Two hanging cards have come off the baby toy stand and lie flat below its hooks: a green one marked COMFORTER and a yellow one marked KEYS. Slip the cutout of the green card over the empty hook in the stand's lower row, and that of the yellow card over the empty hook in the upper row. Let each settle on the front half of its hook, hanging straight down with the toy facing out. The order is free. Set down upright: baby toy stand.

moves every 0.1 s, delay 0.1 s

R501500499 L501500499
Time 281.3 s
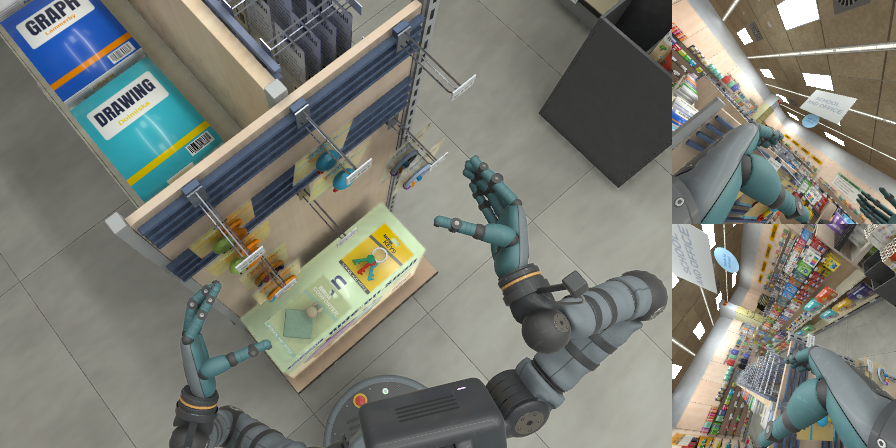C573 R540706318417488554550524583096t515488623i521606624m504606625r487607622l472604602e617745286 L458734277577483561562540433096t515512623i521394624m504394625r487393622l472396602e439820235

L499503497
L496507493501500500500
R500500498 L491515488502499500500
L486525483502499499500
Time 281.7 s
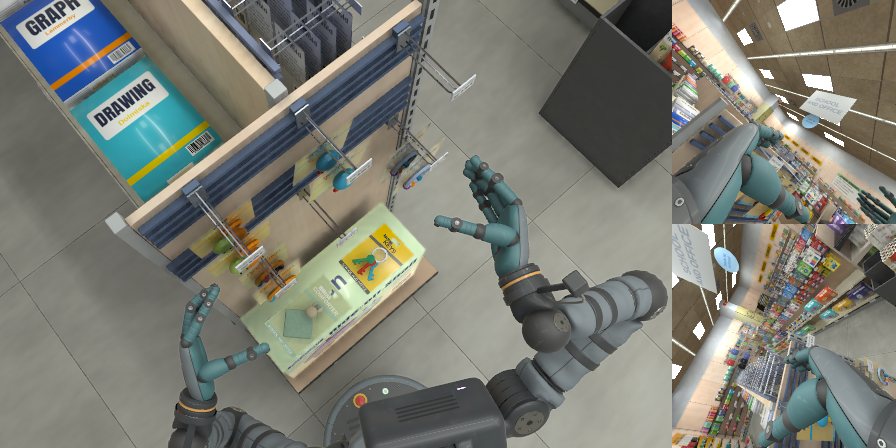C573 R540706318417488554550524583096t515488623i521606624m504606625r487607622l472604602e617745286 L457736275577482561563540433096t515512623i521394624m504394625r487393622l472396602e441821234

L482534477503499499500
L478540473504498499500e538527490
L476543471504498499500e537522492
L475544470504498499500e532516491
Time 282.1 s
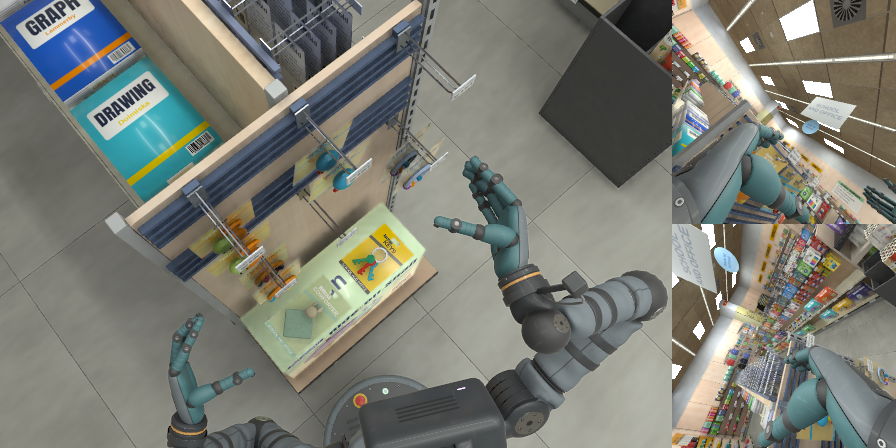C573 R540706318417488554550524583096t515488623i521606624m504606625r487607622l472604602e617745287 L448752265574477563566542437096t515512623i521394624m504394625r487393622l472396602e454833230

L475545470504498499500e526512491
L475545470504499499500e519508491
L477541473504499499500
L480535476503499500500
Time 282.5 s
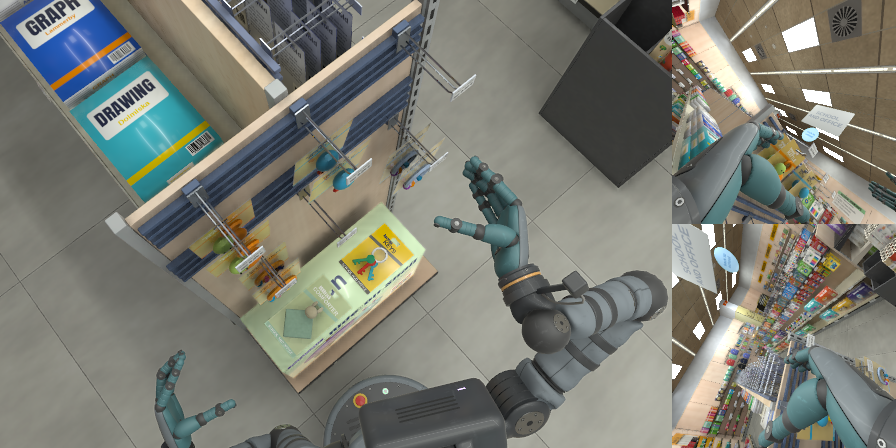C573 R540706318417488554550524583096t515488623i521606624m504606625r487607622l472604602e617745287 L436772253572472564569544442096t515512623i521394624m504394625r487393622l472396602e466839225

L486526482502499500500
L491516488502499500500
L495508494
L499503498
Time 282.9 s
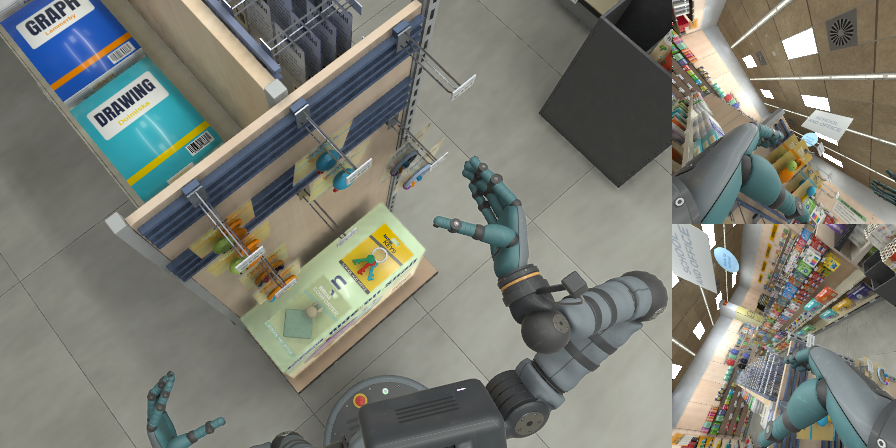C573 R540706318417488554550524583096t515488623i521606624m504606625r487607622l472604602e617745287 L431782246570469564570546445096t515512623i521394624m504394625r487393622l472396602e468840222

hold
hold
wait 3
L501499498
hold
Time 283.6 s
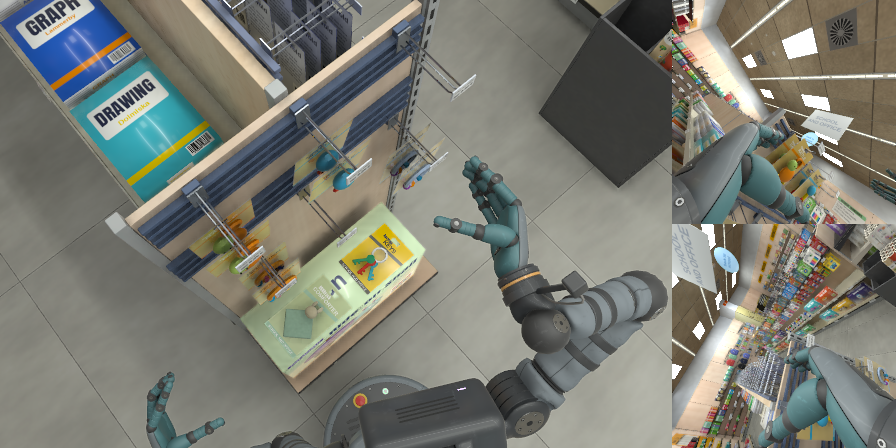C573 R540706318417488554550524583096t515488623i521606624m504606625r487607622l472604602e617745287 L430782246571469564570546445096t515512623i521394624m504394625r487393622l472396602e468840222

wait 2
R501501499 L500501499
R501504499e500505500 L500505499e499505502
R501509499e499510500 L501509499e499510502
R501513499e499515501 L501513499e500515501
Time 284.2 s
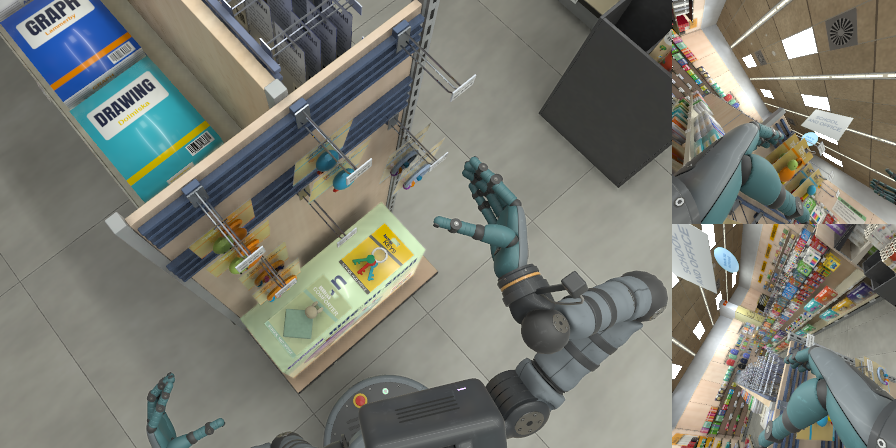C573 R540707318417488554550524583096t515488623i521606624m504606625r487607622l472604602e617746286 L430783246571469564570546445096t515512623i521394624m504394625r487393622l472396602e468840222

R501517499e500518501 L500518499e500518500
R501522498e501521500 L500522499e501520500
R500526498e502523500 L501525499e503521500
R501523499e501522500 L501523499e502521500
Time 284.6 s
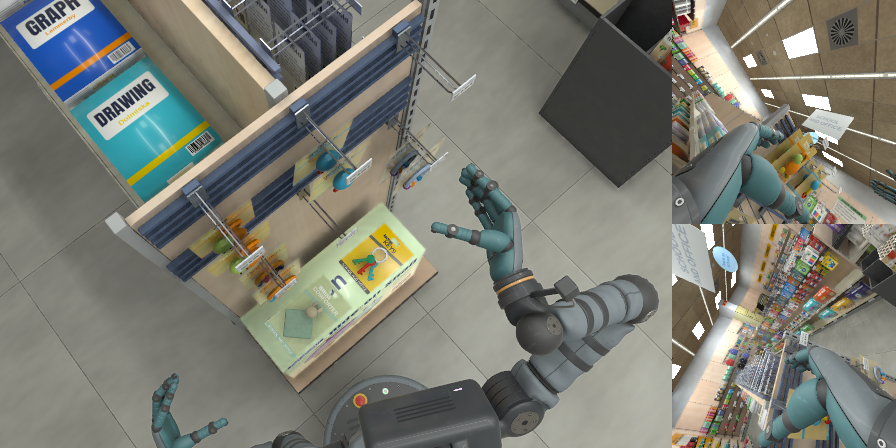C573 R540715318417488554550524583096t515488623i521606624m504606625r487607622l472604602e617753287 L430791246571469564570546445096t515512623i521394624m504394625r487393622l472396602e468848222

R501521499e500521500 L501521499e500520500
R501520498e500520500 L500520499e500520500
R500518498e499519501 L500518498e499520500
R500518499e499520501 L501518499e499520501
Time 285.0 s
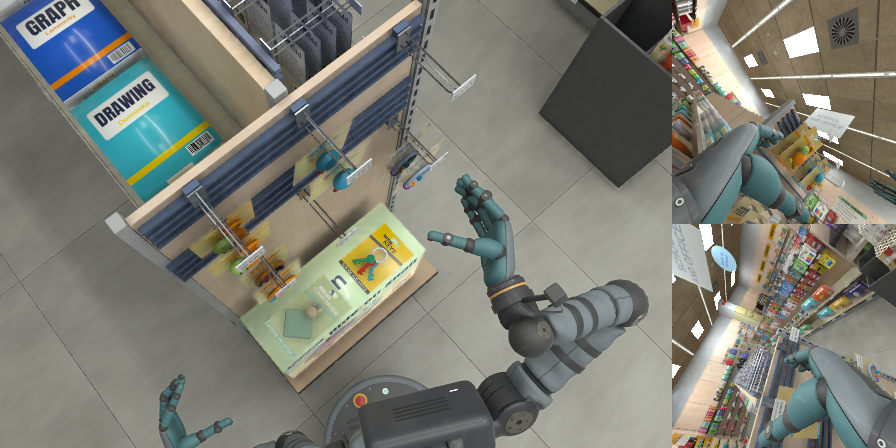C573 R540725318417488554550524583096t515488623i521606624m504606625r487607622l472604602e618763286 L430801246571469564570546445096t515512623i521394624m504394625r487393622l472396602e469857222

R500520499e500521500 L501520499e500520501
R501520499e500520500 L500520499e500520500
R501520498e500520500 L500520499e500520500
R501519498e500520500 L501519499e500520500
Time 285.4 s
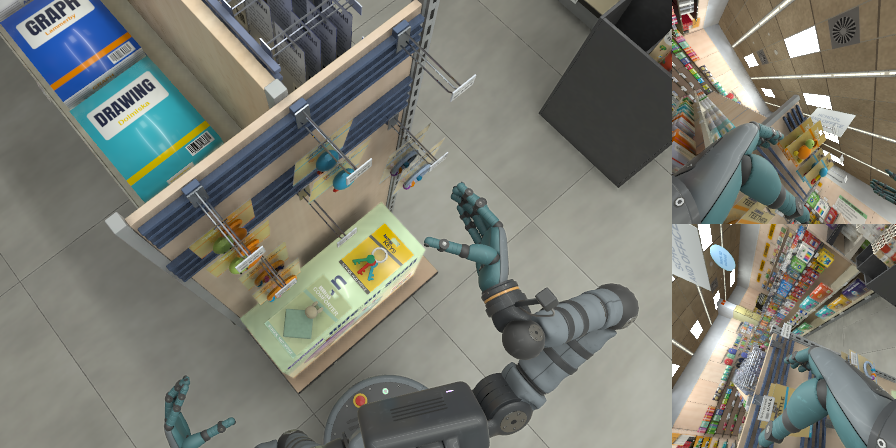C573 R540734318417488554550524583096t515488623i521606624m504606625r487607622l472604602e618772287 L430810246571469564570546445096t515512623i521394624m504394625r487393622l472396602e469866222

R501520499e500521500 L501520499e500520500
R501519499e499520501 L501520499e500520500
R500520499e500520501 L500520499e500520501
R500519499e500519500 L500519499e499520501
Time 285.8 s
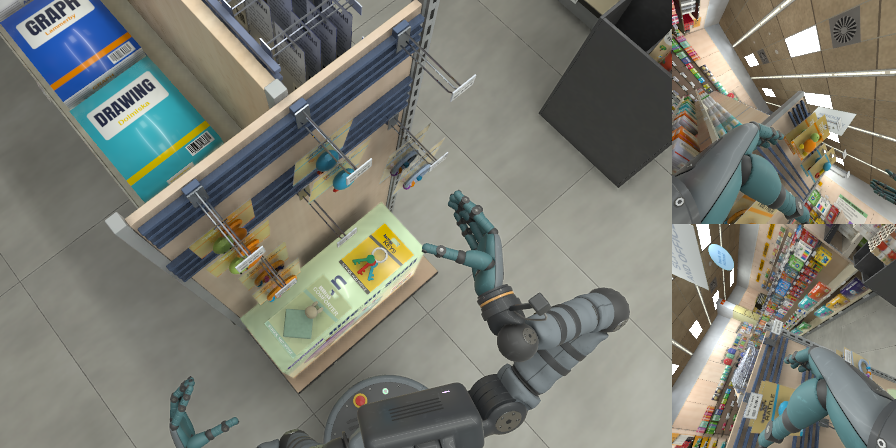C573 R540743318417488554550524583096t515488623i521606624m504606625r487607622l472604602e618781287 L431819246571469564570546445096t515512623i521394624m504394625r487393622l472396602e469875222

R501519499e500520500 L500519499e499520500
R501519499e500520501 L501519499e500520500
R501520499e500520501 L501520499e501520500
R501519499e500520500 L501519499e500520500
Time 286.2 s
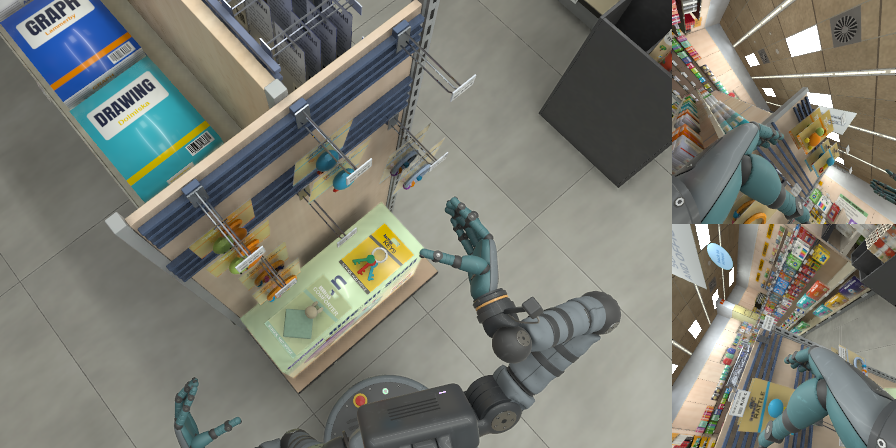C573 R540752318417488554550524583096t515488623i521606624m504606625r487607622l472604602e618790287 L430828246571469564570546445096t515512623i521394624m504394625r487393622l472396602e469884222

R500520498e500520500 L500520499e500520500
R500519498e499520500 L500519499e499520500
R500520499e499520501 L500519499e500520501
R501519499e500520500 L501518499e500520501
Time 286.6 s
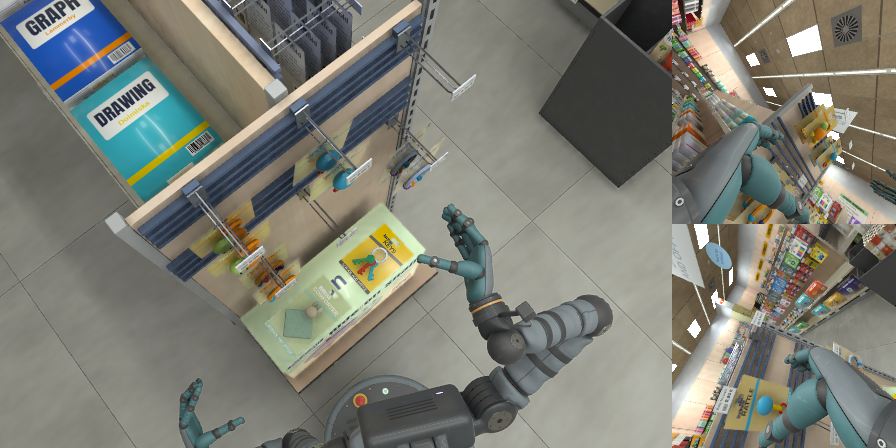C573 R540761318417488554550524583096t515488623i521606624m504606625r487607622l472604602e618799287 L430837245571469564570546445096t515512623i521394624m504394625r487393622l472396602e469893222

R501515499e499518500 L501516499e499520500
R501510499e498514500 L500511499e498516500
R500506499e499508501 L500506499e498509501
hold
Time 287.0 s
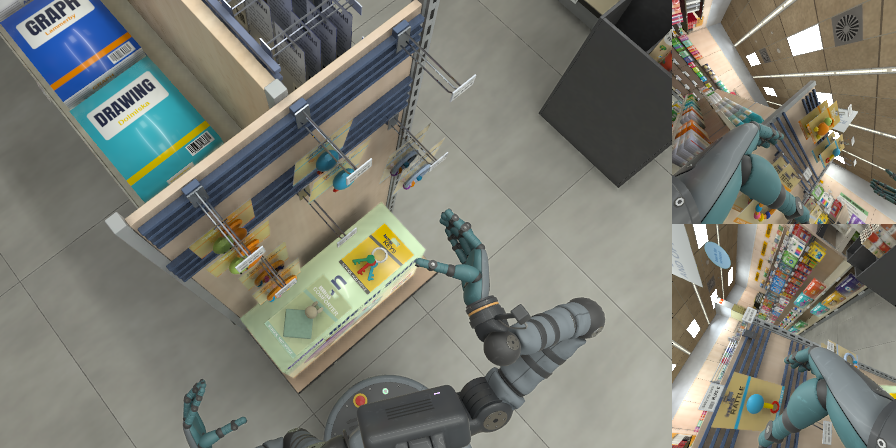C573 R540767318417488554550524583096t515488623i521606624m504606625r487607622l472604602e617806287 L430843245571469564570546445096t515512623i521394624m504394625r487393622l472396602e468901222

hold
hold
R499502499499500500500
R495507501497498501500
R488514503493495502500
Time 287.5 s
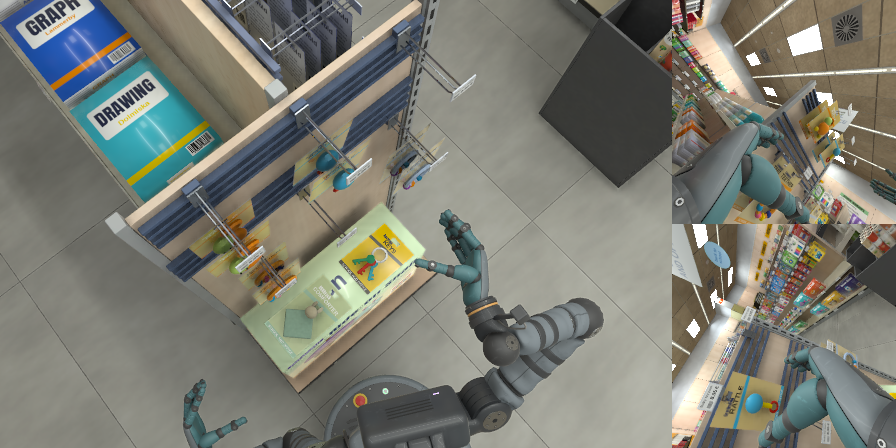C573 R540768318417488554550525583096t515488623i521606624m504606625r487607622l472604602e617807287 L431844245571469564570546445096t515512623i521394624m504394625r487393622l472396602e468902222

R481522504488493502500
R475530505482491503500e495501506
R470539504477489505500e495502506
R466547501471489507500e493504510
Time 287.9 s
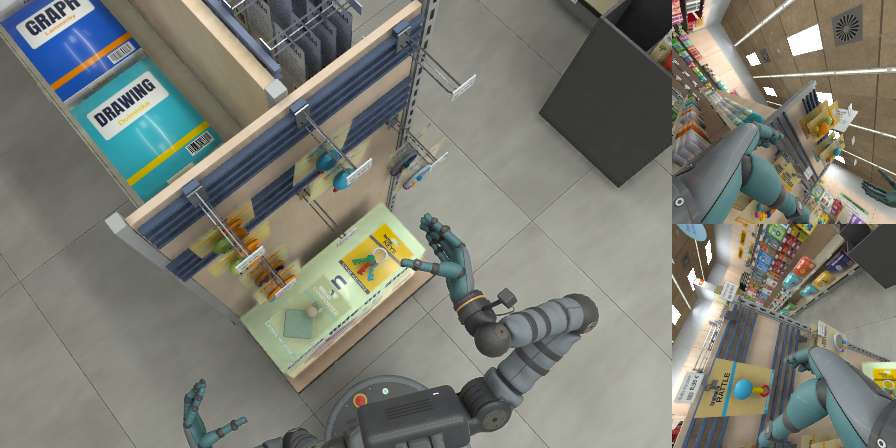C573 R531778320412494547541541581096t515488623i521606624m504606625r487607622l472604602e615807289 L430844245571469564570546445096t515512623i521394624m504394625r487393622l472396602e468902222

R464554497465489508500e490505512
R463559491460490508500e489507513
R465563485454493508500e488509514
R467565477447497508500e486511516
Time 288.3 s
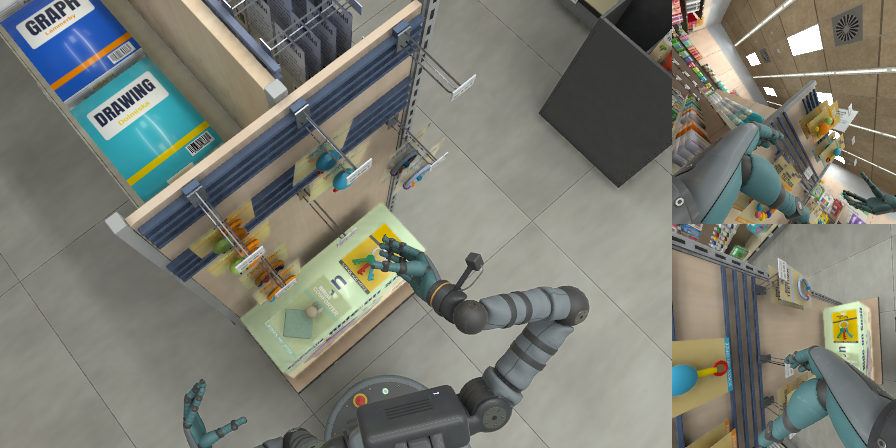C573 R515802318405504532522582554096t515488623i521606624m504606625r487607622l472604602e611810294 L430844245571469564570546445096t515512623i521394624m504394625r487393622l472396602e468902222

R470564470441501508500e486513516
R473560465437505505500e485515516
R476555461434510502500e484517516
R479548458431515498500e484519515
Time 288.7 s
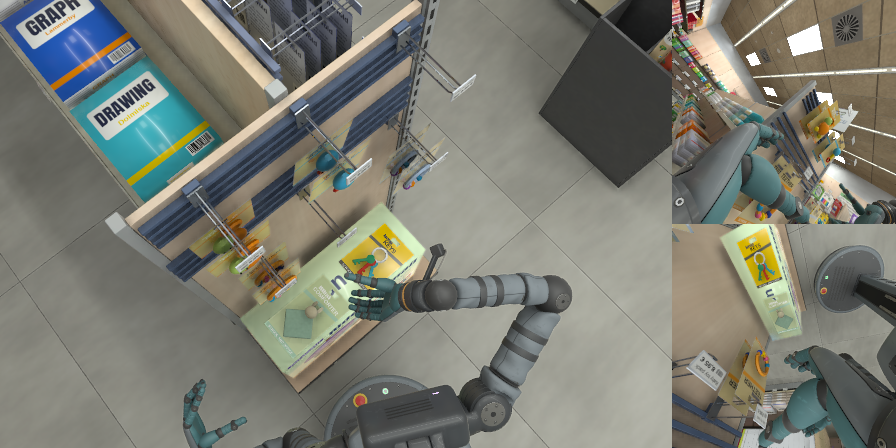C573 R501830306405518524511595470096t515488623i521606624m504606625r487607622l472604602e605815301 L430844245571469564570546445096t515512623i521394624m504394625r487393622l472396602e468902222

R482541458428518493500e484524515
R484535462427521488500e485524513
R484530467428523484500e486525511
R484526472430524480500e485528510
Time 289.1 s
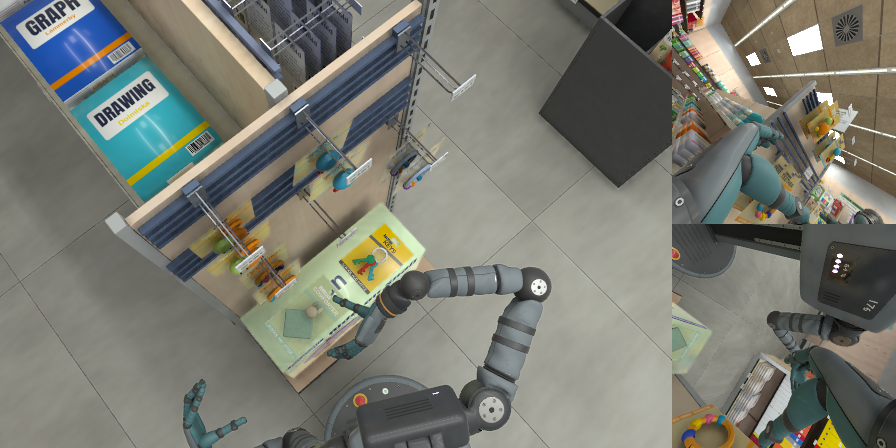C573 R493850288414550513495517402096t515488623i521606624m504606625r487607622l472604602e598824307 L430844245571469564570546445096t515512623i521394624m504394625r487393622l472396602e468902222

R485525477431524476500e486528508
R486526483434523474500
R486528488438522472500
R487531490442521471500
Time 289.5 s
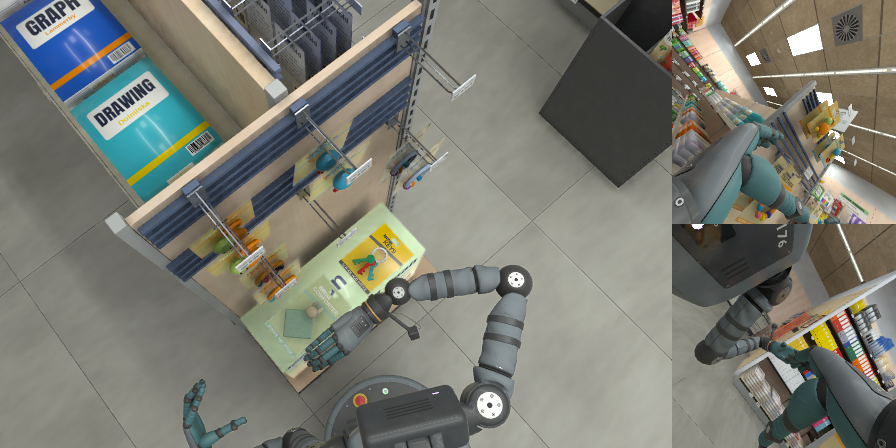C573 R486863276436572473451435442096t515488623i521606624m504606625r487607622l472604602e592836310 L430844245571469564570546445096t515512623i521394624m504394625r487393622l472396602e468902222

R489533492446520471500
R492535493451518471500
R495536493457516473500
R498535492463515475500
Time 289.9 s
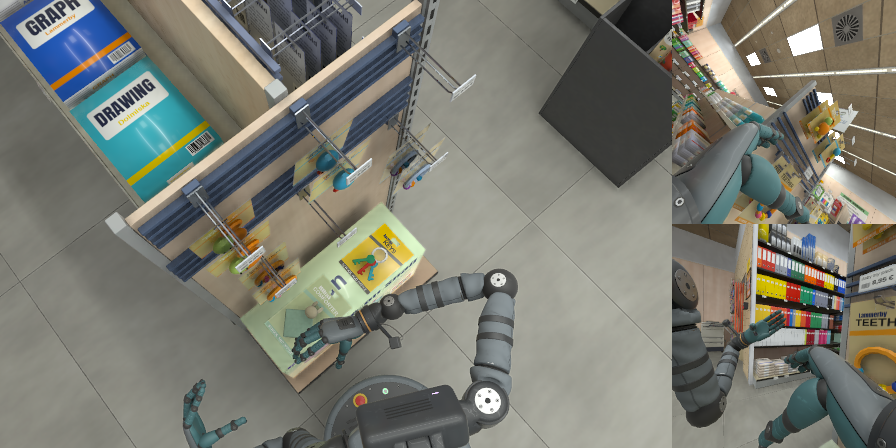C573 R482877271452557433415450518096t515488623i521606624m504606625r487607622l472604602e587847311 L430844245571469564570546445096t515512623i521394624m504394625r487393622l472396602e468902222

R500532491468513477500
R501527492474510481500
R502523493480508485500
R502517494486506489500
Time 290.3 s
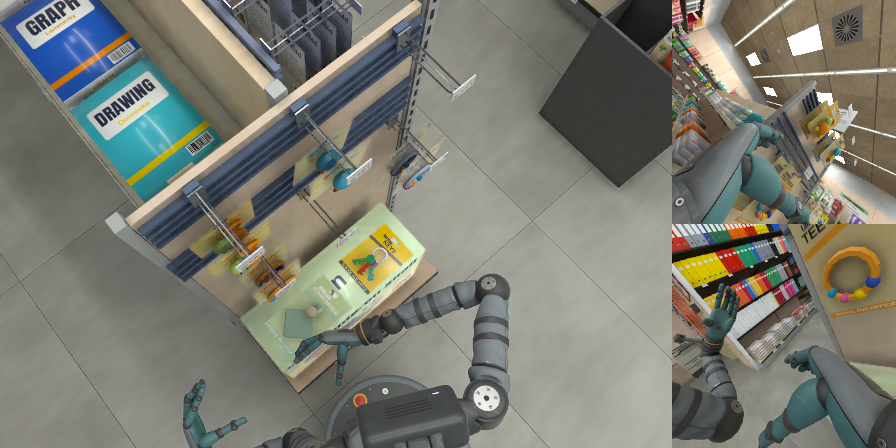C573 R481891267454535418413499549096t515488623i521606624m504606625r487607622l472604602e585855309 L430844245571469564570546445096t515512623i521394624m504394625r487393622l472396602e468902222

R502510496492503493500
hold
hold
hold
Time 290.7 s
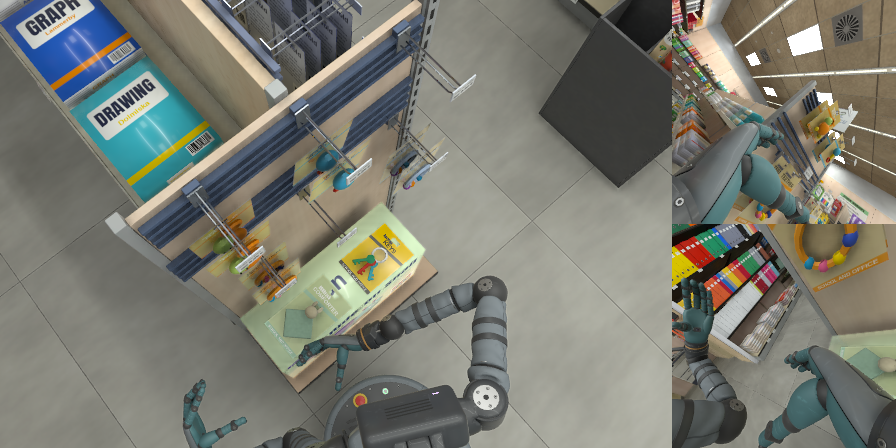C573 R481896265453528417417517553096t515488623i521606624m504606625r487607622l472604602e584857309 L430844245571469564570546445096t515512623i521394624m504394625r487393622l472396602e468902222

R501499499500500500500
hold
R502500501500501500500t500504501i500497501m500496500r500496500l500497502
R503502506501503498500t500509501i500491501m500490500r500491500l500493504
R506504513501506495500t500511501i500489501m500488500r500488500l500491504
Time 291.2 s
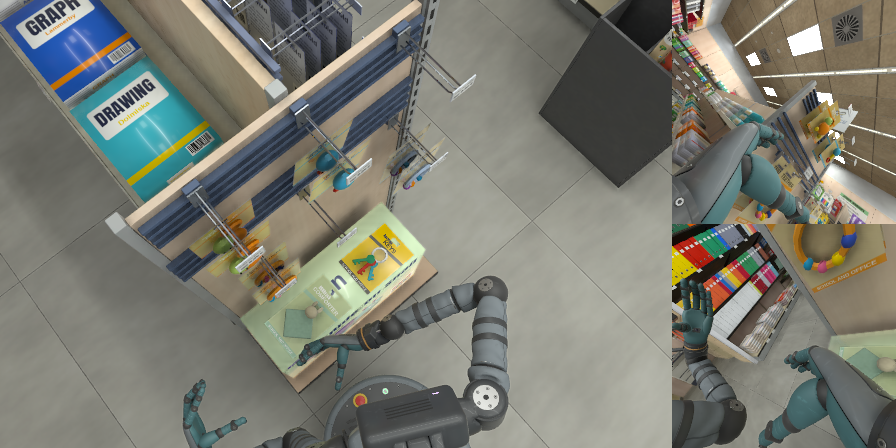C573 R482896266452528417418517554096t515490624i521604625m504604625r488604622l472603603e585857309 L430844245571469564570546445096t515512623i521394624m504394625r487393622l472396602e468902222

R509505523502511492500t500513500i500488500m500488500r500488500l501491504
R513508532503516488500t500503500i500499500m500499500r500494500l501496502
R515510539503520485500t500516501i500493501m500496500r500495500l500496502
R516512544503523483500t500503500i500497500m500497500
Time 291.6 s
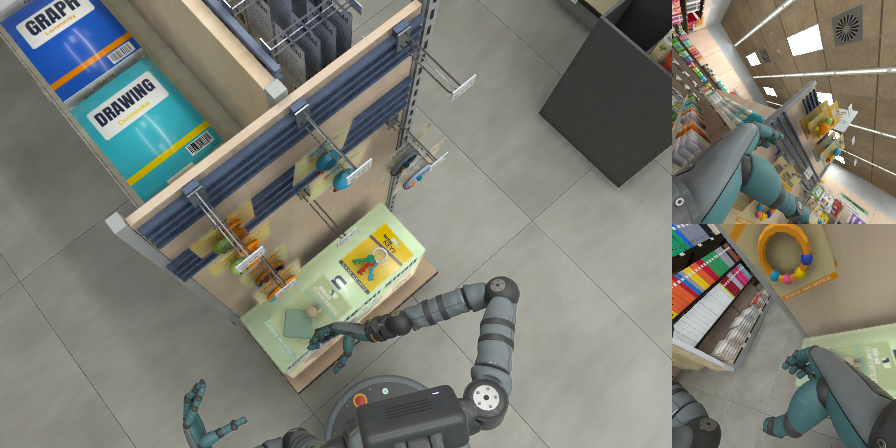C573 R485899278442539429433527569077t515502624i521594626m504594625r488592622l472594607e591855308 L430844245571469564570546445096t515512623i521394624m504394625r487393622l472396602e468902222

R516512545503524483500t500512500i500495500m500496500
R516512545503523483500t500496499i500503499m500499500e502490502
R516513544503523482500i500500499m500498500r500499500
R515513543504523482500
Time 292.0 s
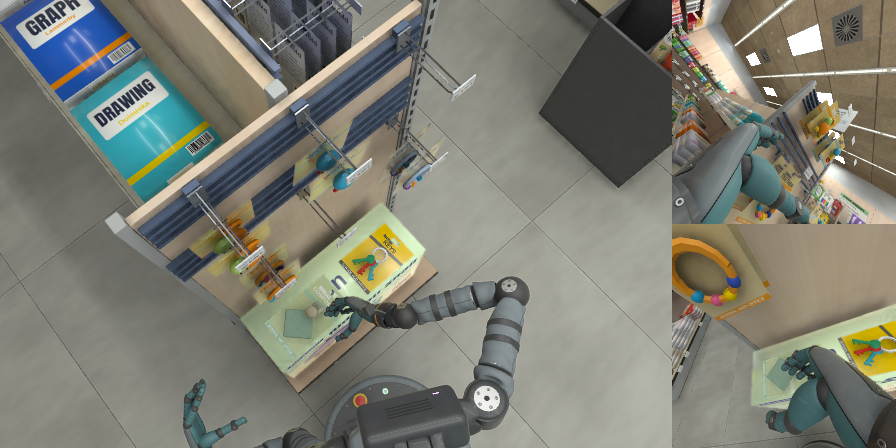C573 R492906299434559454470536588066t515509625i521590626m504590625r488590622l472591609e596852307 L430844245571469564570546445096t515512623i521394624m504394625r487393622l472396602e468902222

R514514538504523482500i500498500
R515516532503523482500
R515517527503523482500
R515518523504523482500e470502506
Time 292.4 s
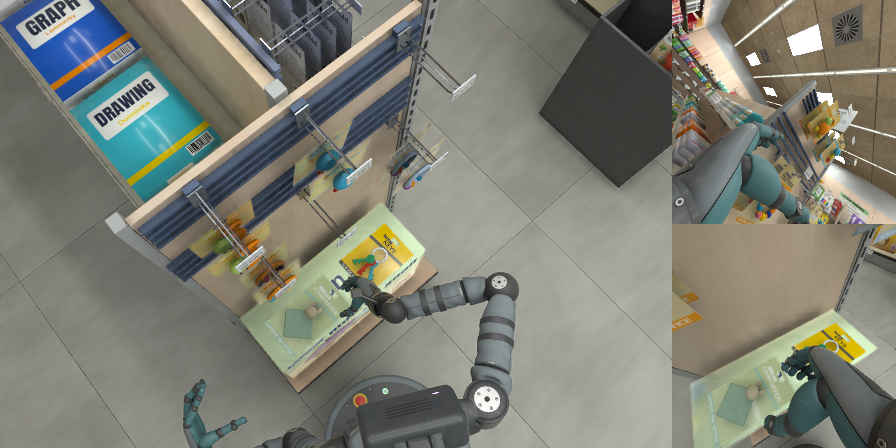C573 R499913317441578480513534593068t515505624i521589625m504589625r488589622l472591609e589850310 L430844245571469564570546445096t515512623i521394624m504394625r487393622l472396602e468902222

R515519521503523481500e466502505
R514520521503522481500e464504503
R514520521503522482500
R514519520503522482500
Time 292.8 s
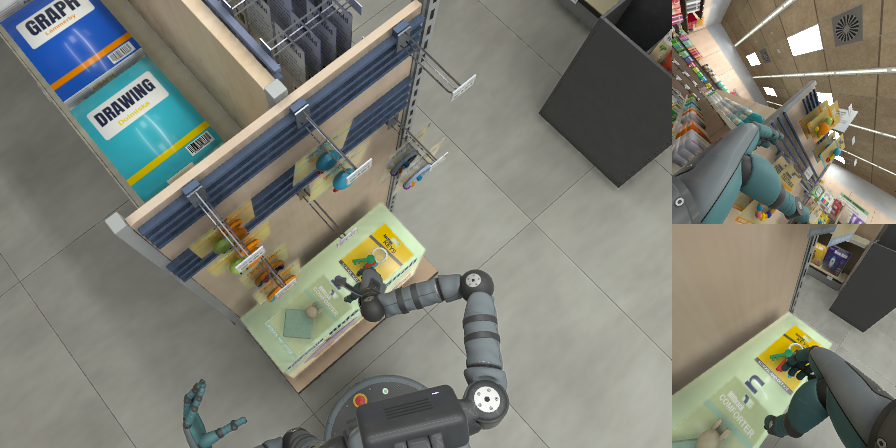C573 R505922327462592501552520583068t515505624i521589625m504589625r488589622l472591609e575852312 L430844245571469564570546445096t515512623i521394624m504394625r487393622l472396602e468902222

R512517518503520484500
R510514515502516487500
R508510510501511491500
R505506506501506495500
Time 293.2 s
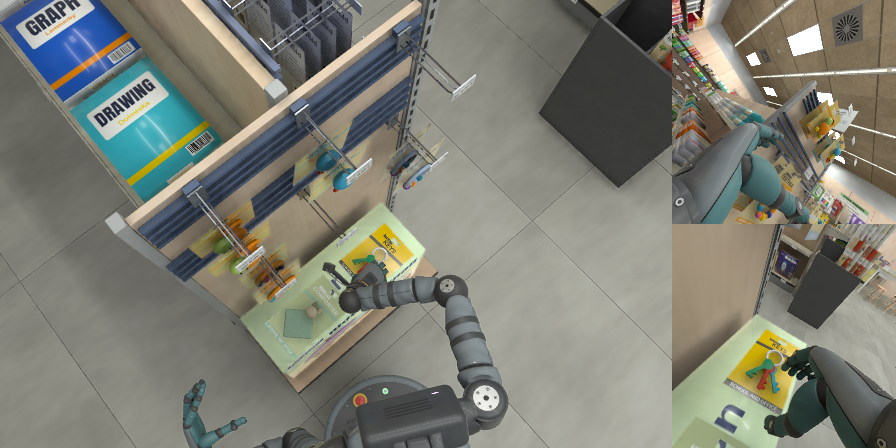C573 R511929335485598512575503566068t515505624i521589625m504589625r488589622l472591609e561856309 L430844245571469564570546445096t515512623i521394624m504394625r487393622l472396602e468902222

R503502502501503498500
R501500500
hold
hold
hold
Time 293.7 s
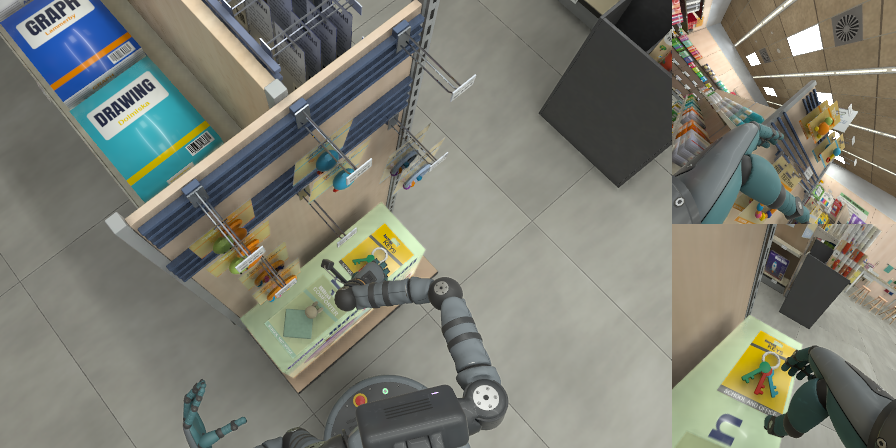C573 R512931336489599513578500562068t515505624i521589625m504589625r488589622l472591609e558858308 L430844245571469564570546445096t515512623i521394624m504394625r487393622l472396602e468902222

hold
R502499500
hold
R501499499
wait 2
R498501505503496500500 Lt500499500i500501500m500501500r500501500l500501500
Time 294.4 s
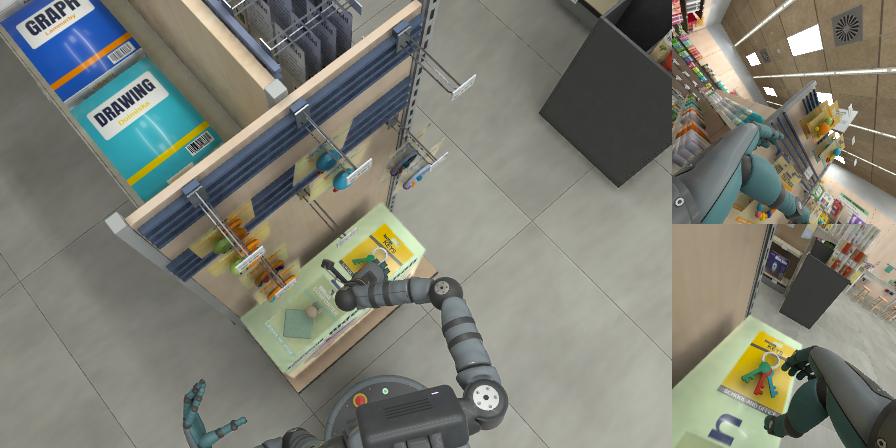C573 R512930336489599513578500563068t515505624i521589625m504589625r488589622l472591609e559858308 L430844245571469564570546445096t515512623i521394624m504394625r487393622l472396602e468902222

R495503513506492501500 Lt500494501i500506501m500507500r500507500l500505503
R489505523510486502500 Lt500489501i500512501m500512500r500512500l500508504
R485506532514481502500 Lt500485501i500514501m500512500r500512500
R483507536517478502500e500510496 Li500511500m500511500r500511500l501507503
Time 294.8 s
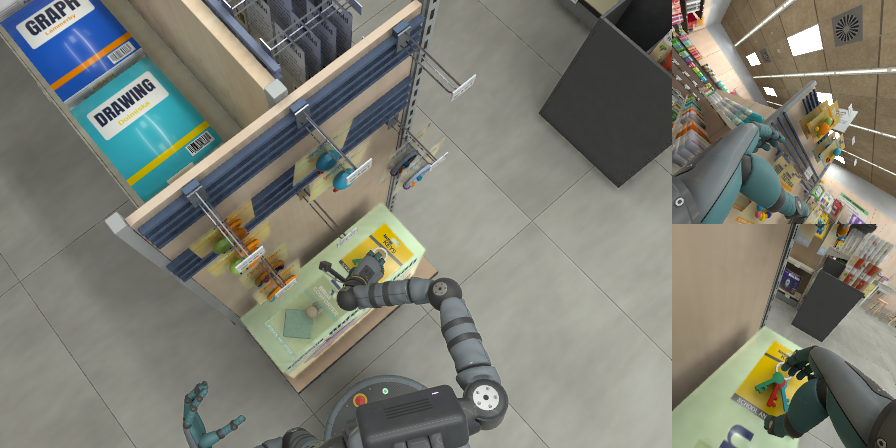C573 R508932345485596522567494574068t515505624i521589625m504589625r488589622l472591609e558858308 L430844245571469564570546445086t515504624i521404625m504402625r487402622l472402605e468902222

R482508538518476503500e502517494 Lt500488501i500505501m500503500r500506500l501506502
R482509538517477503500e501518492 Lt500498500i500501500m500501500r500501500l500505502
R484510536516479502500e497521490 Lt500494500i500503500m500501500r500502500
R488513527513483502500 Lt501483499i500510500m500506500r500501500l500501501
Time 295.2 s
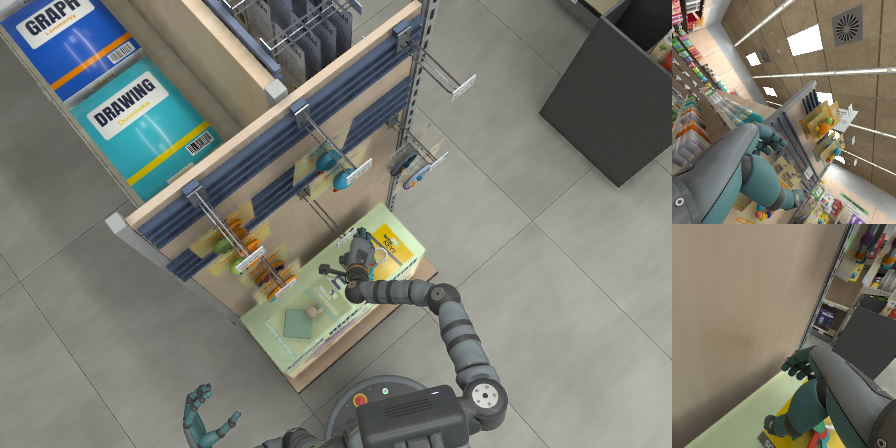C573 R499936362471588538539475588068t515505624i521589625m504589625r488589622l472591609e558864306 L430844245571469564570546445068t515493625i521411626m504408625r488409622l472408608e468902222

R494516516509489502500 Lt500501500i500498500m500501500
R500515503504495501500 Lt500506500i500497500m500501500
R507513493e505514492
R513508486e519512496
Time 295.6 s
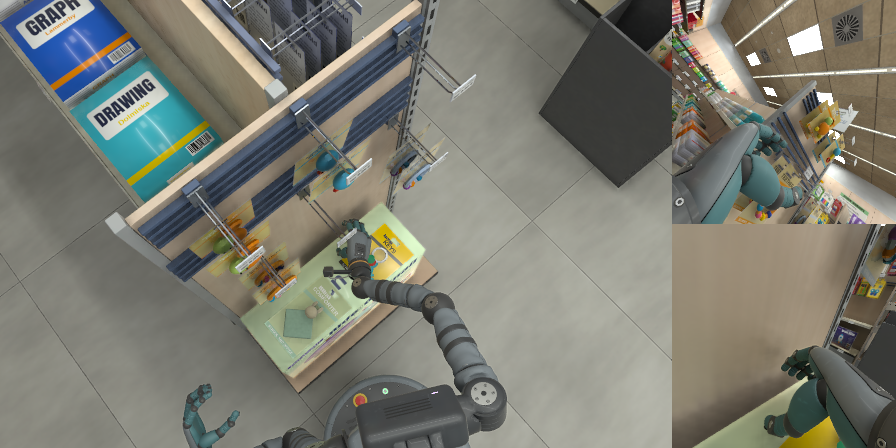C573 R497942368464583542527466590068t515505624i521589625m504589625r488589622l472591609e556871302 L430844245571469564570546445065t515492625i521412626m504411625r488410622l472409609e468902222

R519503481e527508500
R521500479
R521500478
R520500478t499500500
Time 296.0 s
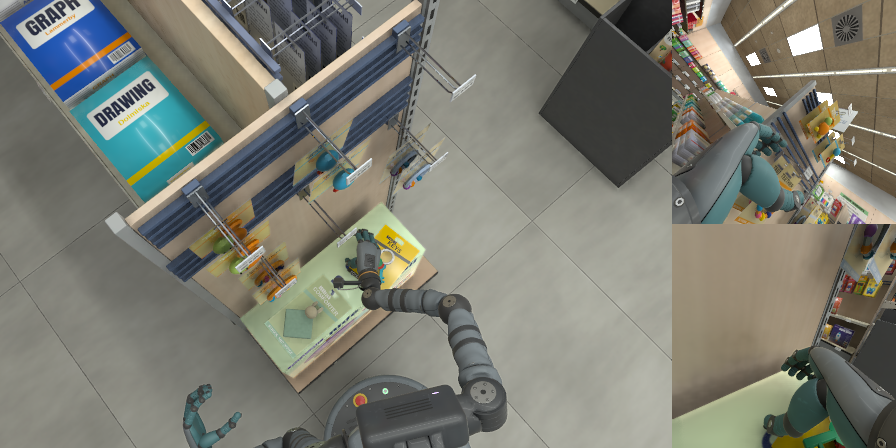C573 R504943360464583542527466590068t516505624i521589625m504589625r488589622l472591609e566875301 L430844245571469564570546445068t515495625i521411626m504411625r488410622l472409609e468902222

R520500478
R520500478t499500500e520499500
R520499479e519498500 L501500500
R517494483e518497500 L501503502499498500500
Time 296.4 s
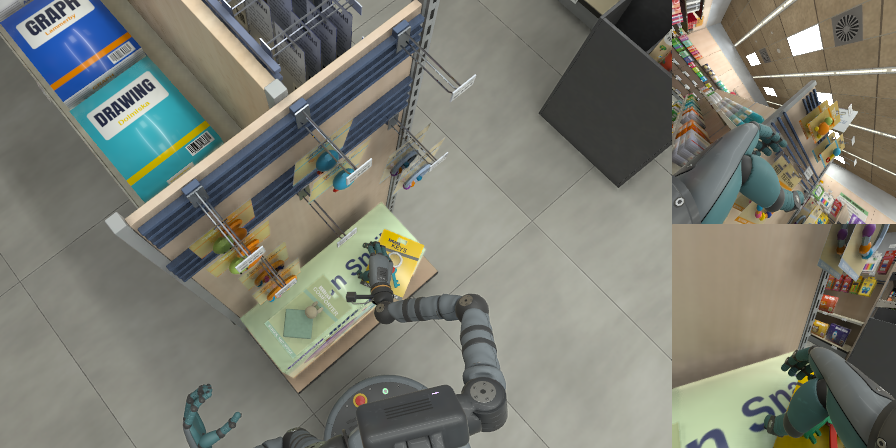C573 R513943350464583542527466590068t515505624i521589625m504589625r488589622l472591609e577875301 L430844245571469564570546445068t515495625i521411626m504411625r488410622l472409609e468902222

R513491486e515495501 L501507503498497501500
R507493493 L501505502498497501500e507503485
R502497498 Le508504470
Le507502464
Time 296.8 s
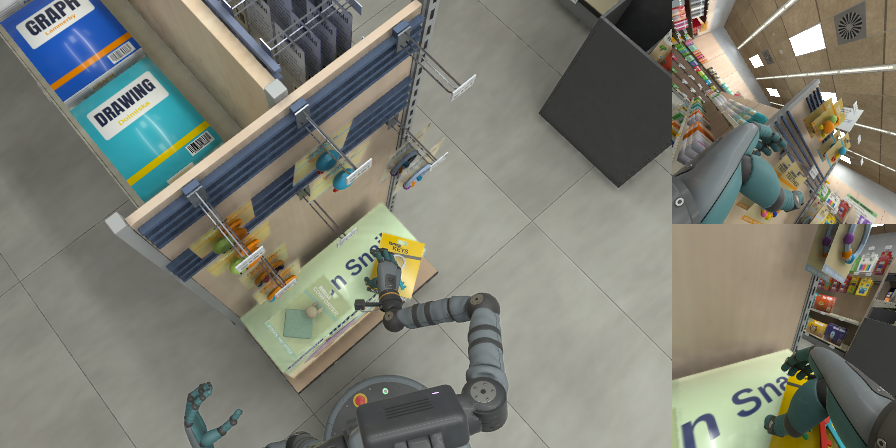C573 R517941345464583542527466590068t515505624i521589625m504589625r488589622l472591609e583873302 L430846247568471567571545446068t515495625i521411626m504411625r488410622l472409609e470903220

Le506499464
Le504497465
Le503495466
Le501493466
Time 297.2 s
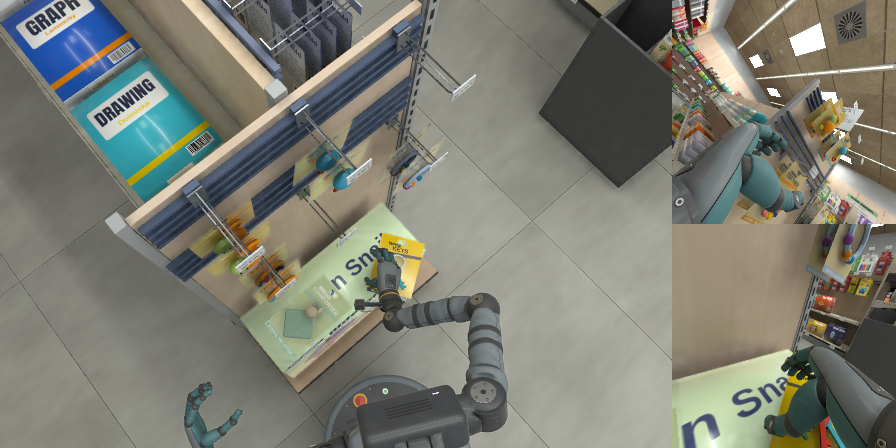C573 R517941345464583542527466590068t515505624i521589625m504589625r488589622l472591609e583873302 L430846247568471567571545446068t515495625i521411626m504411625r488410622l473409609e473903204

Le500490467
Le499488468
Le497487470
Le496486471
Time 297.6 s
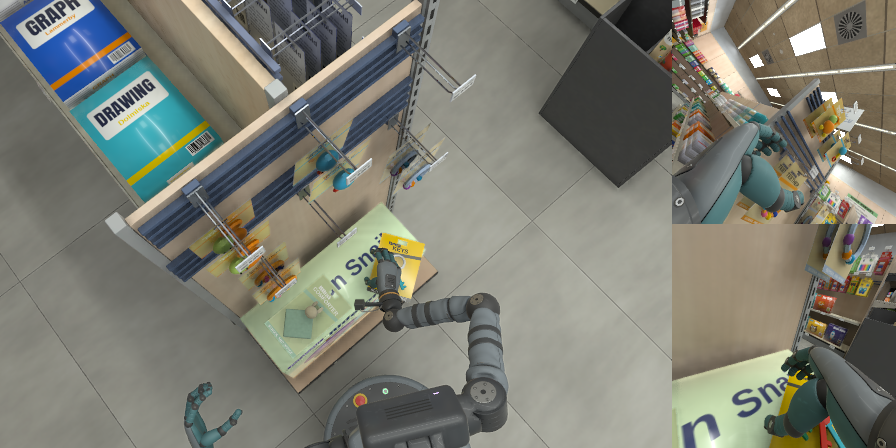C573 R517940345464583542527466590068t515505624i521589625m504589625r488589622l472591609e583873302 L430846247568471567571545447068t515495625i521411626m504411625r488410622l473409609e473898189

R501497499500500501500t500505500i500496500m500496500r500496500l500496501 L501503501499499501500e498488478
R504488496498502504500t500506500i500495500m500495500r500495500l500495501 L500514507496494502500
R508481491495505509500i500495500m500495500r500495500l500495500 L499525513492488504500
R513483485490508515500i500498500m500499500r500496500l500497500 L499535518489483506500e520502498
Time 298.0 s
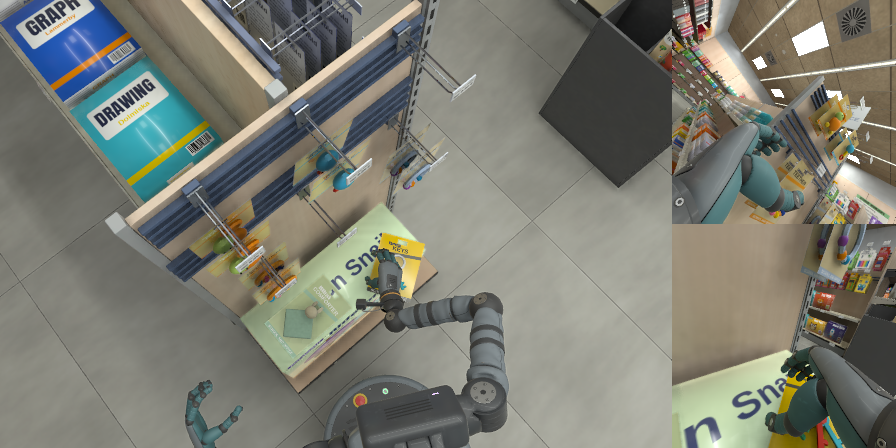C573 R518937344461582541531469590060t515510624i521585625m504585625r488585622l472587610e585872302 L429851249564475572574544449068t515495625i521411626m504411625r488410622l473409609e474894180

R517489480487511519500t501513499i500493500m500497499e530500489 L498542522487480507500e524502499
R519492477486512521500t500501500i500499500m500499500e535508480 L498545524486479507500e527504504
R519493476485512522500i500499500m500498500e537510474 L498547525485478507500e529505509
R519493476485513522500e535508471 L498548526485477507500e530505512
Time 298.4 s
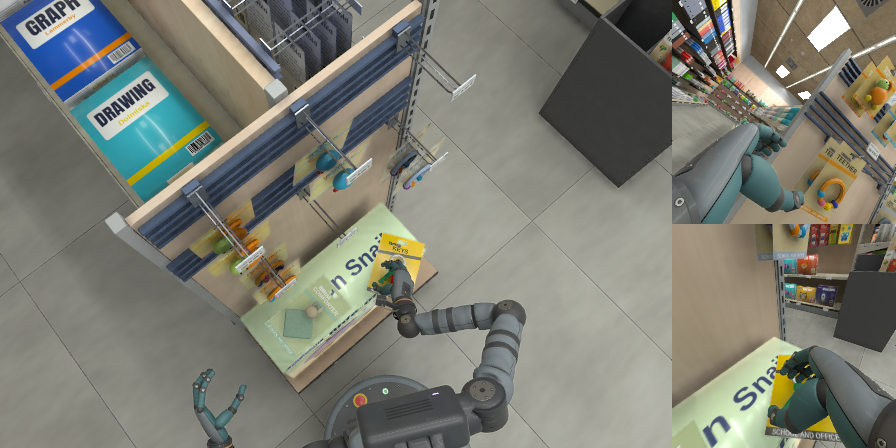C573 R525932335444576533550499586050t515516624i521581625m504582625r488582622l472585610e598872297 L427871260541497591583543464068t515495625i521411626m504411625r488410622l473409609e484896181

R519494476485513522500e533506470 L499546528484478507500e525501507
R517495476485513522500e530504469 L503544530483479507500e515496496
R512496477487511520500e524503471 L506539528483481505500e503493487
R504499482490508515500e513505479 L506527521487486503500e489492483
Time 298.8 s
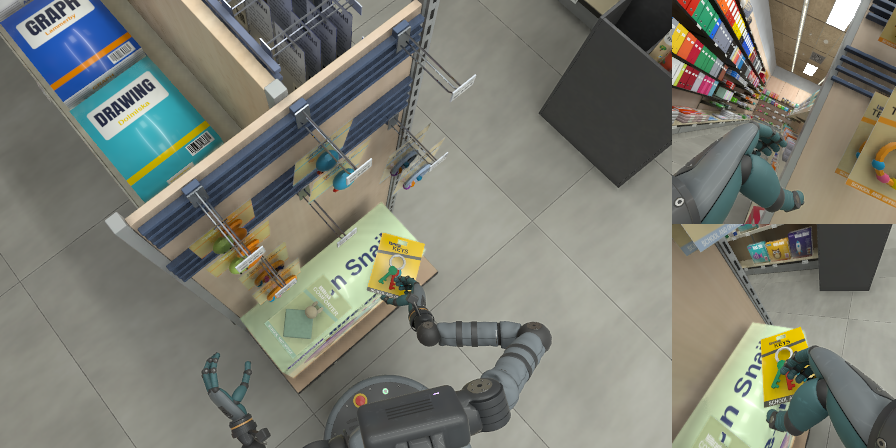C573 R532929324427562530560537571054t515512624i521581625m504582625r488582622l472585610e613875284 L426892274508524597587545481068t515495625i521411626m504411625r488410622l473409609e494896183

R497502486493506511500e504508486 L505515515492490503500e463486473
R494504488494505509500e500510487 L506513513493492502500e447483473
R494504488494505508500e500511485 L507515512492493501500
R492505485493505510500e498515479 L507518515490491500500
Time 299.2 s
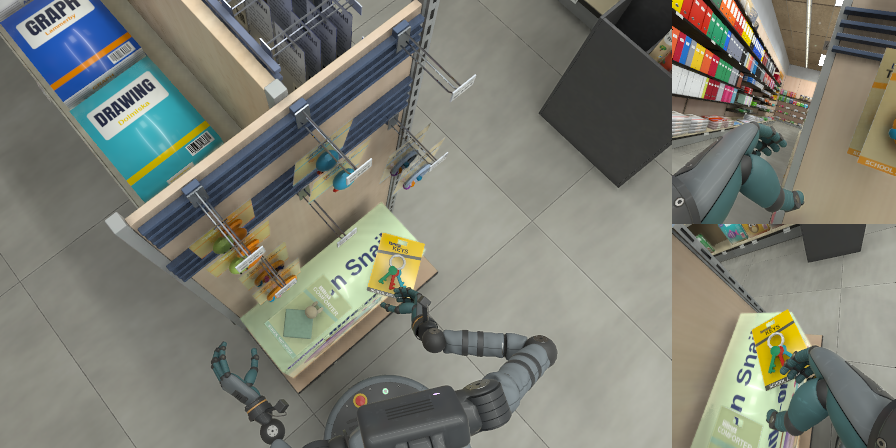C573 R531929318421553530559554560054t515512624i521581625m504582625r488582622l472585610e616878276 L429900281493537593588546488068t515495625i521411626m504411625r488410622l473409609e482891174

R482511478489507515500e491527466 L513523525486487501500
R473517470486510520500e482535453 L519530534480484501500
R470519467484512521500e476534445 L523533539477483500500
R469519466484512521500e472527444 L524532540477483500500e513525570
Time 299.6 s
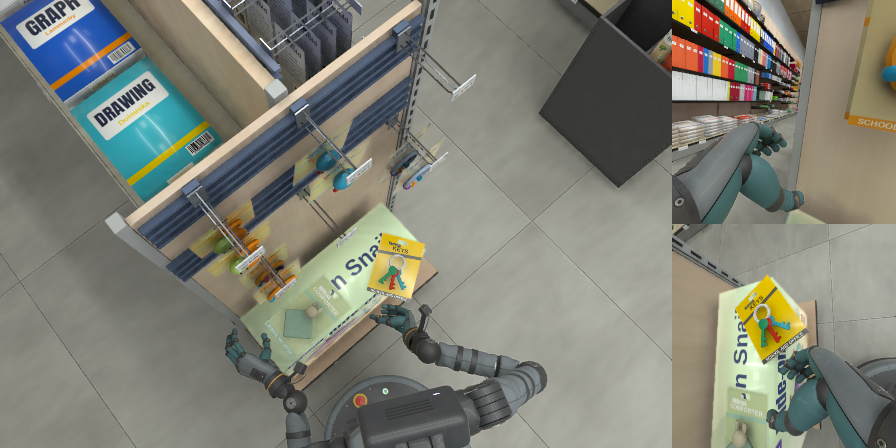C573 R521935307413537533549577541054t515512624i521581625m504582625r488582622l472585610e612889262 L434912293475558578589545495068t515495625i521411626m504411625r488410622l473409609e475897184

R469519465484512522500e469520443 L524531539478484500500e504515573
R468518466484511522500e466514443 L521528536480485500500e502506572
R469518467485511521500e464507447 L517523530483487500500e501499563
R472516470486510518500e465502455 L513518523487490500500e500494551
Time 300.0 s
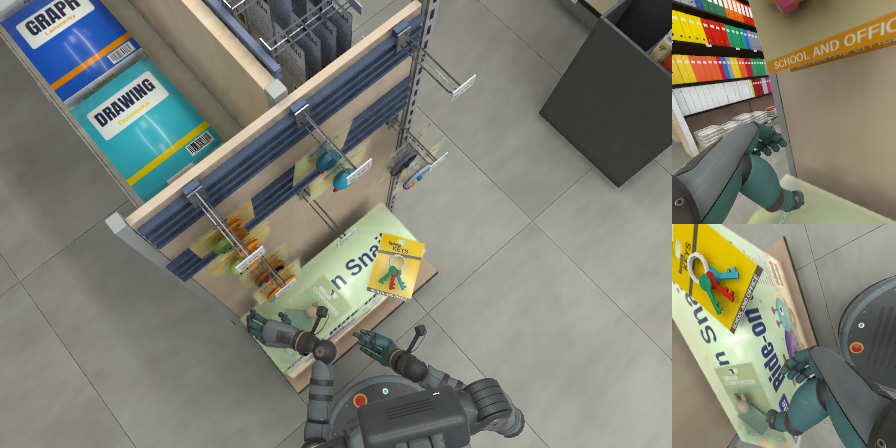C573 R507942293411517542524596512054t515512624i521581625m504582625r488582622l472585610e599898236 L444927309460578548590544503068t515495625i521411626m504411625r488410622l473409609e479904216

R479511477490507513500e474499469 L508512515491493500500e501493535
R487507485494504509500e484498483 L505507509495496500500e502495522
R495503493497502504500
L501500500499500500500
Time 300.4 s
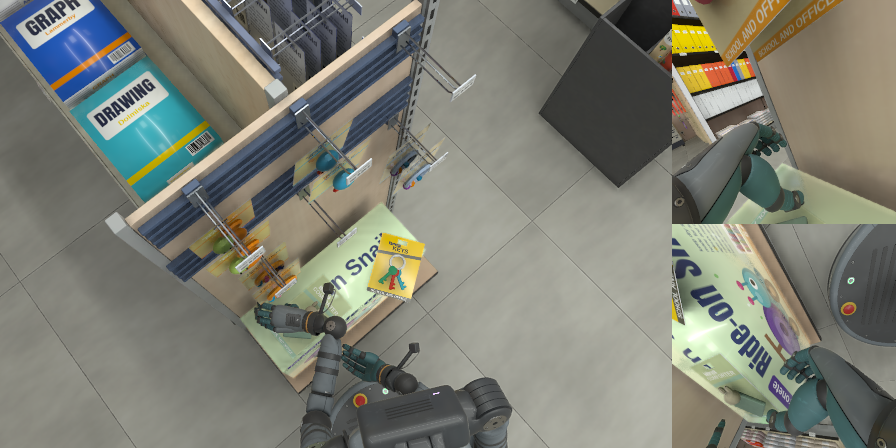C573 R499946285413507549506600497054t515512624i521581625m504582625r488582622l472585610e587898221 L447932315456583534589545506068t515495625i521411626m504411625r488410622l473409609e479902232

hold
hold
L496501505
L491502510
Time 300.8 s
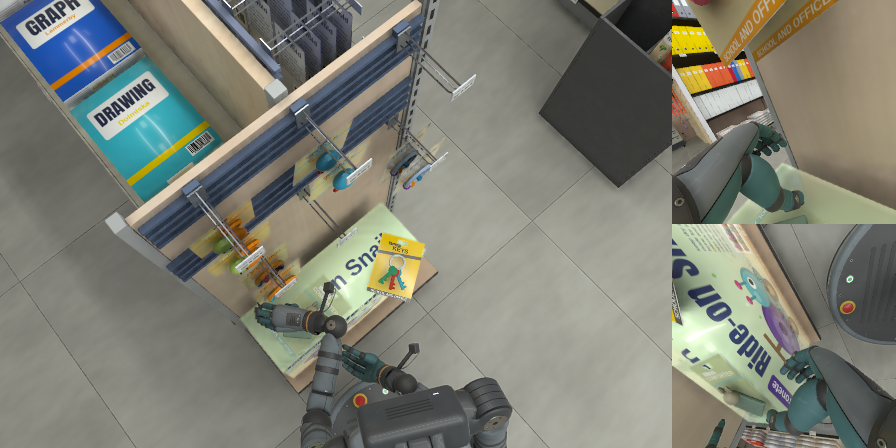C573 R499946285413507549506600497054t515512624i521581625m504582625r488582622l472585610e586898221 L447932315456583534589545505068t515495625i521411626m504411625r488410622l473409609e479902233

L487505514
L486510515
L491513511
L498514503
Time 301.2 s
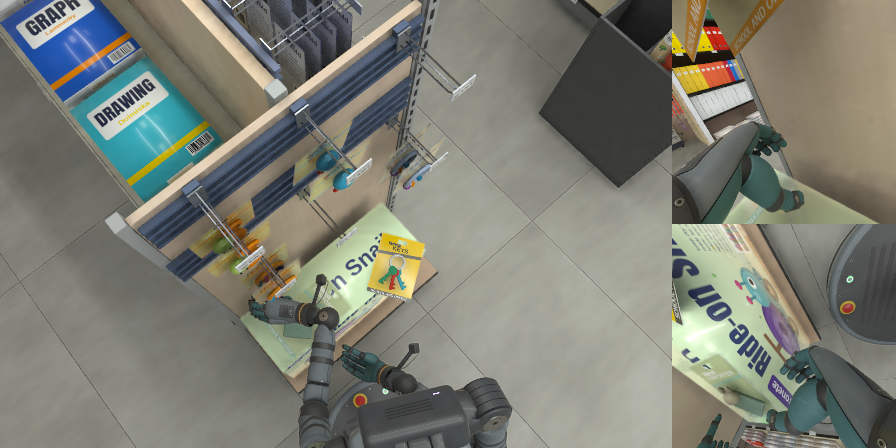C573 R499946285413507549506600497054t515512624i521581625m504582625r488582622l472585610e587898221 L441935321456583534589545505068t515495625i521411626m504411625r488410622l473409609e478899239

R500500499 L505511494
L511508487
L515503482
L518502479
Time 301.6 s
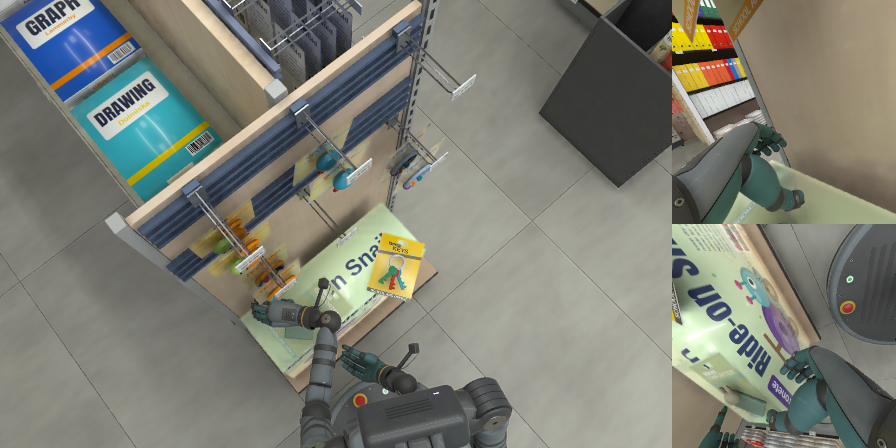C573 R499946285413507549506600497054t515512624i521581625m504582625r488582622l472585610e586898221 L444939318456583534589545505067t516494625i521411626m504411625r488410622l473409609e479900238

L518501478500500500500t498502499e503506481
L517499478
L513493482
L508486486t498502500
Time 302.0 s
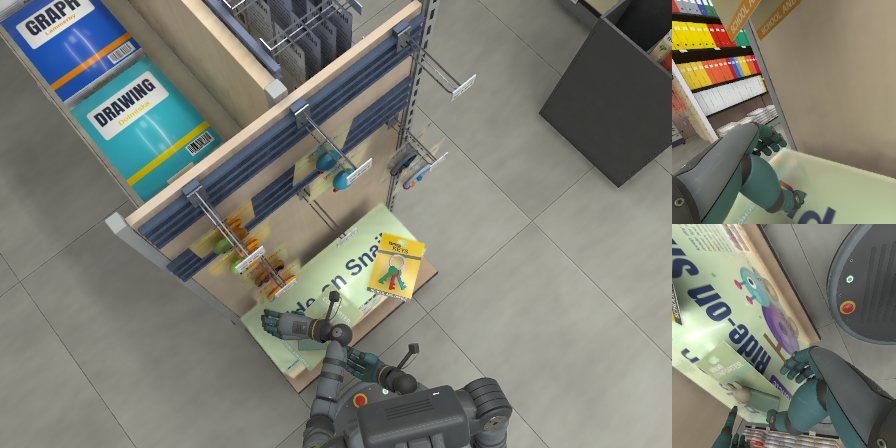C573 R499946285413507549506600497054t515512624i521581625m504582625r488582622l472585610e586898221 L452939309456583534589545506068t515495624i521411626m504411625r488410622l473409609e481903229

L497479487t500501500
L485476483t500500501
L473476474t501499500
L465478466e468497467
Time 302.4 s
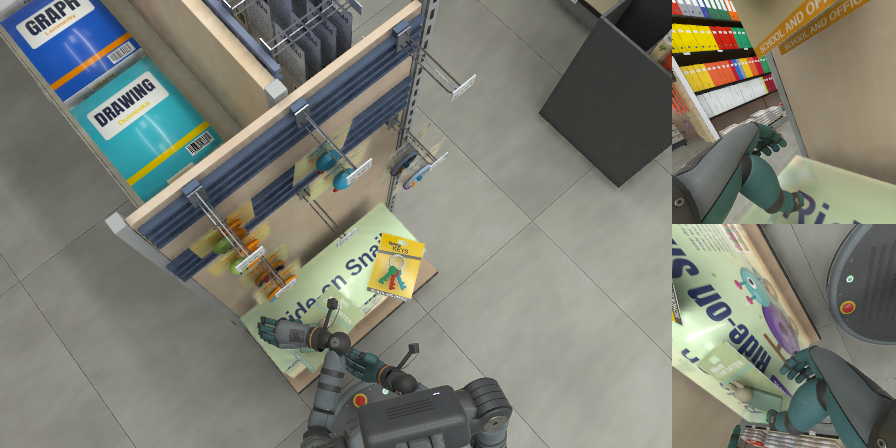C573 R499946285413507549506600497054t515512624i521581625m504582625r488582622l472585610e586898221 L448930302456583534589545505070t515496624i521411626m504411625r488410622l473409609e479904222

L461479462e463493464
L460479461e467490462
L460479461e471486460
L461480461e473481460
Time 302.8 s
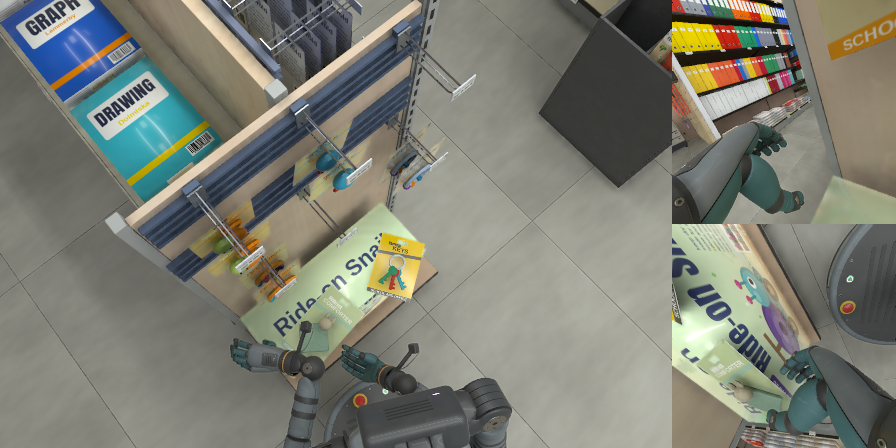C573 R499946285413507549506600497054t515512624i521581625m504582625r488582622l472585610e586898221 L431921285456583534589545505069t515495624i521411626m504411625r488410622l473409609e465901206

L463481462
L466482466
L475486475
L485491485
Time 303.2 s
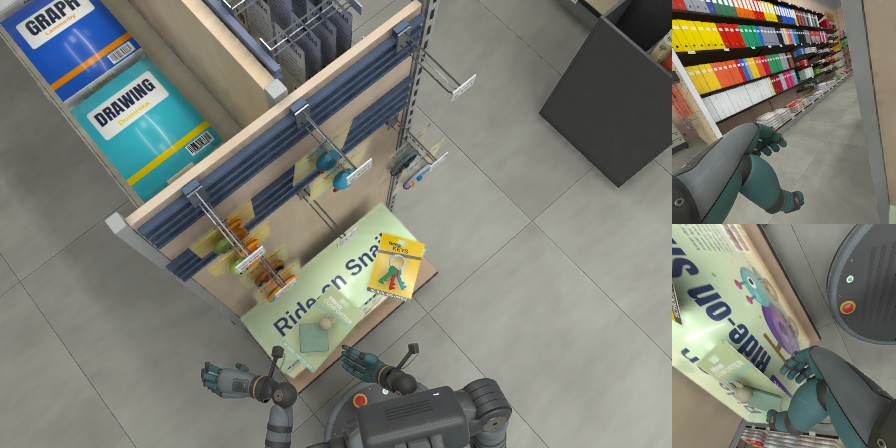C573 R499946285413507549507600497054t515512624i521581625m504582625r488582622l472585610e586898221 L415913270456583534589545505069t515495624i521411626m504411625r488410622l473409609e454891189

L494495493
hold
hold
hold
hold
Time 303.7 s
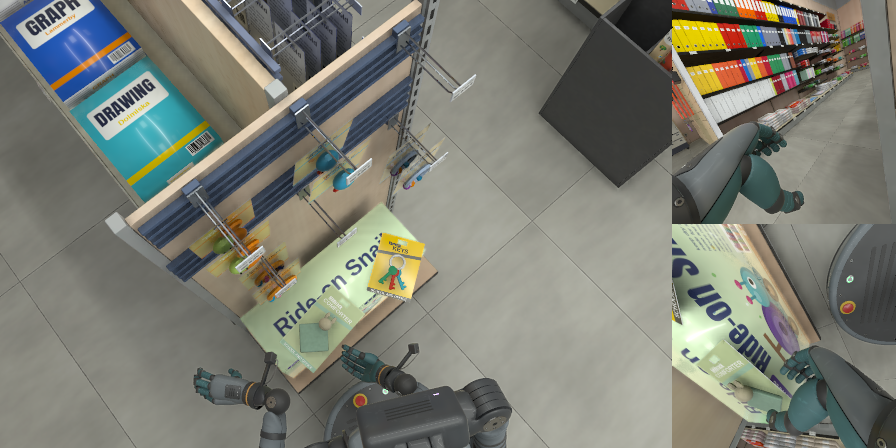C573 R499946285413507549507600497054t515512624i521581625m504582625r488582622l472585610e586898221 L412911267456583534589545505069t515495624i521411626m504411625r488410622l473409609e452888185

R497500501
R493500503
R488501506500501500500e482503499
R483501508500502500500e476503499
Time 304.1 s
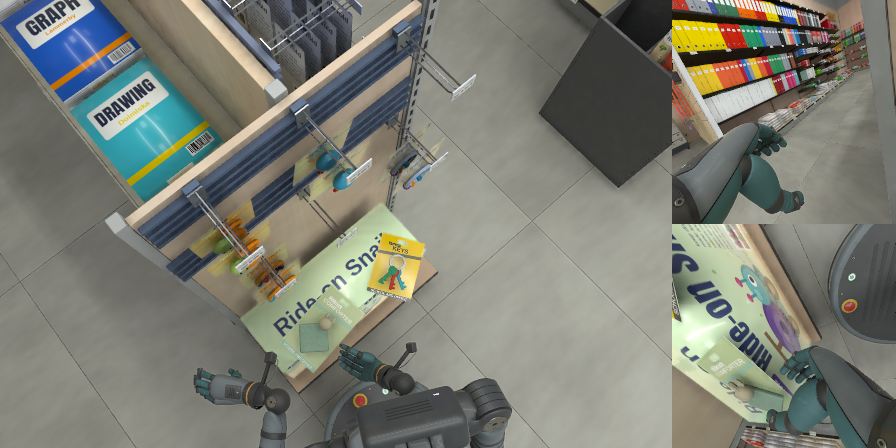C573 R497946286413507549507600497054t515512624i521581625m504582625r488582622l472585610e585899222 L412911267456583534589545505069t515495624i521411626m504411625r488410622l473409609e452888185

R481501508500502500500e476503503
R481501508500502500500t500503500i500497500m500497500r500497500l500498500e481504507
R486501506t500505500i500495500m500495500r500495500l500496500e487504508
R491500504i500495500r500495500e492503506
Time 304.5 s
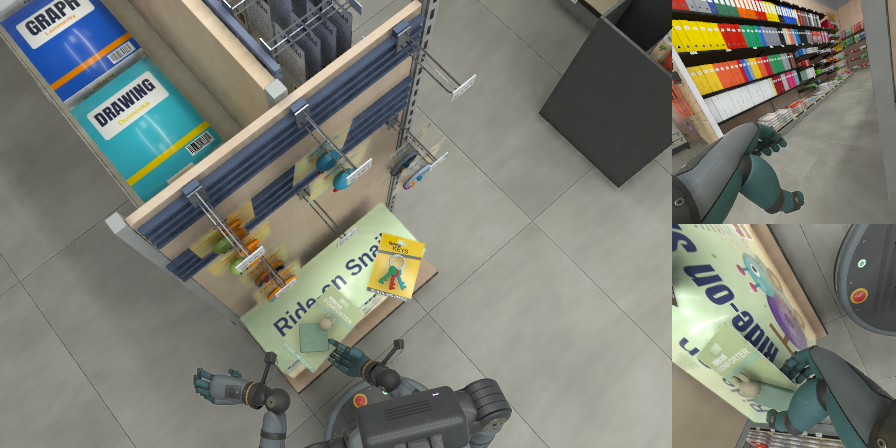C573 R488947289415507552506600496052t515513624i521580625m504580625r488581622l472583610e575900223 L412911267456583534589545505069t515495624i521411626m504411625r488410622l473409609e452888185

R496500502t500504500i500495500m500495500r500495500l500496500e498502505 L501499499
Rt500504500i500495500m500495500r500495500l500496500e501501504
Ri500495500m500495500r500495500
Rt500504500i500495500m500495500r500495500l500496500
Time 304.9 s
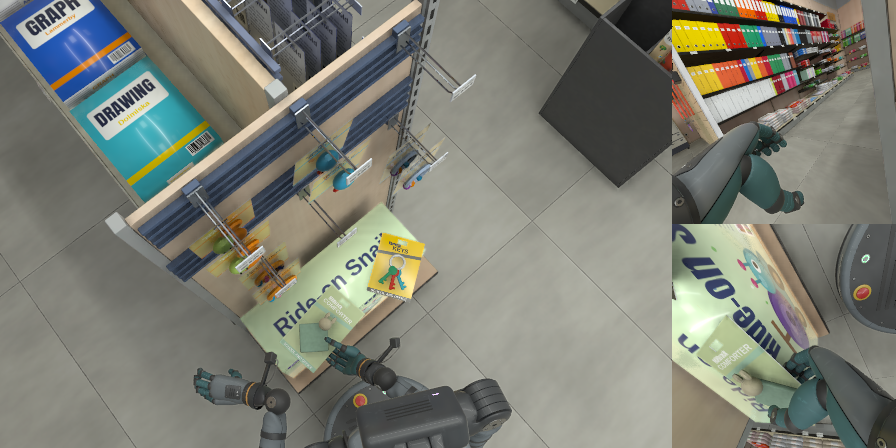C573 R486947290415508552507600496040t515518624i521574625m504574625r488575622l472578610e574901225 L412911267456583534589545505069t515495624i521411626m504411625r488410622l473409609e452888184

Rt500504500i500495500m500495500r500495500l500496500
Rt500504500i500495500m500495500r500495500l500496500
Rt500504500i500495500m500495500r500495500l500496500
Rt500504500i500495500m500495500r500495500l500495500
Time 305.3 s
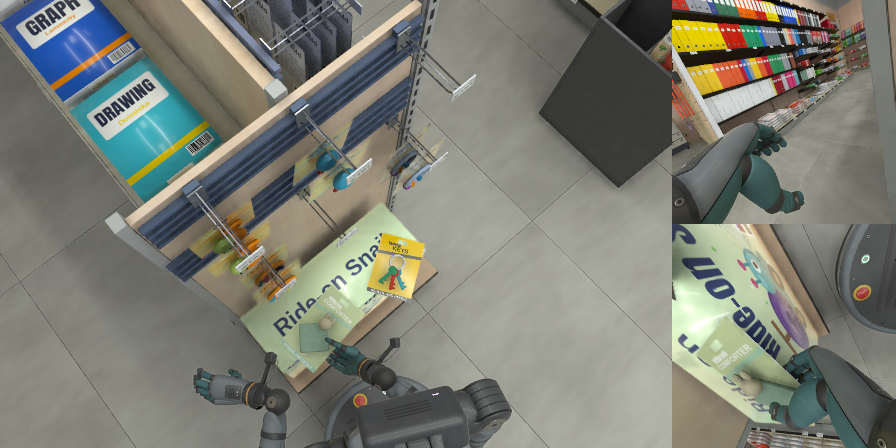C573 R486947290415508552507600496030t515523624i521568625m504568625r488569622l472574610e574901225 L412911267456583534589545505069t515495624i521411626m504411625r488410622l473409609e452888184

Rt500499500i500499500m500495500r500495500l500495500
Rt500506499i500498499m500499499r500495500l500492500
R501498500500501501500t501513497i500495498m500499499r500498499e502501502
R501495499t501520495i500492497m500498498r500498499e504501502
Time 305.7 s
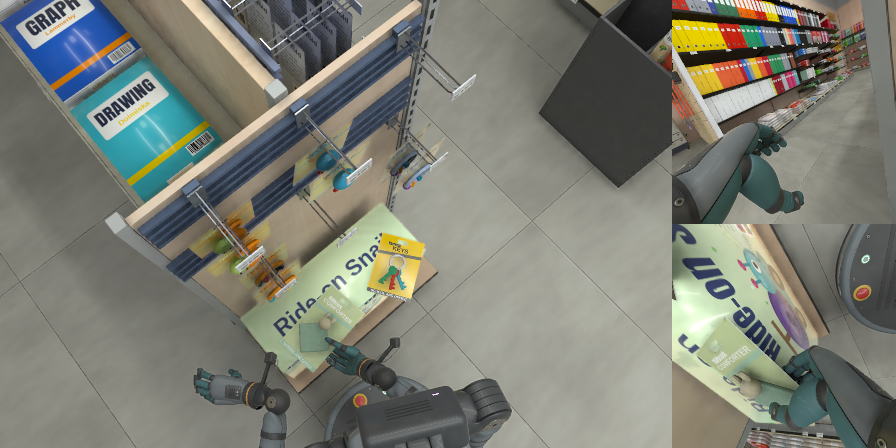C573 R487947290415508552507600496028t515522624i521566625m504565625r488565622l472566610e574901225 L412911267456583534589545505069t515495624i521411626m504411625r488410622l473409609e452888184

R502490498500500500500i500492498r500497499
R504485495i500491498m500496499r500498499l501498499
R507481491l501497499
R509480489r500498499l501498500
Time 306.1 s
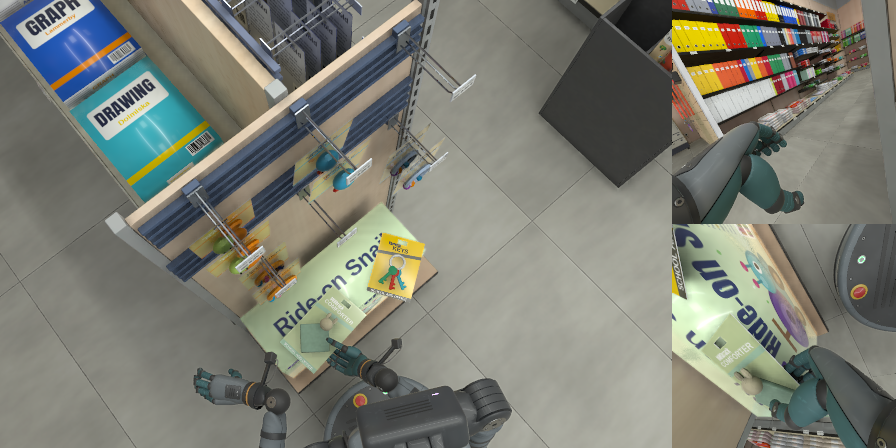C573 R488942289415508553506600496026t517525624i521566625m504566625r487565622l472564609e576901224 L412911267456583534589545505069t515495624i521411626m504411625r488410622l473409609e452888184

R508483491t499516496l500499500e503493484
R506489494e499494487
Re499497493
R501498500
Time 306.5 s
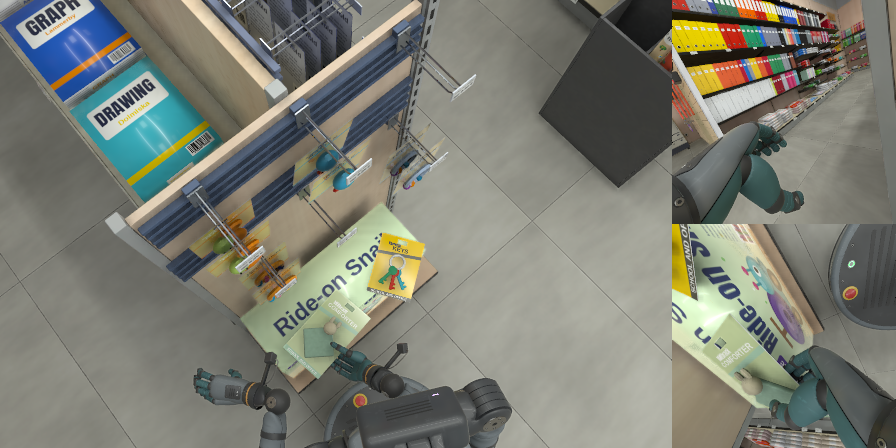C573 R491936285415508552507600496026t517525624i521566625m504565625r487564621l472563609e577898218 L412911267456583534589545505069t515495624i521411626m504411625r488410622l473409609e452888184

hold
hold
R503497502502498500500
R505495506505496500500t498517496r501499500
R509491512509494499500
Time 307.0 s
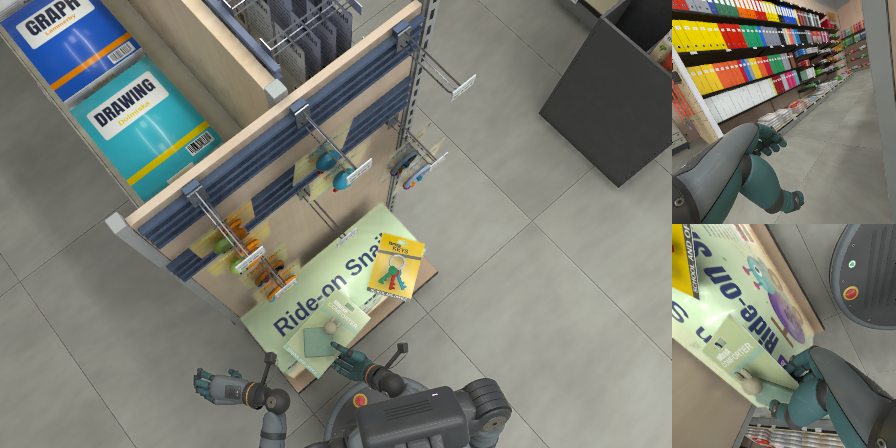C573 R491935286415507552507600497026t517525624i521566625m504565625r487564621l472563609e578898218 L412911267456583534589545505069t515495624i521411626m504411625r488410622l473409609e452888184

R514485518512491499500
R519481525516487498500
R522477530520484498500e535500537
R523474533522483498500e536495541
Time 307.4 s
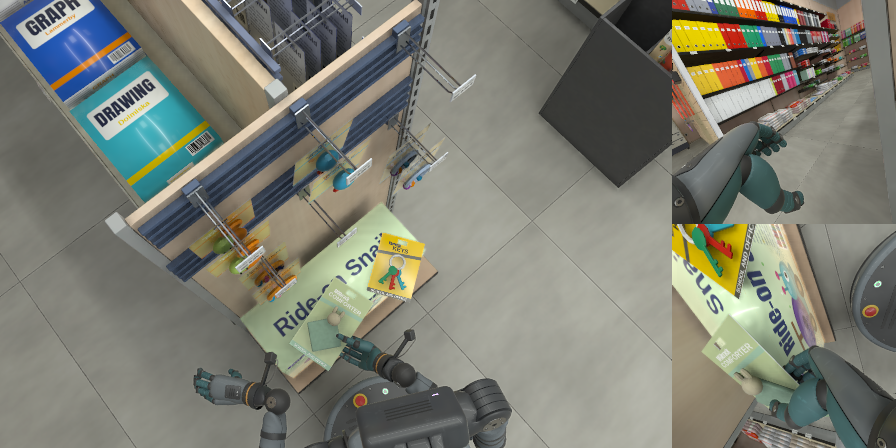C573 R496929293408501540508598516026t516525624i521566625m504566625r488565622l472564609e589900229 L412911267456583534589545505069t515495624i521411626m504411625r488410622l473409609e452888184

R523473533522482497500
R523472533522482497500
R522471532522482498500t497516495i499490497
R519470528521482499500
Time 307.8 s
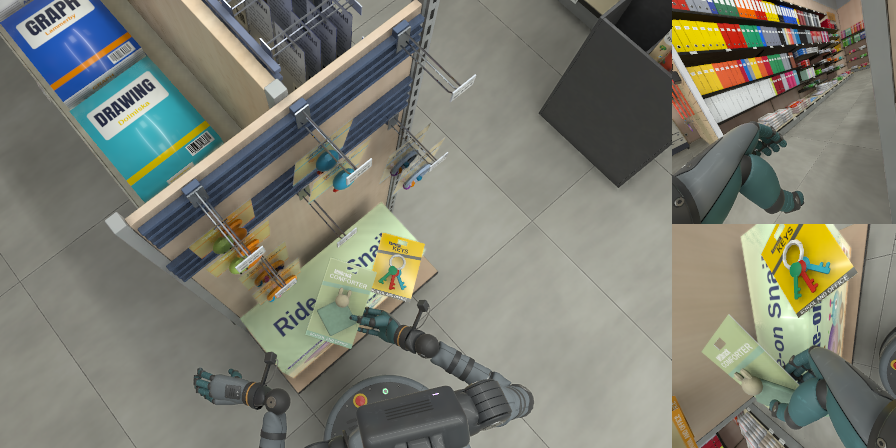C573 R506918307401496513503587549026t516525624i521566625m504566625r488565622l472564609e607894252 L412911267456583534589545505069t515495624i521411626m504411625r488410622l473409609e452888184

R517469524520482499500
R513475517515486499500e519454543
R509482510509492500500e509468526
R504486505506493501500e504473522
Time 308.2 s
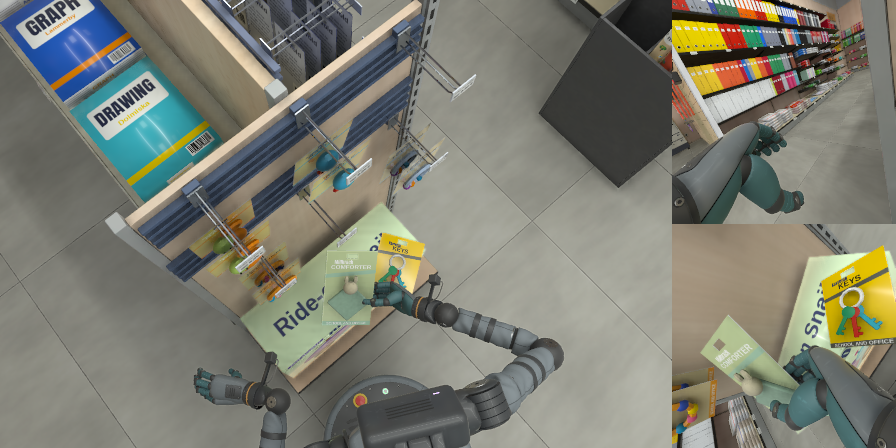C573 R513905317401498486489570571026t515524624i521566625m504565625r488565622l472564609e620874276 L412911267456583534589545505069t515495624i521411626m504411625r488410622l473409609e452888184

R504488506506495500500e502479516
R505488507506495500500e502492504
R503487505506494500500e501503496
R503483505507492501500e500507494
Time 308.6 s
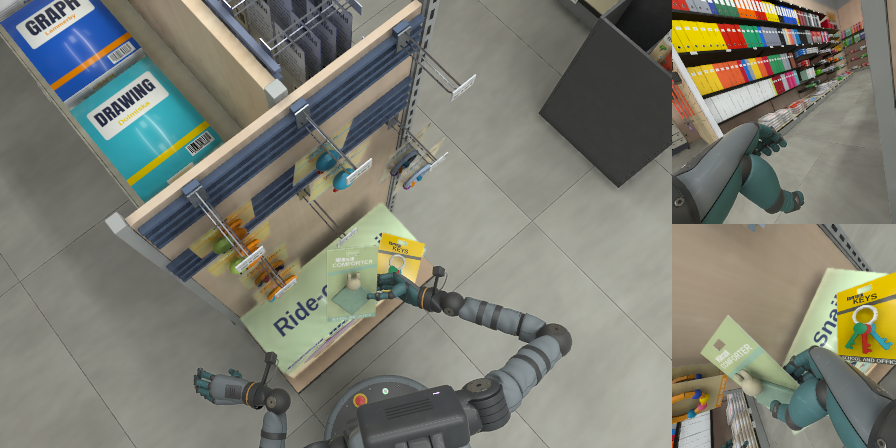C573 R515900320402500478483564575026t515524624i521565625m504565625r488565622l472564609e622866281 L412911267456583534589545505069t515495624i521411626m504411625r488410622l473409609e452888184

R505472508511487501500
R507459512517481501500
R507454513519479502500
R507456513518480502500
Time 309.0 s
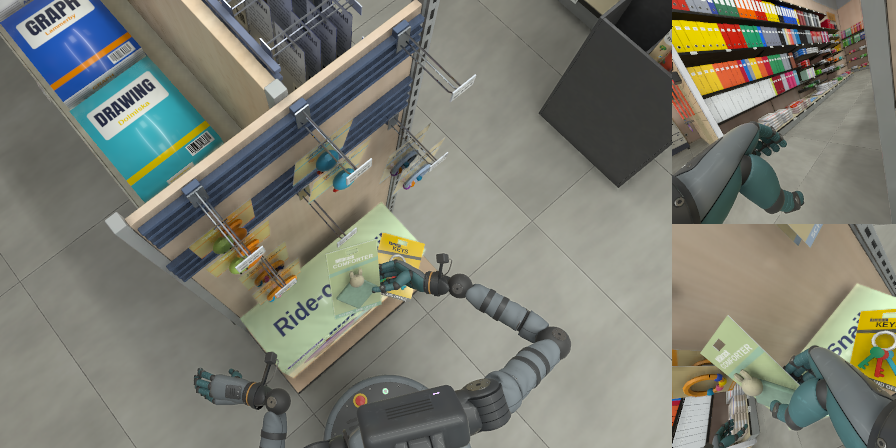C573 R517888323409504459467550580026t515524624i520565625m504565625r488565622l472564609e621868281 L412911267456583534589545505069t515495624i521411626m504411625r488410622l473409609e452888184

R506463511515483501500
R505470508512486501500
R504479505508491501500
R502487502505494501500
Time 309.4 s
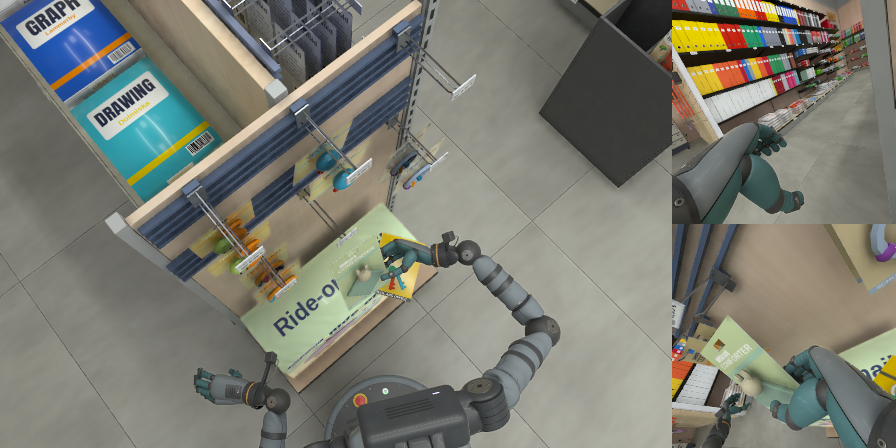C573 R520872328422514439445530578026t515524624i520565625m504565625r488565622l472564609e615867288 L412911267456583534589545505069t515495624i521411626m504411625r488410622l473409609e452888184

R501494500
hold
hold
hold
hold
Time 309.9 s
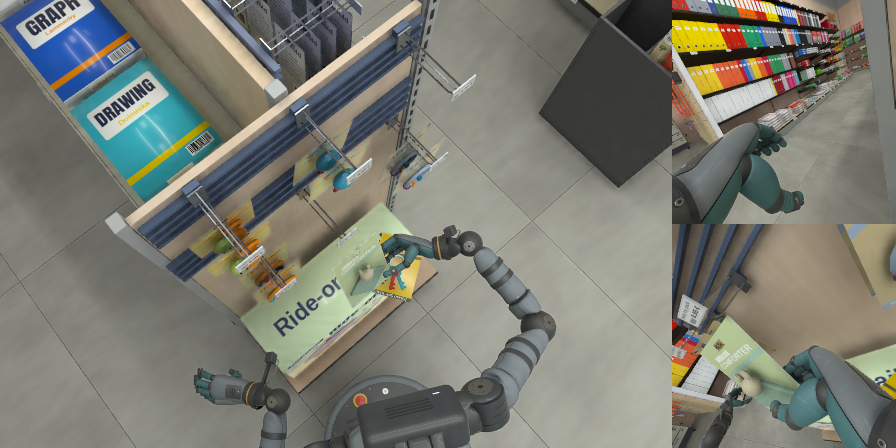C573 R521869328425516436440526576026t515524624i520565625m504565625r488565622l472564609e614867290 L412911267456583534589545505069t515495624i521411626m504411625r488410622l473409609e452888184

R500501499
hold
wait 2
R498497501
R496495503
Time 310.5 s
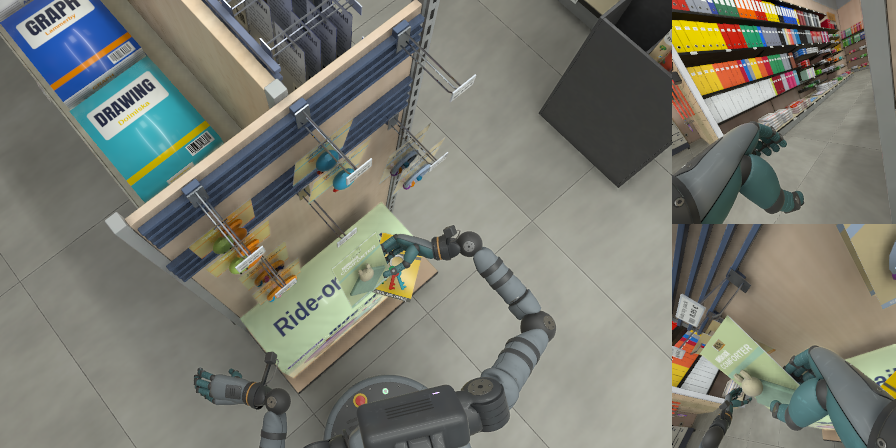C573 R521869328425516436440526576026t515524624i520565625m504565625r488565622l472564609e614867290 L412911267456583534589545505069t515495624i521411626m504411625r488410622l473409609e452888184

R493493506499501499500
R491490509
R492489508499501499500
R494489506
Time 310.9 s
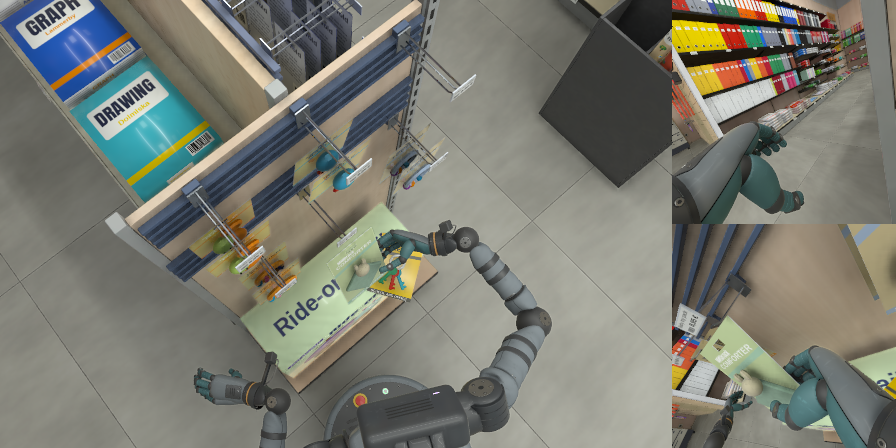C573 R518866331425517436441528576026t515524624i520565625m504565625r488565622l472564609e610867293 L412911267456583534589545505069t515495624i521411626m504411625r488410622l473409609e452888184

R496490504
R497490502
R498492502
R498495503
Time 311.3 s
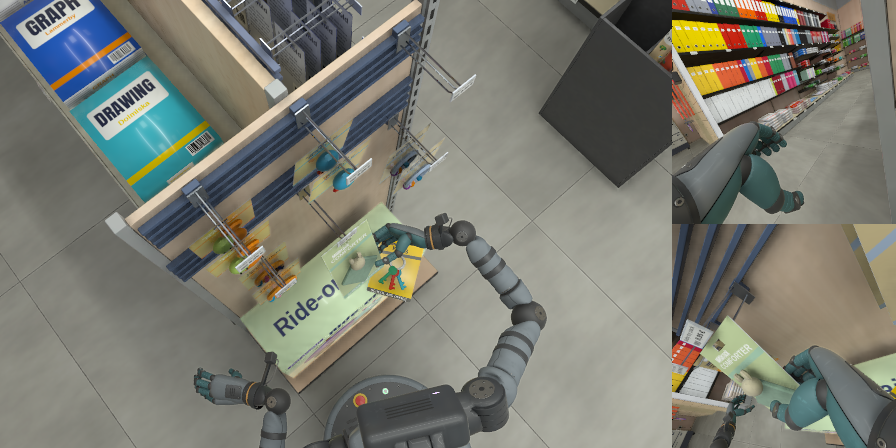C573 R516862334425517436442529576026t515524624i520565625m504565625r488565622l472564609e608865296 L412911267456583534589545505069t515495624i521411626m504411625r488410622l473409609e452888184

R496499504
R494502505
R493504508501500501500
R493505509502500502500
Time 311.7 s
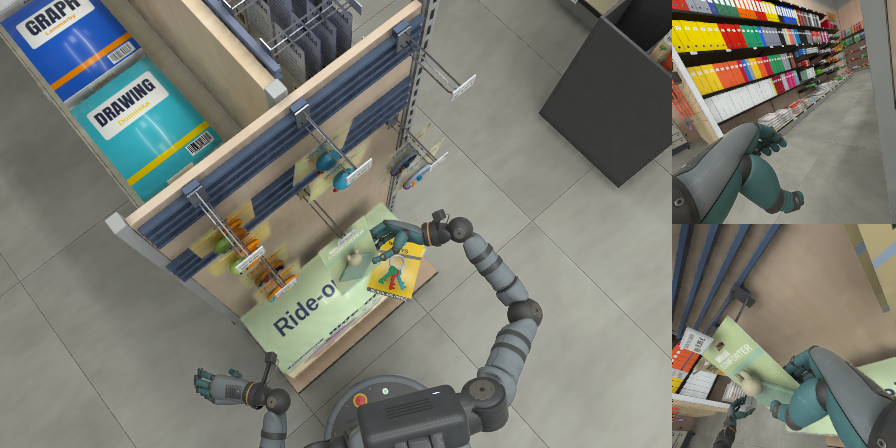C573 R514861336425517436442529576026t515524624i520565625m504565625r488565622l472564609e605865297 L412911267456583534589545505069t515495624i521411626m504411625r488410622l473409609e452888184

R491505510505500504500
R490504511508500507500
R490504511510501509500
R490504511511501510500
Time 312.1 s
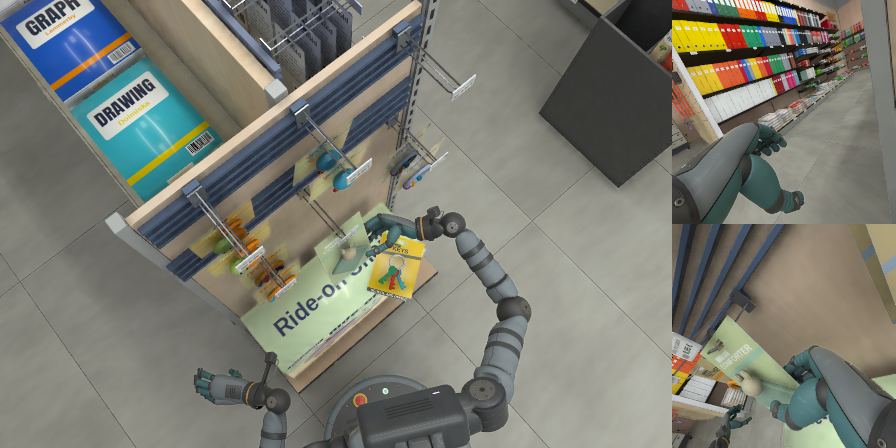C573 R510864341424516437440519578026t515524624i520565625m504565625r488565622l472564609e599868299 L412911267456583534589545505069t515495624i521411626m504411625r488410622l473409609e452888184

R490504512511500509500
R490505511511500509500
R492503508508500507500
R495502505505500504500
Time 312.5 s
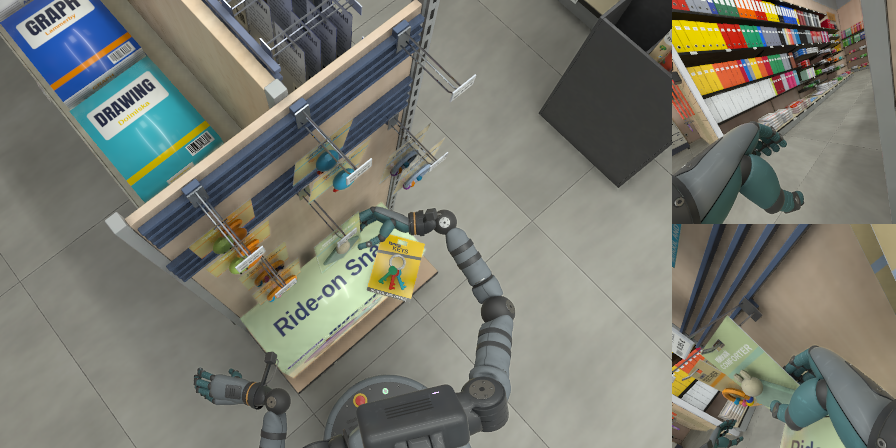C573 R505866346421516440439497579026t515524624i520565625m504565625r488565622l472564609e591873300 L412911267456583534589545505069t515495624i521411626m504411625r488410622l473409609e452888184

R499500502503501502500
R500500500
Rt499517496i500491498r499498499
hold
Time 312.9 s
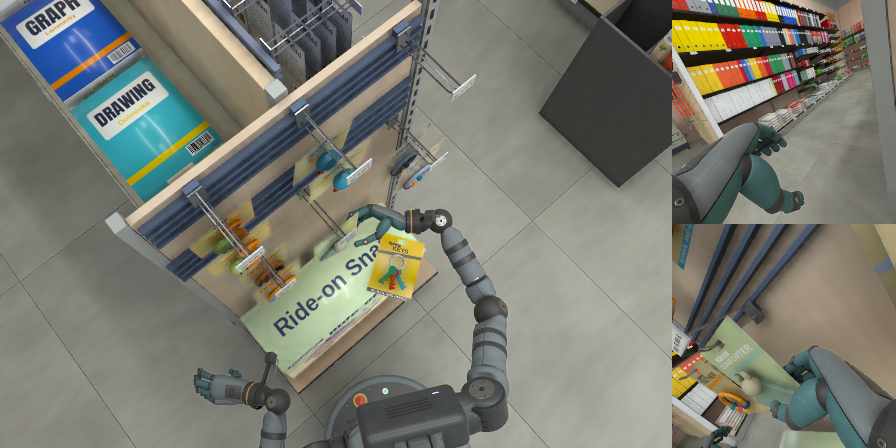C573 R503866348420515441440491579026t515524624i520565625m504565625r488565622l472564609e588874300 L412911267456583534589545505069t515495624i521411626m504411625r488410622l473409609e452888184

hold
hold
R501498499
R502498499
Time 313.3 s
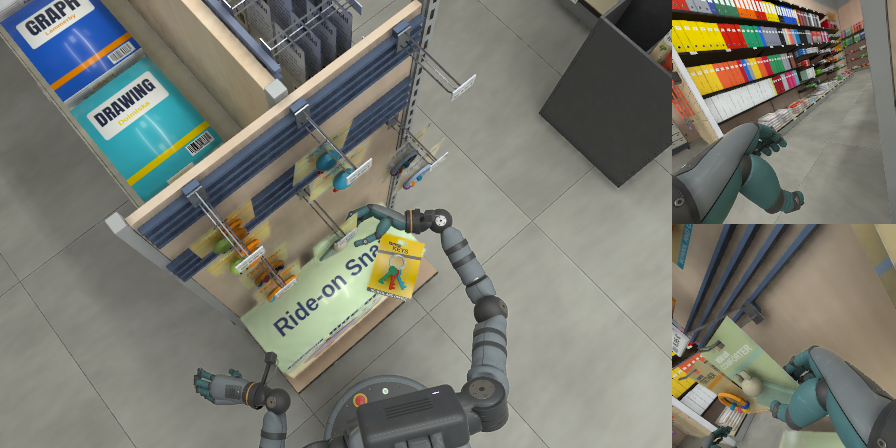C573 R503866348420516441440491579026t515524624i521565625m504565625r487565621l472564609e588874300 L412911267456583534589545505069t515495624i521411626m504411625r488410622l473409609e452888184

hold
R501499499500499501500
hold
hold
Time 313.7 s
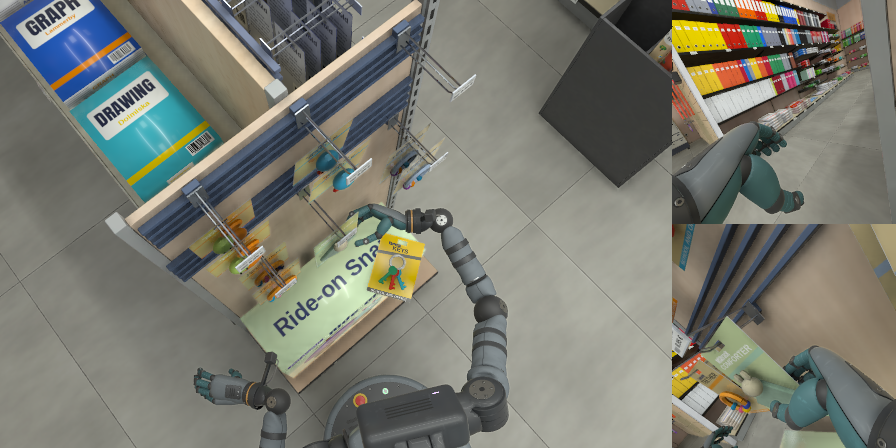C573 R504866348421515441439491579026t515524624i521565625m504565625r487565621l472564609e588874300 L412911267456583534589545505069t515495624i521411626m504411625r488410622l473409609e452888184

Rt500509498i500496499m500498499r500499500l500499500
Rt500499500i500499500m500499500r500499500l500500501
Ri500501500m500501500r500501500l500501500
Rt500499500i500502500m500502500r500502500l500502500
Rt500499500i500503500m500503500r500503500l500503499
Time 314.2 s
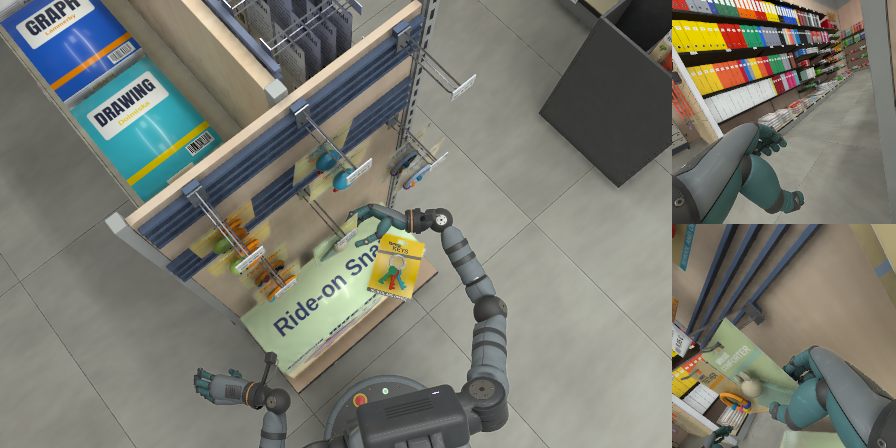C573 R504866348421515441439491579029t515522624i521566625m504565625r487565621l472564610e588874300 L412911267456583534589545505069t515495624i521411626m504411625r488410622l473409609e452888184

Rt500498500i500503500m500503500r500504500l500504500
Rt500492500i500509500m500510500r500511500l500512500
Rt500495500l500513500
Rl501510500
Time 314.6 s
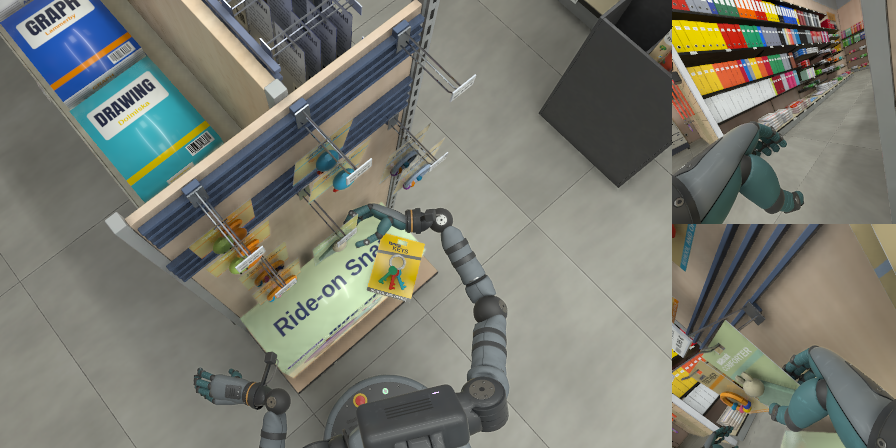C573 R504866348421515441439491579035t515520624i521570625m504570625r487570621l472570610e588874300 L412911267456583534589545505069t515495624i521411626m504411625r488410622l473409609e452888184

Rr501503500
hold
hold
R502499500500502500500t500496500i500505500m500505500r500504500l500504500
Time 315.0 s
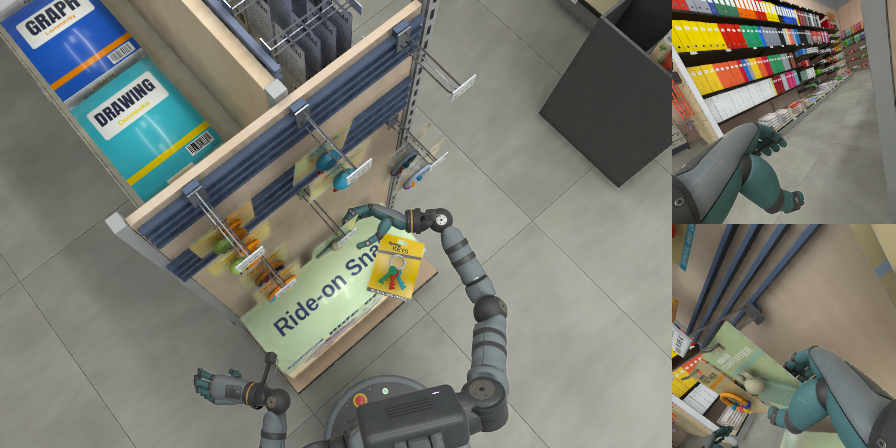C573 R504866348421515441439491579045t515516624i521577625m504577625r488578621l472580610e588874300 L412911267456583534589545505069t515495624i521411626m504411625r488410622l473409609e452888184

R505499501501504500500t500491500i500509500m500509500r500509500l500509500
R510498505501508500500t500492500e513501495
R515497509501513501500e520502491
R521497508502515502500
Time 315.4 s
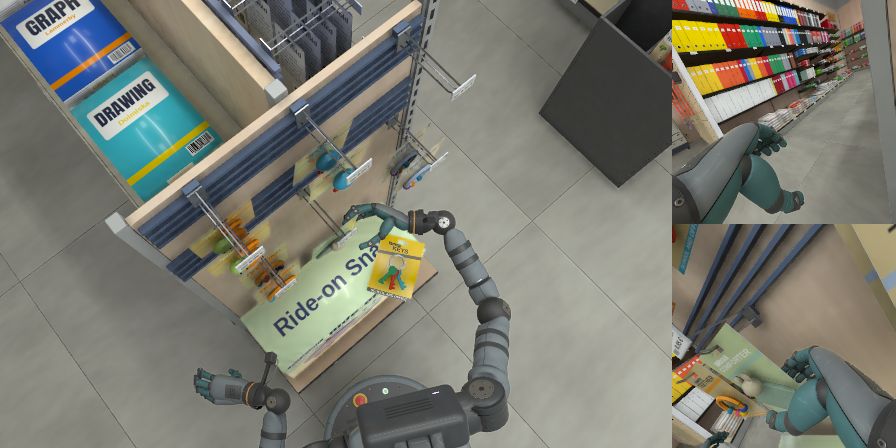C573 R505865350417515446445490583059t515510624i521584626m504584625r488585621l472588609e591874299 L412911267456583534589545505069t515495624i521411626m504411625r488410622l473409609e452888184

R526496504502515502500
R531497493501513502500l500501500
R536499479500509502500
R533505470498508503500t500506500i500495500m500495500r500495500l500496500
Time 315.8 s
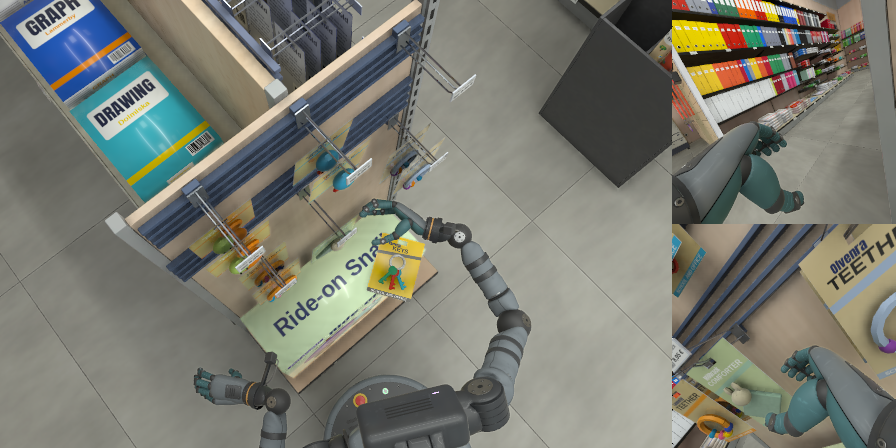C573 R516864352407514466465487593062t515508624i521585625m504586625r488587621l472589609e604876290 L412911267456583534589545505069t515495624i521411626m504411625r488410622l473409609e452888184

R523515469494511505500t500505500l500491500
R511525471491515508500t500505500m500495500r500495500
R502531474488520511500t500504500i500495500m500495500r500495500
R497535475486523512500t500504500m500496500r500495500l500501499
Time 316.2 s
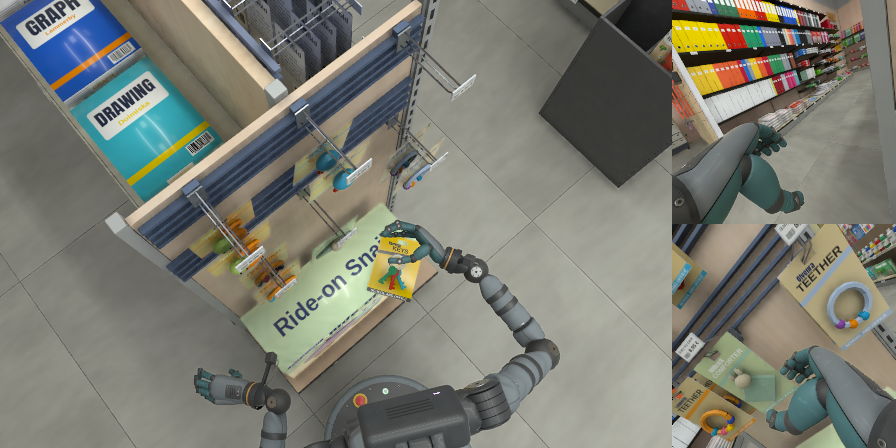C573 R527870340402505483483493598053t515512624i521581625m504581625r488582621l473580610e618879272 L412911267456583534589545505069t515495624i521411626m504411625r488410622l473409609e452888184

R496535476486523512500t500501500i500499500m500499500l500500499
R496535477487524512500t500507500i500497500m500498500e481529457
R495535477487524512500t500501500i500499500m500499500l500499500e466535447
R494535476486524512500t500507499i500495499m500497499e454532440
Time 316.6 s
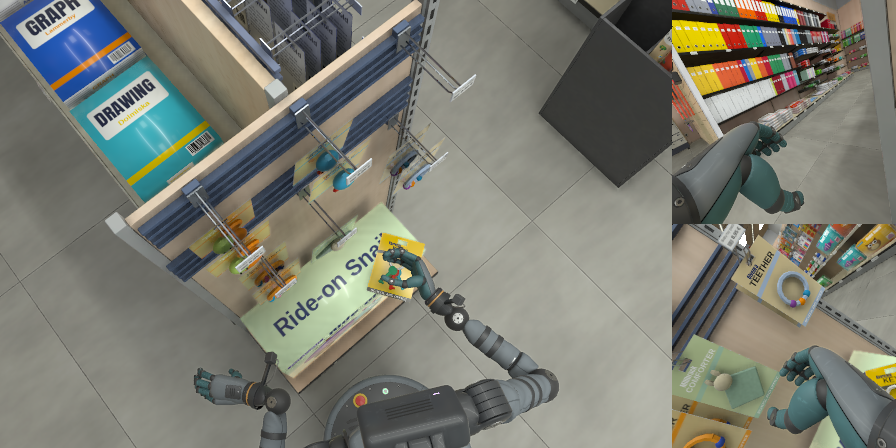C573 R525885331403487520518513597047t515516624i521578626m504578625r488577621l473580609e616888254 L412911267456583534589545505069t515495624i521411626m504411625r488410622l473409609e452888184

R494534476486524512500t500498500i501500500m500499500
R494535477486523512500i500501500e447514448
R493535477486523512500e460507469
R493534478486524512500i500501500e470505487
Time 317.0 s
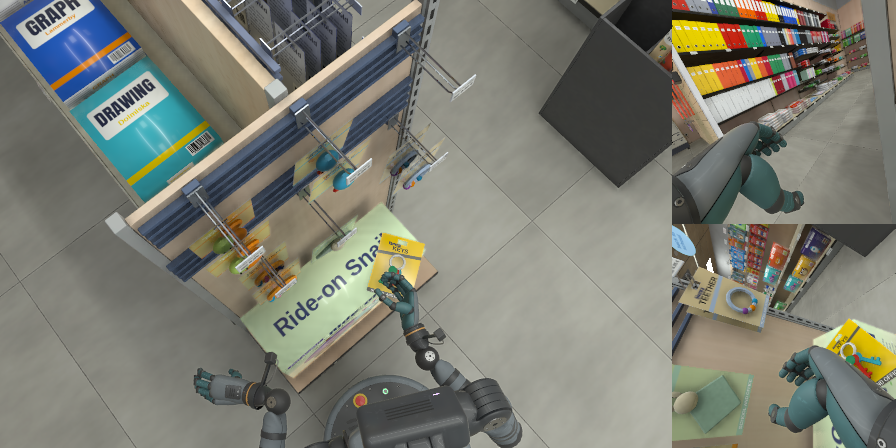C573 R523900322420479557546539580043t515518624i521576625m504576625r488577621l473579609e594898228 L412911267456583534589545505069t515495624i521411626m504411625r488410622l473409609e452888184

R494532479487524512500e472505497
R495530482488523513500e473506504
R498529486490522515500e474507511
R502528493492522517500e475506513
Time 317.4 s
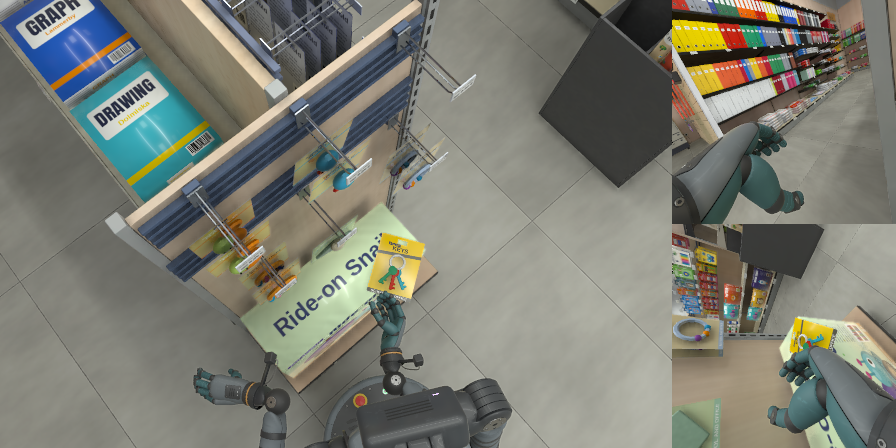C573 R521914314450481585560562550045t515517624i521577625m504576625r488577621l473579609e581901225 L412911267456583534589545506069t515495624i521411626m504411625r488410622l473409609e452888184

R506525499494522519500e476506517
R507523502496522520500e479506523
R507523504497522520500e481505526
R507523504496522520500e482503527
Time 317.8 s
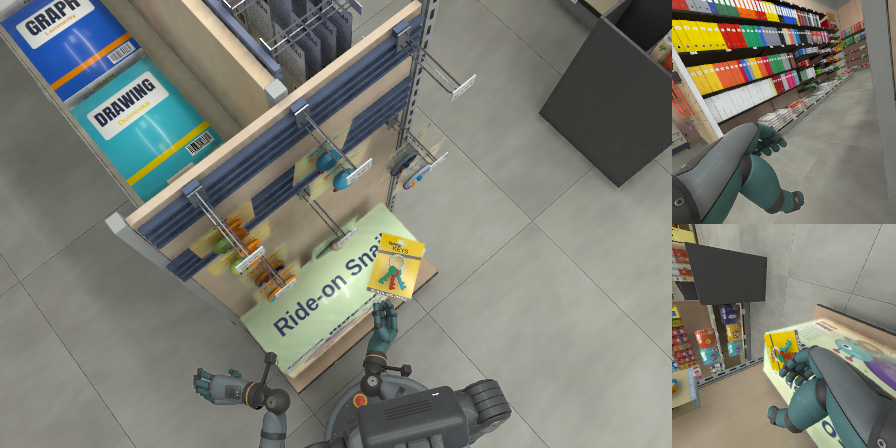C573 R524926313487481597552582523045t515517624i521577625m504576625r488577621l473579609e571903233 L412911267456583534589545505069t515495624i521411626m504411625r488410622l473409609e452888184

R508522504496522520500e484501526
R508521505497522520500e485499526
R507521505497522521500e487498526
R507521505497521520500e490497524
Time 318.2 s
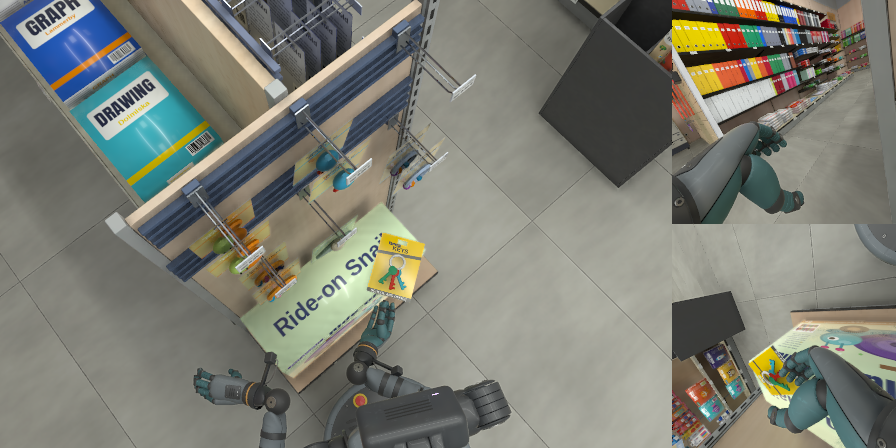C573 R529936315525487596530595505045t515517624i521577625m504576625r488577621l473579609e563904245 L412911267456583534589545505069t515495624i521411626m504411625r488410622l473409609e452888184

R508520505497520519500e493497521
R507516505497517516500e496498518
R505511504498512512500e499498514
R503506502499507507500e501498509
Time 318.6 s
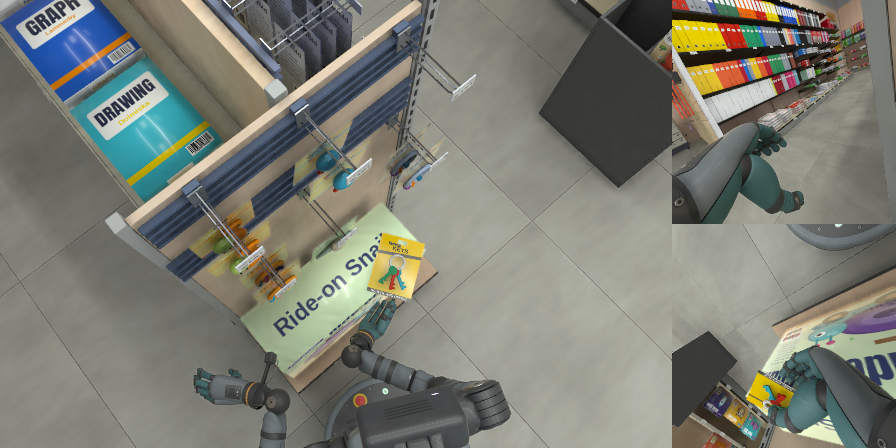C573 R532945317554502584503600496045t515517624i521577625m504576625r488577621l473579609e560903254 L412911267456583534589545505069t515495624i521411626m504411625r488410622l473409609e452888184

R502502500
hold
hold
hold
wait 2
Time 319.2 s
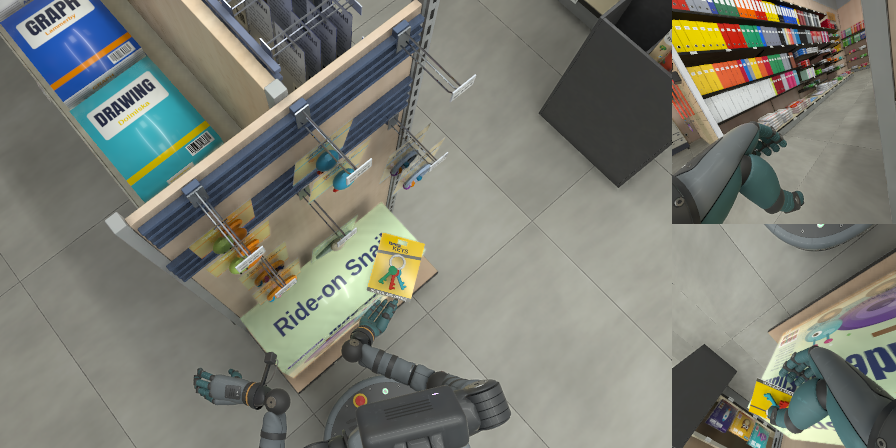C573 R533947317559507581496600495045t515517624i521577625m504576625r488577621l473579609e560902257 L412911267456583534589545505069t515495624i521411626m504411625r488410622l473409609e452888184

R500500500
hold
hold
R501500500
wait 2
R503500503
R505500506e505499508
R509501511
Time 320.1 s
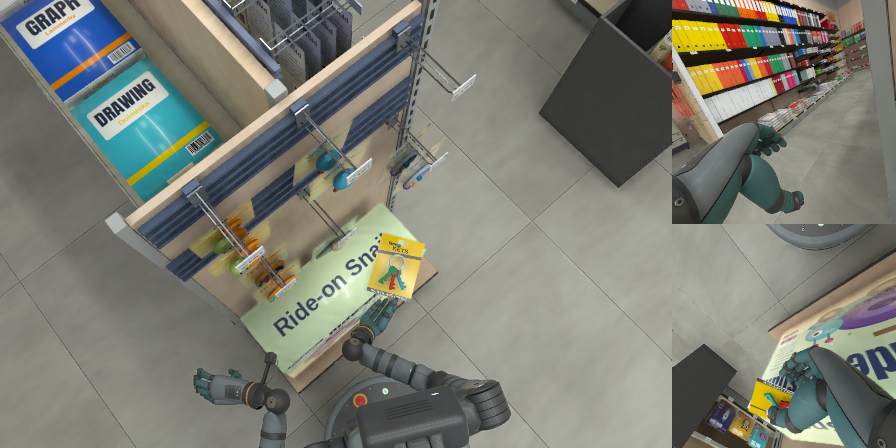C573 R534947318559507581496600494045t515517624i521577625m504576625r488577621l473579609e560902257 L412911267456583534589545505069t515495624i521411626m504411625r488410622l473409609e452888184

R513501516
R514501517
R513501517t500503500i500497500m500497500r500497500l500498500
R510501513t500505500i500495500m500495500r500495500l500495500
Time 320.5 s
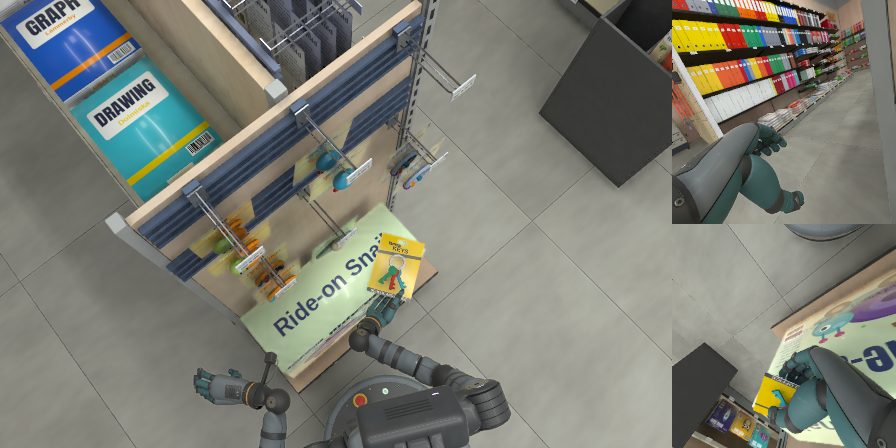C573 R539948325559507581496600495045t515517624i521577625m504576625r488577621l473579609e563902261 L412911267456583534589545505069t515495624i521411626m504411625r488410622l473409609e452888184

R507500509t500505500
R504500504t500505500i500495500m500495500r500495500l500495500
Rt500504500i500495500m500495500r500495500l500495500
Rt500504500i500495500m500495500r500495500l500495500
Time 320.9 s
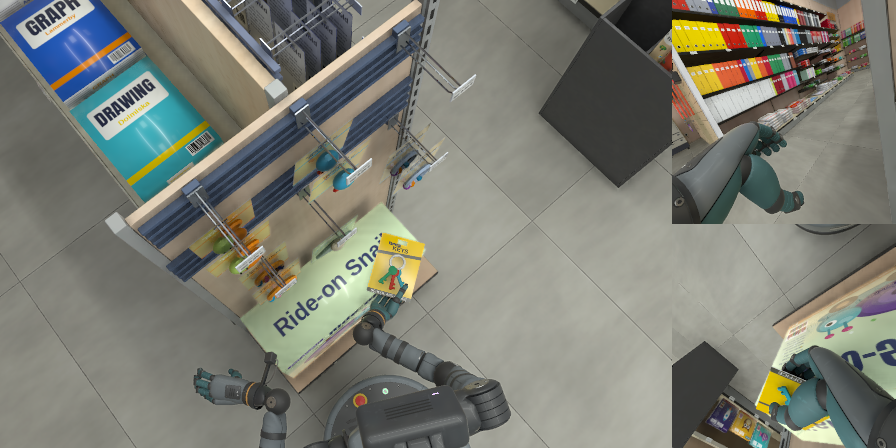C573 R541948328559506581496600495033t515522624i521571625m504570625r488571621l473574609e565902263 L412911267456583534589545505069t515495624i521411626m504411625r488410622l473409609e452888184

Rt500504500i500495500m500495500r500495500l500495500
Rt500505500i500495500m500495500r500495500l500495500
Rt500505500i500495500m500495500r500495500l500495500
Rt500505500i500495500m500495500r500495500l500495500
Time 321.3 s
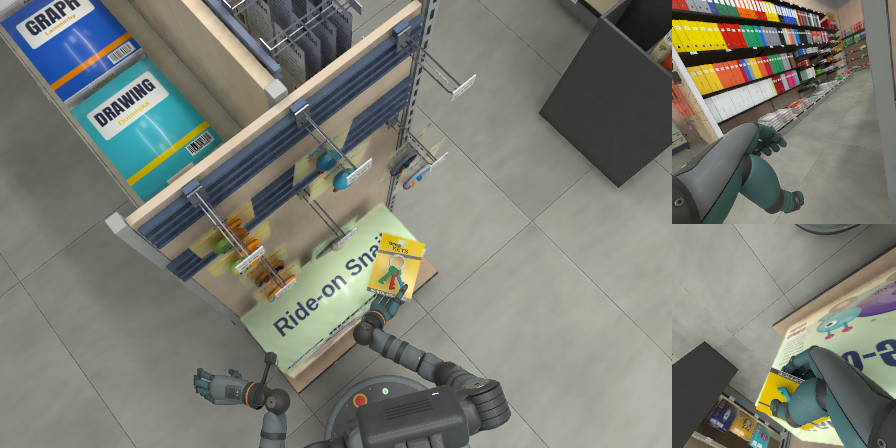C573 R541948328559507581496600495022t515527625i521565625m504565625r488565621l473567609e565902263 L412911267456583534589545505069t515495624i521411626m504411625r488410622l473409609e452888184

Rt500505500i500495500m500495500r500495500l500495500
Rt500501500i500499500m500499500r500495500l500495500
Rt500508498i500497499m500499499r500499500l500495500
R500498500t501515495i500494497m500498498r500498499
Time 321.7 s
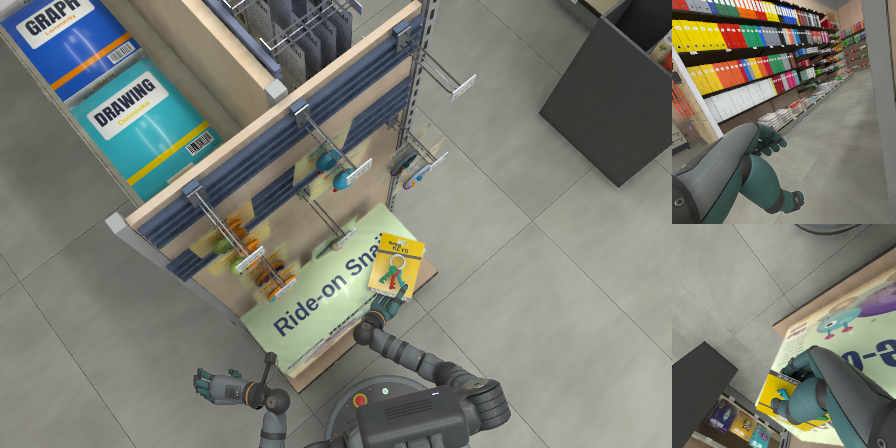C573 R541948328559507581496600495019t515528625i521562626m504562626r488561622l473561609e565902263 L412911267456583534589545505069t515495624i521411626m504411625r488410622l473409609e452888184

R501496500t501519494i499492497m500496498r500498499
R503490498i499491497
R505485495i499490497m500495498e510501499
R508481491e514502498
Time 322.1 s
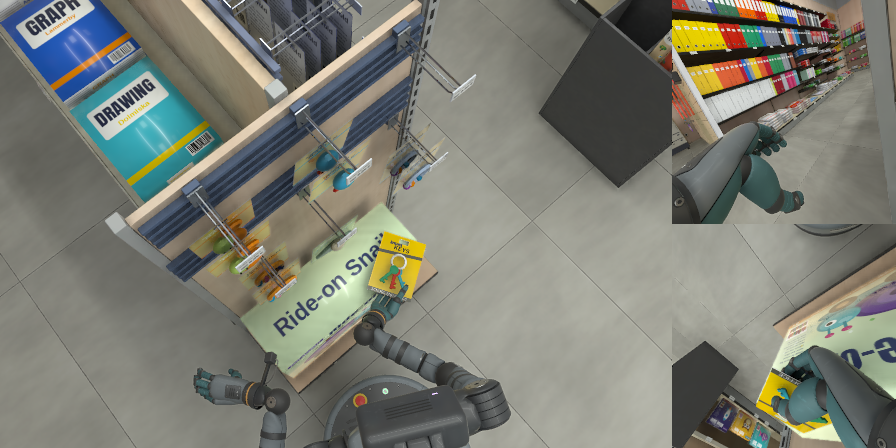C573 R542945328559507581496600494016t516531624i521562625m504562625r487561622l472559609e566902262 L412911267456583534589545505069t515495624i521411626m504411625r488410622l473409609e452888184

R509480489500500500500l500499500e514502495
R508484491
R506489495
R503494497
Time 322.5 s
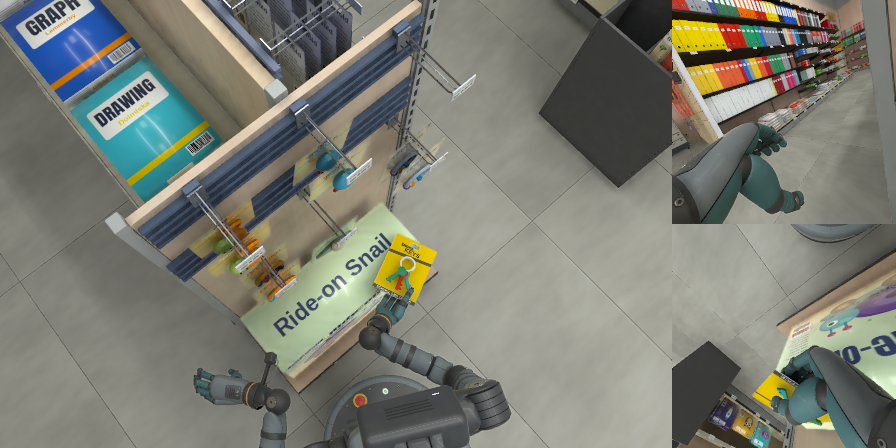C573 R545938324558507581496600494016t516531624i521562625m503561625r487561622l472559609e572903260 L412911267456583534589545505069t515495624i521411626m504411625r488410622l473409609e452888184

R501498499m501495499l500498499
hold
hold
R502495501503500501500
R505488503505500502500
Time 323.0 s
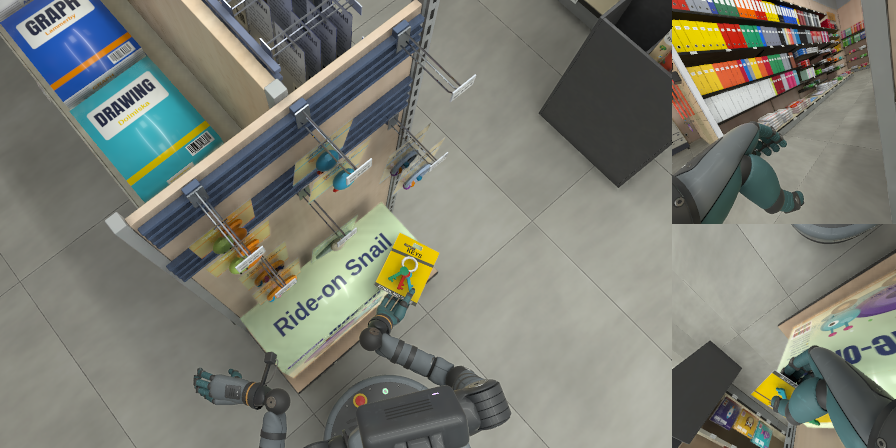C573 R545937324558507581496600494016t516531624i521562625m504561625r487560622l472557609e573903260 L412911267456583534589545505069t515495624i521411626m504411625r488410622l473409609e452888184

R509479505509500502500
R512470508514500503500t499517494r500498499l501500500e517498503
R515461510518501505500e518499498
R519452513521501506500e519499495
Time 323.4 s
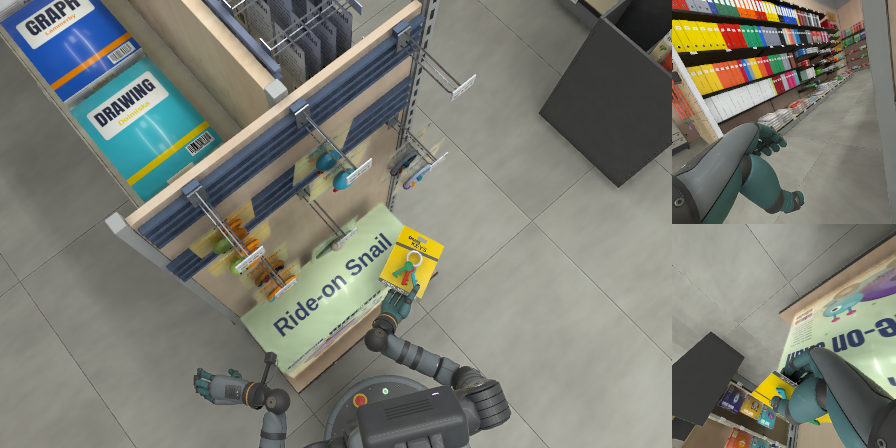C573 R549928326558498581493599508016t516531624i521562625m504561625r487560622l472558609e578903260 L412911267456583534589545505069t515495624i521411626m504411625r488410622l473409609e452888184

R521447514523501506500e521497500
R521446515524500506500e522494507
R521445516525500506500e522493510
R521445516525501506500l499500500e520491512
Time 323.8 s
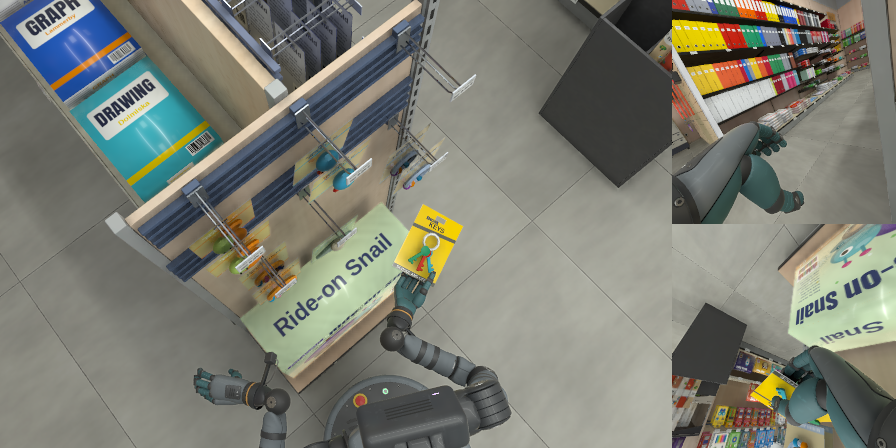C573 R557905332560477577483590540016t515531624i521562625m504561625r487560621l473558609e587901260 L412911267456583534589545505069t515495624i521411626m504411625r488410622l473409609e452888184

R520445516524500505500e518490514
R518445516523499504500e518489516
R516445517521496501500e519487517
R513444518519494499500e521483518
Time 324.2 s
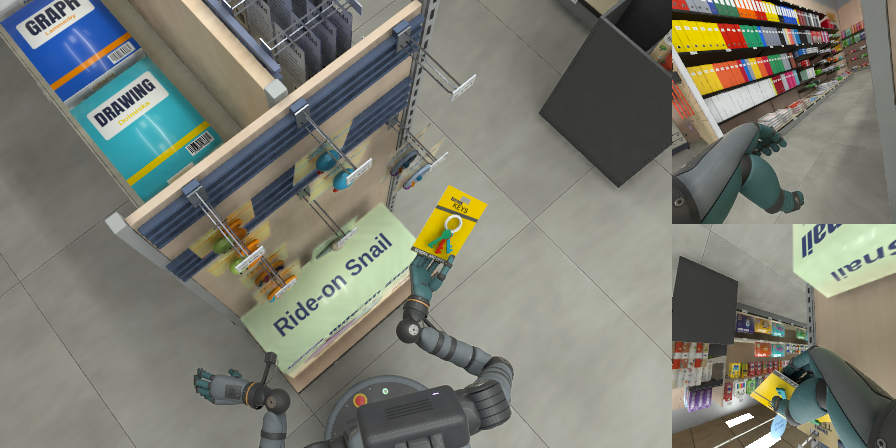C573 R566879339563457565476568569016t515531624i521562625m504561625r487560621l472559609e595897266 L412911267456583534589545505069t515495624i521411626m504411625r488410622l473409609e452888184

R511444519517491496500e524479518
R508444519515489492500e527475518
R506444520514488490500e529471517
R505443521513487490500e529467516
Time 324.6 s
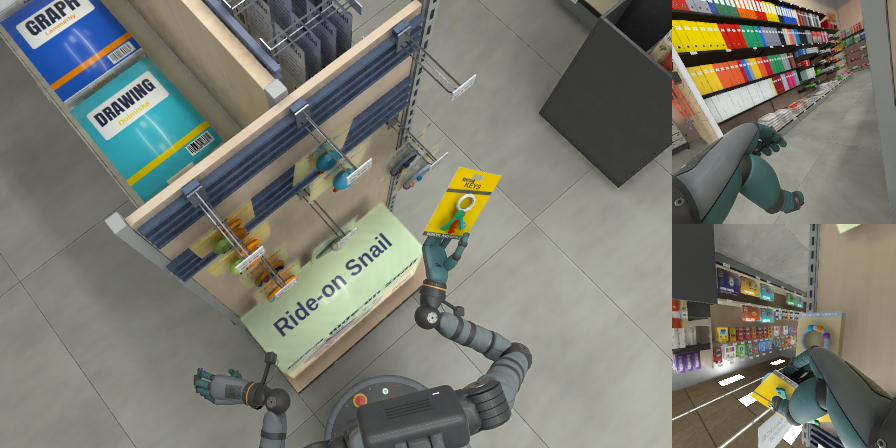C573 R570854348552437558470550581016t515531624i521562625m504561625r487560621l472559609e606888274 L412911267456583534589545505069t515495624i521411626m504411625r488410622l473409609e452888184

R505443521513487490500e528464513
R505443520513487489500t499517495i500490497m500495498l501499500e526462510
R505443521513487489500e523462508
R505443522513487489500e517466507
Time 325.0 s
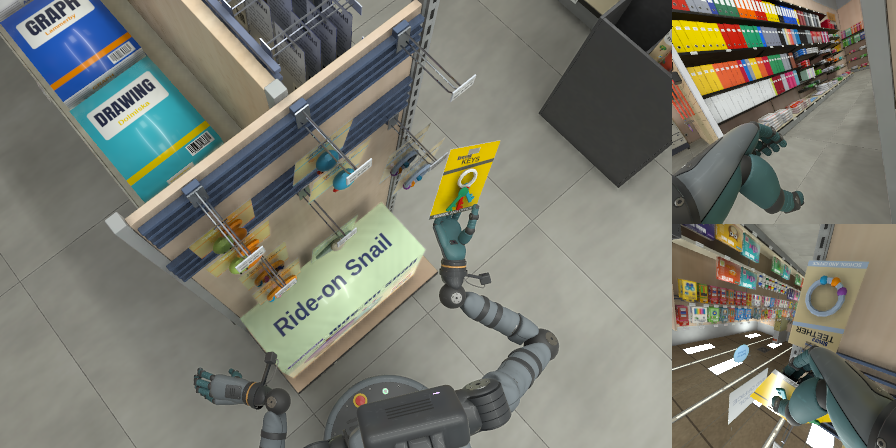C573 R571828357529419551460539583016t515531624i521562625m504561625r487560621l472558609e618872280 L412911267456583534589545505069t515495624i521411626m504411625r488410622l473409609e452888184

R505444521513487490500e510473507
R505447520512488490500
R504455517510490491500
R503465514508491493500
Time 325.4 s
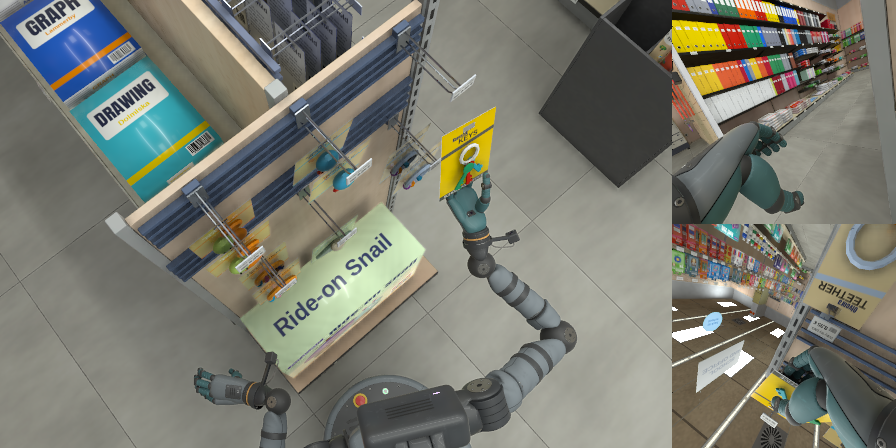C573 R572802366507408538450529581016t515530624i521562625m504561625r487560621l472558609e623860284 L412911267456583534589545505069t515495624i521411626m504411625r488410622l473409609e452887184

R502476510505494495500
R501485506503497497500
R500493502
hold
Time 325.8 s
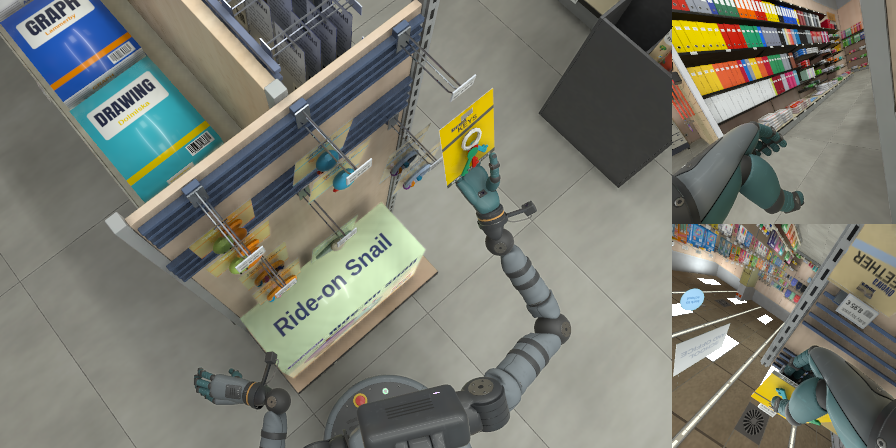C573 R572791371496404529445526579016t515530624i521562625m504561625r487560621l472558609e619860288 L412911267456583534589545505069t515495624i521411626m504411625r488410622l473409609e452887184

hold
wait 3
R500499498
hold
R499499498
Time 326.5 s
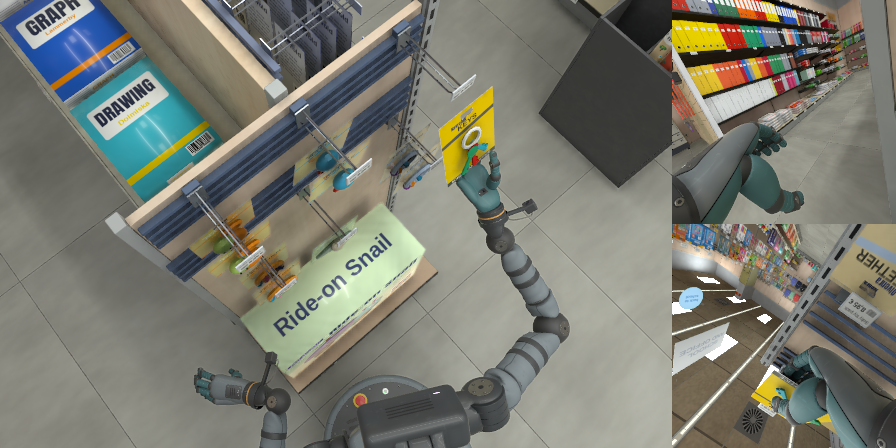C573 R572790371496404529444526579016t515530624i521562625m504561625r487560621l472558609e619860288 L412911267456583534589545505069t515495624i521411626m504411625r488410622l473409609e452887184

hold
hold
R499498500
R497495502499500500500
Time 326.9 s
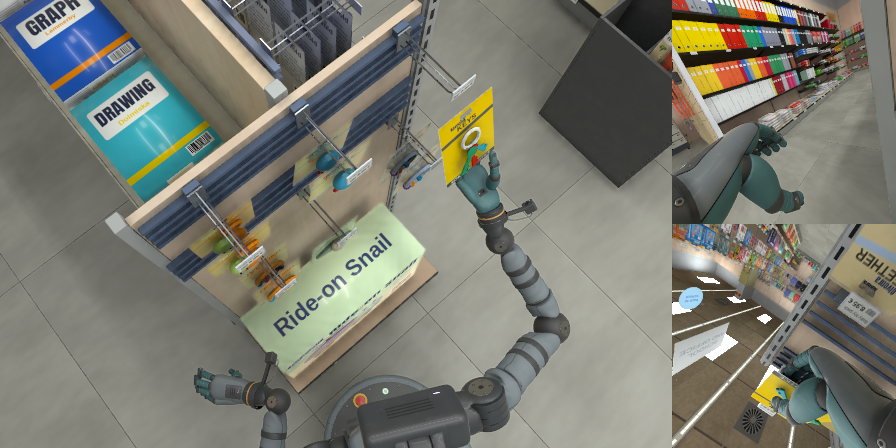C573 R572790371496404529444526579016t515530624i521562625m504561625r487560621l472558609e619860288 L412911267456583534589545505069t515495624i521411626m504411625r488410622l473409609e452887184

R494492505t498517495r501498499l499500500
R492490506499500500500
R492490506498500500500
R495489504
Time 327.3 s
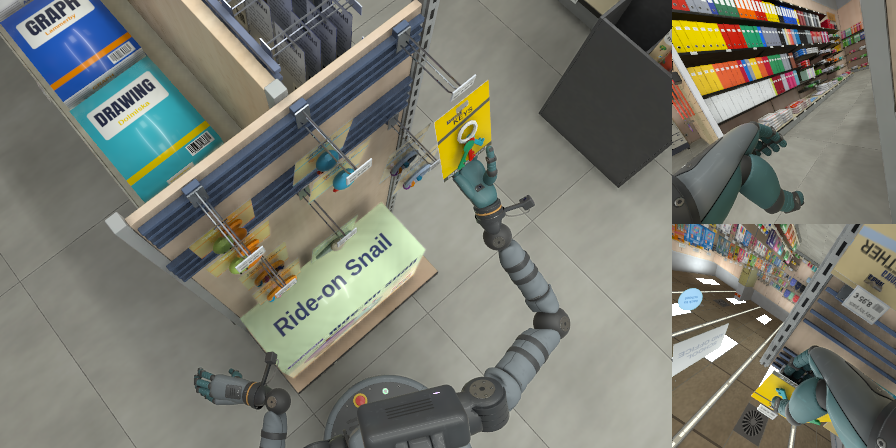C573 R569787373496405530444527578016t515530624i521561625m504561625r488560621l472558609e618856291 L412911267456583534589545505069t515495624i521411626m504411625r488410622l473409609e452887184

R497489503
R497491502
R497494502
R497496502
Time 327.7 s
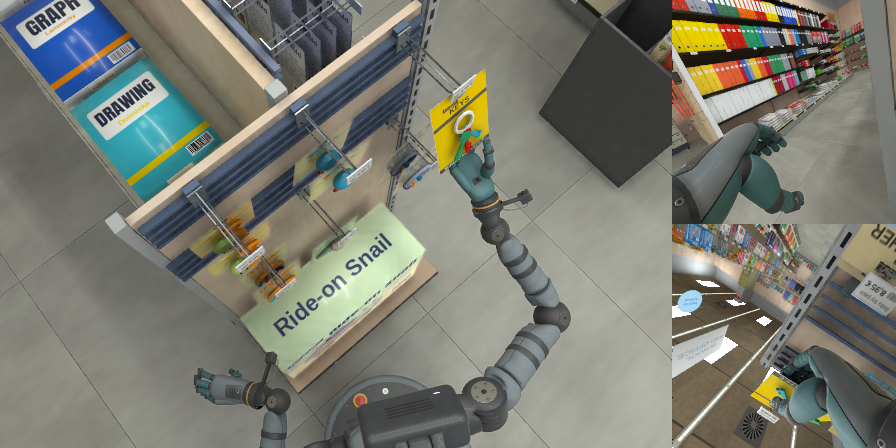C573 R568783375496405532445528578016t515530624i521561625m504561625r488560621l472558609e617852294 L412911267456583534589545505069t515495624i521411626m504411625r488410622l473409609e452887184

R495500504
R494503506
R492504508501500501500
R492503508503500502500
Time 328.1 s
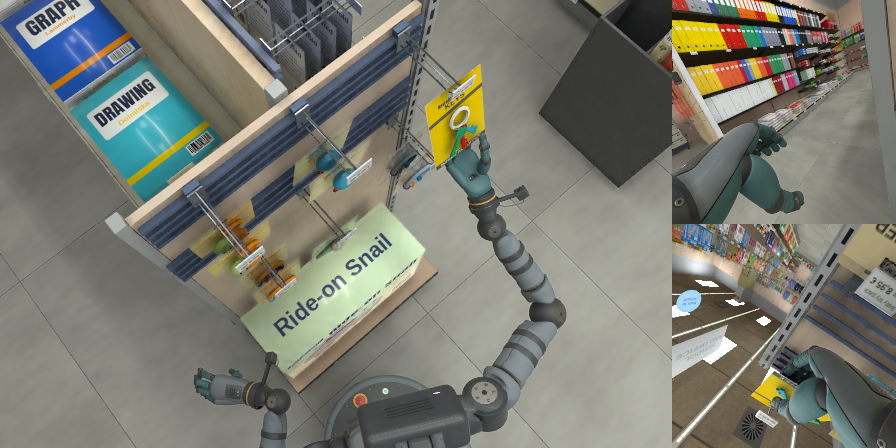C573 R566783378496405532444528578016t515530624i521561625m504561625r488560621l472558609e614852296 L412911267456583534589545505069t515495624i521411626m504411625r488410622l473409609e452887184

R490503508505499503500
R490501508506499505500
R491502509506500505500t499517494r500499500l501499500
R494501509506501505500
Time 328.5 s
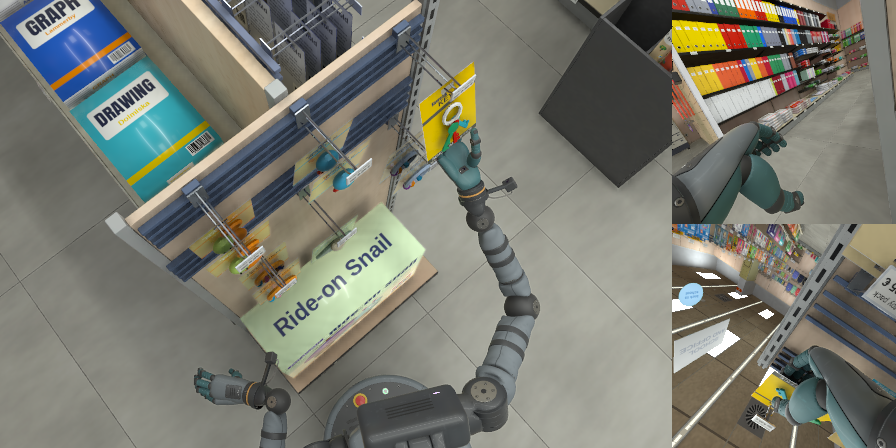C573 R562784382501403525442520579016t515530624i521561625m504561625r488560621l472558609e600862301 L412911267456583534589545505069t515495624i521411626m504411625r488410622l473409609e452887184

R494505509505501505500
R493507509505501505500
R492505508505500506500
R493502506505500505500
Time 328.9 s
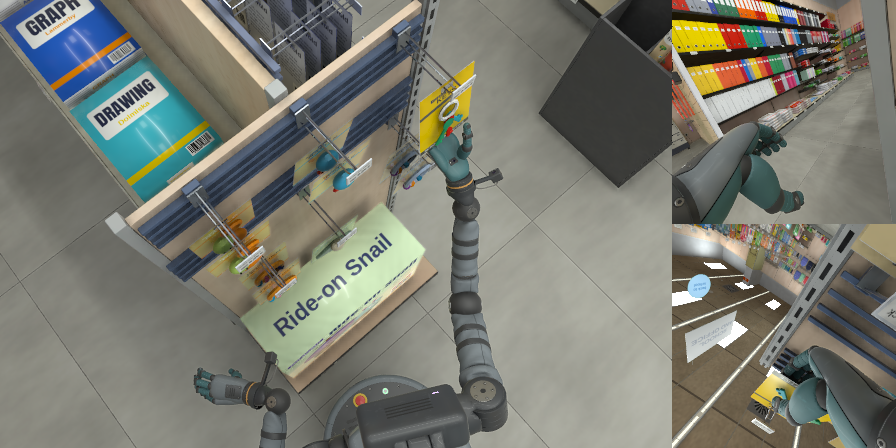C573 R559787386507402517442510581016t515530624i521561625m504561625r488561621l472558609e569871304 L412911267456583534589545505069t515495624i521411626m504411625r488410622l473409609e452887184

R495501504504500504500
hold
hold
hold
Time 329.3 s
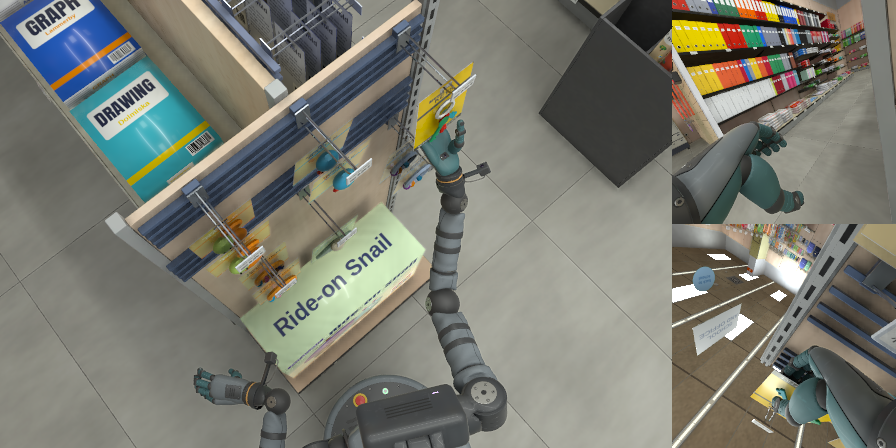C573 R556788389513402512442502581016t515530624i521561625m504561625r488561621l472558609e558867304 L412911267456583534589545505069t515495624i521411626m504411625r488410622l473409609e452887184

R501499499
Rt500511497i500494498m500497499
Rt500503500i500499500m500499500r500499500l500499500
R501499499501500500500t500499500i500501500m500501500r500501500l500501500
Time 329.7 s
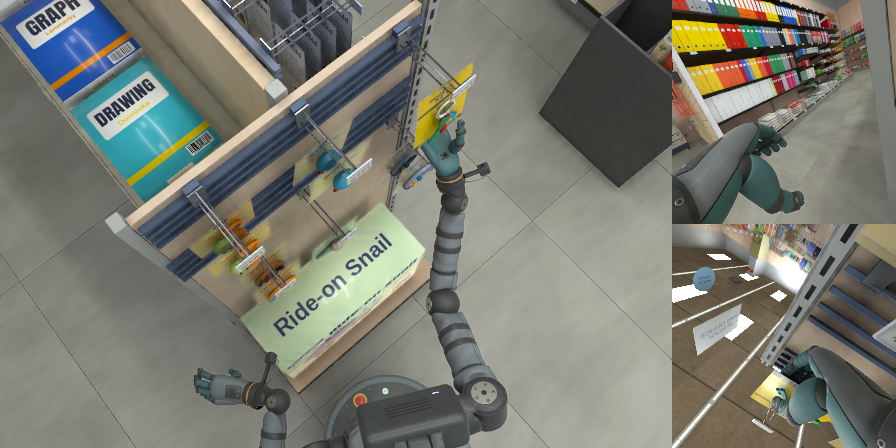C573 R556788389513402512442502581016t515530624i521561625m504561625r488561621l472558609e558867304 L412911267456583534589545505069t515495624i521411626m504411625r488410622l473409609e452887184

Rt500499500i500502500m500502500r500502500l500502500
Rt499499500i500502500m500503500r500503500l500503500
Rt500498500i500503500m500503500r500503500l500504500
Rt500494500i500507500m500507500r500509500l500508500
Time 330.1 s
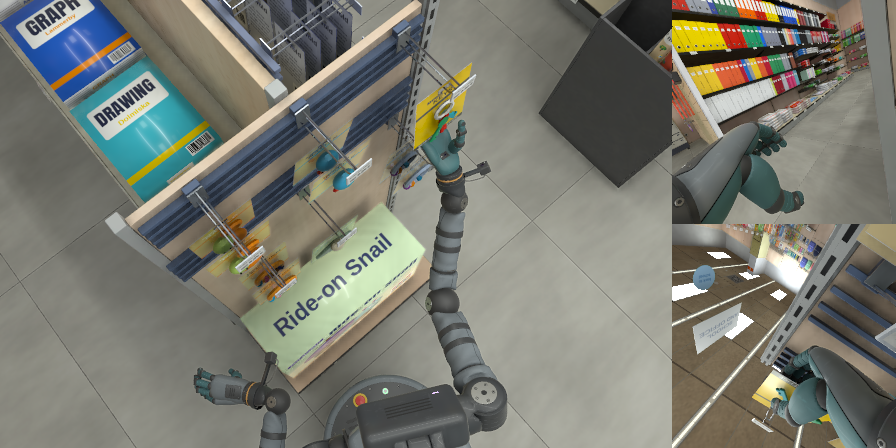C573 R556788389513401511442501581020t515528625i521564625m504563625r488562621l472560609e557867304 L412911267456583534589545505069t515495624i521411626m504411625r488410622l473409609e452887184

Rt500489500i500512500m500512500r500513500l500516500
Rt500485500i500516500m500516500r500513500l499518501
Rt500483500i500517500m500518500r500517500l498522500
Rt500487500i500513500m500514500r500515500l500516499
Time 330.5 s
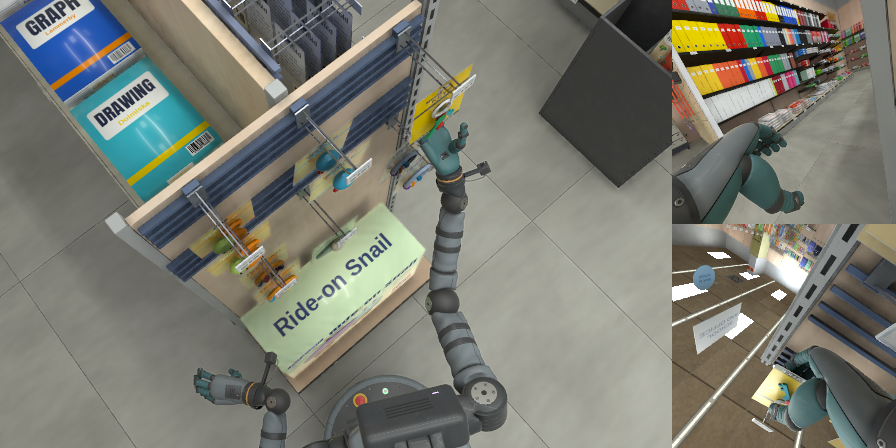C573 R556788389513401511442501581041t515518625i521575626m504575625r488574622l472575610e557867304 L412911267456583534589545505069t515495624i521411626m504411625r488410622l473409609e452887184

Ri500508500
Rl502503499
hold
hold
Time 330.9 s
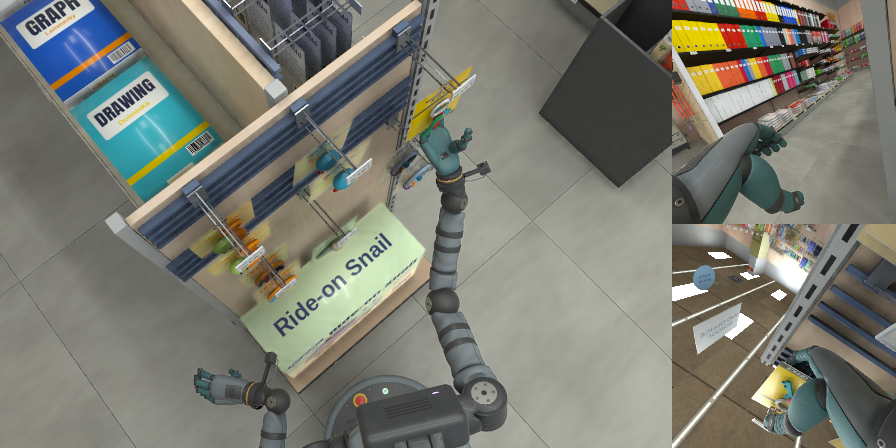C573 R556788389513401511442501581067t515506625i521588626m504588625r488589622l472590609e557867304 L412911267456583534589545505069t515495624i521411626m504411625r488410622l473409609e452887184

hold
hold
hold
R501500499499500499500
R501500499497499498500
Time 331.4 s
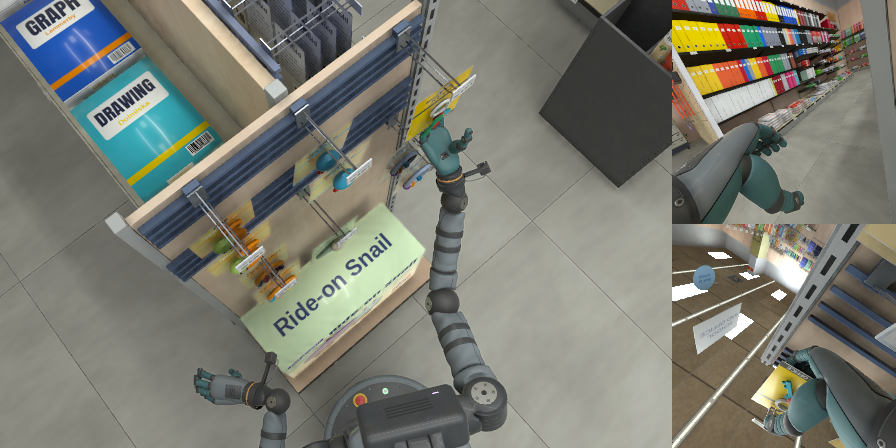C573 R556788389513401511442501581068t515505625i521588626m504589625r488589622l472591609e557867304 L412911267456583534589545505069t515495624i521411626m504411625r488410622l473409609e452887184

R500499500496499497500
R500498500495499495500
R500498500494499494500
R500499500493498495500e530501502
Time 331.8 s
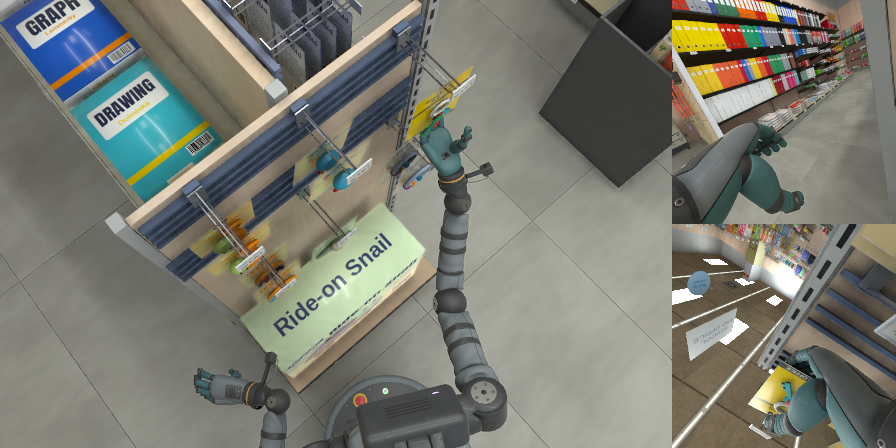C573 R556787389508402517441509580068t515505625i521588626m504589625r488589622l473591609e564868305 L412911267456583534589545505069t515495624i521411626m504411625r488410622l473409609e452887184

R499499500493498495500
R500499501493498494500e535493502
R502499502493498494500
R507500505494498495500
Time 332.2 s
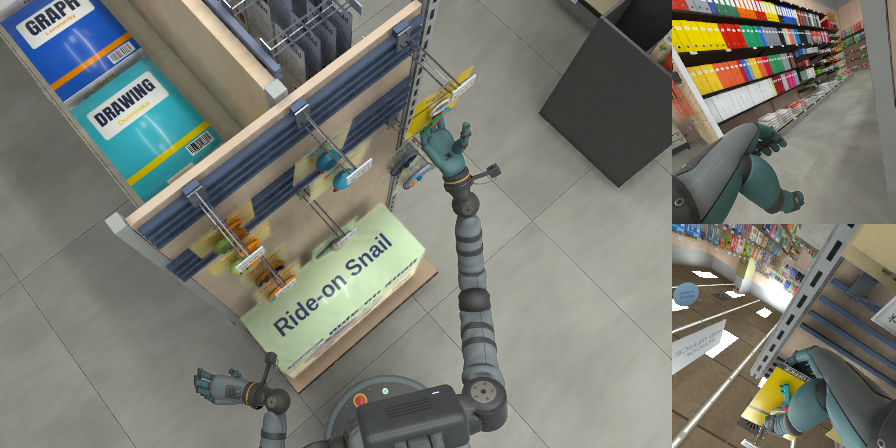C573 R555787391498404527441523577068t515505625i521588626m504589625r488589622l473591609e579867306 L412911267456583534589545505069t515495624i521411626m504411625r488410622l473409609e452888184

R512501509493498495500
R516502513493498495500
R521502515493499495500
R522502516493498494500
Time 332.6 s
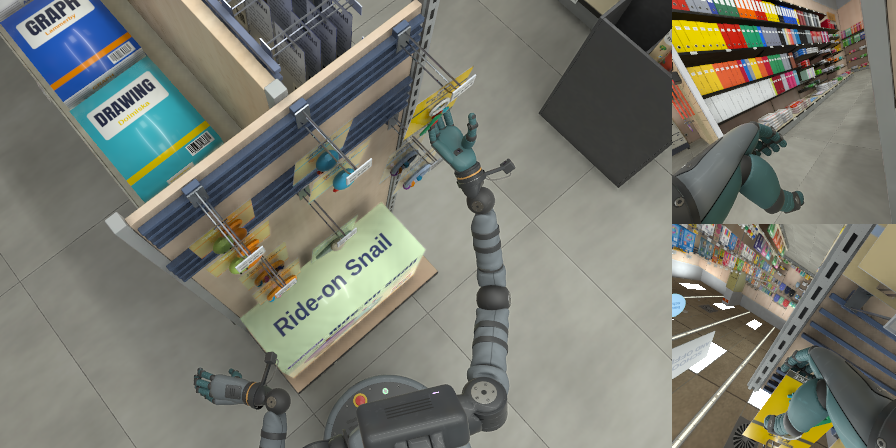C573 R559788395490408537441535573068t515505625i521588626m504589625r488589622l472591609e588862306 L412911267456583534589545505069t515495624i521411626m504411625r488410622l473409609e452888184

R522502517493498494500
R522502516493499495500
R524503510494499495500
R529503497495499496500
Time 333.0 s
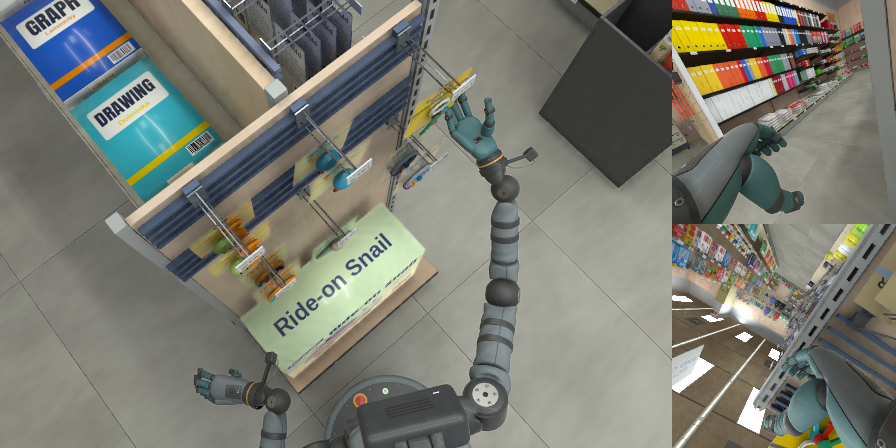C573 R569790404481413546443548567068t515505625i521588626m504589625r488589622l473591609e592854308 L412911267456583534589545505069t515495624i521411626m504411625r488410622l473409609e452888184

R535503484497499498500
R538504472
R536504467500500499500
R526502473
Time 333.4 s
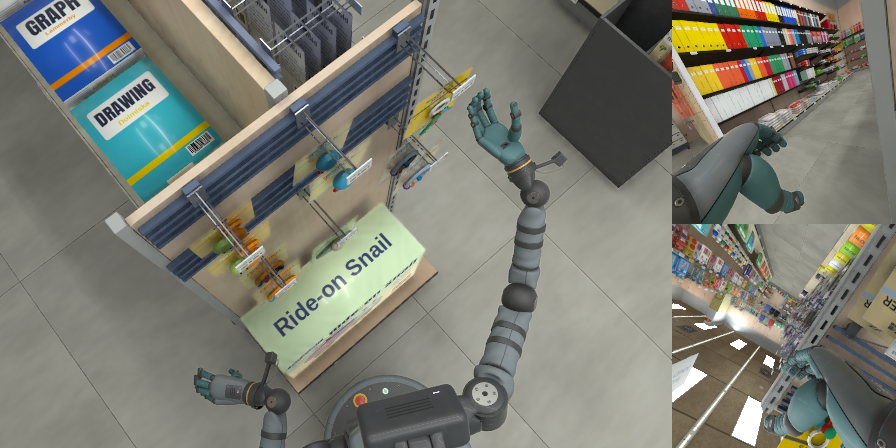C573 R583792399477416550444553564068t515505625i521588626m504589625r488589622l473591609e603855303 L412911267456583534589545505069t515495624i521411626m504411625r488410622l473409609e452888184

R515500483
R506500492
R501499497
hold
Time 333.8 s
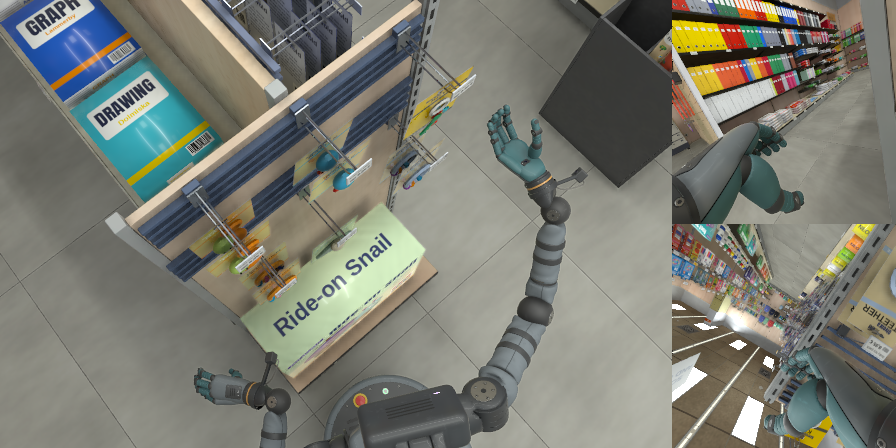C573 R591793391476417550445554564068t515505625i521588626m504589625r488589622l473591609e610858297 L412911267456583534589545505069t515495624i521411626m504411625r488410622l473409609e452888184

hold
hold
hold
hold
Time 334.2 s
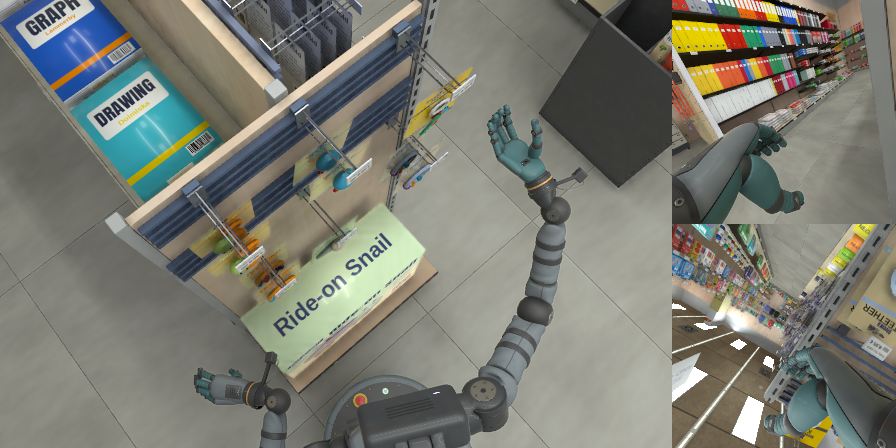C573 R591793391477417550445554564068t515505625i521588626m504589625r488589622l473591609e610858297 L412911267456583534589545505069t515495624i521411626m504411625r488410622l473409609e452888184

hold
hold
hold
hold
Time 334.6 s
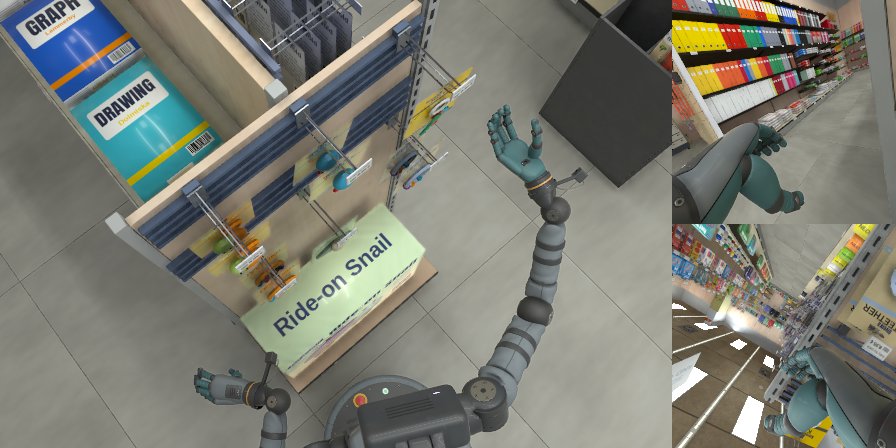C573 R591793391477417550445554564068t515505625i521588626m504589625r488589622l473591609e610858297 L412911267456583534589545505069t515495624i521411626m504411625r488410622l473409609e452888184

done
